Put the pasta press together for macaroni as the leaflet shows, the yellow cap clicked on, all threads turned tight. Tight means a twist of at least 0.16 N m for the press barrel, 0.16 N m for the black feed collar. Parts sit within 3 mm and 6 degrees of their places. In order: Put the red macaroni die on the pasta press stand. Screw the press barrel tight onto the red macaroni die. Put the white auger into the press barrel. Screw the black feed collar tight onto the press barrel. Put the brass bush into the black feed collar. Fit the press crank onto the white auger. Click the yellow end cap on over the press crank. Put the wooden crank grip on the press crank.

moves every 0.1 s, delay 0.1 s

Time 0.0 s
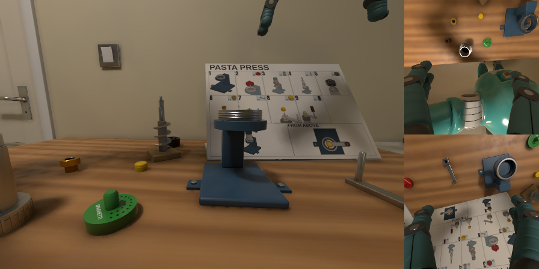C509 R542464309500600500402500519126t500425646i512574647m488574647e598420262 L453441286501600500598499480126t500575645i512426647m488426647e388420274

hold
R500496500e502505504 L500497499
R499488499501500500500e503510511 L500489498501500500500e500491499
R499479498e502508513 L499480498e500483498
R500472498501500500500e499502511 L499474498501500500500e501478497
R500471498501500499500e496497508 L500472497501500500500e501474494
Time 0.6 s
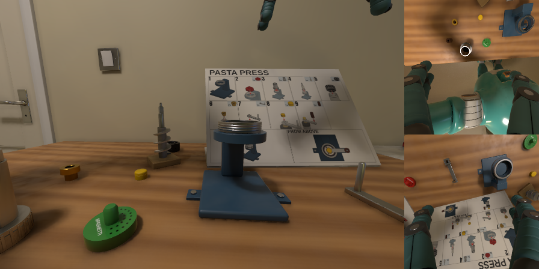C509 R542462308500600502402500519126t500425646i512574647m488574647e599429266 L452440284501600502598499480126t500575645i512426647m488426647e388420272

R500475499e495493505 L500475498e500475494
R500478499e494490501 L500478499e500477495
R500480500e493492500 L500479501e500478495
R500485502499500500500e492495499 L500483502e500482497
R500495504498500501500e493497497 L501492504499500500500e499486497
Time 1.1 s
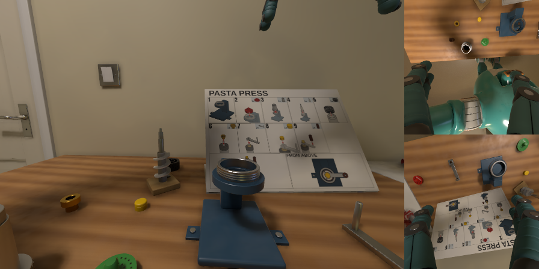C509 R541465306500600502402500519126t500425646i512574647m488574647e595441265 L452443281501600502598499480126t500575645i512426647m488426647e389424267

R501505504e497502499 L501501506498500500500
R501507503499500500500
L500502502
R499495499
hold
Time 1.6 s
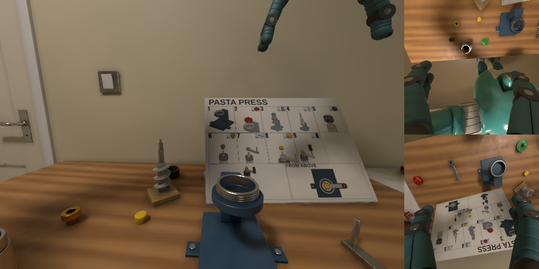C509 R542471307500600500402500519126t500425646i512574647m488574647e594446264 L452448283501600500598499480126t500575645i512426647m488426647e388426267

R502500498t500506500i500494500m500494500 L500499498500500500500
R509506498500501500500t500512500i500488500m500488500e510498493
R518513496500503500500t500511500i500489500m500489500e520496485
R530522492500506501500t500509499i500490499m500490499e531494474
R540530489500510501500t500507500i500489500m500489500e539497465
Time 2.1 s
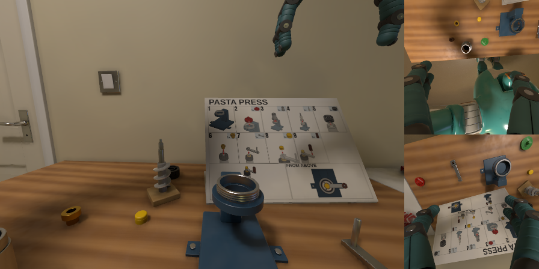C509 R549476305500600500403500524106t500438646i512561647m488561647e602444258 L452447283501600500598499480126t500575645i512426647m488426647e389426267

R547535487501513502500t500506500i500489500m500489500e541506463
R550539486501515502500t500506500i500488500m500488500
R550538487501516502500t500507500i500489500m500489500
R550537487500517502500t500507500i500489500m500489500
R549537487500518501500t500508500i500488500m500488500
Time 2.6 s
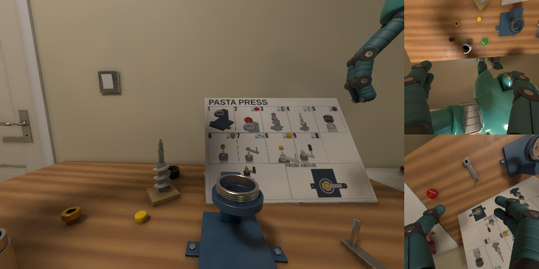C509 R575496298496600502413496550079t500448646i512544647m488544647e622451238 L452447283501600500598499480126t500575645i512426647m488426647e388426267

R549538487501518501500t500508500i500488500m500488500
R549538487502517501500t500509500i500488500m500488500
R550538486502516501500t500509500i500488500m500488500
R550538486501516501500t500509500i500489500m500489500
R549538487501515501500t500512500i500494500m500494500
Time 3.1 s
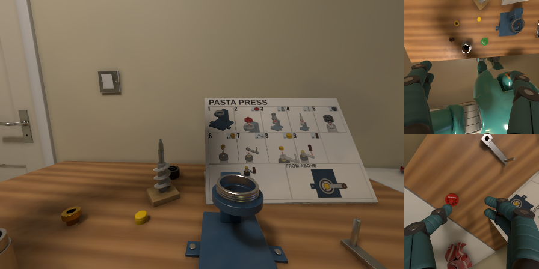C509 R602517291495600506433492574048t500461646i512526647m488526647e631457218 L452447283501600500598499480126t500575645i512426647m488426647e388426267

R545538488501512501500t500512500i500496500m500496500
R536535490501509500500t500512500
R520529495501505500500t500506498i500493498m500493498
R507522499t500501500i500499500m500499500
R500511500t500507498i500495499m500495499
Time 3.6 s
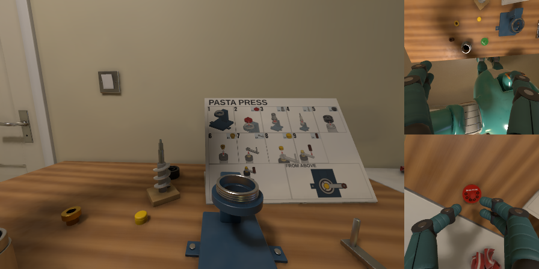C509 R617534287495600508445491583028t500474645i512520646m488520646e633460211 L452447283501600500598499480126t500575645i512426647m488426647e388426267

Rt500519494i500488496m500488496
Rt500502500i500502500m500502500
R500500500
R500502500
R498508501i500504501m500504501
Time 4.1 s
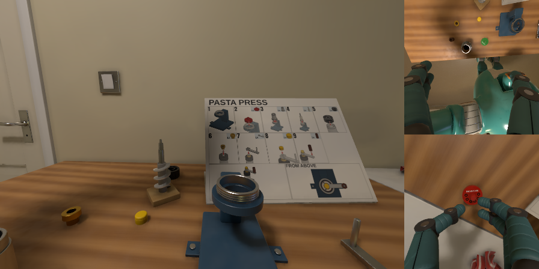C509 R617535287495600508444491583025t500478645i512520646m488520646e633460211 L452447283501600500598499480126t500575645i512426647m488426647e389426267

R497515502
R498521502
R499523501500501500500
R499519500
R500512500
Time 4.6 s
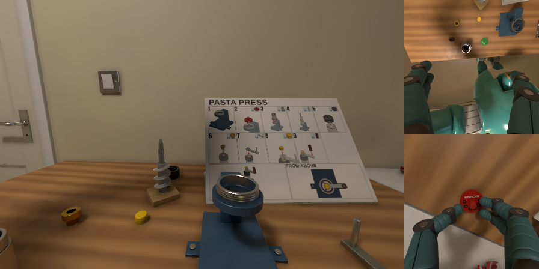C509 R616545288495600507445491583027t500477645i512522646m488522646e633464213 L452447283501600500598499480126t500575645i512426647m488426647e388426267

R500505500
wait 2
Rt500501500i500499500m500499500
R500500501t500504500i500496500m500496500
hold
Rt500504500i500496500m500496500
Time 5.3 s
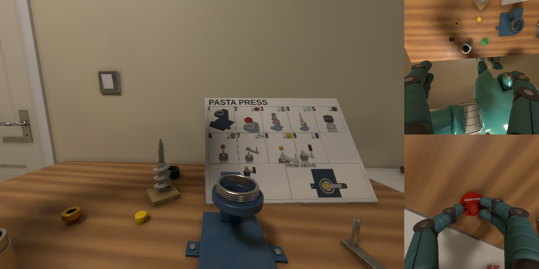C509 R616547288495600508445491583023t500479645i512520646m488520646e633465214 L452447283501600500598499480126t500575645i512426647m488426647e389426267

Rt500504500i500496500m500496500
Rt500504500i500496500m500496500
Rt500504500i500496500m500496500
Rt500504500i500496500m500496500
Rt500504500i500496500m500496500
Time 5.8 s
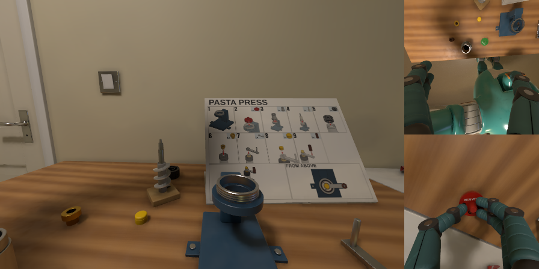C509 R616547288495600508445491583012t500485645i512514646m488514646e633465214 L452447283501600500598499480126t500575645i512426647m488426647e389426267

Rt500504500i500496500m500496500
Rt500502500i500495500m500495500
Rt500499500i500495500m500501500
Ri500495500m500501500
R501499500t500503499i500499499m500497499
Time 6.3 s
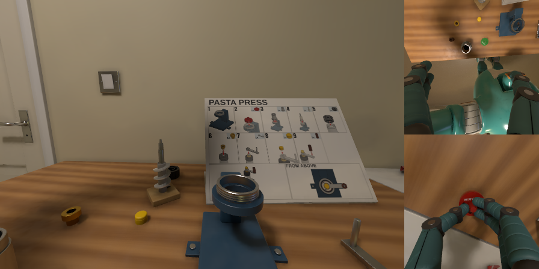C509 R616547288495600508445491583006t500487645i512509647m488512647e633465214 L452447283501600500598499480126t500575645i512426647m488426647e389426267

R500491500t500509497i500497498m500493498
R497482501500499500500t500508498i500497498e499490498
R483476505500496500500t500507497i500495497m500493497
R466474509500493500500t500507497
R452476513500490500500i500495498m500492497
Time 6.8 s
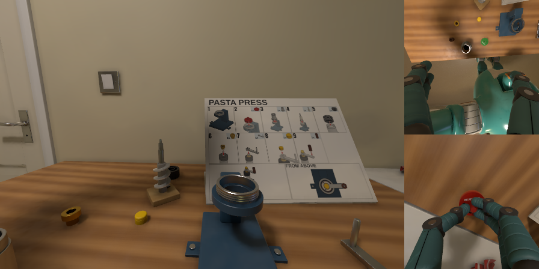C509 R613540289495600508443491582003t500489645i512507646m488511647e633462214 L452447283501600500598499480126t500575645i512426647m488426647e388426267

R444477515500488500500t500507497
R442478516500486500500m500492497
R442478516500485500500e486499538
R443479515500484500500t500508497m500491497e482497540
R443479515500484501500e479497541
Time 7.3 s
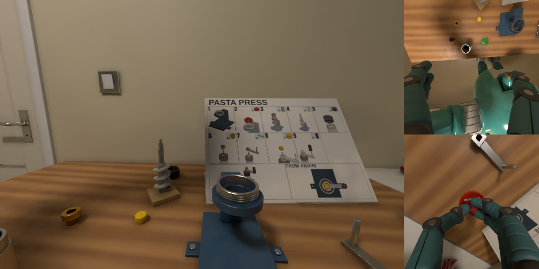C509 R581526297494600506424491564002t500489645i512506645m488510647e626462234 L452447283501600500598499480126t500575645i512426647m488426647e389426267

R443478515500484501500
R443479515499483500500t500509496m500491496
R443478515500483500500m500490496
R443478515500484501500
R443478515500486501500e459491536
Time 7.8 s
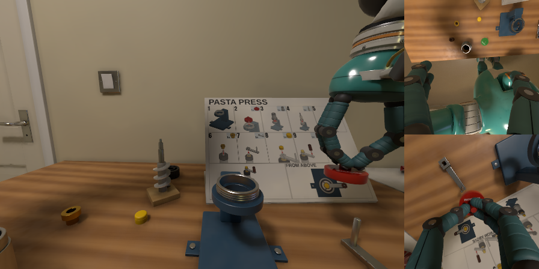C509 R554516304492600504409491541001t500490645i512506645m488510647e614461252 L452447283501600500598499480126t500575645i512426647m488426647e389426267

R443478515500487500500i500496499e455489534
R446480515501488500500e455489529
R452484512500491500500t500510495i500495498m500489495
R464486509501494501500
R477491506501496501500t500511495
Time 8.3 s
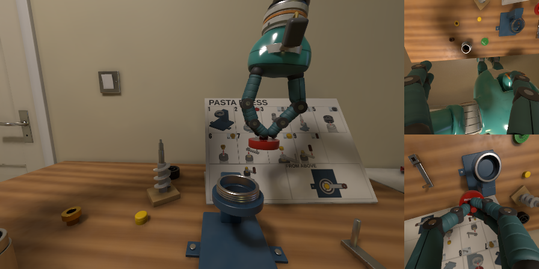C509 R522504312491600501402491518001t500490645i512506646m488510647e588456270 L452447283501600500598499480126t500575645i512426647m488426647e389426267

R489495503m500488495
R497498501500500500500
R500500501
hold
B499499501
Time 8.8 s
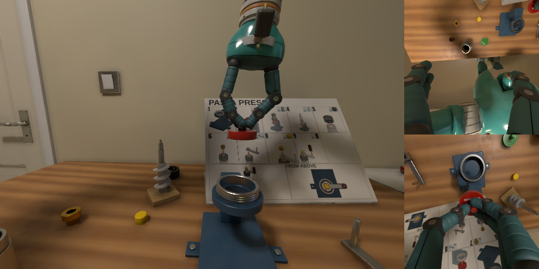C509 R518503313491600501402491515001t500490645i512506645m488510647e585455272 L452447283501600500598499480126t500575645i512426647m488426647e388426267

B494495508
B485487519
R501499497 B476478531
L502498495 B471473537
B472474535
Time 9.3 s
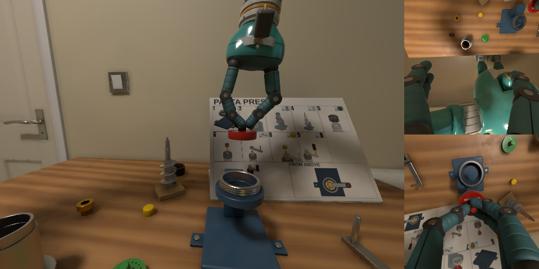C509 R518503313491600501402491515001t500490645i512506645m488510647e586455271 L452448283501600500598499480126t500575645i512426647m488426647e389426266

B478481527
B489490514
hold
hold
hold
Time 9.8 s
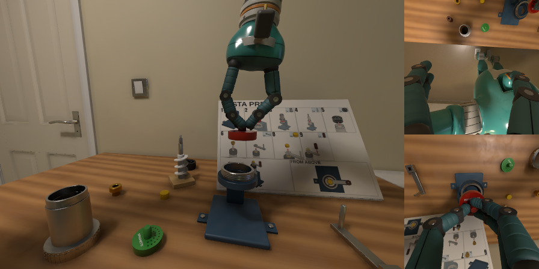C509 R518503313491600502402491515001t500490645i512506645m488510647e585455272 L452447283501600500598499480126t500575645i512426647m488426647e388426267

Ri500497499
hold
hold
hold
hold
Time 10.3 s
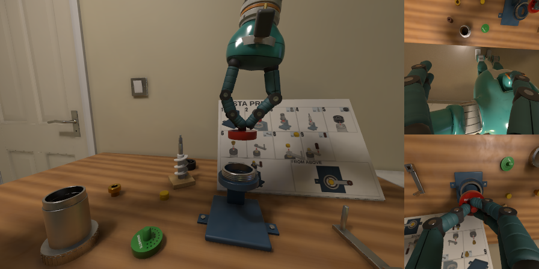C509 R518503313491600502402491515001t500490645i512506646m488510647e585455272 L452447283501600500598499480126t500575645i512426647m488426647e388426267

hold
R499510500
R498521501
R498526501
R499523500
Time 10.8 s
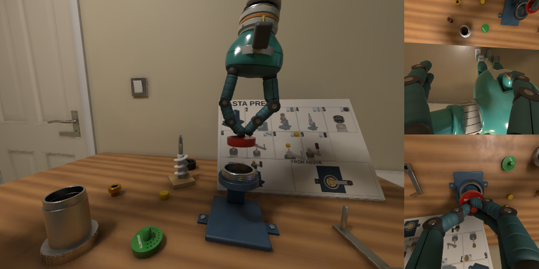C509 R518507314491600502402491516001t500490645i512506646m488510647e585458272 L452447283501600500598499480126t500575645i512426647m488426647e388426267

R500514499
hold
R500500500
hold
Rm500487494
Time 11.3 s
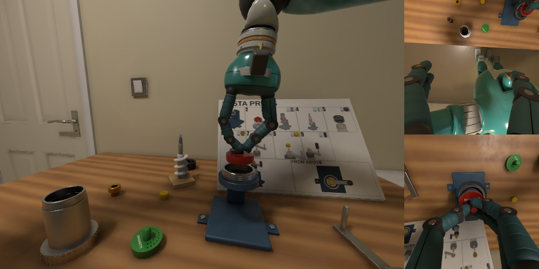C509 R517513314491600502402491515001t500490645i512506646m488510647e586461273 L452447283501600500598499480126t500575645i512426647m488426647e388426267

R500502499
R499505499502499501500
R499506498
R499506498502500501500
R500505499
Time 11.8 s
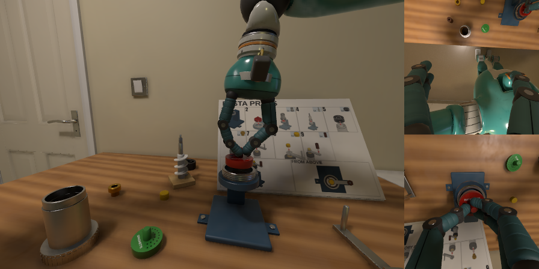C509 R517515313490599503402489514001t500490645i512506646m488510647e587462272 L452447283501600500598499480126t500575645i512426647m488426647e388426267

R500505500
R500505500
R500505500
R500503500
hold
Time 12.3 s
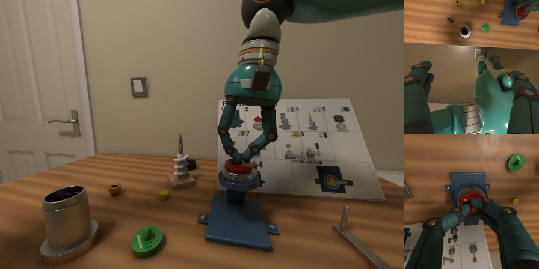C509 R517518313489599504402489515001t500490645i512506646m488510647e588464272 L452447283501600500598499480126t500575645i512426647m488426647e388426267

hold
R500502500
R500504500
R500505500
R500504500
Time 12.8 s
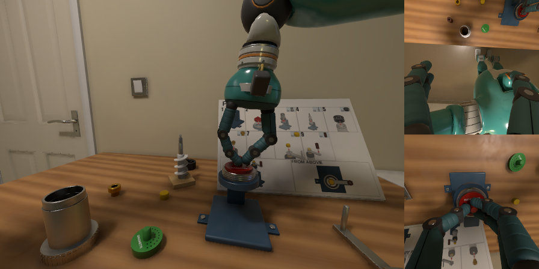C509 R517520313489599504402489515001t500490645i512506646m488510647e588465272 L452447283501600500598499480126t500575645i512426647m488426647e388426267

R500503500
R500501500
hold
Ri500498500
Rt500508497m500490496 L500502501t500496500i500504500m500504500
Rt500503499i500499500m500496499 L499508502500498500500t500488500i500512500m500512500
R500499500t500499500i500501500m500501500 L498517505500494500500t500488500i500512500m500512500
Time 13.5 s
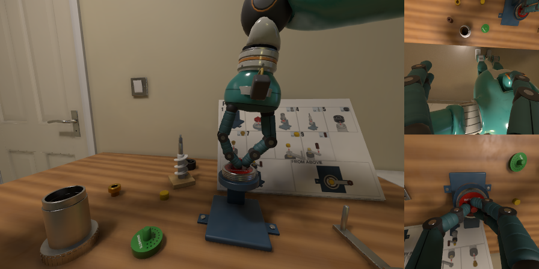C509 R517520313489599504402489515001t500490645i512506646m488510647e588465272 L452448283501600500598499480126t500573646i512429647m488429647e388427267

Rt500498500i500502500m500502500 L496530509500489500500t500490500i500511500m500511500
R500498500t500497500i500504500m500503500 L495541512500484500500t500493500i500511500m500511500
R500491500t500496500i500505500m500504500 L494547514500478500500t500494500i500511500m500511500
R501482500t500489500i500517500m500512499 L494550515500474500500t500495500i500511500m500511500
R508468500500500499500i500519500m500512499e503480496 L494550514500472500500t500494500i500511500m500511500e489513496
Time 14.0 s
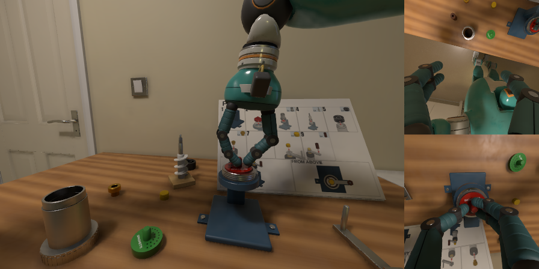C509 R517518313489599504402489515010t500485645i512510646m488515647e588463272 L450468289501600500600499510093t500558646i512448647m488448647e382435266

R516456498i500512500m500507499e507473492 L494550514501471500500t500493500i500504500m500504500e491511497
R528448496499500497500t500497500i500504500m500502500 L495549514501470500500t500492500i500504500m500504500e492512499
R537446495498500496500 L495549514500470500500t500491500i500504500m500504500e495512502
R541446495497500496500 L494551515500472500500t500499500i500503500m500503500
R542447495497500496500 L494551515500474500500t500484498i500515498m500515498
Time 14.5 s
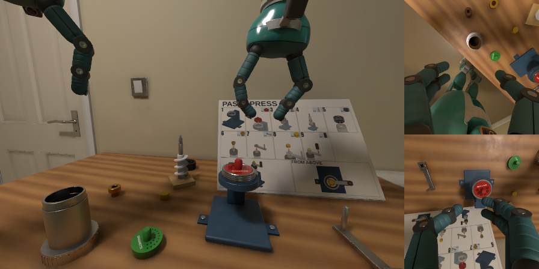C509 R531493311494600503401493515030t500476645i512524646m488524646e594449265 L447495297500600500580500560073t500547646i512456647m488456647e378441267

R539449495498500496500e509468481 L494549514501477500500t500498500i500501500m500501500
R534455495499500496500e506464479 L496545511501481500500t500498500
R526465496499500497500e503470481 L497535506500489500500
R518477497e501480487 L499524502500495500500
R509489499e500489493 L500512501
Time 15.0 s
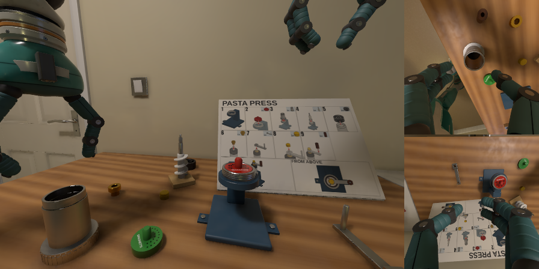C509 R549469309499600500401499515030t500476645i512524646m488523646e597434256 L445518303500600499556500583067t500542646i512459647m488459647e378447270

L500505500
hold
hold
hold
hold
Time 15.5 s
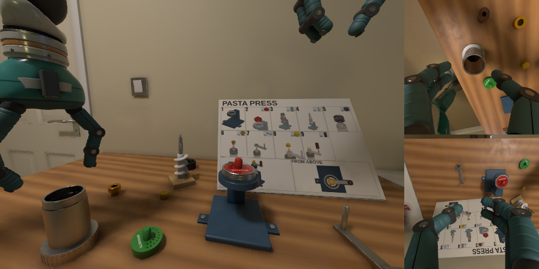C509 R550468308500600500401500515030t500476645i512524646m488523646e597433255 L445520303500600500556500583067t500542646i512458647m488458647e378447270

L502509503
R500500500 L504520505
L504530504
L502535502
L500530500e505507508
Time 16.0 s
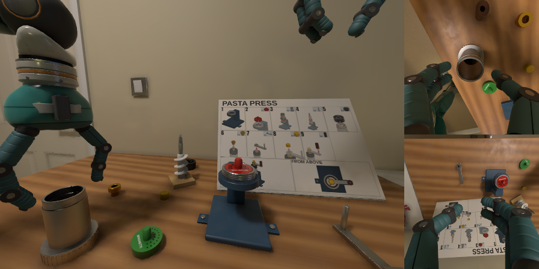C509 R550468308500600500401500515030t500476645i512524646m488523646e597433255 L446529304500600500556500583067t500543646i512458647m488458647e380450274

L499519500
L500508500
L500503500
hold
L500500500
Lt500496500i500504500m500504500
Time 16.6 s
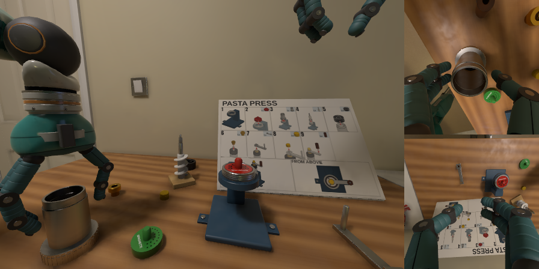C509 R550468308500600500401500515030t500476645i512524646m488523646e597433255 L446537304500600500556500583067t500542646i512458647m488458647e381452276

L499501500t500495500i500505500m500505500
hold
L499501501t500495500i500505500m500505500
Lt500495500i500505500m500505500
L500500500t500495500i500505500m500505500
Lt500494500i500505500m500501500
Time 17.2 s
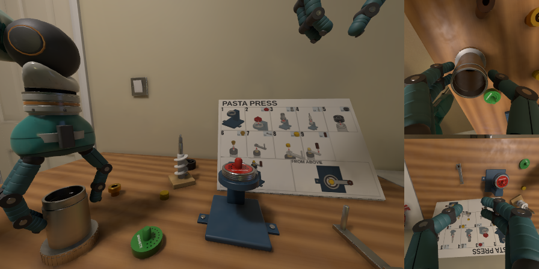C509 R550468308500600500401500515030t500476645i512524646m488523646e597433255 L445537304500600500556500583053t500535646i512465647m488465647e381453276

Lt500494500i500506500
Lt500498499i500501499m500502499
Lt500490497i500508498m500510498
Lt500481494i500515496m500517496
Lt500475491i500520495m500520495
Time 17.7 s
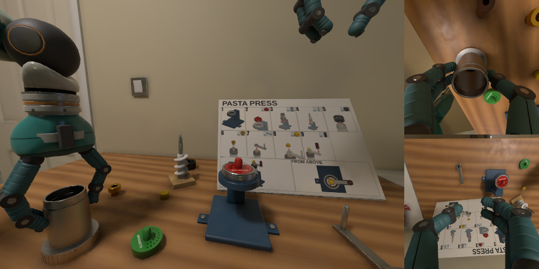C509 R550468308500600500401500515030t500476645i512524646m488523646e597433255 L446537304500600500556500583046t500531645i512468646m488467646e381453276

L500498500t500476492
L500490500500499500500t500476492m500520495
L501481500500496500500i500520495
L505471498500488500500
L509463496500478501500
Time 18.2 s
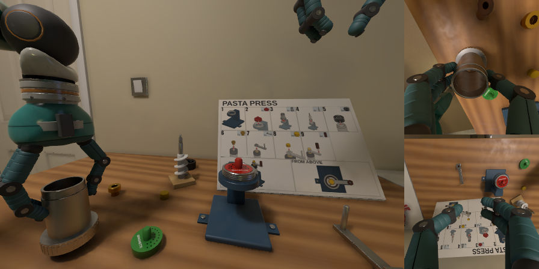C509 R550468308500600500401500515030t500476645i512524646m488523646e597433255 L446530304500600500549500587045t500530645i512469646m488468646e381450274

L511459494500470501500
L513460493500465501500
L513462493500462501500e508482500
L513463494500461500500
L513462494500461500500
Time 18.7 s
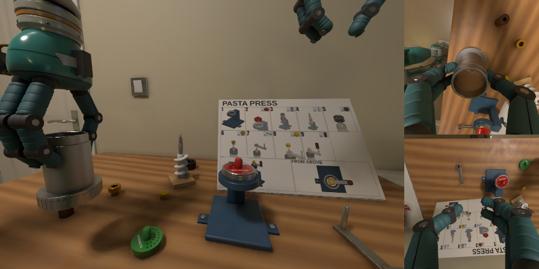C509 R550468308500600500401500515030t500476645i512524646m488523646e597433255 L453509300499600500487500599045t500530645i512469646m488468646e384442274

L514462494500461501500
L514463494500465501500
L513465494500471500500
L509472495500479500500
L506480497500487500500e506489498
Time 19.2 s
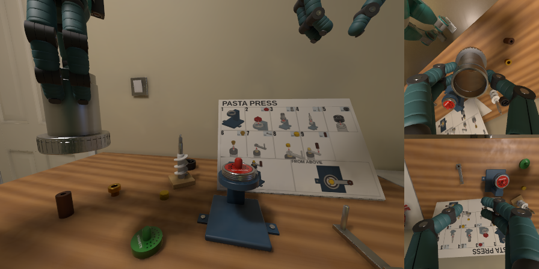C509 R550468308500600500401500515030t500476645i512524646m488523646e597433255 L459491297499600499437500578045t500530645i512469646m488468646e388435274

L503489498500494500500
hold
hold
hold
B500500499
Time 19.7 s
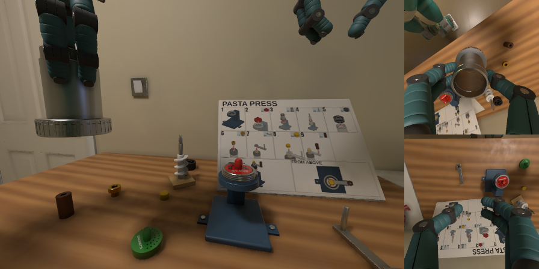C509 R550468308500600500401500515030t500476645i512524646m488523646e597433255 L460488297499600499431500572045t500530645i512469646m488468646e390433273

B503498491
B507495476
B512492459
L503500502 B516489446
B518487436
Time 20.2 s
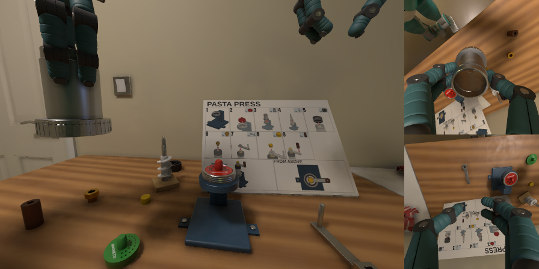C509 R550468308500600500401500515030t500476645i512524646m488523646e596433257 L460488297499600499431500572045t500530645i512469646m488468646e388433271

B519486432
B519486432
B518487438
B515489448
B511492462
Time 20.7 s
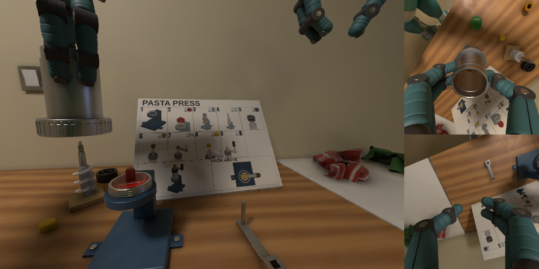C509 R550468308499600500401499515030t500476645i512524646m488523646e597433255 L460488297499600499431500572045t500530645i512469646m488468646e389433273

B506496478
hold
hold
hold
hold
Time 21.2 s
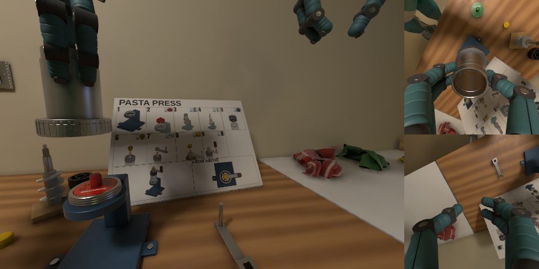C509 R550468308500600500401500515030t500476645i512524646m488523646e598433255 L460488297499600499431500572045t500530645i512469646m488468646e390433274

hold
hold
hold
hold
L502506501
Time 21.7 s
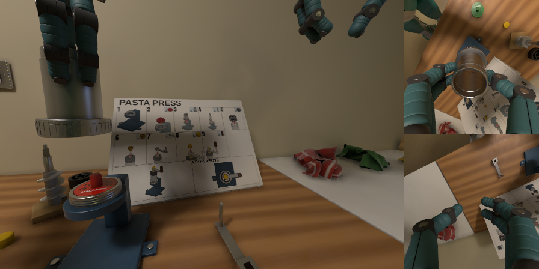C509 R550468308500600500401500515030t500476645i512524646m488523646e597433255 L460488297499600499431500572045t500530645i512469646m488468646e390433273

L503515502
L503525501500501500500
L503530501
L502527500500501500500
L501519500
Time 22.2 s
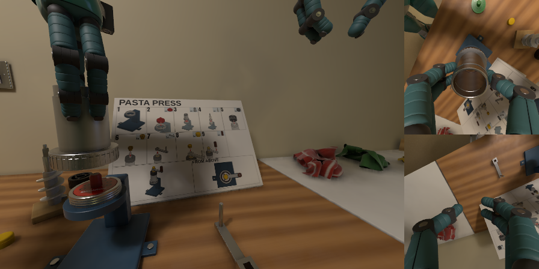C509 R550468308500600500401500515030t500476645i512524646m488523646e597433255 L462500297499600499432500573045t500530645i512469646m488468646e390437277

L500509500
hold
L500500500
hold
L500500500
L500503501500500499500
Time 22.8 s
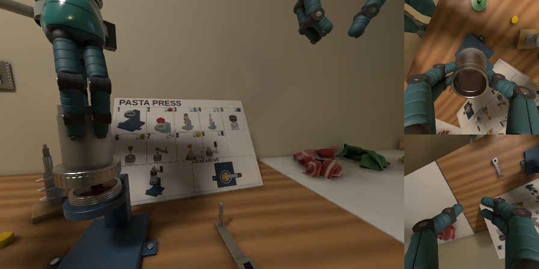C509 R550468308500600500401500515030t500476645i512524646m488523646e597433255 L462503297499600499432500573045t500530645i512469646m488468646e390438277

L501506501
L501507502500500499500
L501507502500500498500
L500507501
L500505500
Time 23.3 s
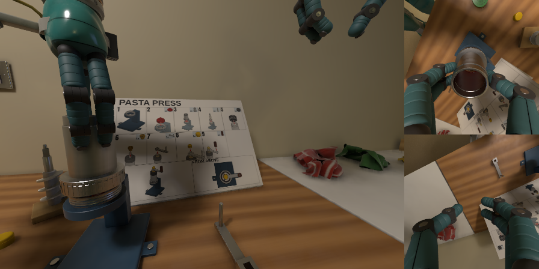C509 R550468308500600500401500515030t500476645i512524646m488523646e597433255 L462507298502600499432502573045t500530645i512469646m488468646e390439278

L500504500
L500504500
hold
hold
hold
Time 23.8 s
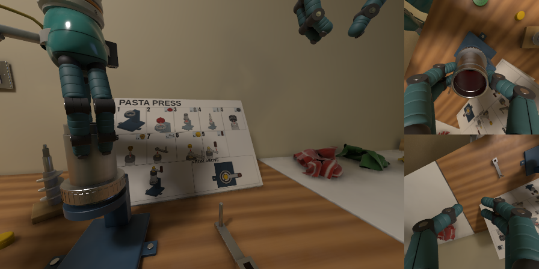C509 R550468308500600500401500515030t500476645i512524646m488523646e597433255 L462509298502600499432502573045t500530645i512469646m488468646e390440278

hold
L500500500
L500501500
L500501500500502500500
L500500500500512500500
L501499500500524500500e502499501
L501499500500540500500
L501499500499553500500
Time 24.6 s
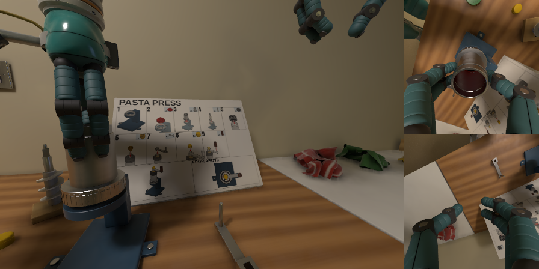C509 R550468308500600500401500515030t500476645i512524646m488523646e597433255 L462509298501600499452502588045t500530645i512469646m488468646e390441279

L501499500499559500500
L501499500500561500500e503502503
L501499500500561500500
L501499499500561500500
L501499499499560500500
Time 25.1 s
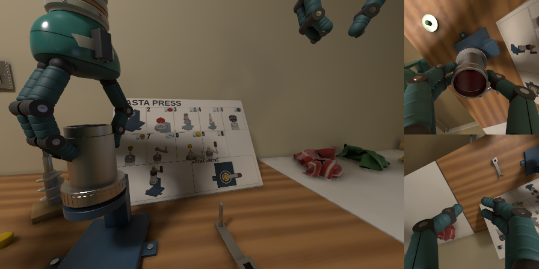C509 R550468308500600500401500515030t500476645i512524646m488523646e597433255 L463510299499600499546502589045t500530645i512469646m488468646e391443280

L501499499499560500500e503503503
L501499499499560500500
L501499498500561500500
L500499498500561500500
L500499499499560500500e499504501
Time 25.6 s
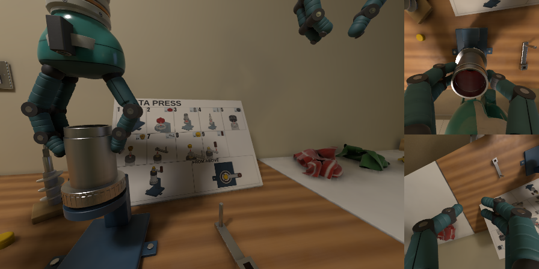C509 R550468308500600500401500515030t500476645i512524646m488523646e597433255 L463510298498600500599502487045t500530645i512469646m488468646e391447282

L500499499499560501500
L499499499500560500500e498502499
L499499499500561500500
L499499499500561500500
L499499499500560500500
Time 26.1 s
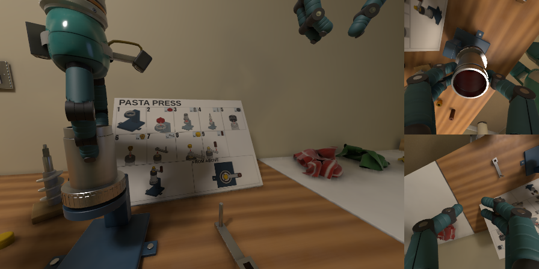C509 R550468308500600500401500515030t500476645i512524646m488523646e597433255 L463510298499600502532502405045t500530645i512469646m488468646e390449282

L499499500500560500500e497504499
L499499500500561500500
L499499500500558500500
L499499500500545500500e499502499
L499499500500532501500
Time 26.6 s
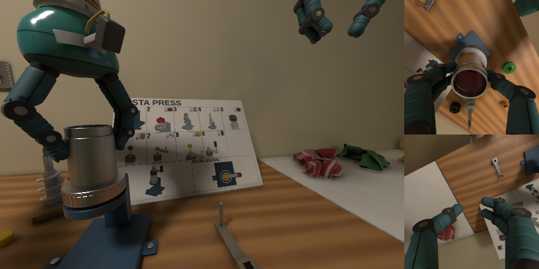C509 R550468308500600500401500515030t500476645i512524646m488523646e597433255 L463510297501600502439502421045t500530645i512469646m488468646e388451282

L499499501500524500500
L500499501499520500500
L500499500500512500500
L500499500500505500500
hold
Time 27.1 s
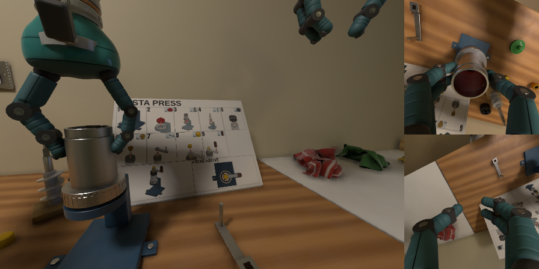C509 R550468308500600500401500515030t500476645i512524646m488523646e597433255 L462510298502600501411502455045t500530645i512469646m488468646e388452282

hold
Lt500482495i500515496m500515497
L500498500t500494499i500505499m500505499
Lt500501500i500499500m500499500
Lt500502500i500498500m500498500
Lt500503500i500497500m500497500
L500500500500498500500t500503500i500496500m500496500
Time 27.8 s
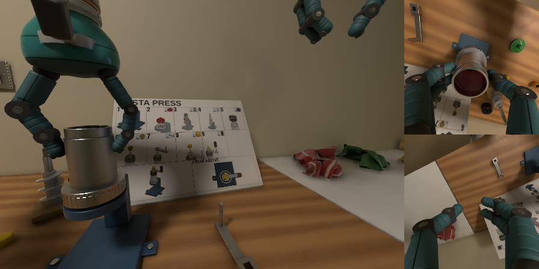C509 R550468308500600500401500515030t500476645i512524646m488523646e597433255 L462509298502600501411502455051t500534645i512466647m488465646e388452282

L500500500500488500500t500507500i500494500m500494500
L500500500500476500500i500496500m500497500
L501500499500460500500t500504500e501494499
L501500499500447500500
L501500500501441500500
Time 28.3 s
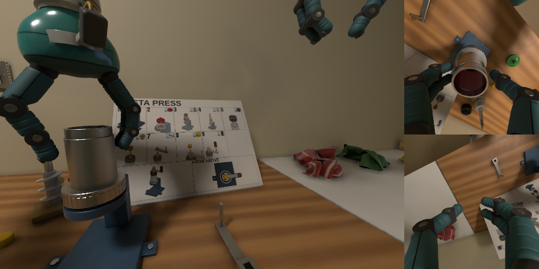C509 R550468308500600500401500515030t500476645i512524646m488523646e597433255 L462510297501600501439502421061t500540645i512462646m488461646e388451282

L501501500501440500500e505494501
L501500500500440500500
L501499500500439500500
L501499501500439500500e505494501
L501500501501440500500
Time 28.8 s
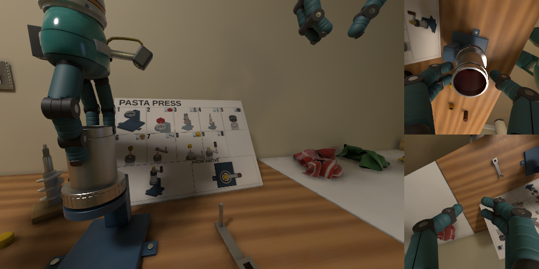C509 R550468308500600500401500515030t500476645i512524646m488523646e597433255 L463509298499600501554502416061t500540645i512462646m488461646e390448282

L500500501501440500500
L500500501500440500500e502494499
L500500501500439500500
L500500501501439500500
L500500501501440500500e501494498
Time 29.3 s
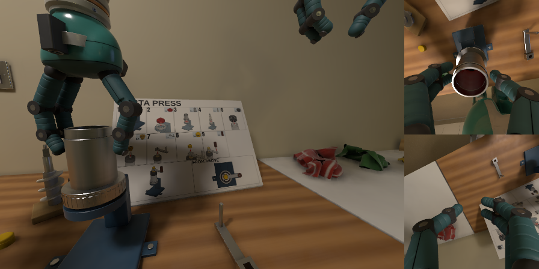C509 R550468308500600500401500515030t500476645i512524646m488523646e597433255 L463510298498600500600502500061t500540645i512462646m488461646e391446282

L499499501500440500500
L499499501500440500500
L499500500500440500500
L499500500500440500500e499494496
L499500500500439501500
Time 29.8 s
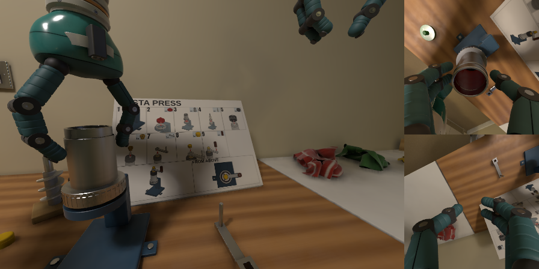C509 R550468308500600500401500515030t500476645i512524646m488523646e597433255 L463510298500600498534502594061t500540645i512462646m488461646e391443280

L499500500501439501500
L499501499501440500500e497494495
L499500499501440500500
L499500499500441500500
L499500499500444500500
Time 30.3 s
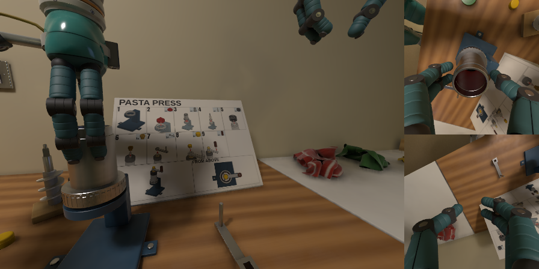C509 R550468308500600500401500515030t500476645i512524646m488523646e597433255 L462509298501600499439502580061t500540645i512462646m488461646e390440279

L500500499500450500500e500494497
L500499500500461500500
L500499500500472500500
L500500500500485500500
L500501500500495500500
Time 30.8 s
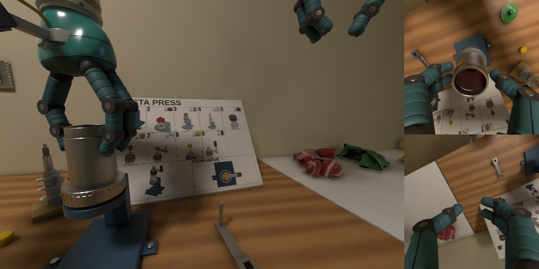C509 R550468308500600500401500515030t500476645i512524646m488523646e597433255 L462509298502600500402502519061t500540645i512462646m488461646e390438277

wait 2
Lt500496500i500504500m500504500
L500501499t500495500i500505500m500505500
Lt500495500i500505500m500505500
Lt500495500i500505500m500505500
Lt500495500i500505500m500505500
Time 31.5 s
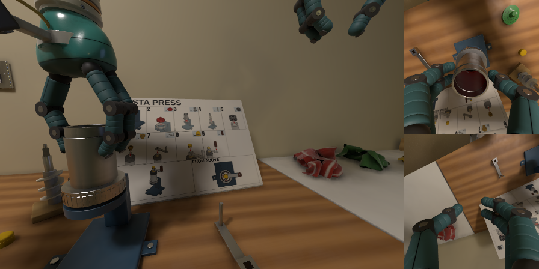C509 R550468308500600500401500515030t500476645i512524646m488523646e597433255 L462509298502600500401502517052t500535645i512466647m488466647e390438277

Lt500495500i500505500m500505500
Lt500499500i500501500m500501500
Lt500490498i500507499m500507499
Lt500481495i500514497m500514497
L500500501500502500500t500475492i500519495m500519495
L500500501500511500500m500519495
L500500501500524500500t500476492i500520495m500521495
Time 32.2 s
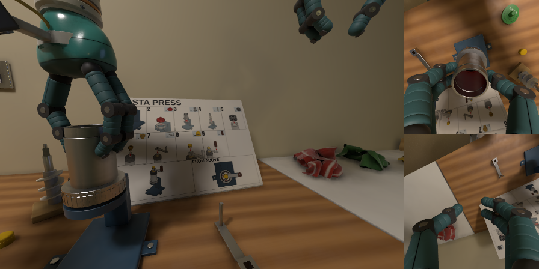C509 R550468308500600500401500515030t500476645i512524646m488523646e597433255 L462510298502600500403502524045t500531645i512469646m488468646e390438278

L500500501500541500500
L500500501500553500500m500520495e501502502
L501500501500559500500
L501500501500560500500
L501500501500560500500
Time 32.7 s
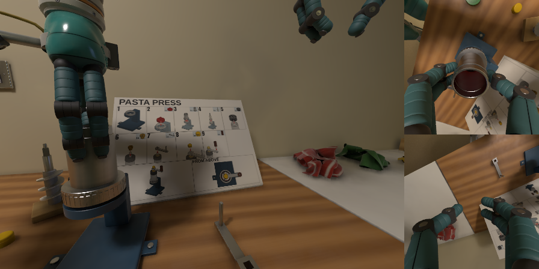C509 R550468308500600500401500515030t500476645i512524646m488523646e597433255 L462510298501600499451502587045t500531645i512470647m488469646e390440279

L502500501499561500500e502503504
L502500500499561500500
L502500500500560500500
L502500499500560500500
L502500499499561500500e502503503
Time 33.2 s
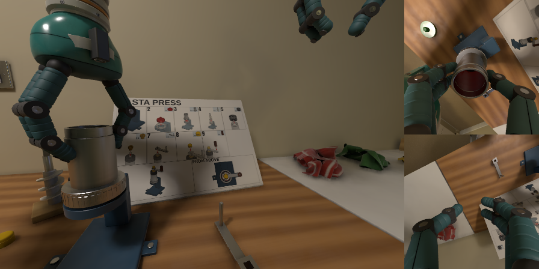C509 R550468308500600500401500515030t500476645i512524646m488523646e597433255 L463510299499600499556502582045t500531645i512469647m488468646e391443281

L501500499499561500500
L501500498499560500500
L501500498499560500500
L501499498499561500500e499503501
L500499498500561500500
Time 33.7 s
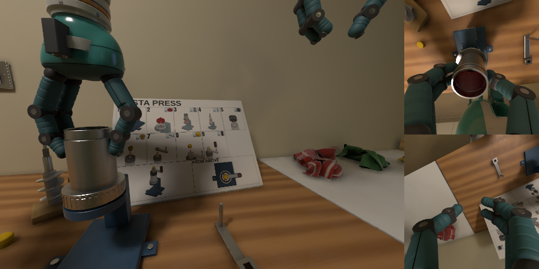C509 R550468308500600500401500515030t500476645i512524646m488523646e597433255 L463510298498600500599502486045t500531645i512469647m488468646e391446282

L500500498500560500500
L499500498499560500500e499504500
L499500498499561500500
L499499499500561500500
L498499499500560500500
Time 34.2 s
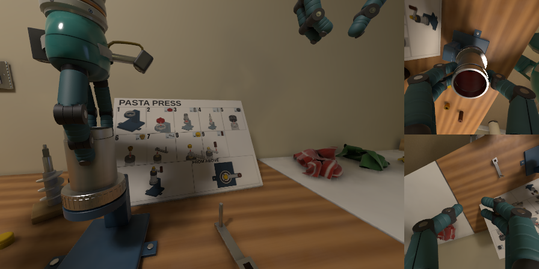C509 R550468308500600500401500515030t500476645i512524646m488523646e597433255 L463511298500600502530502405045t500531645i512469647m488468646e390448282

L498500499500560501500e497503499
L498500500500559501500
L498499500499556500500
L498499500499550500500
L499500501500539500500e499501499
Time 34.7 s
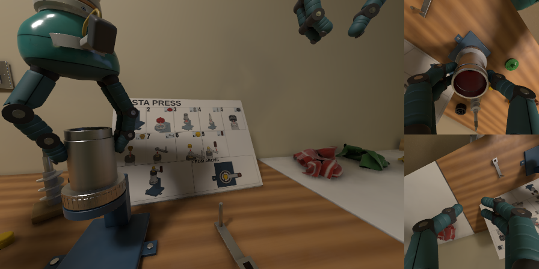C509 R550468308500600500401500515030t500476645i512524646m488523646e597433255 L462510297501600501431502427045t500531645i512469647m488468646e388451282

L499500501500528500500
L499499500500515500500
hold
hold
hold
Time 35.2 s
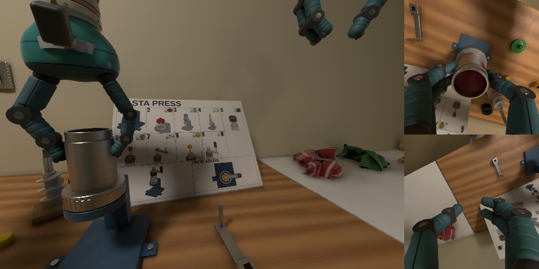C509 R550468308500600500401500515030t500476645i512524646m488523646e597433255 L462511297502600501411502455045t500531645i512469647m488468646e388452282

Lt500482495i500515497m500515497
Lt500494499i500505499m500505499
L500498500t500501500i500499500m500499500
Lt500502500i500498500m500498500
Lt500503500i500497500m500497500
L500500500500498500500t500504500i500496500m500496500
L500500500500489500500t500507500i500494500m500494500
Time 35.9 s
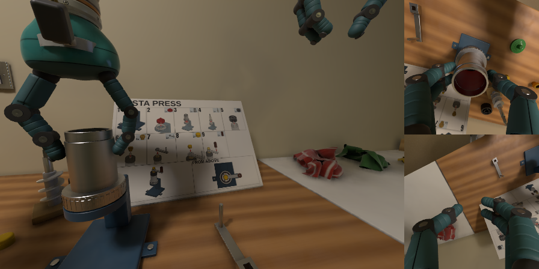C509 R550468308500600500401500515030t500476645i512524646m488523646e597433255 L462510297502600501411502454051t500534645i512466647m488465647e388452282

L500500500500476500500m500496500
L501500500500460500500m500498500
L501500499500447500500t500501500i500499500e504495501
L501500500500441500500
L501500500501440500500e503493500
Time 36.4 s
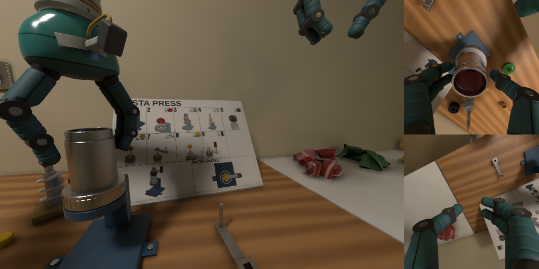C509 R550468309500600500401500515030t500476645i512524646m488523646e597433255 L463510297501600502468502405062t500540645i512461647m488461647e389450282

L501500500501439500500
L501500500500439500500
L501500501500440500500e504494501
L501500501501441500500
L500500501501443500500
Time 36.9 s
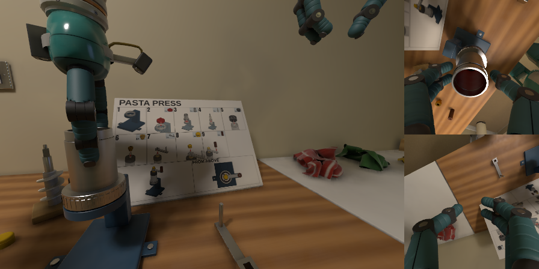C509 R550468308500600500401500515030t500476645i512524646m488523646e597433255 L463510298498600501571502429062t500540645i512461647m488461647e391447282

L500500501500448500500e502496500
L500500501500459500500
L500500500500472500500
L500500500500485500500
hold
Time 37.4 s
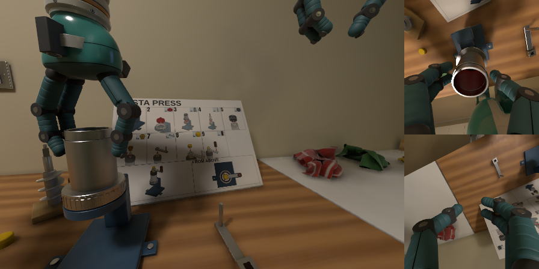C509 R550468308500600500401500515030t500476645i512524646m488523646e597433255 L463510298498600500599502486062t500540645i512461647m488461647e391446282

hold
Lt500496500i500504500m500504500
L500501500t500495500i500505500m500505500
Lt500495500i500505500m500505500
Lt500495500i500505500m500505500
Lt500495500i500505500m500505500
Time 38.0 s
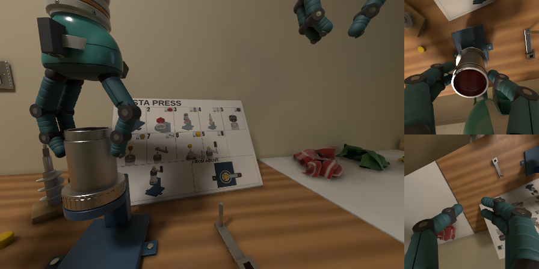C509 R550468308500600500401500515030t500476645i512524646m488523646e597433255 L463510298498600500599502488053t500535645i512466647m488465647e391446282

Lt500495500i500505500m500505500
Lt500496499i500503499m500503499
Lt500487497i500510498m500510498
Lt500478494i500517496m500517496
L500500500500502500500t500476492i500519495m500519495
L500500499500512500500t500475492i500520495m500520495
L500500499500524500500
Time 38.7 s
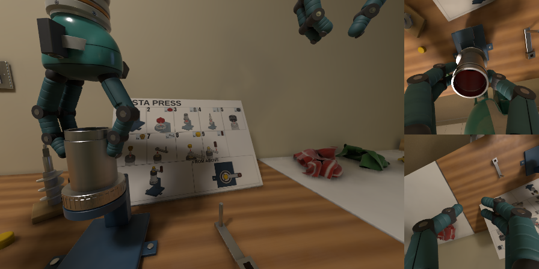C509 R550468308500600500401500515030t500476645i512524646m488523646e597433255 L463511298498600500599502484046t500531645i512469647m488468646e391446282

L500500499500540500500m500520495e498500499
L500500499500553500500
L500500499499559500500
L499500499499560500500
L499500499500561500500e498504499
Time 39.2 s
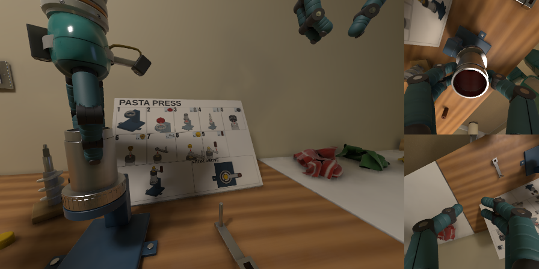C509 R550468308500600500401500515030t500476645i512524646m488523646e597433255 L463511298499600501553502415045t500531645i512469647m488468646e390448283

L499500499500559500500
L499500499499547500500
L499500499499535500500
L499500500500530500500e499501499
L499500500500528500500
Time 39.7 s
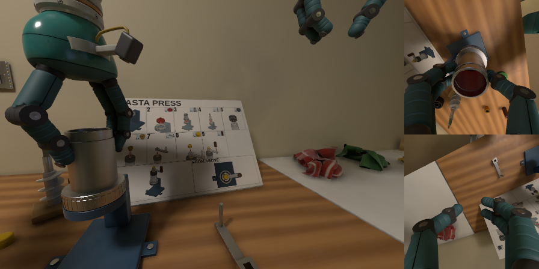C509 R550468308500600500401500515030t500476645i512524646m488523646e597433255 L463511297501600502464502407045t500531645i512469647m488468646e388451282

L499499500499525500500
L500500500499520500500
L500500500500512500500
hold
hold
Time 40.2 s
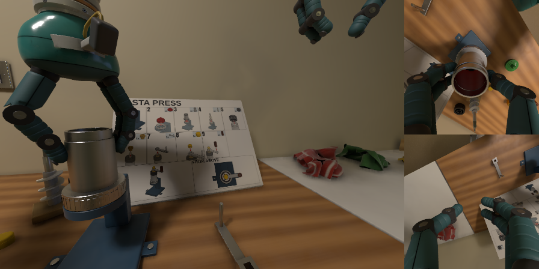C509 R550468308500600500401500515030t500476645i512524646m488523646e597433255 L462511298501600502440502420045t500531645i512468647m488469646e388451282

L501499499t500482495i500516497m500514497
Lt500494499i500505499m500505499
Lt500501500i500499500m500499500
L500498499t500502500i500498500m500498500
L500492499t500503500i500497500m500497500
L500484500t500504500i500496500m500497500
L500471500t500510500i500490500m500490500
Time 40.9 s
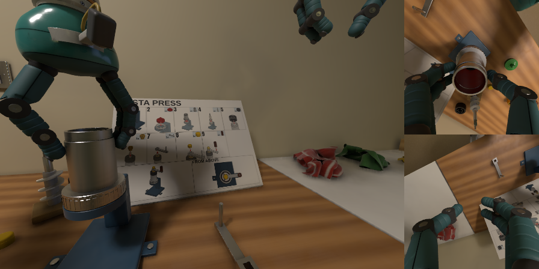C509 R550468308500600500401500515030t500476645i512524646m488523646e597433255 L463508297501600502439502421051t500534645i512465647m488465647e388451282

L496463502500498500500t500509500i500492500m500492500e500484493
L480472512501493500500e488488484
L464487522501487500500
L455498526501482499500
L453502527502480499500
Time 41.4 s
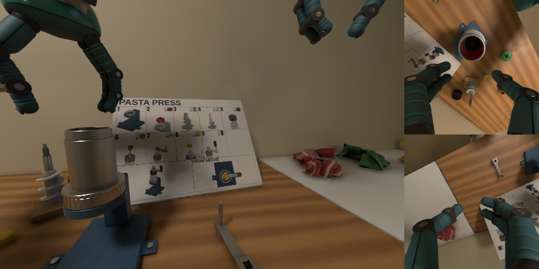C509 R550468308500600500401500515030t500476645i512524646m488523646e597433255 L450495305502600503454504411069t500543645i512457647m488458647e381446273

L454505527503478499500
L455505527503478500500
L455504527503478500500
L455505526503480500500
L459507524502483500500
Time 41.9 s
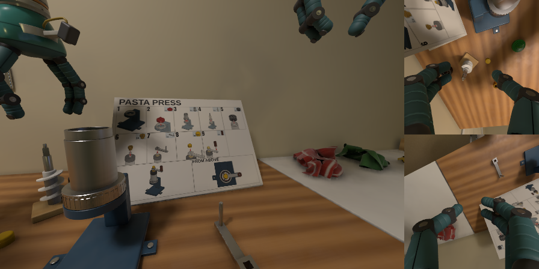C509 R550468308500600500401500515030t500476645i512524646m488523646e597433255 L425498320501600509492509401069t500543645i512457647m488457647e372449262

L466511520502487501500
L480515513501492501500
L493516505501497500500e499499497
L499511500501499500500
hold
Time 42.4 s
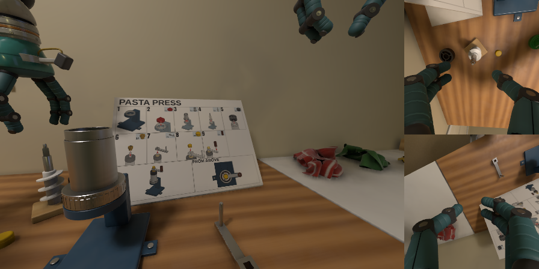C509 R550468308500600500401500515030t500476645i512524646m488523646e597433255 L415505326500599511505511401069t500543645i512457647m488457647e370450260

hold
hold
L500506500t500496500i500504500m500504500
L500514499t500488500i500512500m500512500
L499525499t500488500m500512500
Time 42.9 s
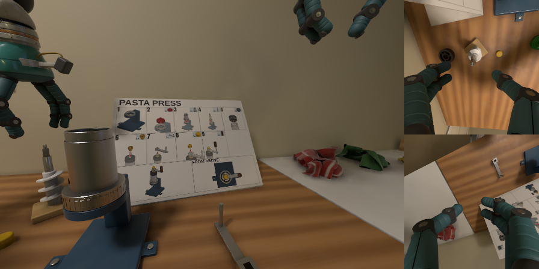C509 R550468308500600500401500515030t500476645i512524646m488523646e597433255 L415507326499599511505511401065t500542645i512459647m488459647e370450260

L499531500t500488500i500512500m500512500
L500531500t500489500i500512500m500512500
L501526500t500494499i500505499m500505499
L501519500t500498500i500503500m500503500
L500512500t500496499i500504499m500503499
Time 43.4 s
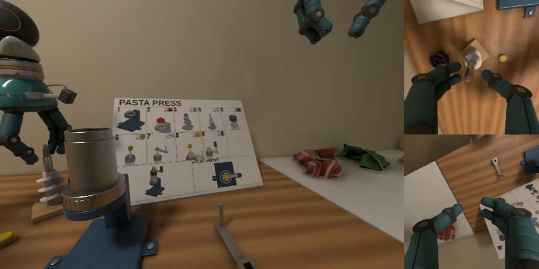C509 R550468308500600500401500515030t500476645i512524646m488523646e597433255 L415522326499599510505510401033t500525645i512475647m488475646e370454261

L499506500t500487496i500511497m500510497
Lt500498500i500502500m500502500
L500500500t500492498i500507499m500507499
Lt500505503i500497502m500497502
Lt500500502i500502501m500501501
L500500499t500499502i500503501m500502501
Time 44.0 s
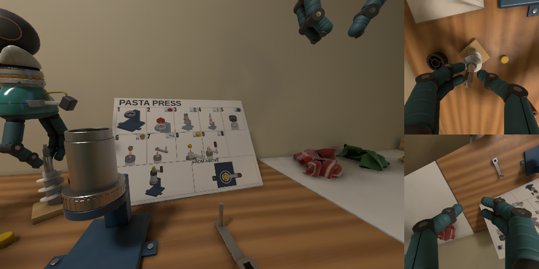C509 R550468308500600500401500515030t500476645i512524646m488523646e597433255 L415524326499599511505511401019t500518644i512482646m488482645e370454261

L499501499t500496500i500505500m500504500
Lt500495500i500505500m500505500
Lt500495500i500505500m500505500
Lt500495500i500505500m500504500
Lt500495500i500505500m500505500
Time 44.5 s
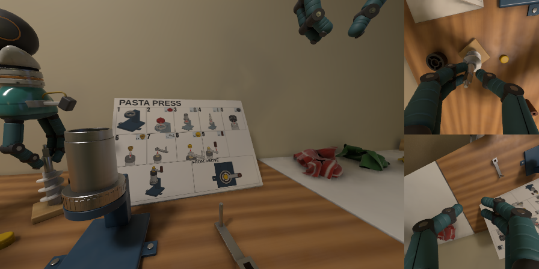C509 R550468308500600500401500515030t500476645i512524646m488523646e597433255 L415524325499599511505511401010t500514646i512487647m488486646e370454261

Lt500495500i500505500m500505500
Lt500499500i500501500m500505500
Lt500497498i500503498m500502499
Lt500491495i500507496m500505497
Lt500486493i500511495m500508496
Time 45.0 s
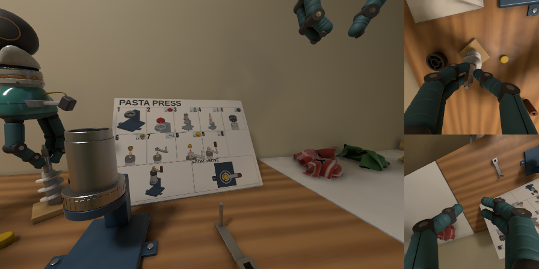C509 R550468308500600500401500515030t500476645i512524646m488523646e597433255 L415524325499599511505511401004t500511646i512490647m488489647e370454261

Lt500489495i500508497m500507497
hold
L500498500t500491496
L500493500
L500487500
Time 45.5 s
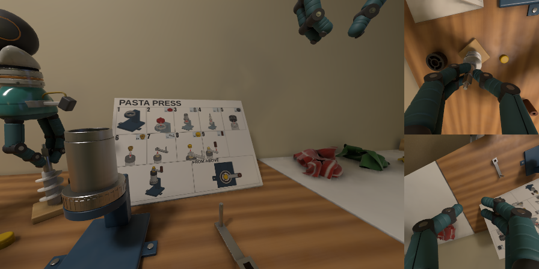C509 R550468308500600500401500515030t500476645i512524646m488523646e597433255 L415524325499599511505511401002t500510645i512491646m488490646e370454261

L500483500
L501478500t500490496m500507497
L503467499500503500500t500489495i500509497m500509496
L506455497499506500500t500487494i500510496m500510496
L515446492499508500500
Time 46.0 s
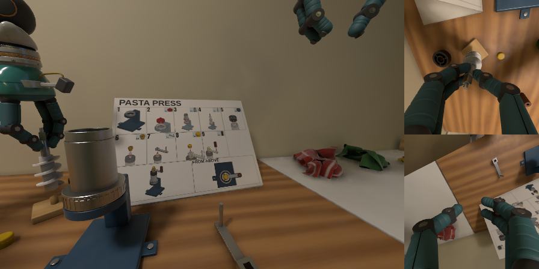C509 R550468308500600500401500515030t500476645i512524646m488523646e597433255 L416510325500599511502511401002t500509645i512491646m488490646e370451259

L525444486500511500500
L536449480500513501500t500487494e511486509
L543456475499514501500
L547461473499514500500
L548463472499514500500
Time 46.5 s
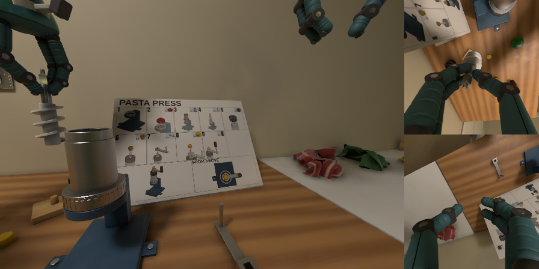C509 R550468308500600500401500515030t500476645i512524646m488523646e597433255 L430486316501599510483510402001t500509645i512492646m488490646e374446263

L549464472500514500500m500511495
L549467472500513500500e527482522
L545480474499511500500e525484519
L539496478499509499500e522489515
L523512487499505499500
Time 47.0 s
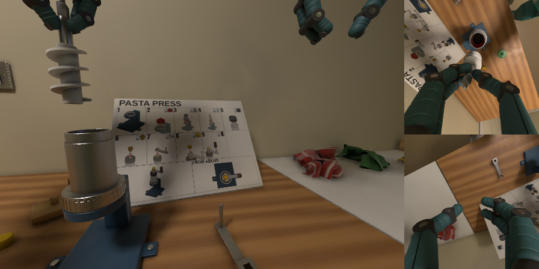C509 R550468308500600500401500515030t500476645i512524646m488523646e597433255 L458469300503600509458510410001t500509645i512492646m488490646e389437276

L508517495500503500500
L500513499
hold
hold
hold
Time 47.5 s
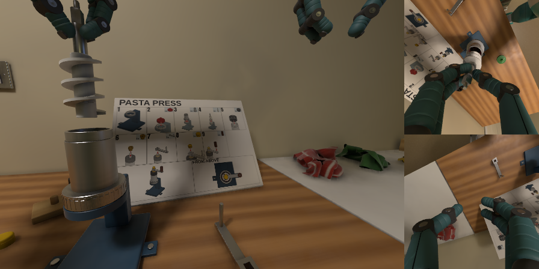C509 R550468308500600500401500515030t500476645i512524646m488523646e597433255 L462474297504600509454509412001t500509645i512492646m488490646e390438277

L501503500500500499500
L501507498501500499500
L500508497502500499500
L500507498502500499500
L501508499
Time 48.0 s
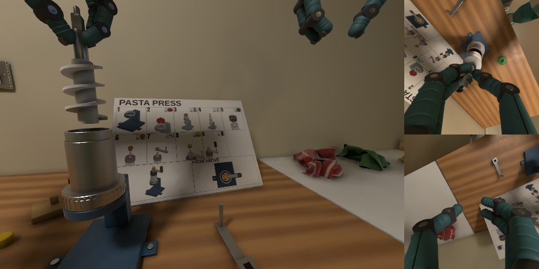C509 R550468308500600500401500515030t500476645i512524646m488523646e597433255 L462477297505599511455512412001t500509645i512492646m488490646e388439276

L501510499
L500509500
L500507500
hold
hold
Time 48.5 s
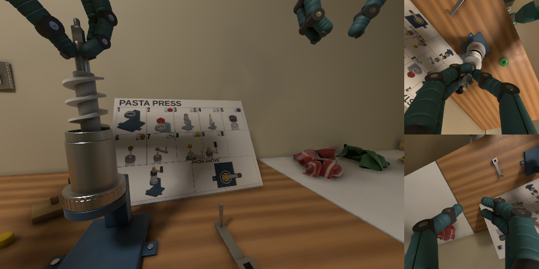C509 R550468308500600500401500515030t500476645i512524646m488523646e597433255 L462480297506599512455513412000t500508644i512493645m488490646e388440276

hold
hold
L500503501
L499501501
L498501501
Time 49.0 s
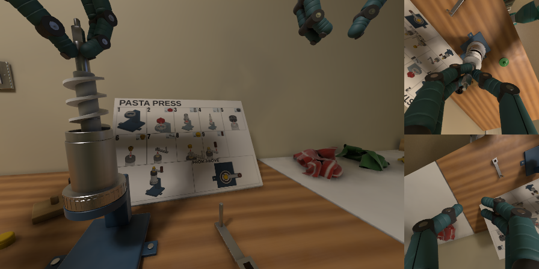C509 R550468309500600500401500515030t500476645i512524646m488523646e597433255 L462480297505599511455513412000t500508644i512493645m488490646e388440276

L498501500
L498501500i500507498m500512495
L498501500
hold
L500502500
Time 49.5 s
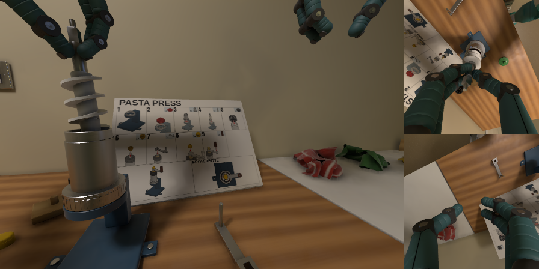C509 R550468308500600500401500515030t500476645i512524646m488523646e597433255 L461480297506599511455512412000t500508644i512493646m488490646e387440276

L502503500
L502504500
hold
L501504501
hold
hold
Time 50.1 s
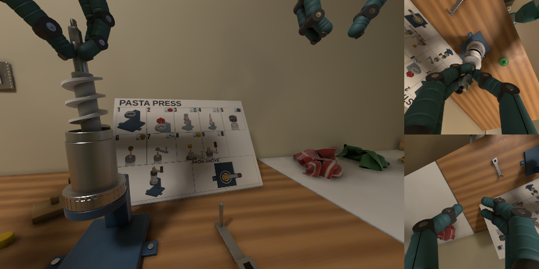C509 R550468308500600500401500515030t500476645i512524646m488523646e597433255 L462480297506599511455513412000t500508644i512493646m488490646e387440276

L500502500
L499500500
L499501502
L499501502
L499501500
L499501499
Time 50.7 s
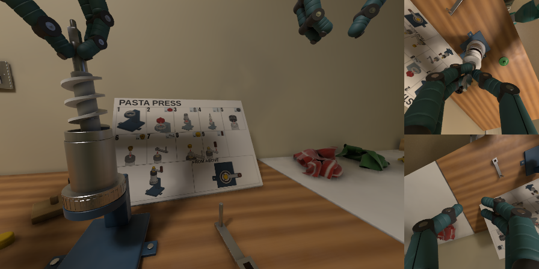C509 R550468308500600500401500515030t500476645i512524646m488523646e597433255 L461480297506599511455512412000t500508644i512493646m488490646e387440276

L500501498
hold
L502501499
L502501500
L502501501
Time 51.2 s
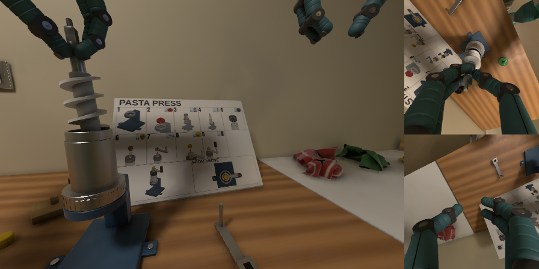C509 R550468308500600500401500515030t500476645i512524646m488523646e597433255 L461480296506599511455512412000t500508644i512493646m488490646e387440276

L502501502
L501501503
L499502503
hold
L498502500
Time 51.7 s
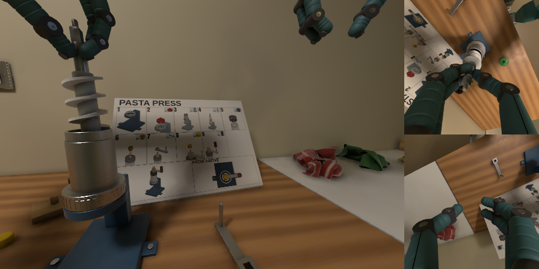C509 R550468308500600500401500515030t500476645i512524646m488523646e597433255 L461480297505599511455512412000t500508644i512493646m488490646e387441276

L499503499
L501505499
hold
hold
hold
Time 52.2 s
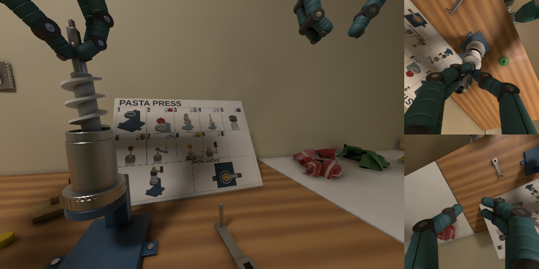C509 R550468308500600500401500515030t500476645i512524646m488523646e597433255 L461480297506599511455513412000t500508644i512493646m488490646e387441276

hold
L500501500
L501499500
L503498501500500503500
L504497501500500506500e514492508
L503498501499500505500
hold
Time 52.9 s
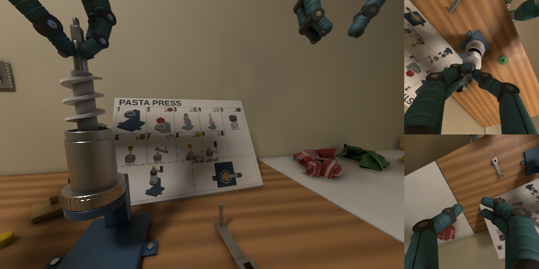C509 R550468308500600500401500515030t500476645i512524646m488523646e597433255 L462479297500599511454510412000t500508644i512493646m488490646e390439278

hold
hold
hold
L500502500500500499500
L500503499501500498500
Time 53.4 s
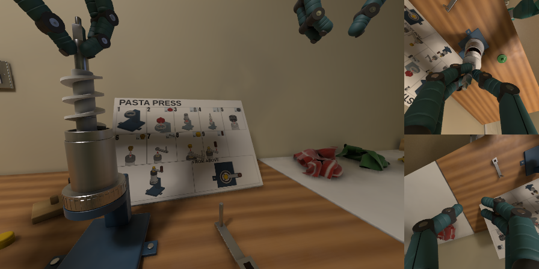C509 R550468308500600500401500515030t500476645i512524646m488523646e597433255 L462479297500599510454509412000t500508644i512493646m488490646e391439278

L500502499501500498500t500489495i500507496m500513494
L500502499500500498500
L500503500
L500504500500500499500
hold
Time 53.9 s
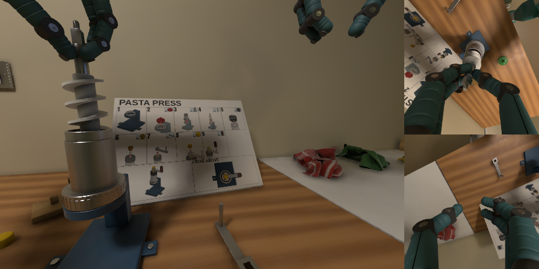C509 R550468308500600500401500515030t500476645i512524646m488523646e597433255 L462481296503599511454511412000t500509645i512493646m488490646e389440277

hold
hold
L500507500
L500515500
L500522500500500501500
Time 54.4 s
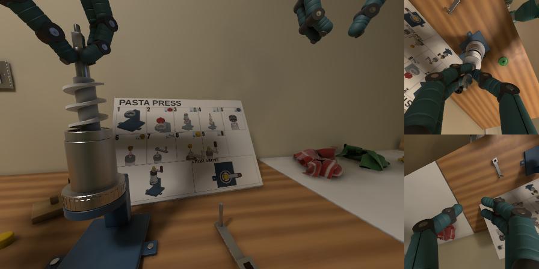C509 R550468308500600500401500515030t500476645i512524646m488523646e597433255 L462483296503599511454511412000t500509645i512493646m488490646e388441277

L500524500
L500522499
L500517499
L500511500
L500507500
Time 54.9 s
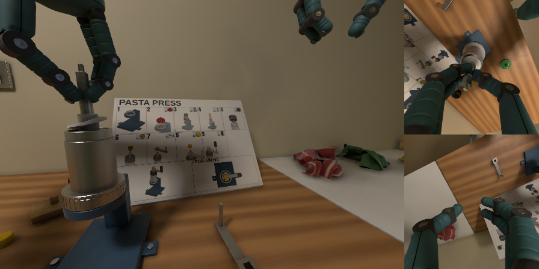C509 R550468308500600500401500515030t500476645i512524646m488523646e597433255 L462493296502599511454511412000t500509645i512493646m488490646e387444278

hold
L500501500
hold
hold
L500504501499500501500
L500508501
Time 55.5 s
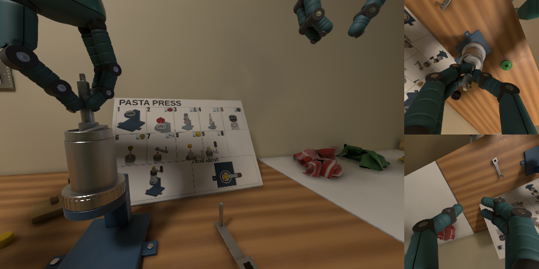C509 R550468308500600500401500515030t500476645i512524646m488523646e597433255 L462496296502599511454510412000t500509645i512493646m488490646e387445279

L500508501499500500500
L500506500e500499499
L499504500
L500501500
hold
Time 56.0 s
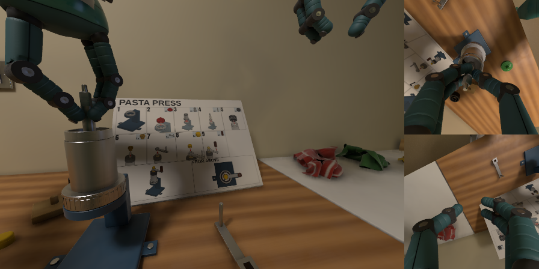C509 R550468308500600500401500515030t500476645i512524646m488523646e597433255 L462499297502600510454510412000t500509645i512493646m488490645e387446279

hold
Lt500491496i500505498m500510496
Lt500497499i500502500m500503499
L500500500t500501500i500499500m500499500
L500498500t500502500i500498500m500498500
L500492500t500503500i500497500m500497500
L500482501t500504500i500495500m500496500
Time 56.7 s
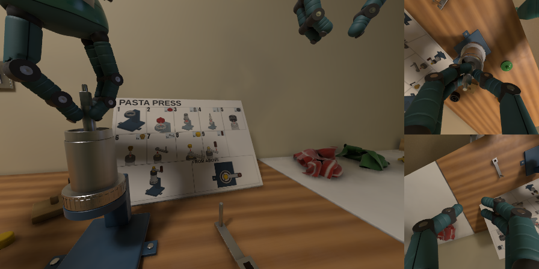C509 R550468308500600500401500515030t500476645i512524646m488523646e597433255 L462497297502600510454509412004t500511645i512491646m488487646e387445279

L500466501500499500500t500513500i500484500m500487500
L497457503500497500500t500521501i500472500m500476500
L485471516499489500500t500526500i500467499m500470499
L471492530499480500500t500523500i500477500m500479500
L464507537499473500500i500489500m500490500e486505489
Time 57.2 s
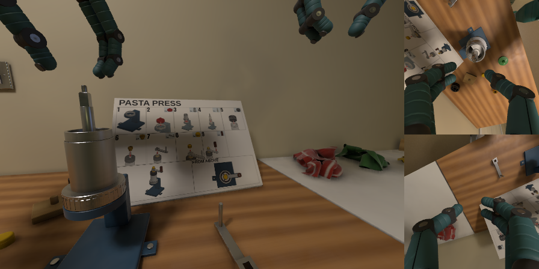C509 R550468308500600500401500515030t500476645i512524646m488523646e597433255 L458483301501600509465509407056t500535646i512462646m488461646e387441277

L464512537499470501500
L466513536499469500500
L467514534499468500500m500501500
L468513534500466500500
L469512533500465500500
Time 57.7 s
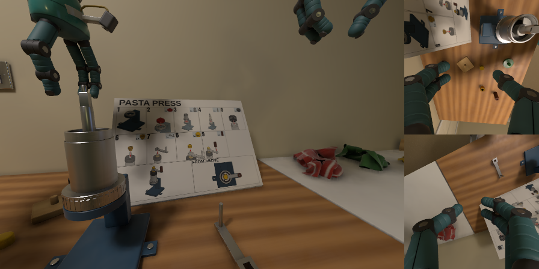C509 R550468308500600500401500515030t500476645i512524646m488523646e597433255 L438490323497600505527506404072t500545645i512456646m488456646e382446274

L469512532500465500500
L470512532500466500500e502504504
L470513532500466499500e504503506
L471514531500465499500
L471519530500465499500
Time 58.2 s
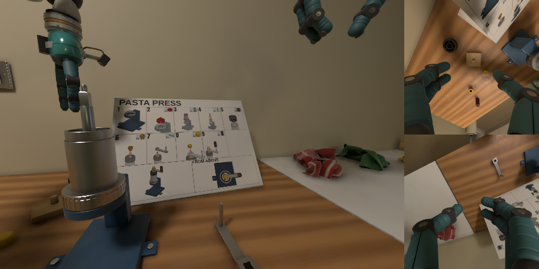C509 R550468309500600500401500515030t500476645i512524646m488523646e597433255 L421497340496600501580503440072t500545645i512456646m488456646e383449277

L473523529501466499500
L475530526501467499500
L479537522501468499500
L483543517501469500500
L487548513501470500500
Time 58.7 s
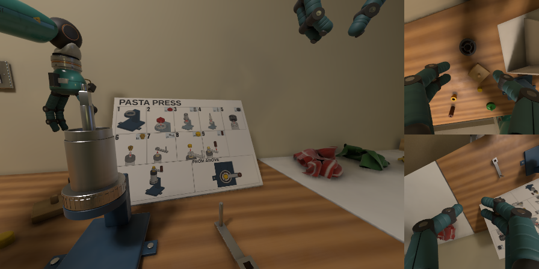C509 R550468308500600500401500515030t500476645i512524646m488523646e597433255 L410512352499600499600501492072t500545645i512456646m488456646e386454281

L493549508501474499500
L497546504501479499500e501515504
L499536501501487500500
L500525500500494500500
L500514499500498500500
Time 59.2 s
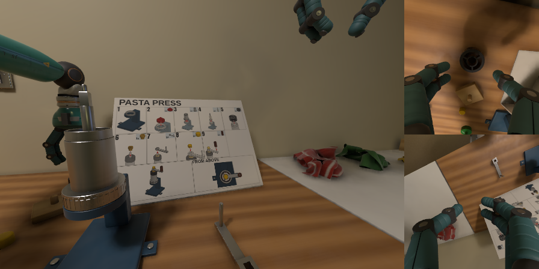C509 R550468308500600500401500515030t500476645i512524646m488523646e597433255 L407535355499600500595501530072t500545645i512456646m488456646e387463284

hold
hold
hold
L501506502
L501514503
L501522503
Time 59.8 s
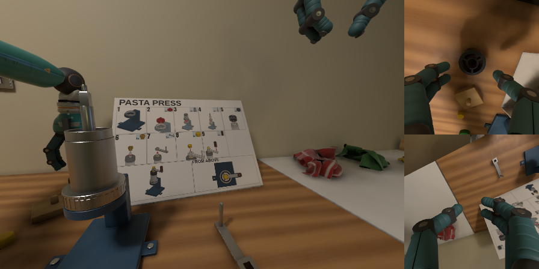C509 R550468308500600500401500515030t500476645i512524646m488523646e597433255 L407539356500600500595500531072t500545645i512456646m488456646e388466285

L501524501
L500520500
L500514500
hold
L500502500
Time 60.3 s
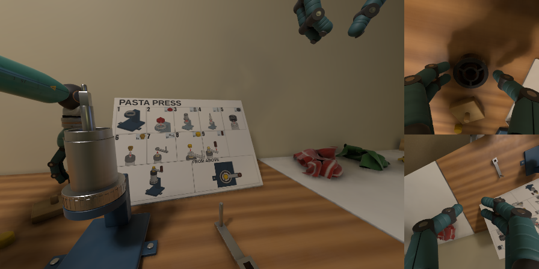C509 R550468308500600500401500515030t500476645i512524646m488523646e597433255 L407548356500600499595501531072t500545645i512456646m488456646e389470286

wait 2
L500501500t500495500i500505500m500505500
hold
L500501500t500495500i500505500m500505500
Lt500495500i500505500m500505500
Lt500495500i500505500m500505500
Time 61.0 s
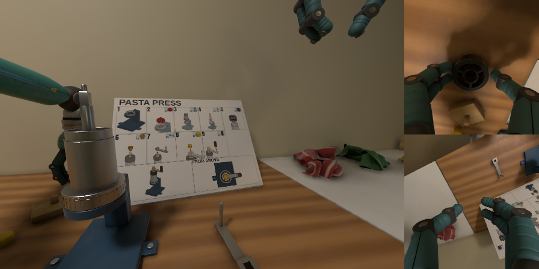C509 R550468308500600500401500515030t500476645i512524646m488523646e597433255 L407549356500600500595501531062t500540645i512461646m488461646e389471286

Lt500495500i500505500m500505500
Lt500495500i500505500m500505500
Lt500501500i500500501m500501500
Lt500491498i500506499m500506499
L500499500t500482496i500513498m500513498
L500492500t500474493i500519496m500519496
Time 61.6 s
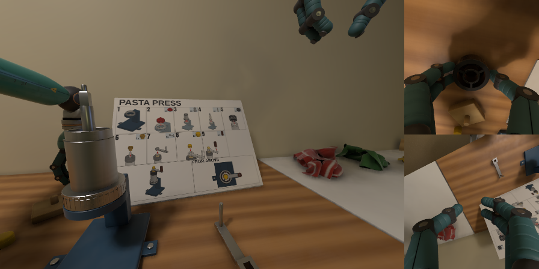C509 R550468308500600500401500515030t500476645i512524646m488523646e597433255 L407549356500600500595501531053t500535645i512465647m488465646e389471286

L500481500t500476494
L500466500500499500500t500475493i500520495m500520495
L500453500500498500500t500476493
L500443500500497500500
L501438500500497500500
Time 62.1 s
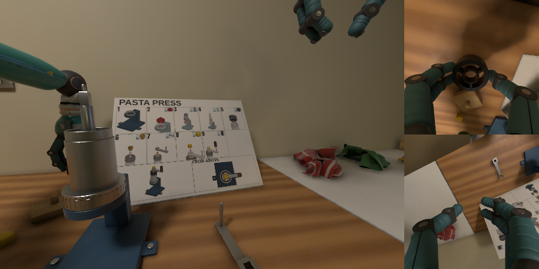C509 R550468308500600500401500515030t500476645i512524646m488523646e597433255 L407536356500600500595500532050t500534645i512466646m488466646e387465285

L500435500500497500500e504473497
L501435500500496500500
L505436496500496500500
L511439490499496500500
L519445480499496501500
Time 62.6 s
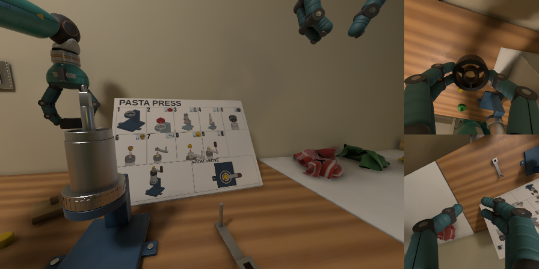C509 R550468308500600500401500515030t500476645i512524646m488523646e597433255 L408498355500600500592500539050t500534645i512466646m488466646e390449283

L528454471500496501500
L536468462500496500500
L541480457500495500500
L543490454499495500500e492489487
L545495454499496499500
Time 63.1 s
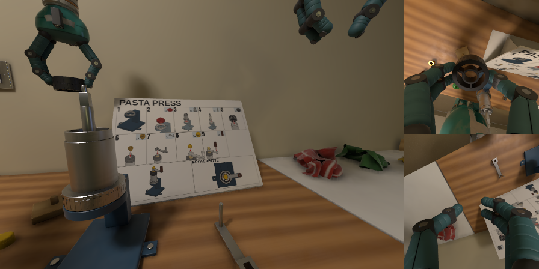C509 R550468308500600500401500515030t500476645i512524646m488523646e597433255 L424480339499600500589501545050t500534645i512466646m488466646e387443277

L546497453499496499500
L546497453500496500500
L546497453500497500500
L545498454499497499500
L542500458499497499500e513488506
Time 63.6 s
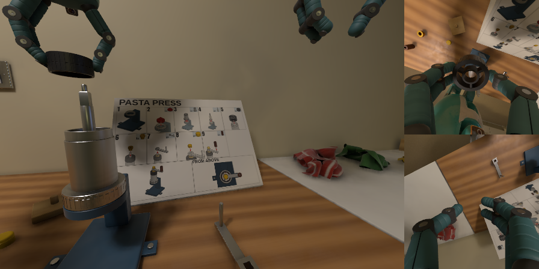C509 R550468308500600500401500515030t500476645i512524646m488523646e597433255 L447477313498600501586501551050t500534645i512466646m488466646e387438275

L536504464499498499500e514489507
L523511478e508496505
L509517491
L502512499
L500504500
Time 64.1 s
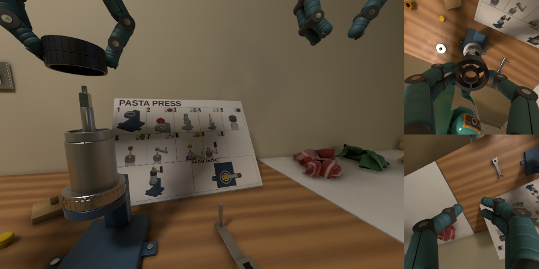C509 R550468309500600500401500515030t500476645i512524646m488523646e597433255 L462481298499600500584501554050t500534645i512466646m488466646e392435277

hold
hold
L501505501
L501510502499500499500
L501512501
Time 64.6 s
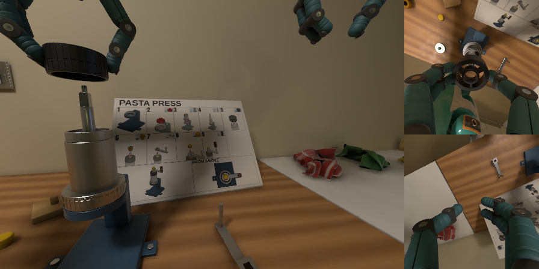C509 R550468308500600500401500515030t500476645i512524646m488523646e597433255 L462483298500600500584500554050t500534645i512466646m488466646e391436277

L501512501
L501514500
L501516500
L500518500
L500519500
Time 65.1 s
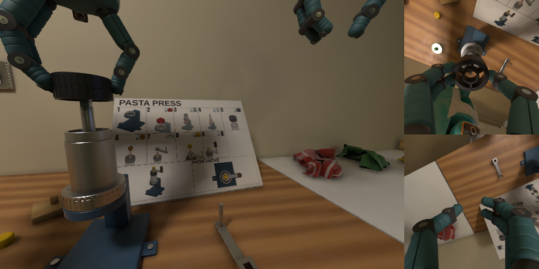C509 R550468308500600500401500515030t500476645i512524646m488523646e597433255 L463491298500600499584500554050t500534645i512466646m488466646e391440279

L500515500
L500510500
L500506500
L500505500
hold
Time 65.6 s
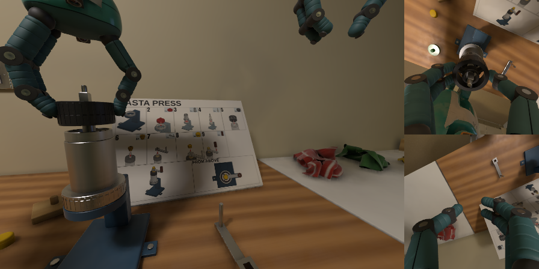C509 R550468308500600500401500515030t500476645i512524646m488523646e597433255 L463498298500600499584500554050t500534645i512466646m488466646e390442279

L500501500
hold
hold
L500500500499499500500
hold
L500502500
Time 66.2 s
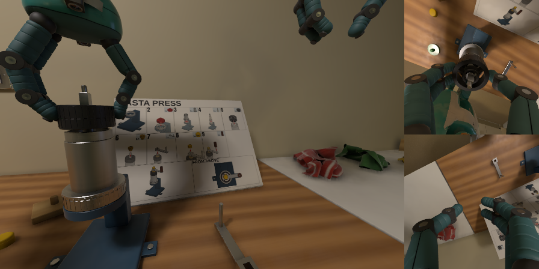C509 R550468308500600500401500515030t500476645i512524646m488523646e597433255 L463498298500600498584501555050t500534645i512466646m488466646e390442280

L500504499
L500505499
L500504500
hold
hold
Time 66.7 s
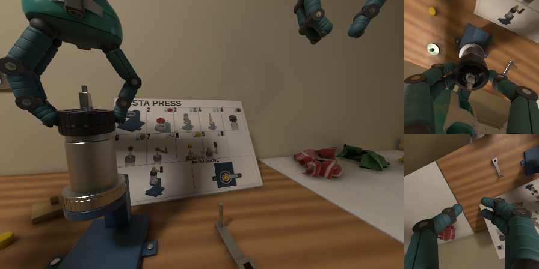C509 R550468308500600500401500515030t500476645i512524646m488523646e597433255 L463500298500600498584501555050t500534645i512466646m488466646e390443280

L500501500
hold
hold
hold
L500501500
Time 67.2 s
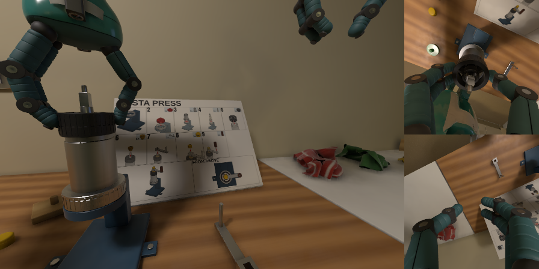C509 R550468308500600500401500515030t500476645i512524646m488523646e597433255 L463500298500600498584501555050t500534645i512466646m488466646e390443280

hold
L500500499500502501500
L501501499500512501500e502498501
L501501499500525500500
L500500499499541500500
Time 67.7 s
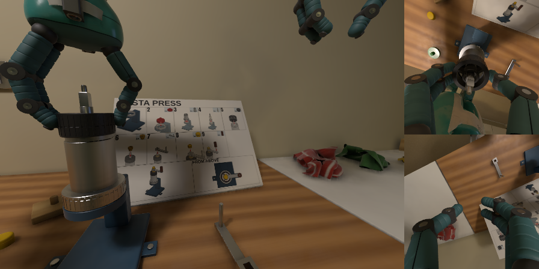C509 R550468308500600500401500515030t500476645i512524646m488523646e597433255 L463501298500600498592501539050t500534645i512466646m488466646e391442280

L500500499499553500500
L501501499499559500500e501504503
L500501499500560500500
L500500499500561500500
L500501499500561500500
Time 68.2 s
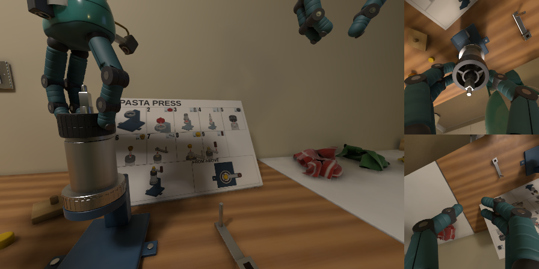C509 R550468308500600500401500515030t500476645i512524646m488523646e597433255 L463501298499600499586501449050t500534645i512466646m488466646e391445281

L500501500500560500500e499504501
L500500500499560500500
L500500500499560501500
L500501500500560500500
L500501500500561500500e497505500
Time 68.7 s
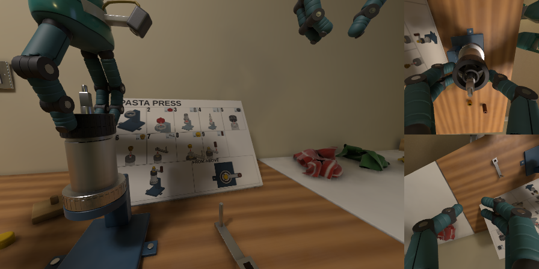C509 R550468308500600500401500515030t500476645i512524646m488523646e597433255 L463501298499600501481501402050t500534645i512466646m488466646e390449283

L500500500500559500500
L500500501499548500500
L500500501499536500500
L500500501500528500500
L500500500500523500500
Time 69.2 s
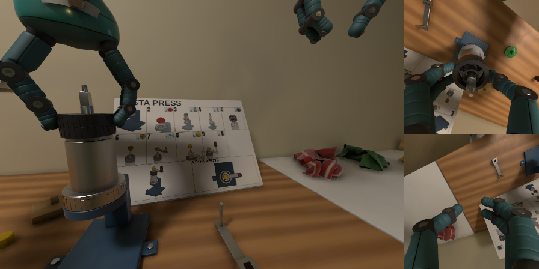C509 R550468308500600500401500515030t500476645i512524646m488523646e597433255 L463501298500600502416501446050t500534645i512467646m488466646e389452283

L501500500500514500500e500499500
hold
hold
hold
Lt500481495i500515497m500514497
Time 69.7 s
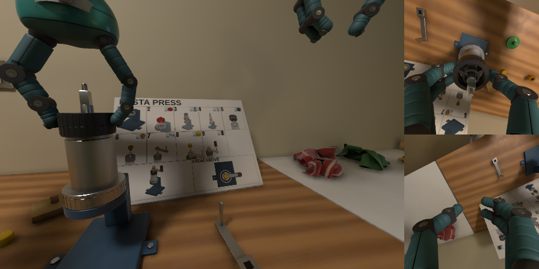C509 R550468308500600500401500515030t500476645i512524646m488523646e597433255 L463500298501600502410501457050t500534645i512467646m488466646e389451283

Lt500494499i500505499m500505499
Lt500501500i500499500m500499500
L500499500t500502500i500498500m500498500
Lt500502500i500497500m500496500
L500500500500498500500t500503500i500496500m500496500
L500500500500488500500t500505500i500494500m500495500
L500500500500476500500i500496500
L501500500500460500500
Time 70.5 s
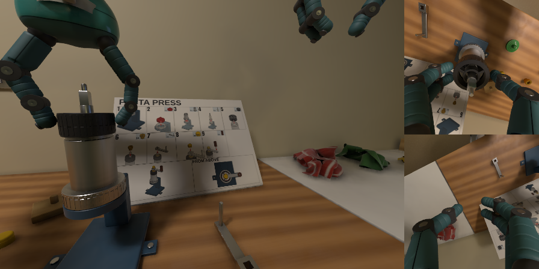C509 R550468308500600500401500515030t500476645i512524646m488523646e597433255 L463500298500600502419501442064t500541645i512460646m488460646e389451283

L501500500500447500500t500501500e503492499
L501500500500441500500
L500500501501439500500
L500501501501439500500e502494499
L500500501501440500500
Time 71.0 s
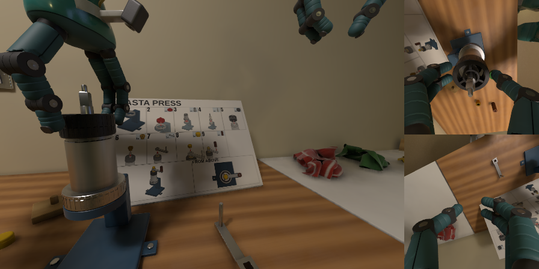C509 R550468308500600500401500515030t500476645i512524646m488523646e597433255 L463501298498600501510501401065t500542645i512460646m488460646e390448283

L500499500500440500500
L501500500500440500500e503493499
L501500500500440500500
L500500500501440500500
L499500501501439500500e499493496
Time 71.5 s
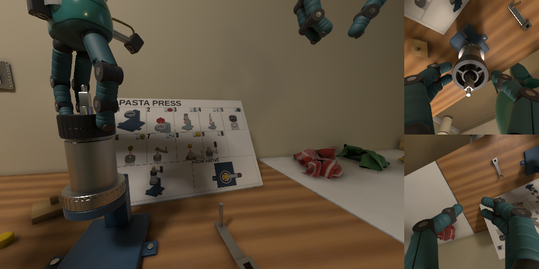C509 R550468308500600500401500515030t500476645i512524646m488523646e597433255 L463501298498600499594501465065t500542645i512460646m488460646e391445282

L499500501501440500500
L500500500500440500500
L500500500500440500500
L499500501500439500500e498493495
L499500500501439500500
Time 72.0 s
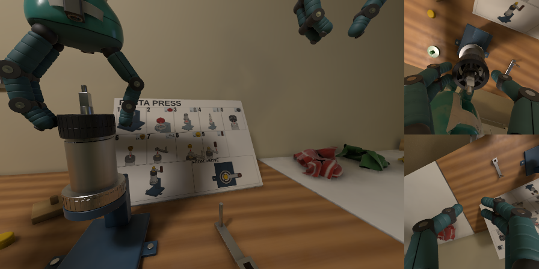C509 R550468308500600500401500515030t500476645i512524646m488523646e597433255 L463501298500600498580501560065t500542645i512460646m488460646e391443280

L499500500501440500500
L500500500500440500500e498493495
L500500500500440500500
L500499499501440500500
L499500499500440500500
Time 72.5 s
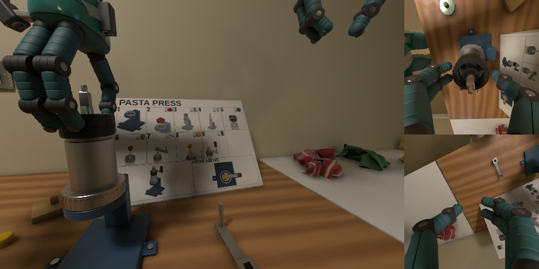C509 R550468308500600500401500515030t500476645i512524646m488523646e597433255 L463501298502600500471501596065t500542645i512460646m488460646e390438277

L499500499500440500500e501493497
L500500500500443500500
L501500499500449500500
L500500499500460500500
L500500500500472500500
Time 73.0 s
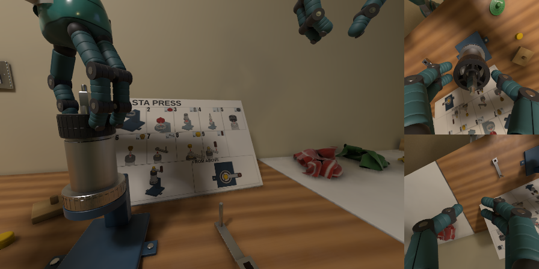C509 R550468308500600500401500515030t500476645i512524646m488523646e597433255 L463501298502600501407501536065t500542645i512460646m488460646e390436276

L500500500500485500500
hold
hold
L500501500t500496500i500504500m500504500
Lt500495500i500505500m500505500
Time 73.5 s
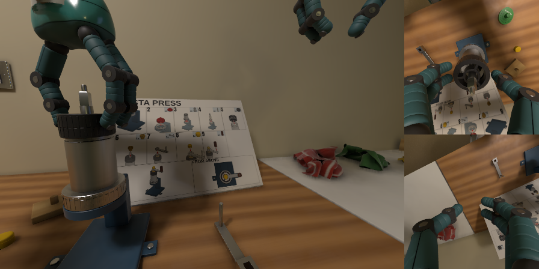C509 R550468308500600500401500515030t500476645i512524646m488523646e597433255 L463501298502600501402501518064t500542645i512460646m488460646e390436276

Lt500495500
Lt500495500i500505500m500505500
Lt500495500i500505500m500505500
Lt500501500
Lt500499500i500500501m500500501
L500500500500502500500t500490498i500506499m500507499
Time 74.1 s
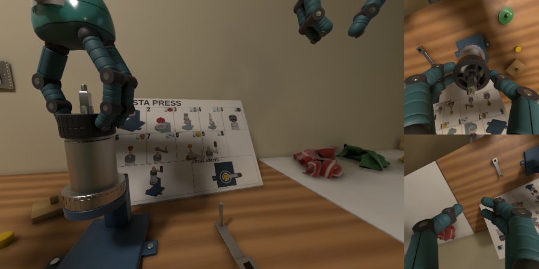C509 R550468308500600500401500515030t500476645i512524646m488523646e597433255 L463501298502600501402501518055t500538645i512466647m488465646e390436276

L500500500500512500500t500479495i500513497m500513497e500499499
L500501501500524500500t500474493i500518496m500519496
L500500501500540500500
L500500501500553500500t500475493i500519496m500519496
L501500501500559500500e500504503
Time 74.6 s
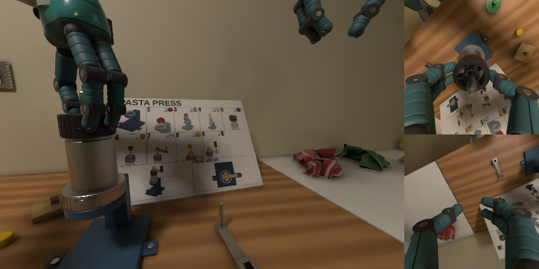C509 R550468308500600500401500515030t500476645i512524646m488523646e597433255 L462501298502600501419501559051t500535645i512467646m488466646e390437276

L501500501500560500500
L501500501500561500500
L501500501499561500500
L502500500499560500500e503502504
L502500500500560500500
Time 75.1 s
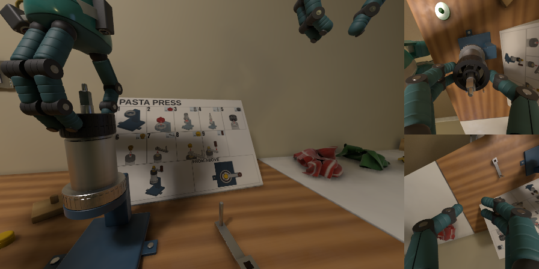C509 R550468308500600500401500515030t500476645i512524646m488523646e597433255 L463501298501600498528502596050t500535645i512467646m488466646e390440278

L502500500500561500500
L502500499500561500500
L502500499499560500500
L502500499499560500500e503504504
L501500499499561500500
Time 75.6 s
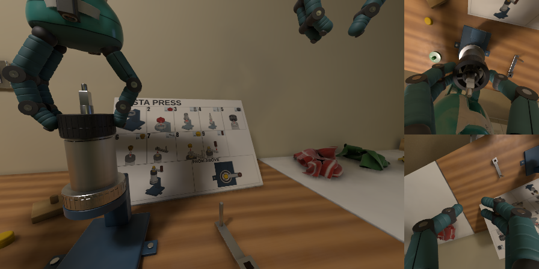C509 R550468308500600500401500515030t500476645i512524646m488523646e597433255 L463501298499600498596501529050t500534645i512467646m488466646e391443280

L501500499500561500500
L501500499500561500500e501505503
L500500499499561500500
L500500499499560500500
L500500499500560500500e498505501
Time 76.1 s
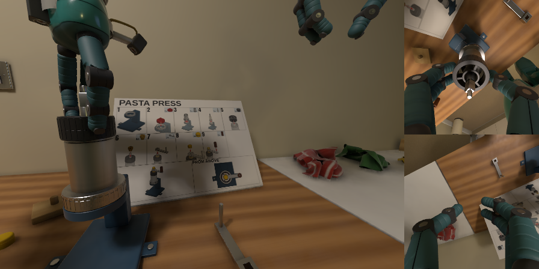C509 R550468308500600500401500515030t500476645i512524646m488523646e597433255 L463502298498600500559501419050t500534645i512467646m488466646e391447282

L500500499500560500500
L500500499499560500500
L499500500499561500500e498507501
L499500500499560500500
L499500500500555500500
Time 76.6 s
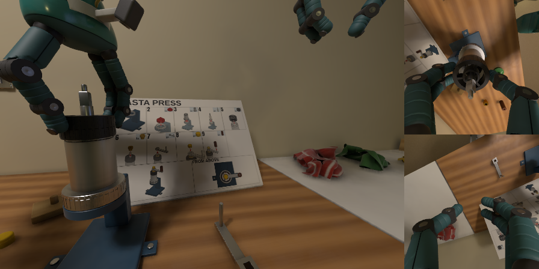C509 R550468308500600500401500515030t500476645i512524646m488523646e597433255 L463501298500600502454501411050t500534645i512467646m488466646e390450283

L500500500500548500500e499503500
L500500500500538501500
L500500501500527501500
L500500501499515500500
hold
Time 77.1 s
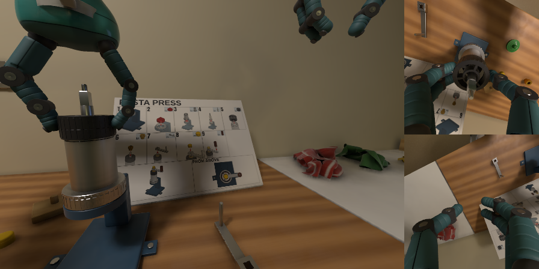C509 R550468308500600500401500515030t500476645i512524646m488523646e597433255 L463501298500600502412501453050t500534645i512467646m488466646e389451283

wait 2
Lt500488498i500510498m500510498
L500499500t500499500i500500501m500500501
Lt500501500i500499500m500498500
Lt500502500i500497500m500497500
Lt500503500i500496500m500497500
L500500500500498500500t500505500i500493500m500495500
L501500500500488500500i500495500
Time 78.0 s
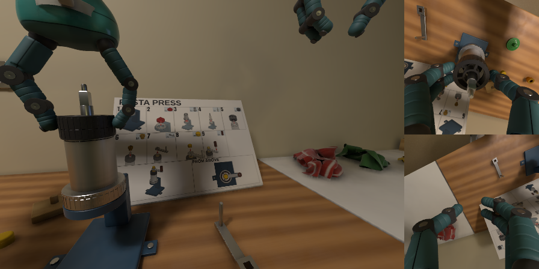C509 R550468308500600500401500515030t500476645i512524646m488523646e597433255 L463501298501600502411501454057t500538645i512464647m488463647e389452283

L501500500500476500500
L500500500500460500500e502492498
L500500500501447500500
L501499500501441500500
L501500500500440500500
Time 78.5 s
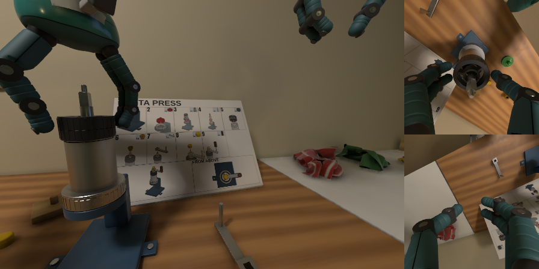C509 R550468308500600500401500515030t500476645i512524646m488523646e597433255 L463501298499600502458502409065t500542645i512459647m488459647e390449283

L500500501500440500500e502493499
L500500501500440500500
L500500500501439500500
L500500500501439500500
L500500500500440500500e501492497
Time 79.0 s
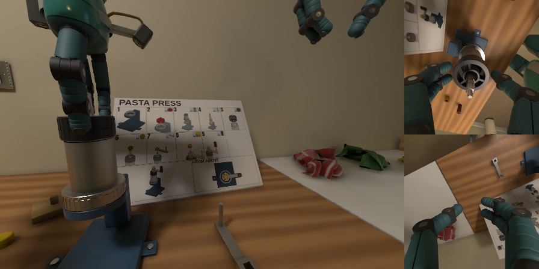C509 R550468308500600500401500515030t500476645i512524646m488523646e597433255 L463501298498600500554501416065t500542645i512459647m488459647e391447282

L500500501500440500500
L500500501501440500500
L500500500501440500500
L499500500500440500500e500493496
L499500500500439500500
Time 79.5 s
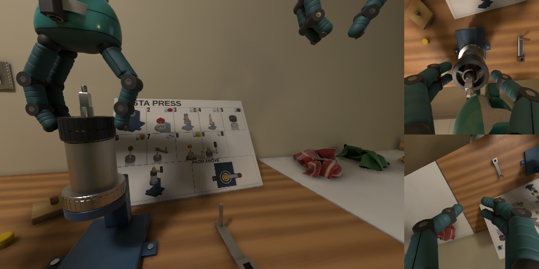C509 R550468308500600500401500515030t500476645i512524646m488523646e597433255 L463501298499600499599501511065t500542645i512459647m488459647e391444281

L500500500501439500500
L500500500501441500500e499494496
L500500500500447500500
L499500500500454500500
L499500500500463500500
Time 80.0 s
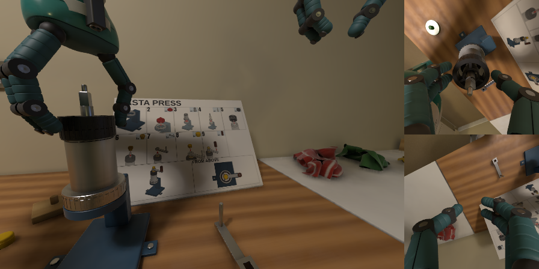C509 R550468308500600500401500515030t500476645i512524646m488523646e597433255 L463501298501600498529501596065t500542645i512459647m488459647e390440278

L500500500500473500500
L500500500500485500500
hold
hold
Lt500496500i500504500m500504500
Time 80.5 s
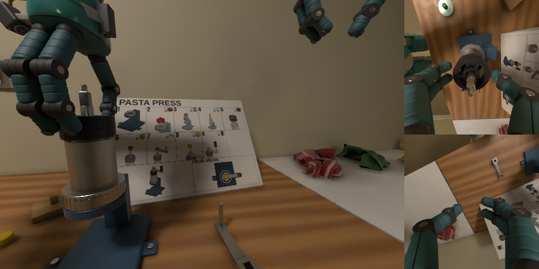C509 R550468308500600500401500515030t500476645i512524646m488523646e597433255 L463501298502600499496501600065t500542645i512459647m488459647e390440278

L500501500t500495500i500505500m500505500
Lt500495500
Lt500495500i500505500m500505500
Lt500499500i500505500m500505500
Lt500501500i500505500m500505500
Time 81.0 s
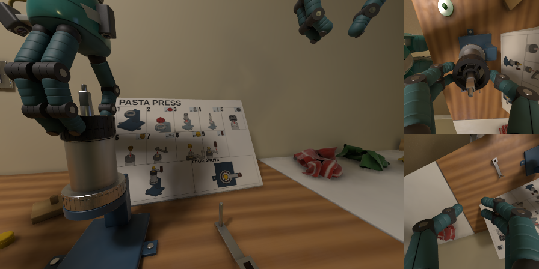C509 R550468308500600500401500515030t500476645i512524646m488523646e597433255 L463502298502600499496501600055t500537645i512465647m488465647e390440278

Lt500495499i500503499m500503499
L500500500500502500500t500485497i500509498m500509498
L500500501500512500500t500476494i500516496m500516496e502498500
L500500501500524500500t500474493i500518496m500518496
L501499500500540500500i500519495m500519495
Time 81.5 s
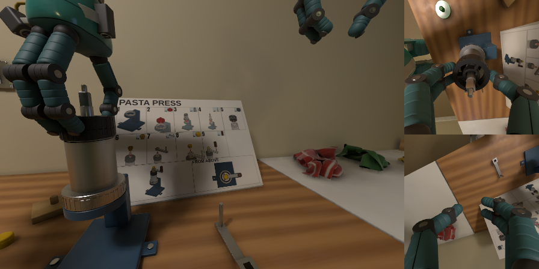C509 R550468308500600500401500515030t500476645i512524646m488523646e597433255 L463502298501600499514501599051t500535645i512466647m488466646e390440278

L501500500500553500500t500475493i500520495
L501500500500559500500e503504504
L501499500499560500500
L501499500499561500500
L501500500499561500500
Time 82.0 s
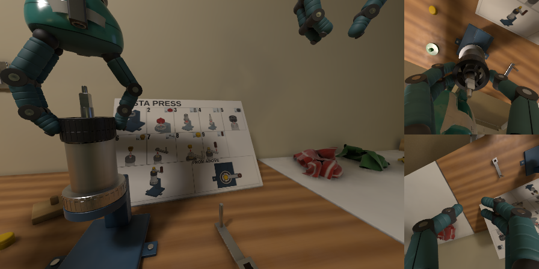C509 R550468308500600500401500515030t500476645i512524646m488523646e597433255 L463502298499600498593501537051t500534645i512466646m488466646e391443281

L501499500500560500500e502503503
L501499500500560500500
L500499500500561500500
L500499500499561500500e500505502
L501500500499560500500
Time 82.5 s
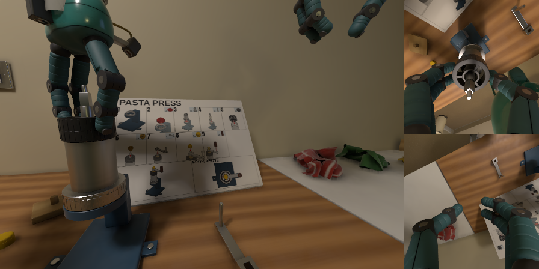C509 R550468308500600500401500515030t500476645i512524646m488523646e597433255 L463502298498600500574501433051t500534645i512467646m488466646e391446282

L501500500500560500500
L500499500500561500500e499505501
L500499500499558500500
L500499500499547500500
L501499500500536500500
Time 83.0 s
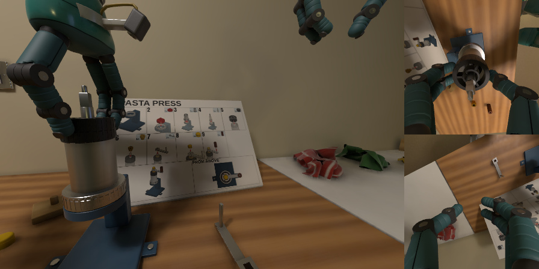C509 R550468308500600500401500515030t500476645i512524646m488523646e597433255 L463502298499600501481501402051t500535645i512467646m488466646e390450283

L501499500500530500500
L501499500500528500500e499501500
L501499500500523500500
L501499500500516500500
L502499499500510500500
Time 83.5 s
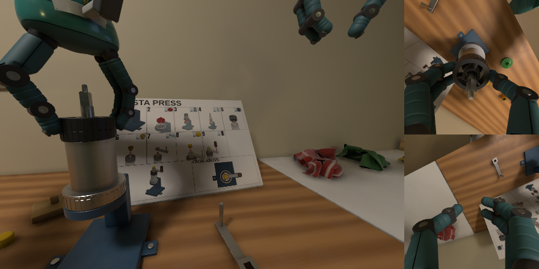C509 R550468308500600500401500515030t500476645i512524646m488523646e597433255 L462502298499600502443501418050t500534645i512466646m488468646e390450283

hold
hold
hold
R507501499 Lt500487497i500510498m500509498
R515501497 L502498499t500501500i500501500m500501500
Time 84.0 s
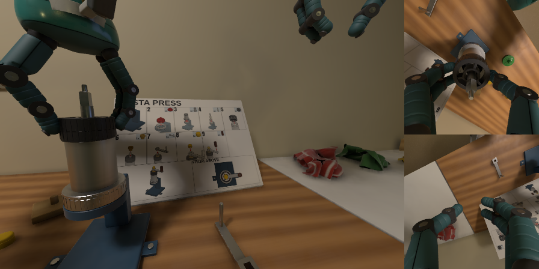C509 R550468308500600500401500515030t500476645i512524646m488523646e597433255 L462502298499600502439502421050t500535645i512466646m488468646e390451283

R525500495 Lt500502500i500499500m500499500
R530500494 L501498499t500502500i500497500m500497500
R526500494 L500492499t500502500i500496500m500496500
R518501496 L500483499t500507500i500492500m500491500
R509500498 L500469500t500509500i500491500m500490500
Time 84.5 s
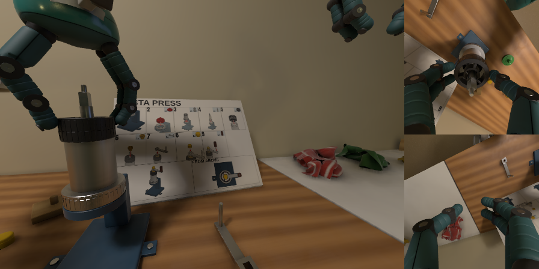C509 R563468306500600500401499515030t500476645i512524646m488523646e605435249 L463498298500600502438502422060t500540645i512462647m488463646e390449283

L498460502499498500500t500506500e505482496
L489469506500490500500m500496500
R500500500 L480488511500481500500
L474510515500473500500
L472523517500468500500
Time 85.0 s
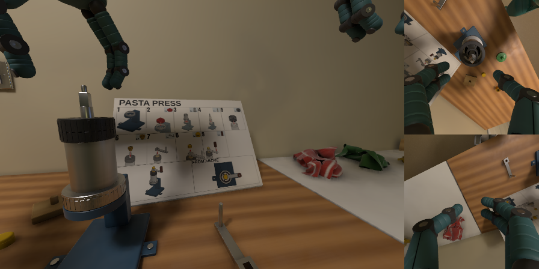C509 R564469306500600500401500515030t500476645i512524646m488523646e606435249 L456488302500600502459502409073t500546645i512455646m488455646e386445278

L472528516501465500500
L473527515501464500500
L475526514501463500500
L475526514501462500500e489503488
L475526514501462500500
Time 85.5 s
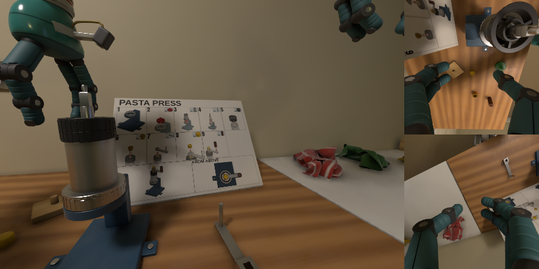C509 R564468306500600500401500515030t500476645i512524646m488523646e606435249 L441503310499600502526502403073t500546645i512455646m488455646e378450271

L475525515501463500500
L475528515501464500500
L476530514501465500500
L481533511501469501500
L486533508501474501500
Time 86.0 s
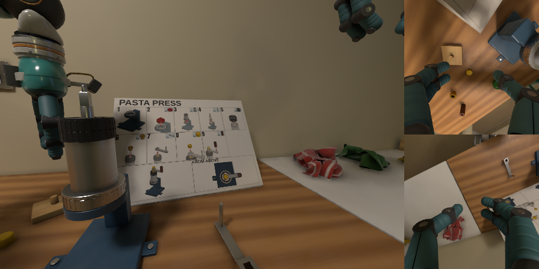C509 R564468306500600500401500515030t500476645i512524646m488523646e606435249 L429518318497600501579503439073t500546645i512455646m488455646e374454268

L493528504501482500500
L497520502501489500500
L500511500501495500500
hold
hold
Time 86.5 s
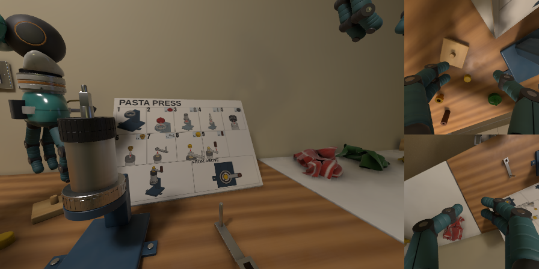C509 R564468306500600500401500515030t500476645i512524646m488523646e606435249 L427528319497600502590503456073t500546645i512455646m488455646e374457268

hold
B500499504
B499495514
B498490528
B498486542
B498482555
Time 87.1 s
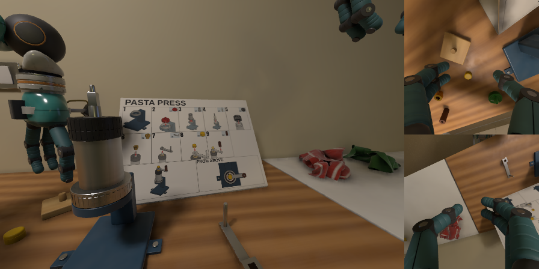C509 R564468306500600500401500515030t500476645i512524646m488523646e606435249 L427528319497600502589503455073t500546645i512455646m488455646e374457268

L500500500 B498478564
B498475571
B498475573
B497475573
B497477569
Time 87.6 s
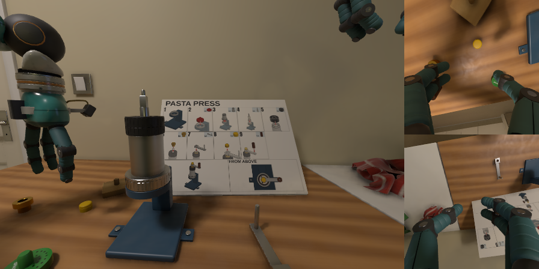C509 R564468306500600500401500515030t500476645i512524646m488523646e606435251 L427528319497600502589503455073t500546645i512455646m488455646e373457264

B498479563
B499482553
B499486540
B499491526
B499496512
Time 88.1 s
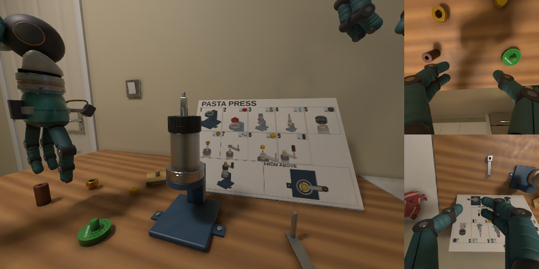C509 R564469306500600500401500515030t500476645i512524646m488523646e605435250 L427528319497600502589503455073t500546645i512455646m488455646e373457267

hold
hold
hold
hold
hold
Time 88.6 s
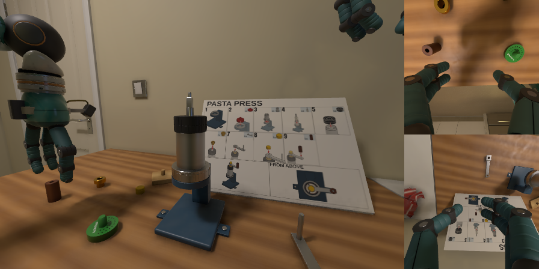C509 R564468306500600500401500515030t500476645i512524646m488523646e606435249 L427528319497600502589503455073t500546645i512455646m488455646e374457268

hold
hold
L499501507t500492500i500508500m500508500
L498502516t500488500i500512500m500512500
L497504527t500488500i500512500m500512500
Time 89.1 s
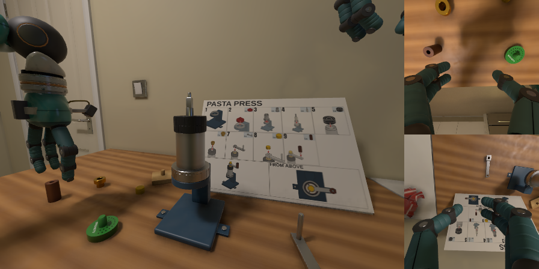C509 R564468306500600500401500515030t500476645i512524646m488523646e606435249 L426528322497600502589503455061t500539645i512461647m488461646e375457270

L496505537t500499500i500501500m500501500
L495506548t500493499i500505499m500505499
L494507553t500497500i500503500m500503500
L495510548t500495500i500505500m500505500
L496514537t500497500i500502500m500502500
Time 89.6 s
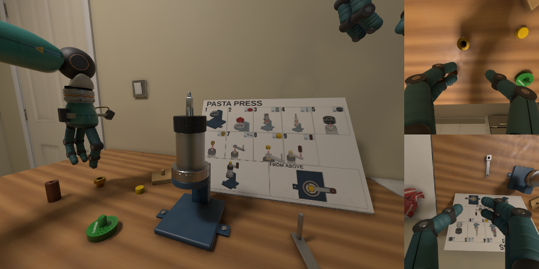C509 R564468306500600500401500515030t500476645i512524646m488523646e606435249 L424532346497600501589503455045t500531645i512469646m488469646e385464283

L497516521t500488497i500509498m500509498
L498516507t500497500i500502500m500502500
L499510501t500503501i500500501m500500501
hold
hold
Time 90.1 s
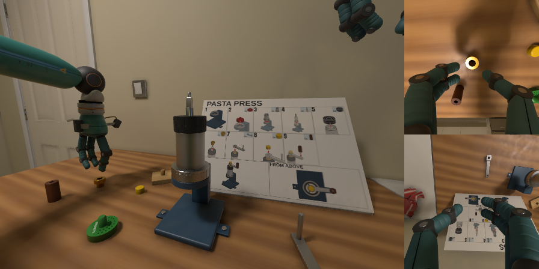C509 R564468306500600500401500515030t500476645i512524646m488523646e606435249 L423538352497600502589503455039t500528645i512472646m488472646e389468286

hold
L501506501
L502512502
L503518502e505505504
L502520501
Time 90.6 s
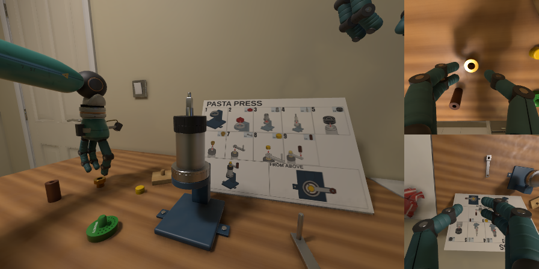C509 R564468306500600500401500515030t500476645i512524646m488523646e606435249 L424541352497600502589503455042t500530645i512471647m488471647e389469287

L501516500
L500513500
L500506501
hold
hold
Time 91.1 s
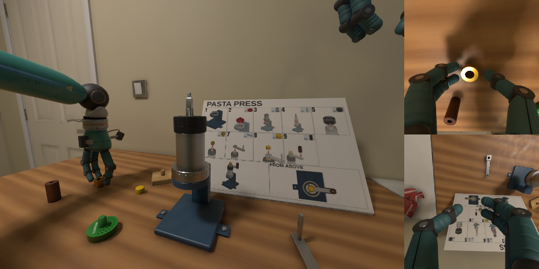C509 R564469306500600500401500515030t500476645i512524646m488523646e606435249 L424548352497600502589504455042t500530645i512471647m488471647e390472288

Lt500496500i500505500m500504500
L499500500t500495500m500505500
Lt500495500i500505500m500505500
Lt500495500i500505500m500505500
Lt500495500i500505500m500505500
Lt500495500i500505500m500505500
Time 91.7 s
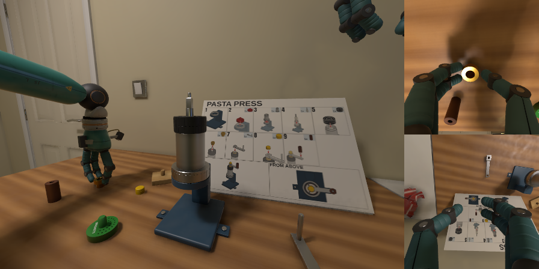C509 R564469306500600500401500515030t500476645i512524646m488523646e606435249 L424548352497600502589504455029t500524645i512478647m488477647e390472287

Lt500495500i500505500m500505500
Lt500495500i500505500m500505500
Lt500501500i500506500m500500499
Lt500493497i500505498m500506498
Lt500485494i500510496m500512496
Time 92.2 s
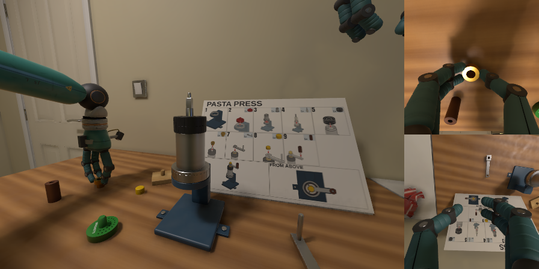C509 R564469306500600500401500515030t500476645i512524646m488523646e606435249 L424548352497600502589504455023t500521646i512483647m488480647e390472287

Lt500484494
Lt500486495
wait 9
L500499500
L500491499
L502480498500499500500
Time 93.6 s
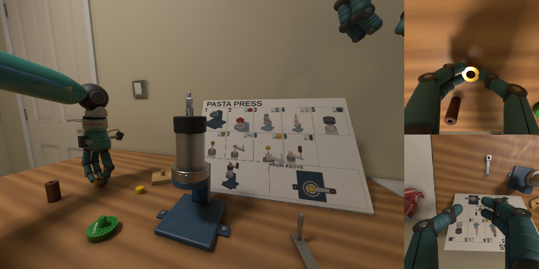C509 R564469306500600500401500515030t500476645i512524646m488523646e606435249 L424548352497600502589504455020t500519645i512483647m488481647e390472287

L513469494500497500500
L526462487499496500500t500485494i500510496m500512496
L536457482500494500500t500484493i500512495m500513495
L541455479500492500500t500482493i500513495m500515495
L543455478500491500500t500481492i500514494
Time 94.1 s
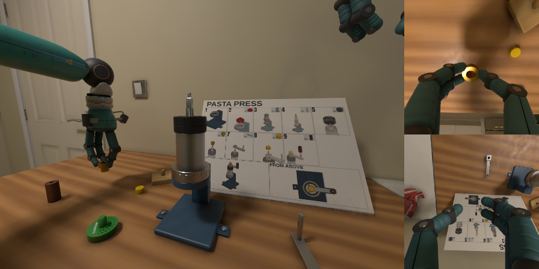C509 R564469306500600500401500515030t500476645i512524646m488523646e606435249 L436529346497600502593504462019t500519645i512484646m488481646e391462287

L544455478499491500500
L544455478499490500500e519478508
L544456479500489500500e522477508
L544456478500489500500
L544455478500489500500
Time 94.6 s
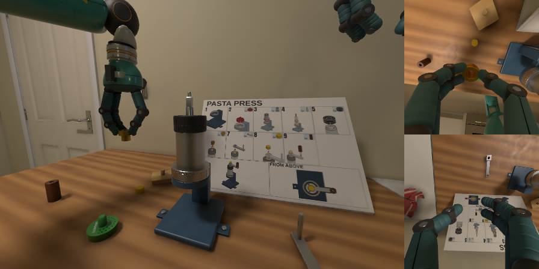C509 R564468306500600500401500515030t500476645i512524646m488523646e606435249 L459505334497600501598504480019t500519645i512484646m488481647e401451291

L544456478500489500500
L544455479500490500500
L544455478499491500500
L543458478499491500500e538470499
L540472480500493500500e533471495
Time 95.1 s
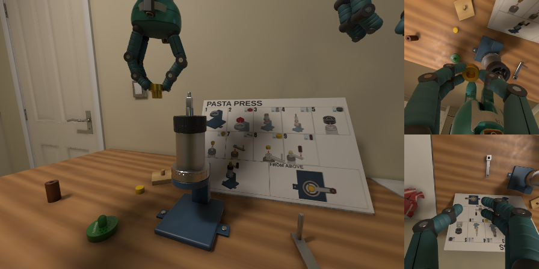C509 R564468306500600500401500515030t500476645i512524646m488523646e606435249 L481483323496600500600504497019t500519645i512484646m488481647e416441293

L535489483500494500500e527482497
L521507490
L507517497500498500500
L500512500
L499504500500500499500
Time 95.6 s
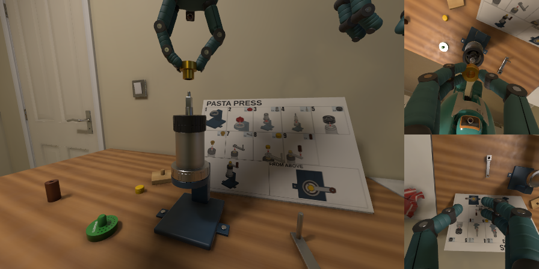C509 R564468306500600500401500515030t500476645i512524646m488523646e606435249 L495480316496600500600504507019t500519645i512484646m488481647e427435293

hold
hold
L500505501498500499500
L500510501497500499500
L500515501
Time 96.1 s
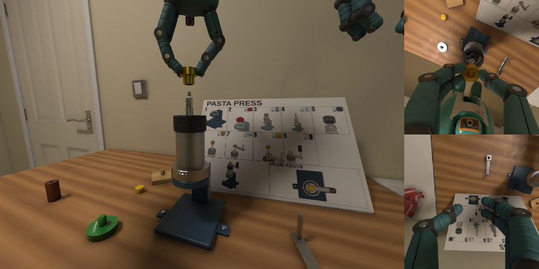C509 R564468306500600500401500515030t500476645i512524646m488523646e606435249 L495481316497600499600503506019t500519645i512484646m488481647e426435294

L501517500
L500517500
L500515499
L500511500
L500507500
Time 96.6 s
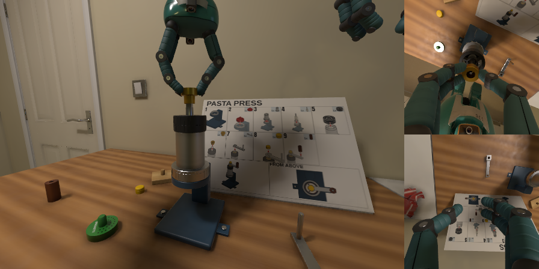C509 R564468306500600500401500515030t500476645i512524646m488523646e606435249 L495489316497600497600503506019t500519645i512484646m488481647e425439295

L500504500
hold
hold
hold
L500502500499500500500
L501505500
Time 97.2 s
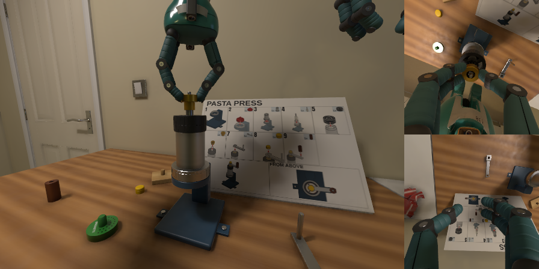C509 R564468306500600500401500515030t500476645i512524646m488523646e606435249 L495491316497600497600503506019t500519645i512484646m488481647e425440296

L501506500
L500505500
L500505499
L500504500
L500502500
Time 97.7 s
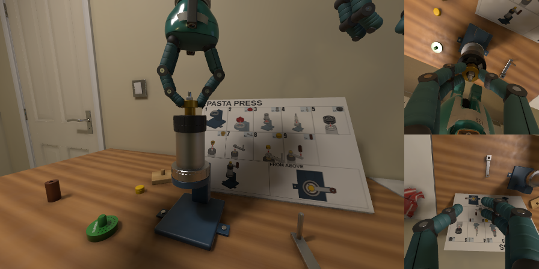C509 R564468306500600500401500515030t500476645i512524646m488523646e606435249 L495494316497600496600503506019t500519645i512484646m488481647e425442296

L500501500
hold
hold
L500502500
L500504500500500501500
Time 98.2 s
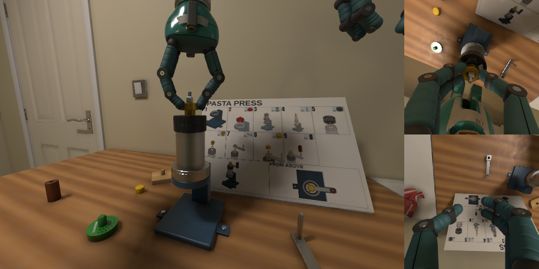C509 R564468306500600500401500515030t500476645i512524646m488523646e606435249 L495495316497600496600503506019t500519645i512484646m488481647e425442296

L500506500
L500505501
L500503501
Li500513495m500516494
hold
hold
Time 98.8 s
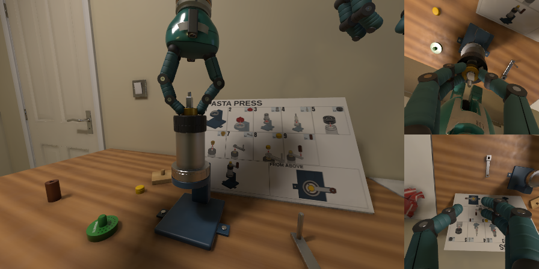C509 R564468306500600500401500515030t500476645i512524646m488523646e606435249 L495497316497600496600504506019t500518645i512484646m488481647e425443297

R509500499e503496494 Lt500491497i500507498m500508498
R519500497e507494488 L500500500t500501500i500501500m500501500
R533499494e515499482 Lt500502500i500499500m500499500
R546501492e520504478 L501499500t500503500i500498500m500497500
R557502490e523507474 L501492500t500503500i500497499m500496499
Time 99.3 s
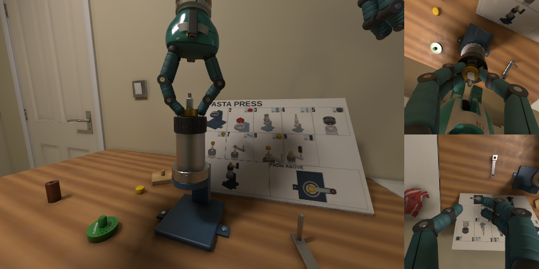C509 R577469303500600500401500515030t500476645i512524646m488523646e612435242 L495497316497600496600503506023t500520645i512481647m488479647e426443297

R561498489 L501482500t500509500i500491499m500493499
R558501489 L500468499t500509501i500489500m500492500
R550499490 L503455497501501500500
R538499493 L519467486501502500500
R525501496 L536489473500504500500e529488498
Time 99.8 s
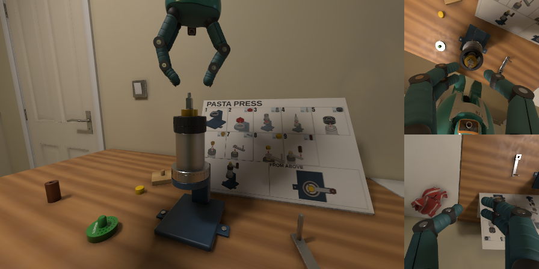C509 R605468298499600500401499515030t500476645i512524646m488523646e620439231 L499481313497600497600503505042t500530646i512471646m488471647e430436294

R513501498e501499496 L546511467500505500500t500501500e536496501
L548525465501506500500e538503502
L548532464501507499500
L546536465501507499500
L542542469501506499500
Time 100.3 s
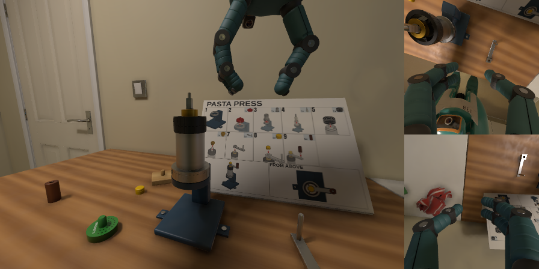C509 R608469298500600500401500515030t500476645i512524646m488523646e621439229 L524494295497600499600503494043t500531646i512470646m488470647e451438295

L537548473501506499500
L529557479500506499500
L521561484500506498500
L512560491500505498500
L505555495501504499500e510526503
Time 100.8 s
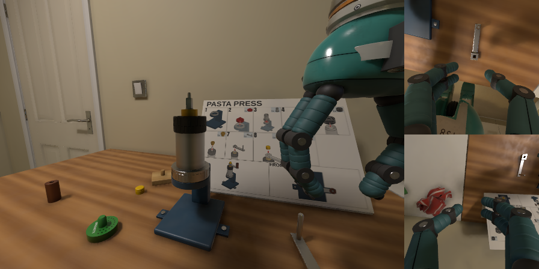C509 R608469298500600500401500515030t500476645i512524646m488523646e621438229 L538524284498600500599502483043t500531646i512470646m488470647e466453296

L502542498
L500528500500501500500
L500513501
hold
L500500500
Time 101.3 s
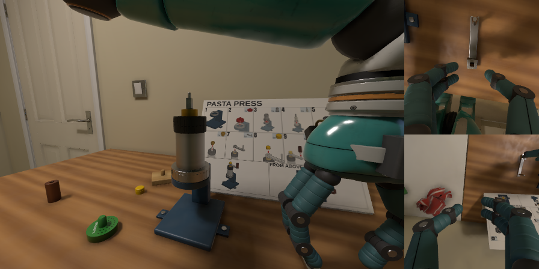C509 R608469298500600500401500515030t500476645i512524646m488523646e621438229 L538537284498600500598502481043t500531646i512470646m488470647e468460296

hold
L500501500t500497500i500503500m500503500
L500507500t500494498i500504499m500504499
L499516499t500498500i500502500m500502500
L499525499m500501500
L499529498500501499500
L500524499
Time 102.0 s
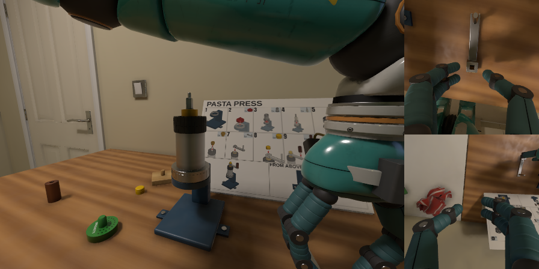C509 R608469298500600500401500515030t500476645i512524646m488523646e621439229 L538545284498600500598502481038t500528646i512473646m488473647e469465297

L500516500
L500508500
hold
L500500500
hold
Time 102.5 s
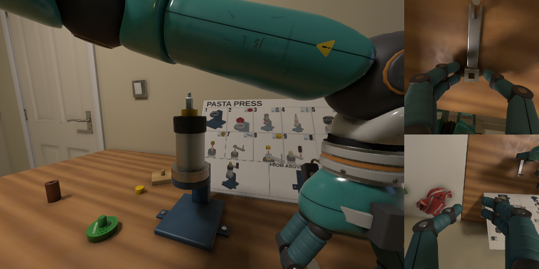C509 R608469298500600500401500515030t500476645i512524646m488523646e621438229 L538551283499600500598501480039t500529646i512472646m488473647e469468297

Lt500495500i500504500m500504500
L500500501t500494500i500505500m500505500
L500501501t500494500m500505500
Lt500494500i500505500m500505500
Lt500494500i500505500m500505500
Lt500494500m500505500
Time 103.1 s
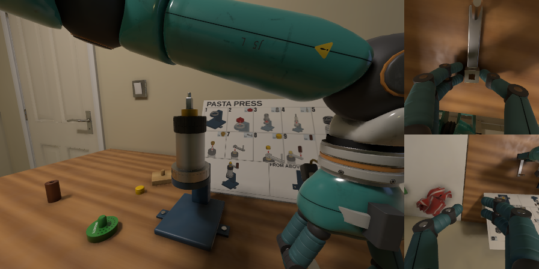C509 R608469298500600500401500515030t500476645i512524646m488523646e621438229 L538551284499600500598501480023t500520646i512479646m488480647e469468297

Lt500497500i500505500m500505500
Lt500500499i500505500m500500499
Lt500493497i500504499m500505498
Lt500482493i500510496m500512496
L500498500t500475488i500516493m500518493
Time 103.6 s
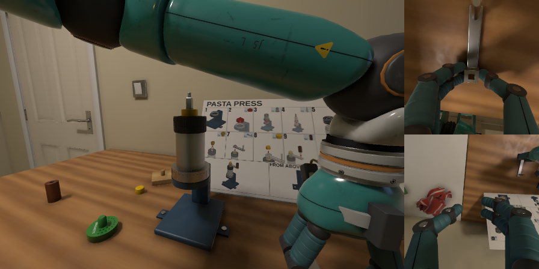C509 R608469298500600500401500515030t500476645i512524646m488523646e621439229 L538551284499600500598501480019t500518645i512482647m488481646e469468297

L500491500t500480492i500513495m500515495
L500482500500502500500i500514495
L500470500500507501500t500483493
L500459501500512501500
L500450501500517500500t500482492m500517494
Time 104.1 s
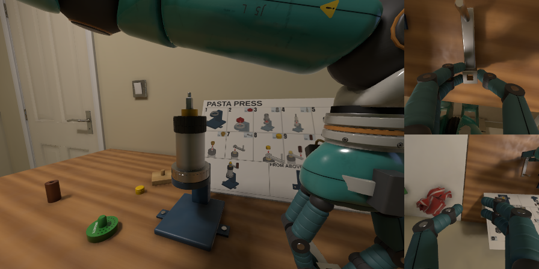C509 R608469298500600500401500515030t500476645i512524646m488523646e621438229 L538539284498600501596502471017t500516645i512482646m488481646e467461297

L499447501500522500500t500479490i500516493m500519493
L497447502500525500500t500477489i500518493m500521492
L494449504500526500500t500476488i500519492
L490452508500528500500m500521491
L485455511499529501500i500517493m500522491
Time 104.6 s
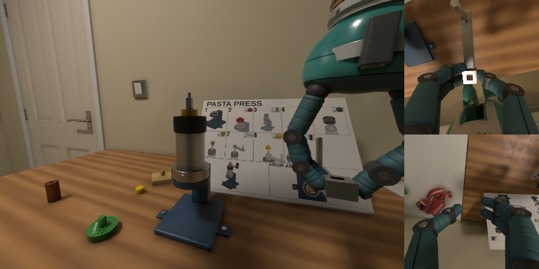C509 R608469298500600500401500515030t500476645i512524646m488523646e621439229 L535511286499600502573502431015t500515645i512485645m488481647e461448296

L480459515499529501500
L476462519500529500500
L471468522500529500500e470489502
L468472524500529501500
L465476526500528501500
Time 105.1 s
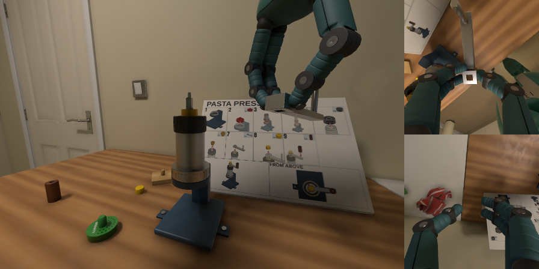C509 R608468298500600500401500515030t500476645i512524646m488523646e621438229 L523493295500600502532502405015t500515645i512485645m488481647e450443297

L463478528500527500500
L462479529500526500500
L461479529500525500500
L463483528500521501500e471492494
L468489524500516501500e475491493
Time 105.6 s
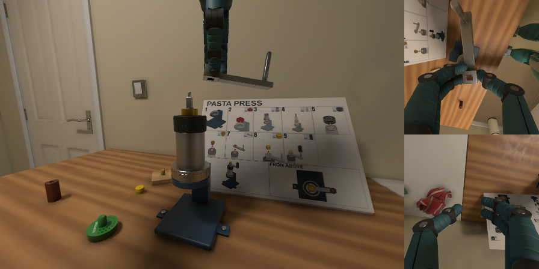C509 R608468298500600500401500515030t500476645i512524646m488523646e621438229 L503481310501600502485502401015t500515645i512485645m488481647e433442297

L480500515500510500500e484497496
L492512507500505500500
L499510502
hold
hold
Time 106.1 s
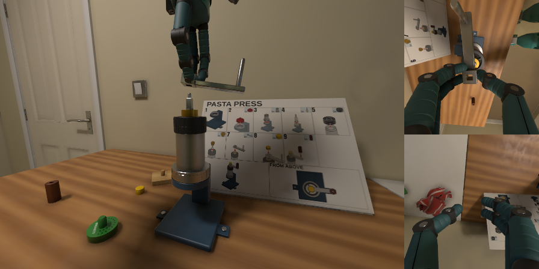C509 R608469298500600500401500515030t500476645i512524646m488523646e621439229 L496483316501600502472502404015t500515645i512485645m488481647e425442296

L500500499
hold
L500501500500501499500
L499501499501502497500
L499502498501503496500
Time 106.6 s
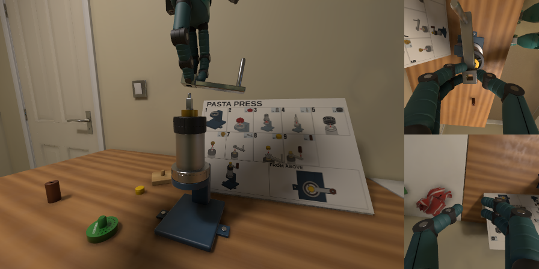C509 R608469298500600500401500515030t500476645i512524646m488523646e621439229 L496484315502600502471503404015t500515645i512485645m488481647e425442296

L499502498502504495500
L499502499502504494500i500516493m500523490
L499502499502504494500
L499503499501504495500
L499502498501504495500
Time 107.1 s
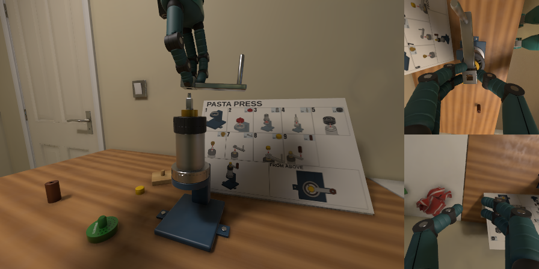C509 R608469298500600500401500515030t500476645i512524646m488523646e621439229 L496485315512599505465509407015t500515645i512485645m488481647e417445295

L499502498501503495500
L499503499501502496500
L499506500
L500508500
L500508500
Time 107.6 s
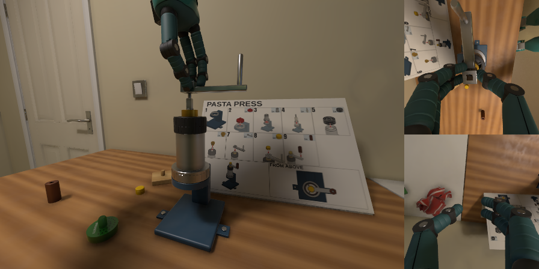C509 R608469298500600500401500515030t500476645i512524646m488523646e621439229 L495487314518598506462513408015t500515645i512485645m488481647e414447295

L500506500
L500505500
L500504500
hold
hold
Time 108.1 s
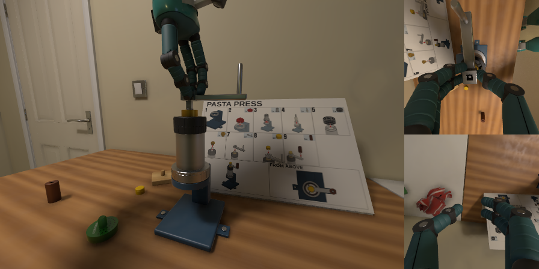C509 R608469298500600500401500515030t500476645i512524646m488523646e621439229 L495490314518598506462512408015t500515645i512485645m488481647e413448295

hold
L500504500
L500508500
L500508500
L500506500
hold
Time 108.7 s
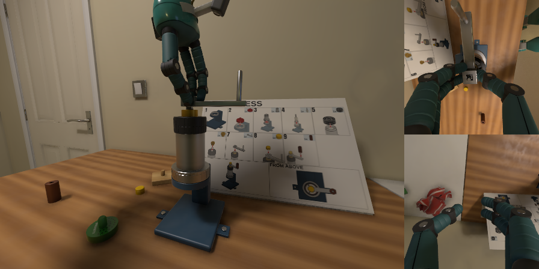C509 R608469298500600500401500515030t500476645i512524646m488523646e621439229 L495493314518598506462512408015t500515645i512485645m488481647e413450295

hold
hold
Lt500488495i500508497m500512495
Lt500499500i500501500m500501500
Lt500501500i500498500m500499500
L500498500t500503500i500497500m500498500
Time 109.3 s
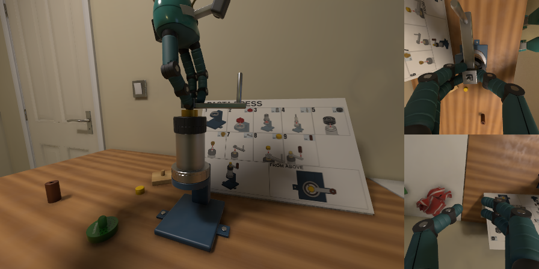C509 R608469298500600500401500515030t500476645i512524646m488523646e621439229 L495493314518598506462512408016t500516645i512484646m488481647e413450295

L500491500t500503500i500496500m500497500
L499481500t500509500i500491500m500492500
L496468502500496500500t500510500i500490501
L491462507500491501500i500493501m500495500
L479481516499484502500t500505500e492488493
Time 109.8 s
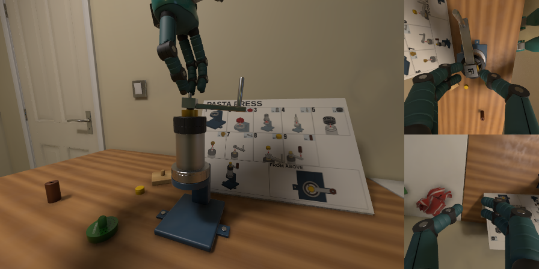C509 R608469298500600500401500515030t500476645i512524646m488523646e621438229 L494483315518598507466512407035t500526645i512474646m488473647e414445294

L466508525499478503500t500502500e481500493
L461524529498474503500i500499500e478508494
L463527528498472503500
L466530525498471503500
L468531524498470503500
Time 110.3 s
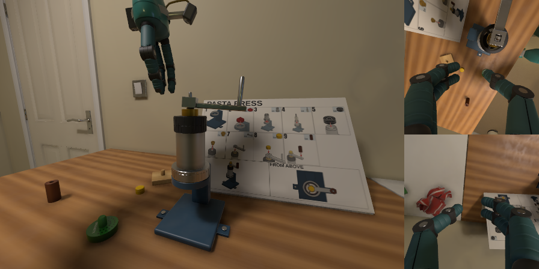C509 R608468298500600500401500515030t500476645i512524646m488523646e621438229 L477489328509599509509508401040t500529645i512472647m488472647e404447291

L470532523498470502500
L472536521497470502500
L475540519497470502500
L479543516497470501500
L484548512497471500500
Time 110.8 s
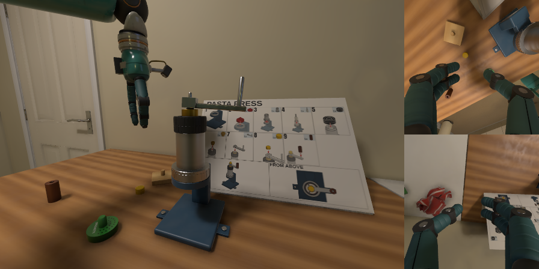C509 R608469298500600500401500515030t500476645i512524646m488523646e621438229 L461509340501600506560504420040t500529645i512472647m488472647e401456292

L488551509497473501500e500518504
L493552506498477501500e503518505
L497549503498481500500
L498538501499488499500
L499527500500494500500
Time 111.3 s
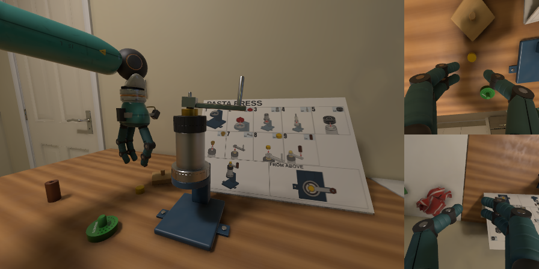C509 R608468298500600500401500515030t500476645i512524646m488523646e621438229 L457535343499600500588501453040t500529645i512472647m488472647e402466294

L500513500
L501504500500500500500
hold
hold
L501507500m500501500
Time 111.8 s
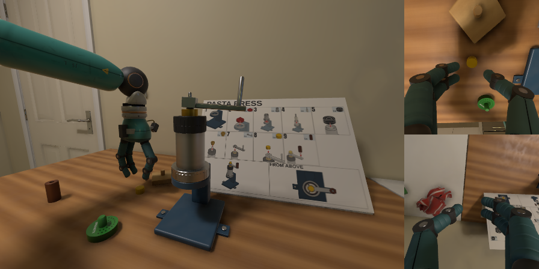C509 R608468298500600500401500515030t500476645i512524646m488523646e621438229 L457540344499600500590501456040t500529645i512472647m488472647e402468294

L502514501t500494499i500505499m500506499
L502521501t500498500i500502500m500502500
L502522501t500492498i500507498m500507498
L501519500t500502500i500499500m500499500
L500513500
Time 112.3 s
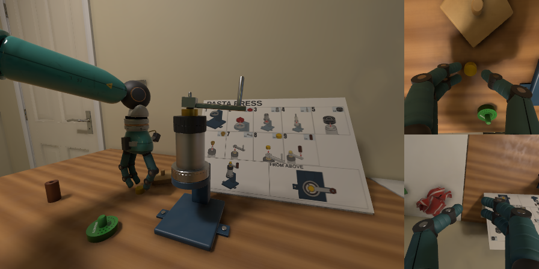C509 R608468298500600500401500515030t500476645i512524646m488523646e621438229 L457550344499600500590501456029t500523644i512477646m488477646e404473295

L500506500t500504501i500497501
hold
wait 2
Lt500496500i500505500m500505500
hold
L500500501t500496500i500505500m500505500
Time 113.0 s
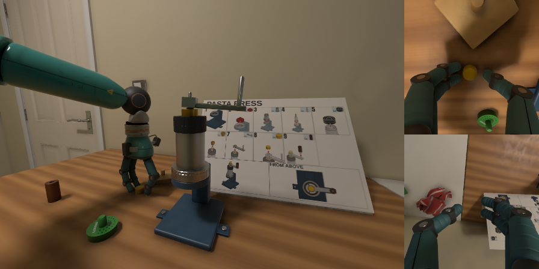C509 R608468298500600500401500515030t500476645i512524646m488523646e621438229 L457551344499600500590501456034t500527645i512475646m488475647e404473295

Lt500496500i500505500m500505500
L500500500t500496500i500505500m500505500
Lt500496500i500505500m500505500
Lt500496500i500505500m500505500
Lt500496500i500505500m500505500
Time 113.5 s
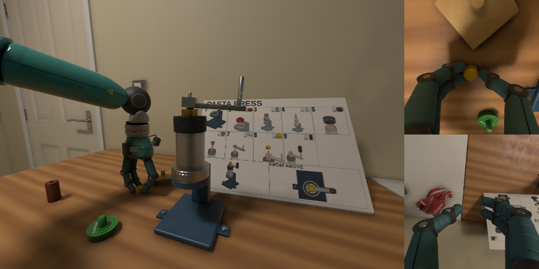C509 R608468298500600500401500515030t500476645i512524646m488523646e621438229 L457551344499600500590501456019t500520645i512483647m488483647e404473296

Lt500501500i500502500m500505500
Lt500495498i500503498m500504498
Lt500489496i500507497m500507497
Lt500484494i500510496m500509496
L500495500m500510496
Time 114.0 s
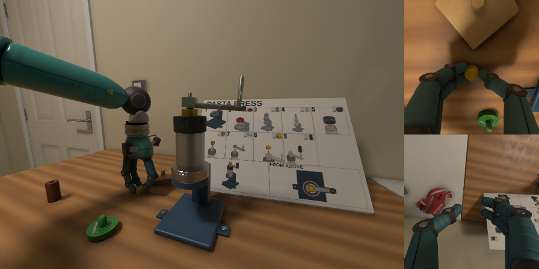C509 R608468298500600500401500515030t500476645i512524646m488523646e621438229 L457551344499600500590501456015t500518645i512486646m488486646e404473296

L500486500i500511496
L500471500500498500500m500511496
L501455500500496500500
L501443500500494500500
L501436499500492500500e500468496
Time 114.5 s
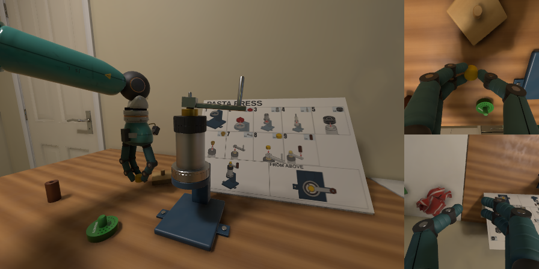C509 R608468298500600500401500515030t500476645i512524646m488523646e621438229 L457536344499600501591501459014t500517645i512486646m488486646e402465294

L505434496500490500500
L510435492500488500500
L518439487499488500500
L526442482500488500500
L533448476500488501500
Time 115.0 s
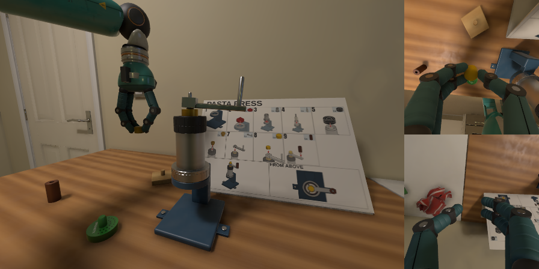C509 R608469298500600500401500515030t500476645i512524646m488523646e621438229 L463502340500600500598500478014t500517645i512486646m488486646e406450293

L538454471500488501500
L542459468500488500500e527473500
L545462467500489500500
L544473468499491500500
L540490471499492500500
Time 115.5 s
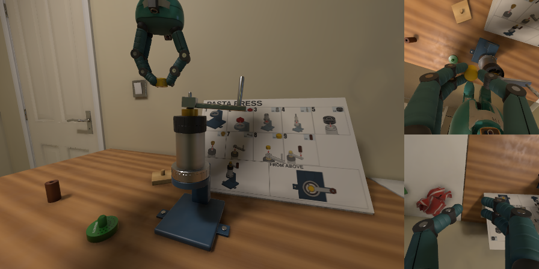C509 R608468298500600500401500515030t500476645i512524646m488523646e621438229 L485479323499600501600501499014t500517645i512486646m488486646e421437293

L528506479500494499500
L513517490
L503517497
L500509500
hold
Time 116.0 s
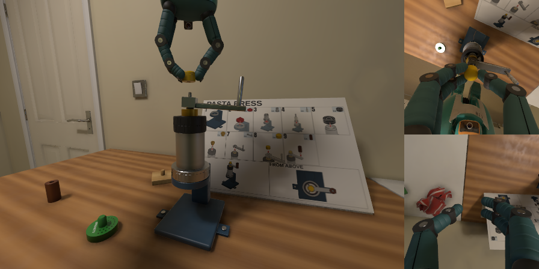C509 R608468298500600500401500515030t500476645i512524646m488523646e621438229 L495483315499600500600501506014t500517645i512486646m488486646e424438294

hold
L500502500499500500500
L500505501498499499500
L501506501497500499500
L501506500497500499500
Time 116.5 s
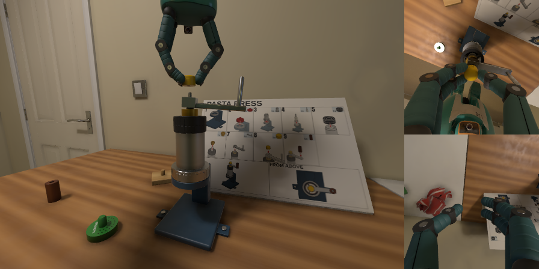C509 R608468298500600500401500515030t500476645i512524646m488523646e621438229 L495484316500600499600500506014t500517645i512486646m488486646e424439295

L501506500
L500505500
L500504500
L500504500
L500503500
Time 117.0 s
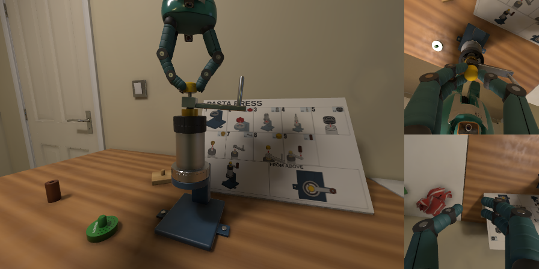C509 R608468298500600500401500515030t500476645i512524646m488523646e621438229 L495487316501600496600500506014t500517645i512486646m488486646e424440295

hold
hold
Lt500489496i500507498m500509497
L500499500t500496499i500503499m500503499
Lt500501500i500499500m500499500
L500499500t500502500i500498500m500498500
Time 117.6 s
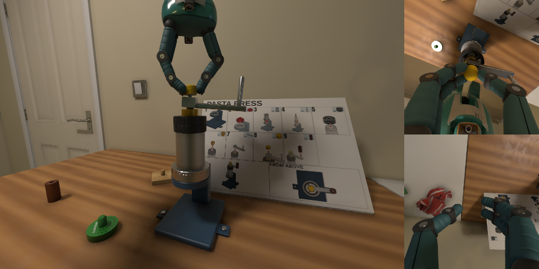C509 R608468298500600500401500515030t500476645i512524646m488523646e621438229 L495488316501600496600500507016t500518645i512485646m488485647e424441295

L501497500502500501500t500503500i500497500m500497500
L502493499504500501500t500504500i500496500m500496500
L506491499t500505500i500494500m500493500
L509491500t500502500
L512495501t500501500
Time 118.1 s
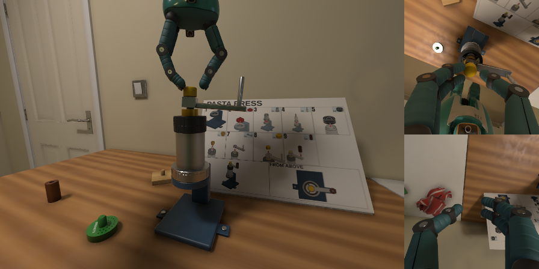C509 R608468298500600500401500515030t500476645i512524646m488523646e621438229 L497485315500600500600500506027t500524645i512480646m488479647e427439295

L512499501
L507503500
L502504500
L499507500
L499511500
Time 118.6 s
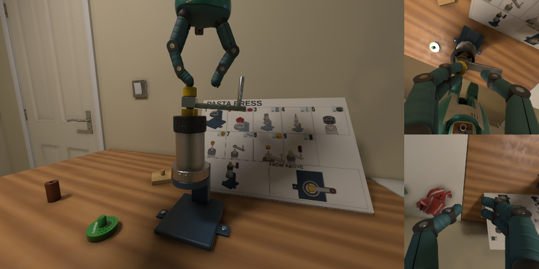C509 R608468298500600500401500515030t500476645i512524646m488523646e621438229 L500485316500600500600500507029t500524645i512478646m488477647e429439295

L500515501i500498501
L500518501
L500518501
Li500495503m500496503
L501512501i500493504m500495504
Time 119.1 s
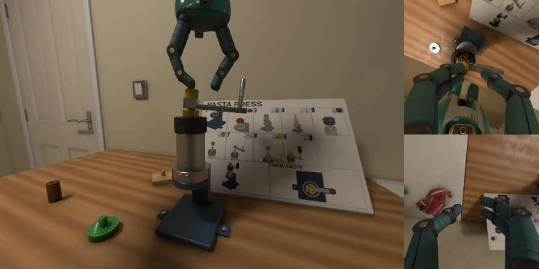C509 R608469298500600500401500515030t500476645i512524646m488523646e621439230 L500486316499600501600501507026t500524645i512481644m488480644e430439296

L501506501i500492505m500494505e497500500
L501500501i500492505
L499497501i500493504m500495503
L495497500m500497502
L490499499m500499500
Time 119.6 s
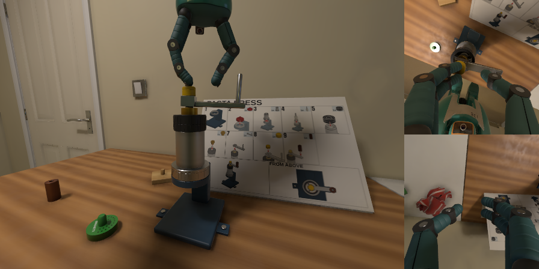C509 R608468298500600500401500515030t500476645i512524646m488523646e621438230 L500484316499600500600501506033t500524645i512474649m488474648e429437295

L487503499i500502499m500502499
L488507499i500504498m500503498
L493510500i500504498
L498511500
L500508500
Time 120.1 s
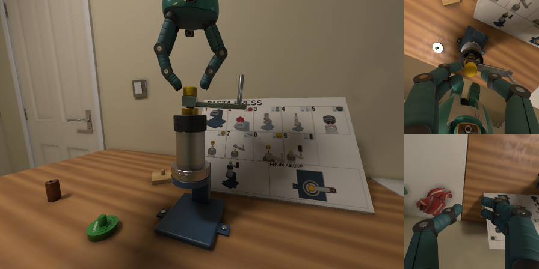C509 R608468298500600500401500515030t500476645i512524646m488523646e621438229 L495487315500600500600500506030t500524645i512476647m488477647e424439295

hold
hold
hold
Lt500495500i500506500m500505500
hold
Lt500495500i500506500m500505500
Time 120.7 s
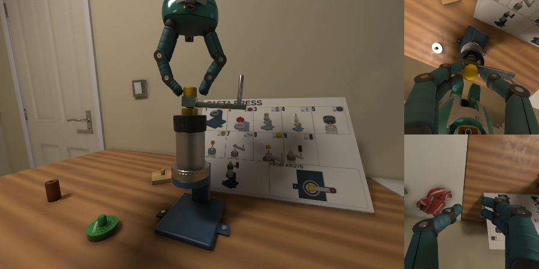C509 R608468298500600500401500515030t500476645i512524646m488523646e621438229 L495488315500600500600500507025t500522645i512479647m488479647e424440295

Lt500495500i500506500m500506500
Lt500495500i500506500m500505500
Lt500501500i500501499m500506500
Lt500497499i500504498m500503499
Lt500490496i500509497m500507497
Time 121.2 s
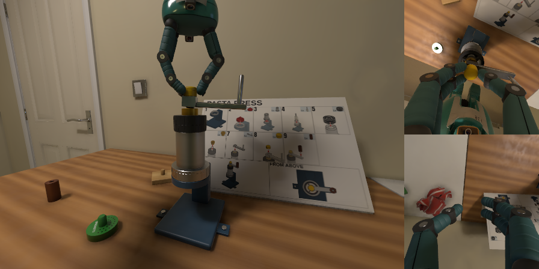C509 R608468298500600500401500515030t500476645i512524646m488523646e621438230 L495488315500600500600500506017t500519646i512484647m488485647e424440295

Lt500483493i500512496m500510496
Lt500486495i500510497m500508497
L500499500
L500498500
L500497500
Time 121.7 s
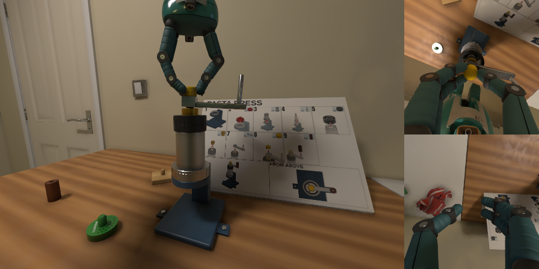C509 R608468298500600500401500515030t500476645i512524646m488523646e621438230 L495488315500600500600500506014t500517645i512485647m488485647e424440295

hold
hold
hold
L500502500
L500503500
hold
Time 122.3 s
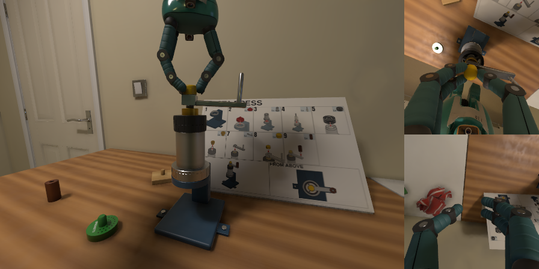C509 R608468298500600500401500515030t500476645i512524646m488523646e621438229 L495488315500600500600500506014t500517645i512485647m488485647e424439295

hold
Lt500491496i500508497m500507497
L500499500t500497499i500503499m500502499
Lt500501500i500499500m500499500
L500498500t500502500i500498500m500498500
L500492500t500503500i500497500m500497500
L500484500t500504500i500496500m500496500
L495473501500501500500t500509500i500490500m500490500
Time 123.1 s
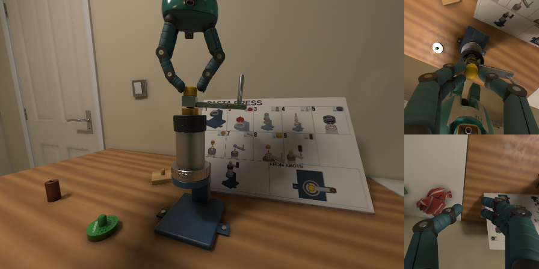C509 R608468298500600500401500515030t500476645i512524646m488523646e621438229 L495485315500600500600500506022t500521646i512482647m488482647e424438295

L487468503500503500500t500507500
L469485507500505500500
L452509510500506500500e459507491
L444524512500507500500e452513489
L443527512500508501500
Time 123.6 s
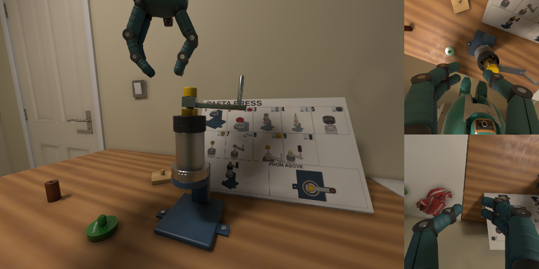C509 R608468298500600500401500515030t500476645i512524646m488523646e621438229 L477482319500600500600500497037t500528646i512473647m488473647e410439290

L445530511500509501500
L446527511500510501500
L446528511500510501500
L446529511500510501500
L446528511500510501500
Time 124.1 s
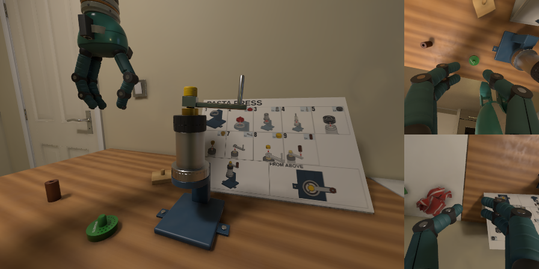C509 R608468298500600500401500515030t500476645i512524646m488523646e621438230 L447497326499600501598501480037t500528646i512473647m488473647e388448281

L446528511500510501500e473510478
L446528511500510500500e477508479
L446528511500509500500e480507480
L446531511500509501500e483507482
L449532511500508501500
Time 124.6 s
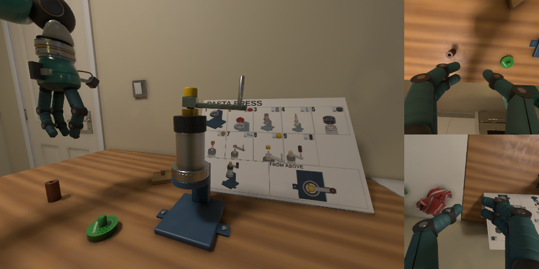C509 R608468298500600500401500515030t500476645i512524646m488523646e621438229 L418513332498600501593502463037t500528646i512473647m488473647e376453270

L461537508500506500500
L475539505501505500500
L489533502
L497523501
L500512500500501500500
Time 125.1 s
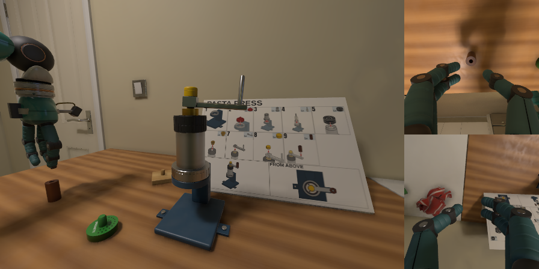C509 R608468298500600500401500515030t500476645i512524646m488523646e621438229 L406530335498600501590502456037t500528646i512473647m488473647e373458268

L500504500
hold
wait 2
L501508501
L500517502
L500524502
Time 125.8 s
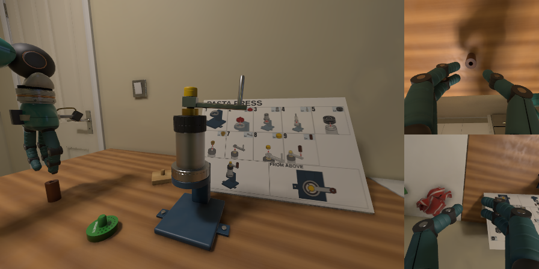C509 R608468298500600500401500515030t500476645i512524646m488523646e621438230 L406534335498600501589502455037t500528646i512473647m488473647e374460269

L500526501
L500521500
L500514500
L500507500
hold
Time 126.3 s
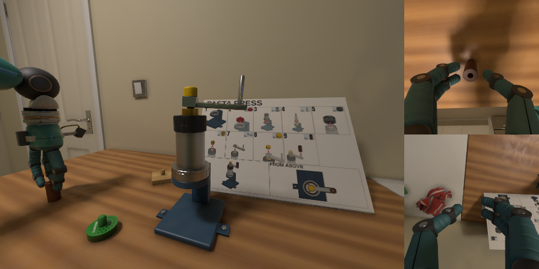C509 R608468298500600500401500515030t500476645i512524646m488523646e621438229 L406543336498600501589502455037t500528646i512473647m488473647e374463271

hold
hold
Lt500494500i500506500m500505500
L500500500
Lt500494500i500506500m500505500
Lt500494500i500506500m500505500
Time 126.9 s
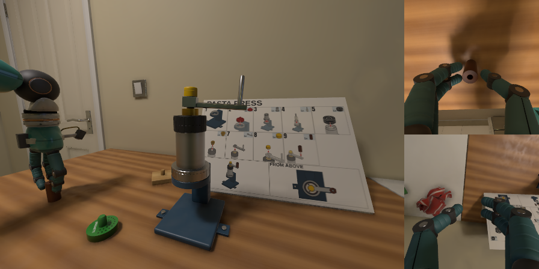C509 R608468298500600500401500515030t500476645i512524646m488523646e621438229 L406544335498600501589502455027t500522646i512478647m488478647e374463271

Lt500494500i500506500m500505500
Lt500494500i500506500m500505500
Lt500494500i500506500m500505500
Lt500499500i500502500m500506500
Lt500495498i500505498m500504499
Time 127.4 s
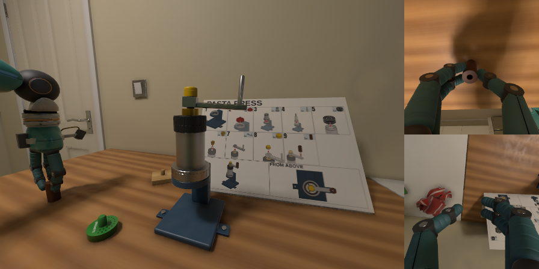C509 R608468298500600500401500515030t500476645i512524646m488523646e621438230 L406544335498600501589502455016t500517646i512483648m488483647e374463271

Lt500487494i500511495m500508496
Lt500481491i500514494m500511495
hold
L500495500i500514495m500511496
L500486500i500515494m500512495
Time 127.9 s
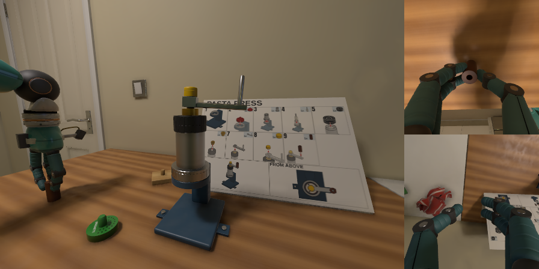C509 R608468298500600500401500515030t500476645i512524646m488523646e621438230 L406544335498600501589502455013t500515645i512485647m488484646e374463271

L508475498500503500500
L523466495500506500500
L537461492500510500500t500482492
L546459490500513500500e510485508
L549459488500515500500
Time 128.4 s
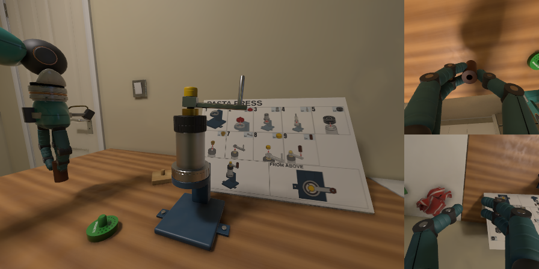C509 R608468298500600500401500515030t500476645i512524646m488523646e621438230 L420526332498600502582503443013t500515645i512485647m488485646e376457272

L549459488499516500500
L548461488499517500500
L549460489500518500500
L549460489500519500500
L548461489499520500500
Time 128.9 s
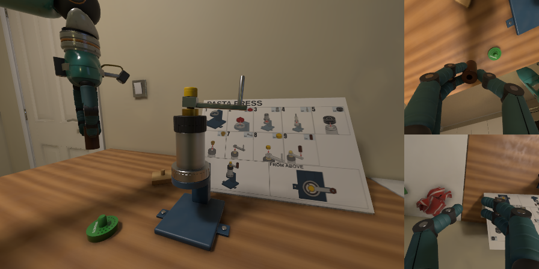C509 R608468298500600500401500515030t500476645i512524646m488523646e621438229 L446504325498600503560503420013t500515645i512485647m488485646e386451280

L547461489499520500500e530484518
L547461489500521500500e533482517
L548461489500521500500e536482516
L548461489500520500500
L548460489500520499500
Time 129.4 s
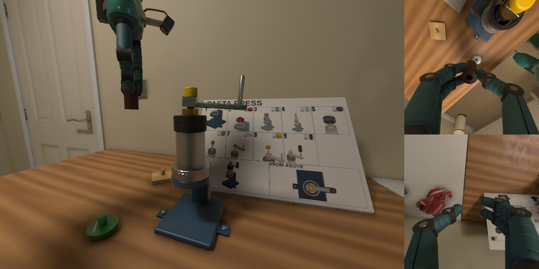C509 R608468298500600500401500515030t500476645i512524646m488523646e621438230 L472483319499600503525503403013t500515645i512485647m488485646e405442290

L548461488499520499500e544474506
L549461488499519500500e546469500
L549459488500518500500e549465494
L550462488500517500500e550466489
L553465488500516499500e554472488
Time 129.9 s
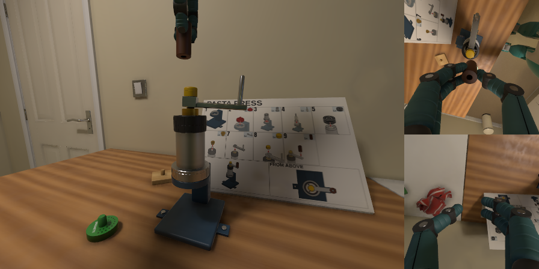C509 R608468298500600500401500515030t500476645i512524646m488523646e621438229 L498461312500600502491502400013t500515645i512485647m488485646e431426289

L548486489500514499500
L536517491501511500500i500516493m500513495
L521533495501508500500
L509531498500505499500
L502519500
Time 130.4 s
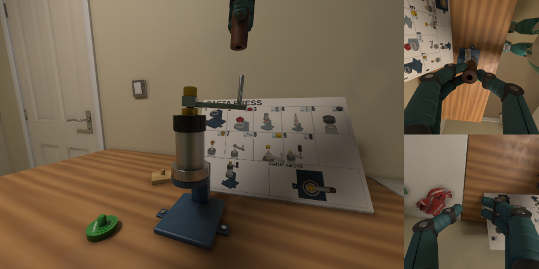C509 R608468298500600500401500515030t500476645i512524646m488523646e621438230 L515466308500600502473502404013t500515645i512485647m488485646e444425289

L499508500
L499502500500500500500
hold
hold
L503503502501500501500
L505507505501500503500
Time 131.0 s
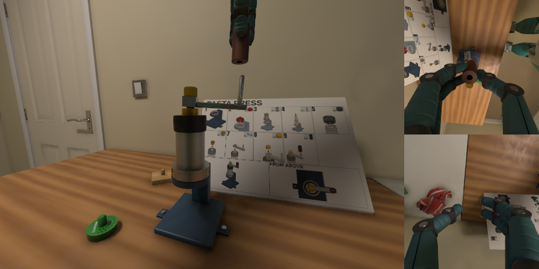C509 R608468298500600500401500515030t500476645i512524646m488523646e621438229 L515469309501600503472503404013t500515645i512485647m488485646e444428290

L506509506502500503500
L506508505502500503500
L503505503
hold
hold
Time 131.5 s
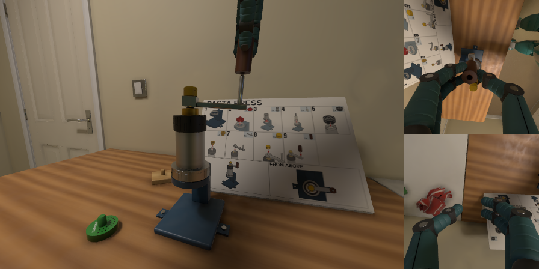C509 R608468298500600500401500515030t500476645i512524646m488523646e621438230 L517473311496600505472504404013t500515645i512485647m488485646e448429291

hold
hold
L501500500
L501502500
L500503500
L499504500
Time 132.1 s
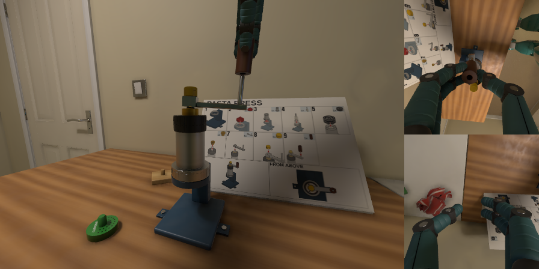C509 R608468298500600500401500515030t500476645i512524646m488523646e621438230 L517474311496600505472504404013t500515645i512485647m488485646e448429291

L499504500
L500503500
hold
hold
L499504498500502500500
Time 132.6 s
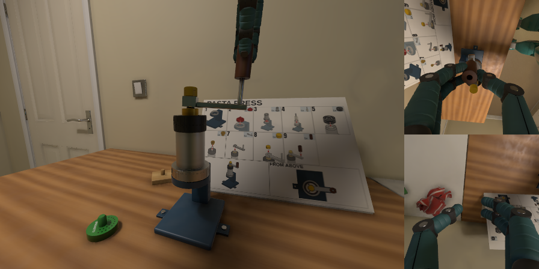C509 R608468298500600500401500515030t500476645i512524646m488523646e621438230 L517475311496600505472504404013t500515645i512485647m488485646e447430291

L498509496500504500500
L498512496500507500500
L498512495500508500500
L498513495500508500500
L498512495500508500500
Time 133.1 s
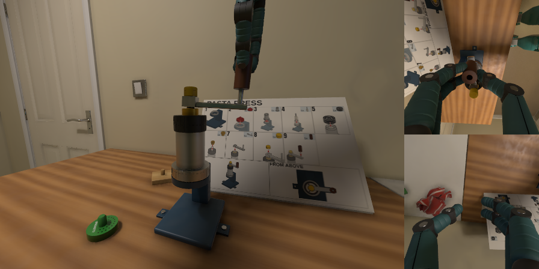C509 R608468298500600500401500515030t500476645i512524646m488523646e621438230 L516480309497600506462504408013t500515645i512485647m488485646e445432293

L498510496500506500500e497501501
L499508497500504500500
L499506498
L499506498
hold
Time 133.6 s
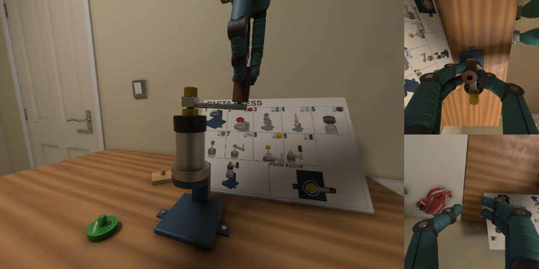C509 R608468298500600500401500515030t500476645i512524646m488523646e621438229 L516485307497600506454504411013t500515645i512485647m488485646e443434294

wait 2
L500499500t500490496i500508497m500507498
Lt500499500i500501500m500501500
L500499500t500502500i500499500m500499500
L500498500t500503500i500498500m500497500
L500493500t500503499i500496499m500496499
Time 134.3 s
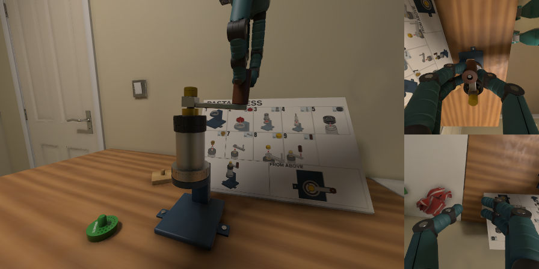C509 R608468298500600500401500515030t500476645i512524646m488523646e621438229 L515485307497600506455504411016t500517646i512484647m488483647e443434294

L501486500t500508500i500492500m500492500
L504475499t500511500i500489500m500490500
L510468497i500492500
L528471492m500496500
L545480487
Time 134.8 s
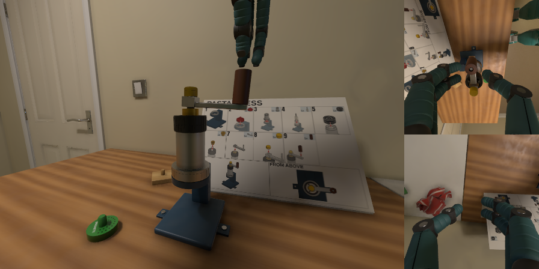C509 R608468298500600500401500515030t500476645i512524646m488523646e621438229 L519474306497600506455504411038t500528645i512473647m488473646e450429290

L550486485
L544489487
L532492491
L520495494
L510497497
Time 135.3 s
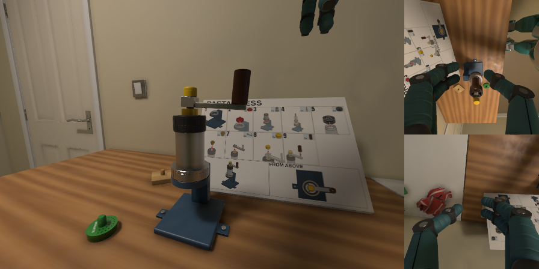C509 R608468298500600500401500515030t500476645i512524646m488523646e621438230 L539467300497600506455504411040t500529645i512472647m488472646e470428283

hold
hold
hold
hold
hold
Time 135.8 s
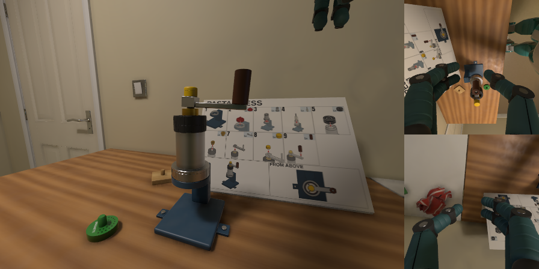C509 R608468298500600500401500515030t500476645i512524646m488523646e621438230 L542467299497600506454504411040t500529645i512472647m488472646e472428282

hold
hold
hold
hold
hold
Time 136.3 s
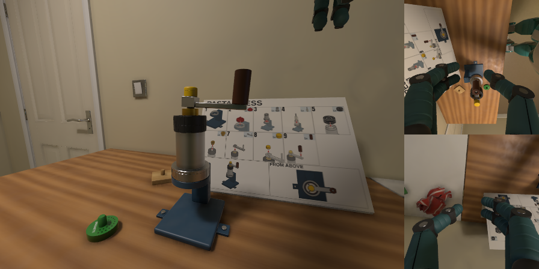C509 R608468298500600500401500515030t500476645i512524646m488523646e621438229 L542467299497600506454504411040t500529645i512472647m488472646e472428282

hold
hold
hold
hold
hold
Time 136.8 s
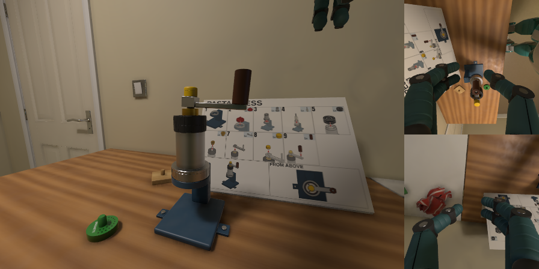C509 R608468298500600500401500515030t500476645i512524646m488523646e621438229 L542467299497600506454504411040t500529645i512472647m488472646e472428282

done
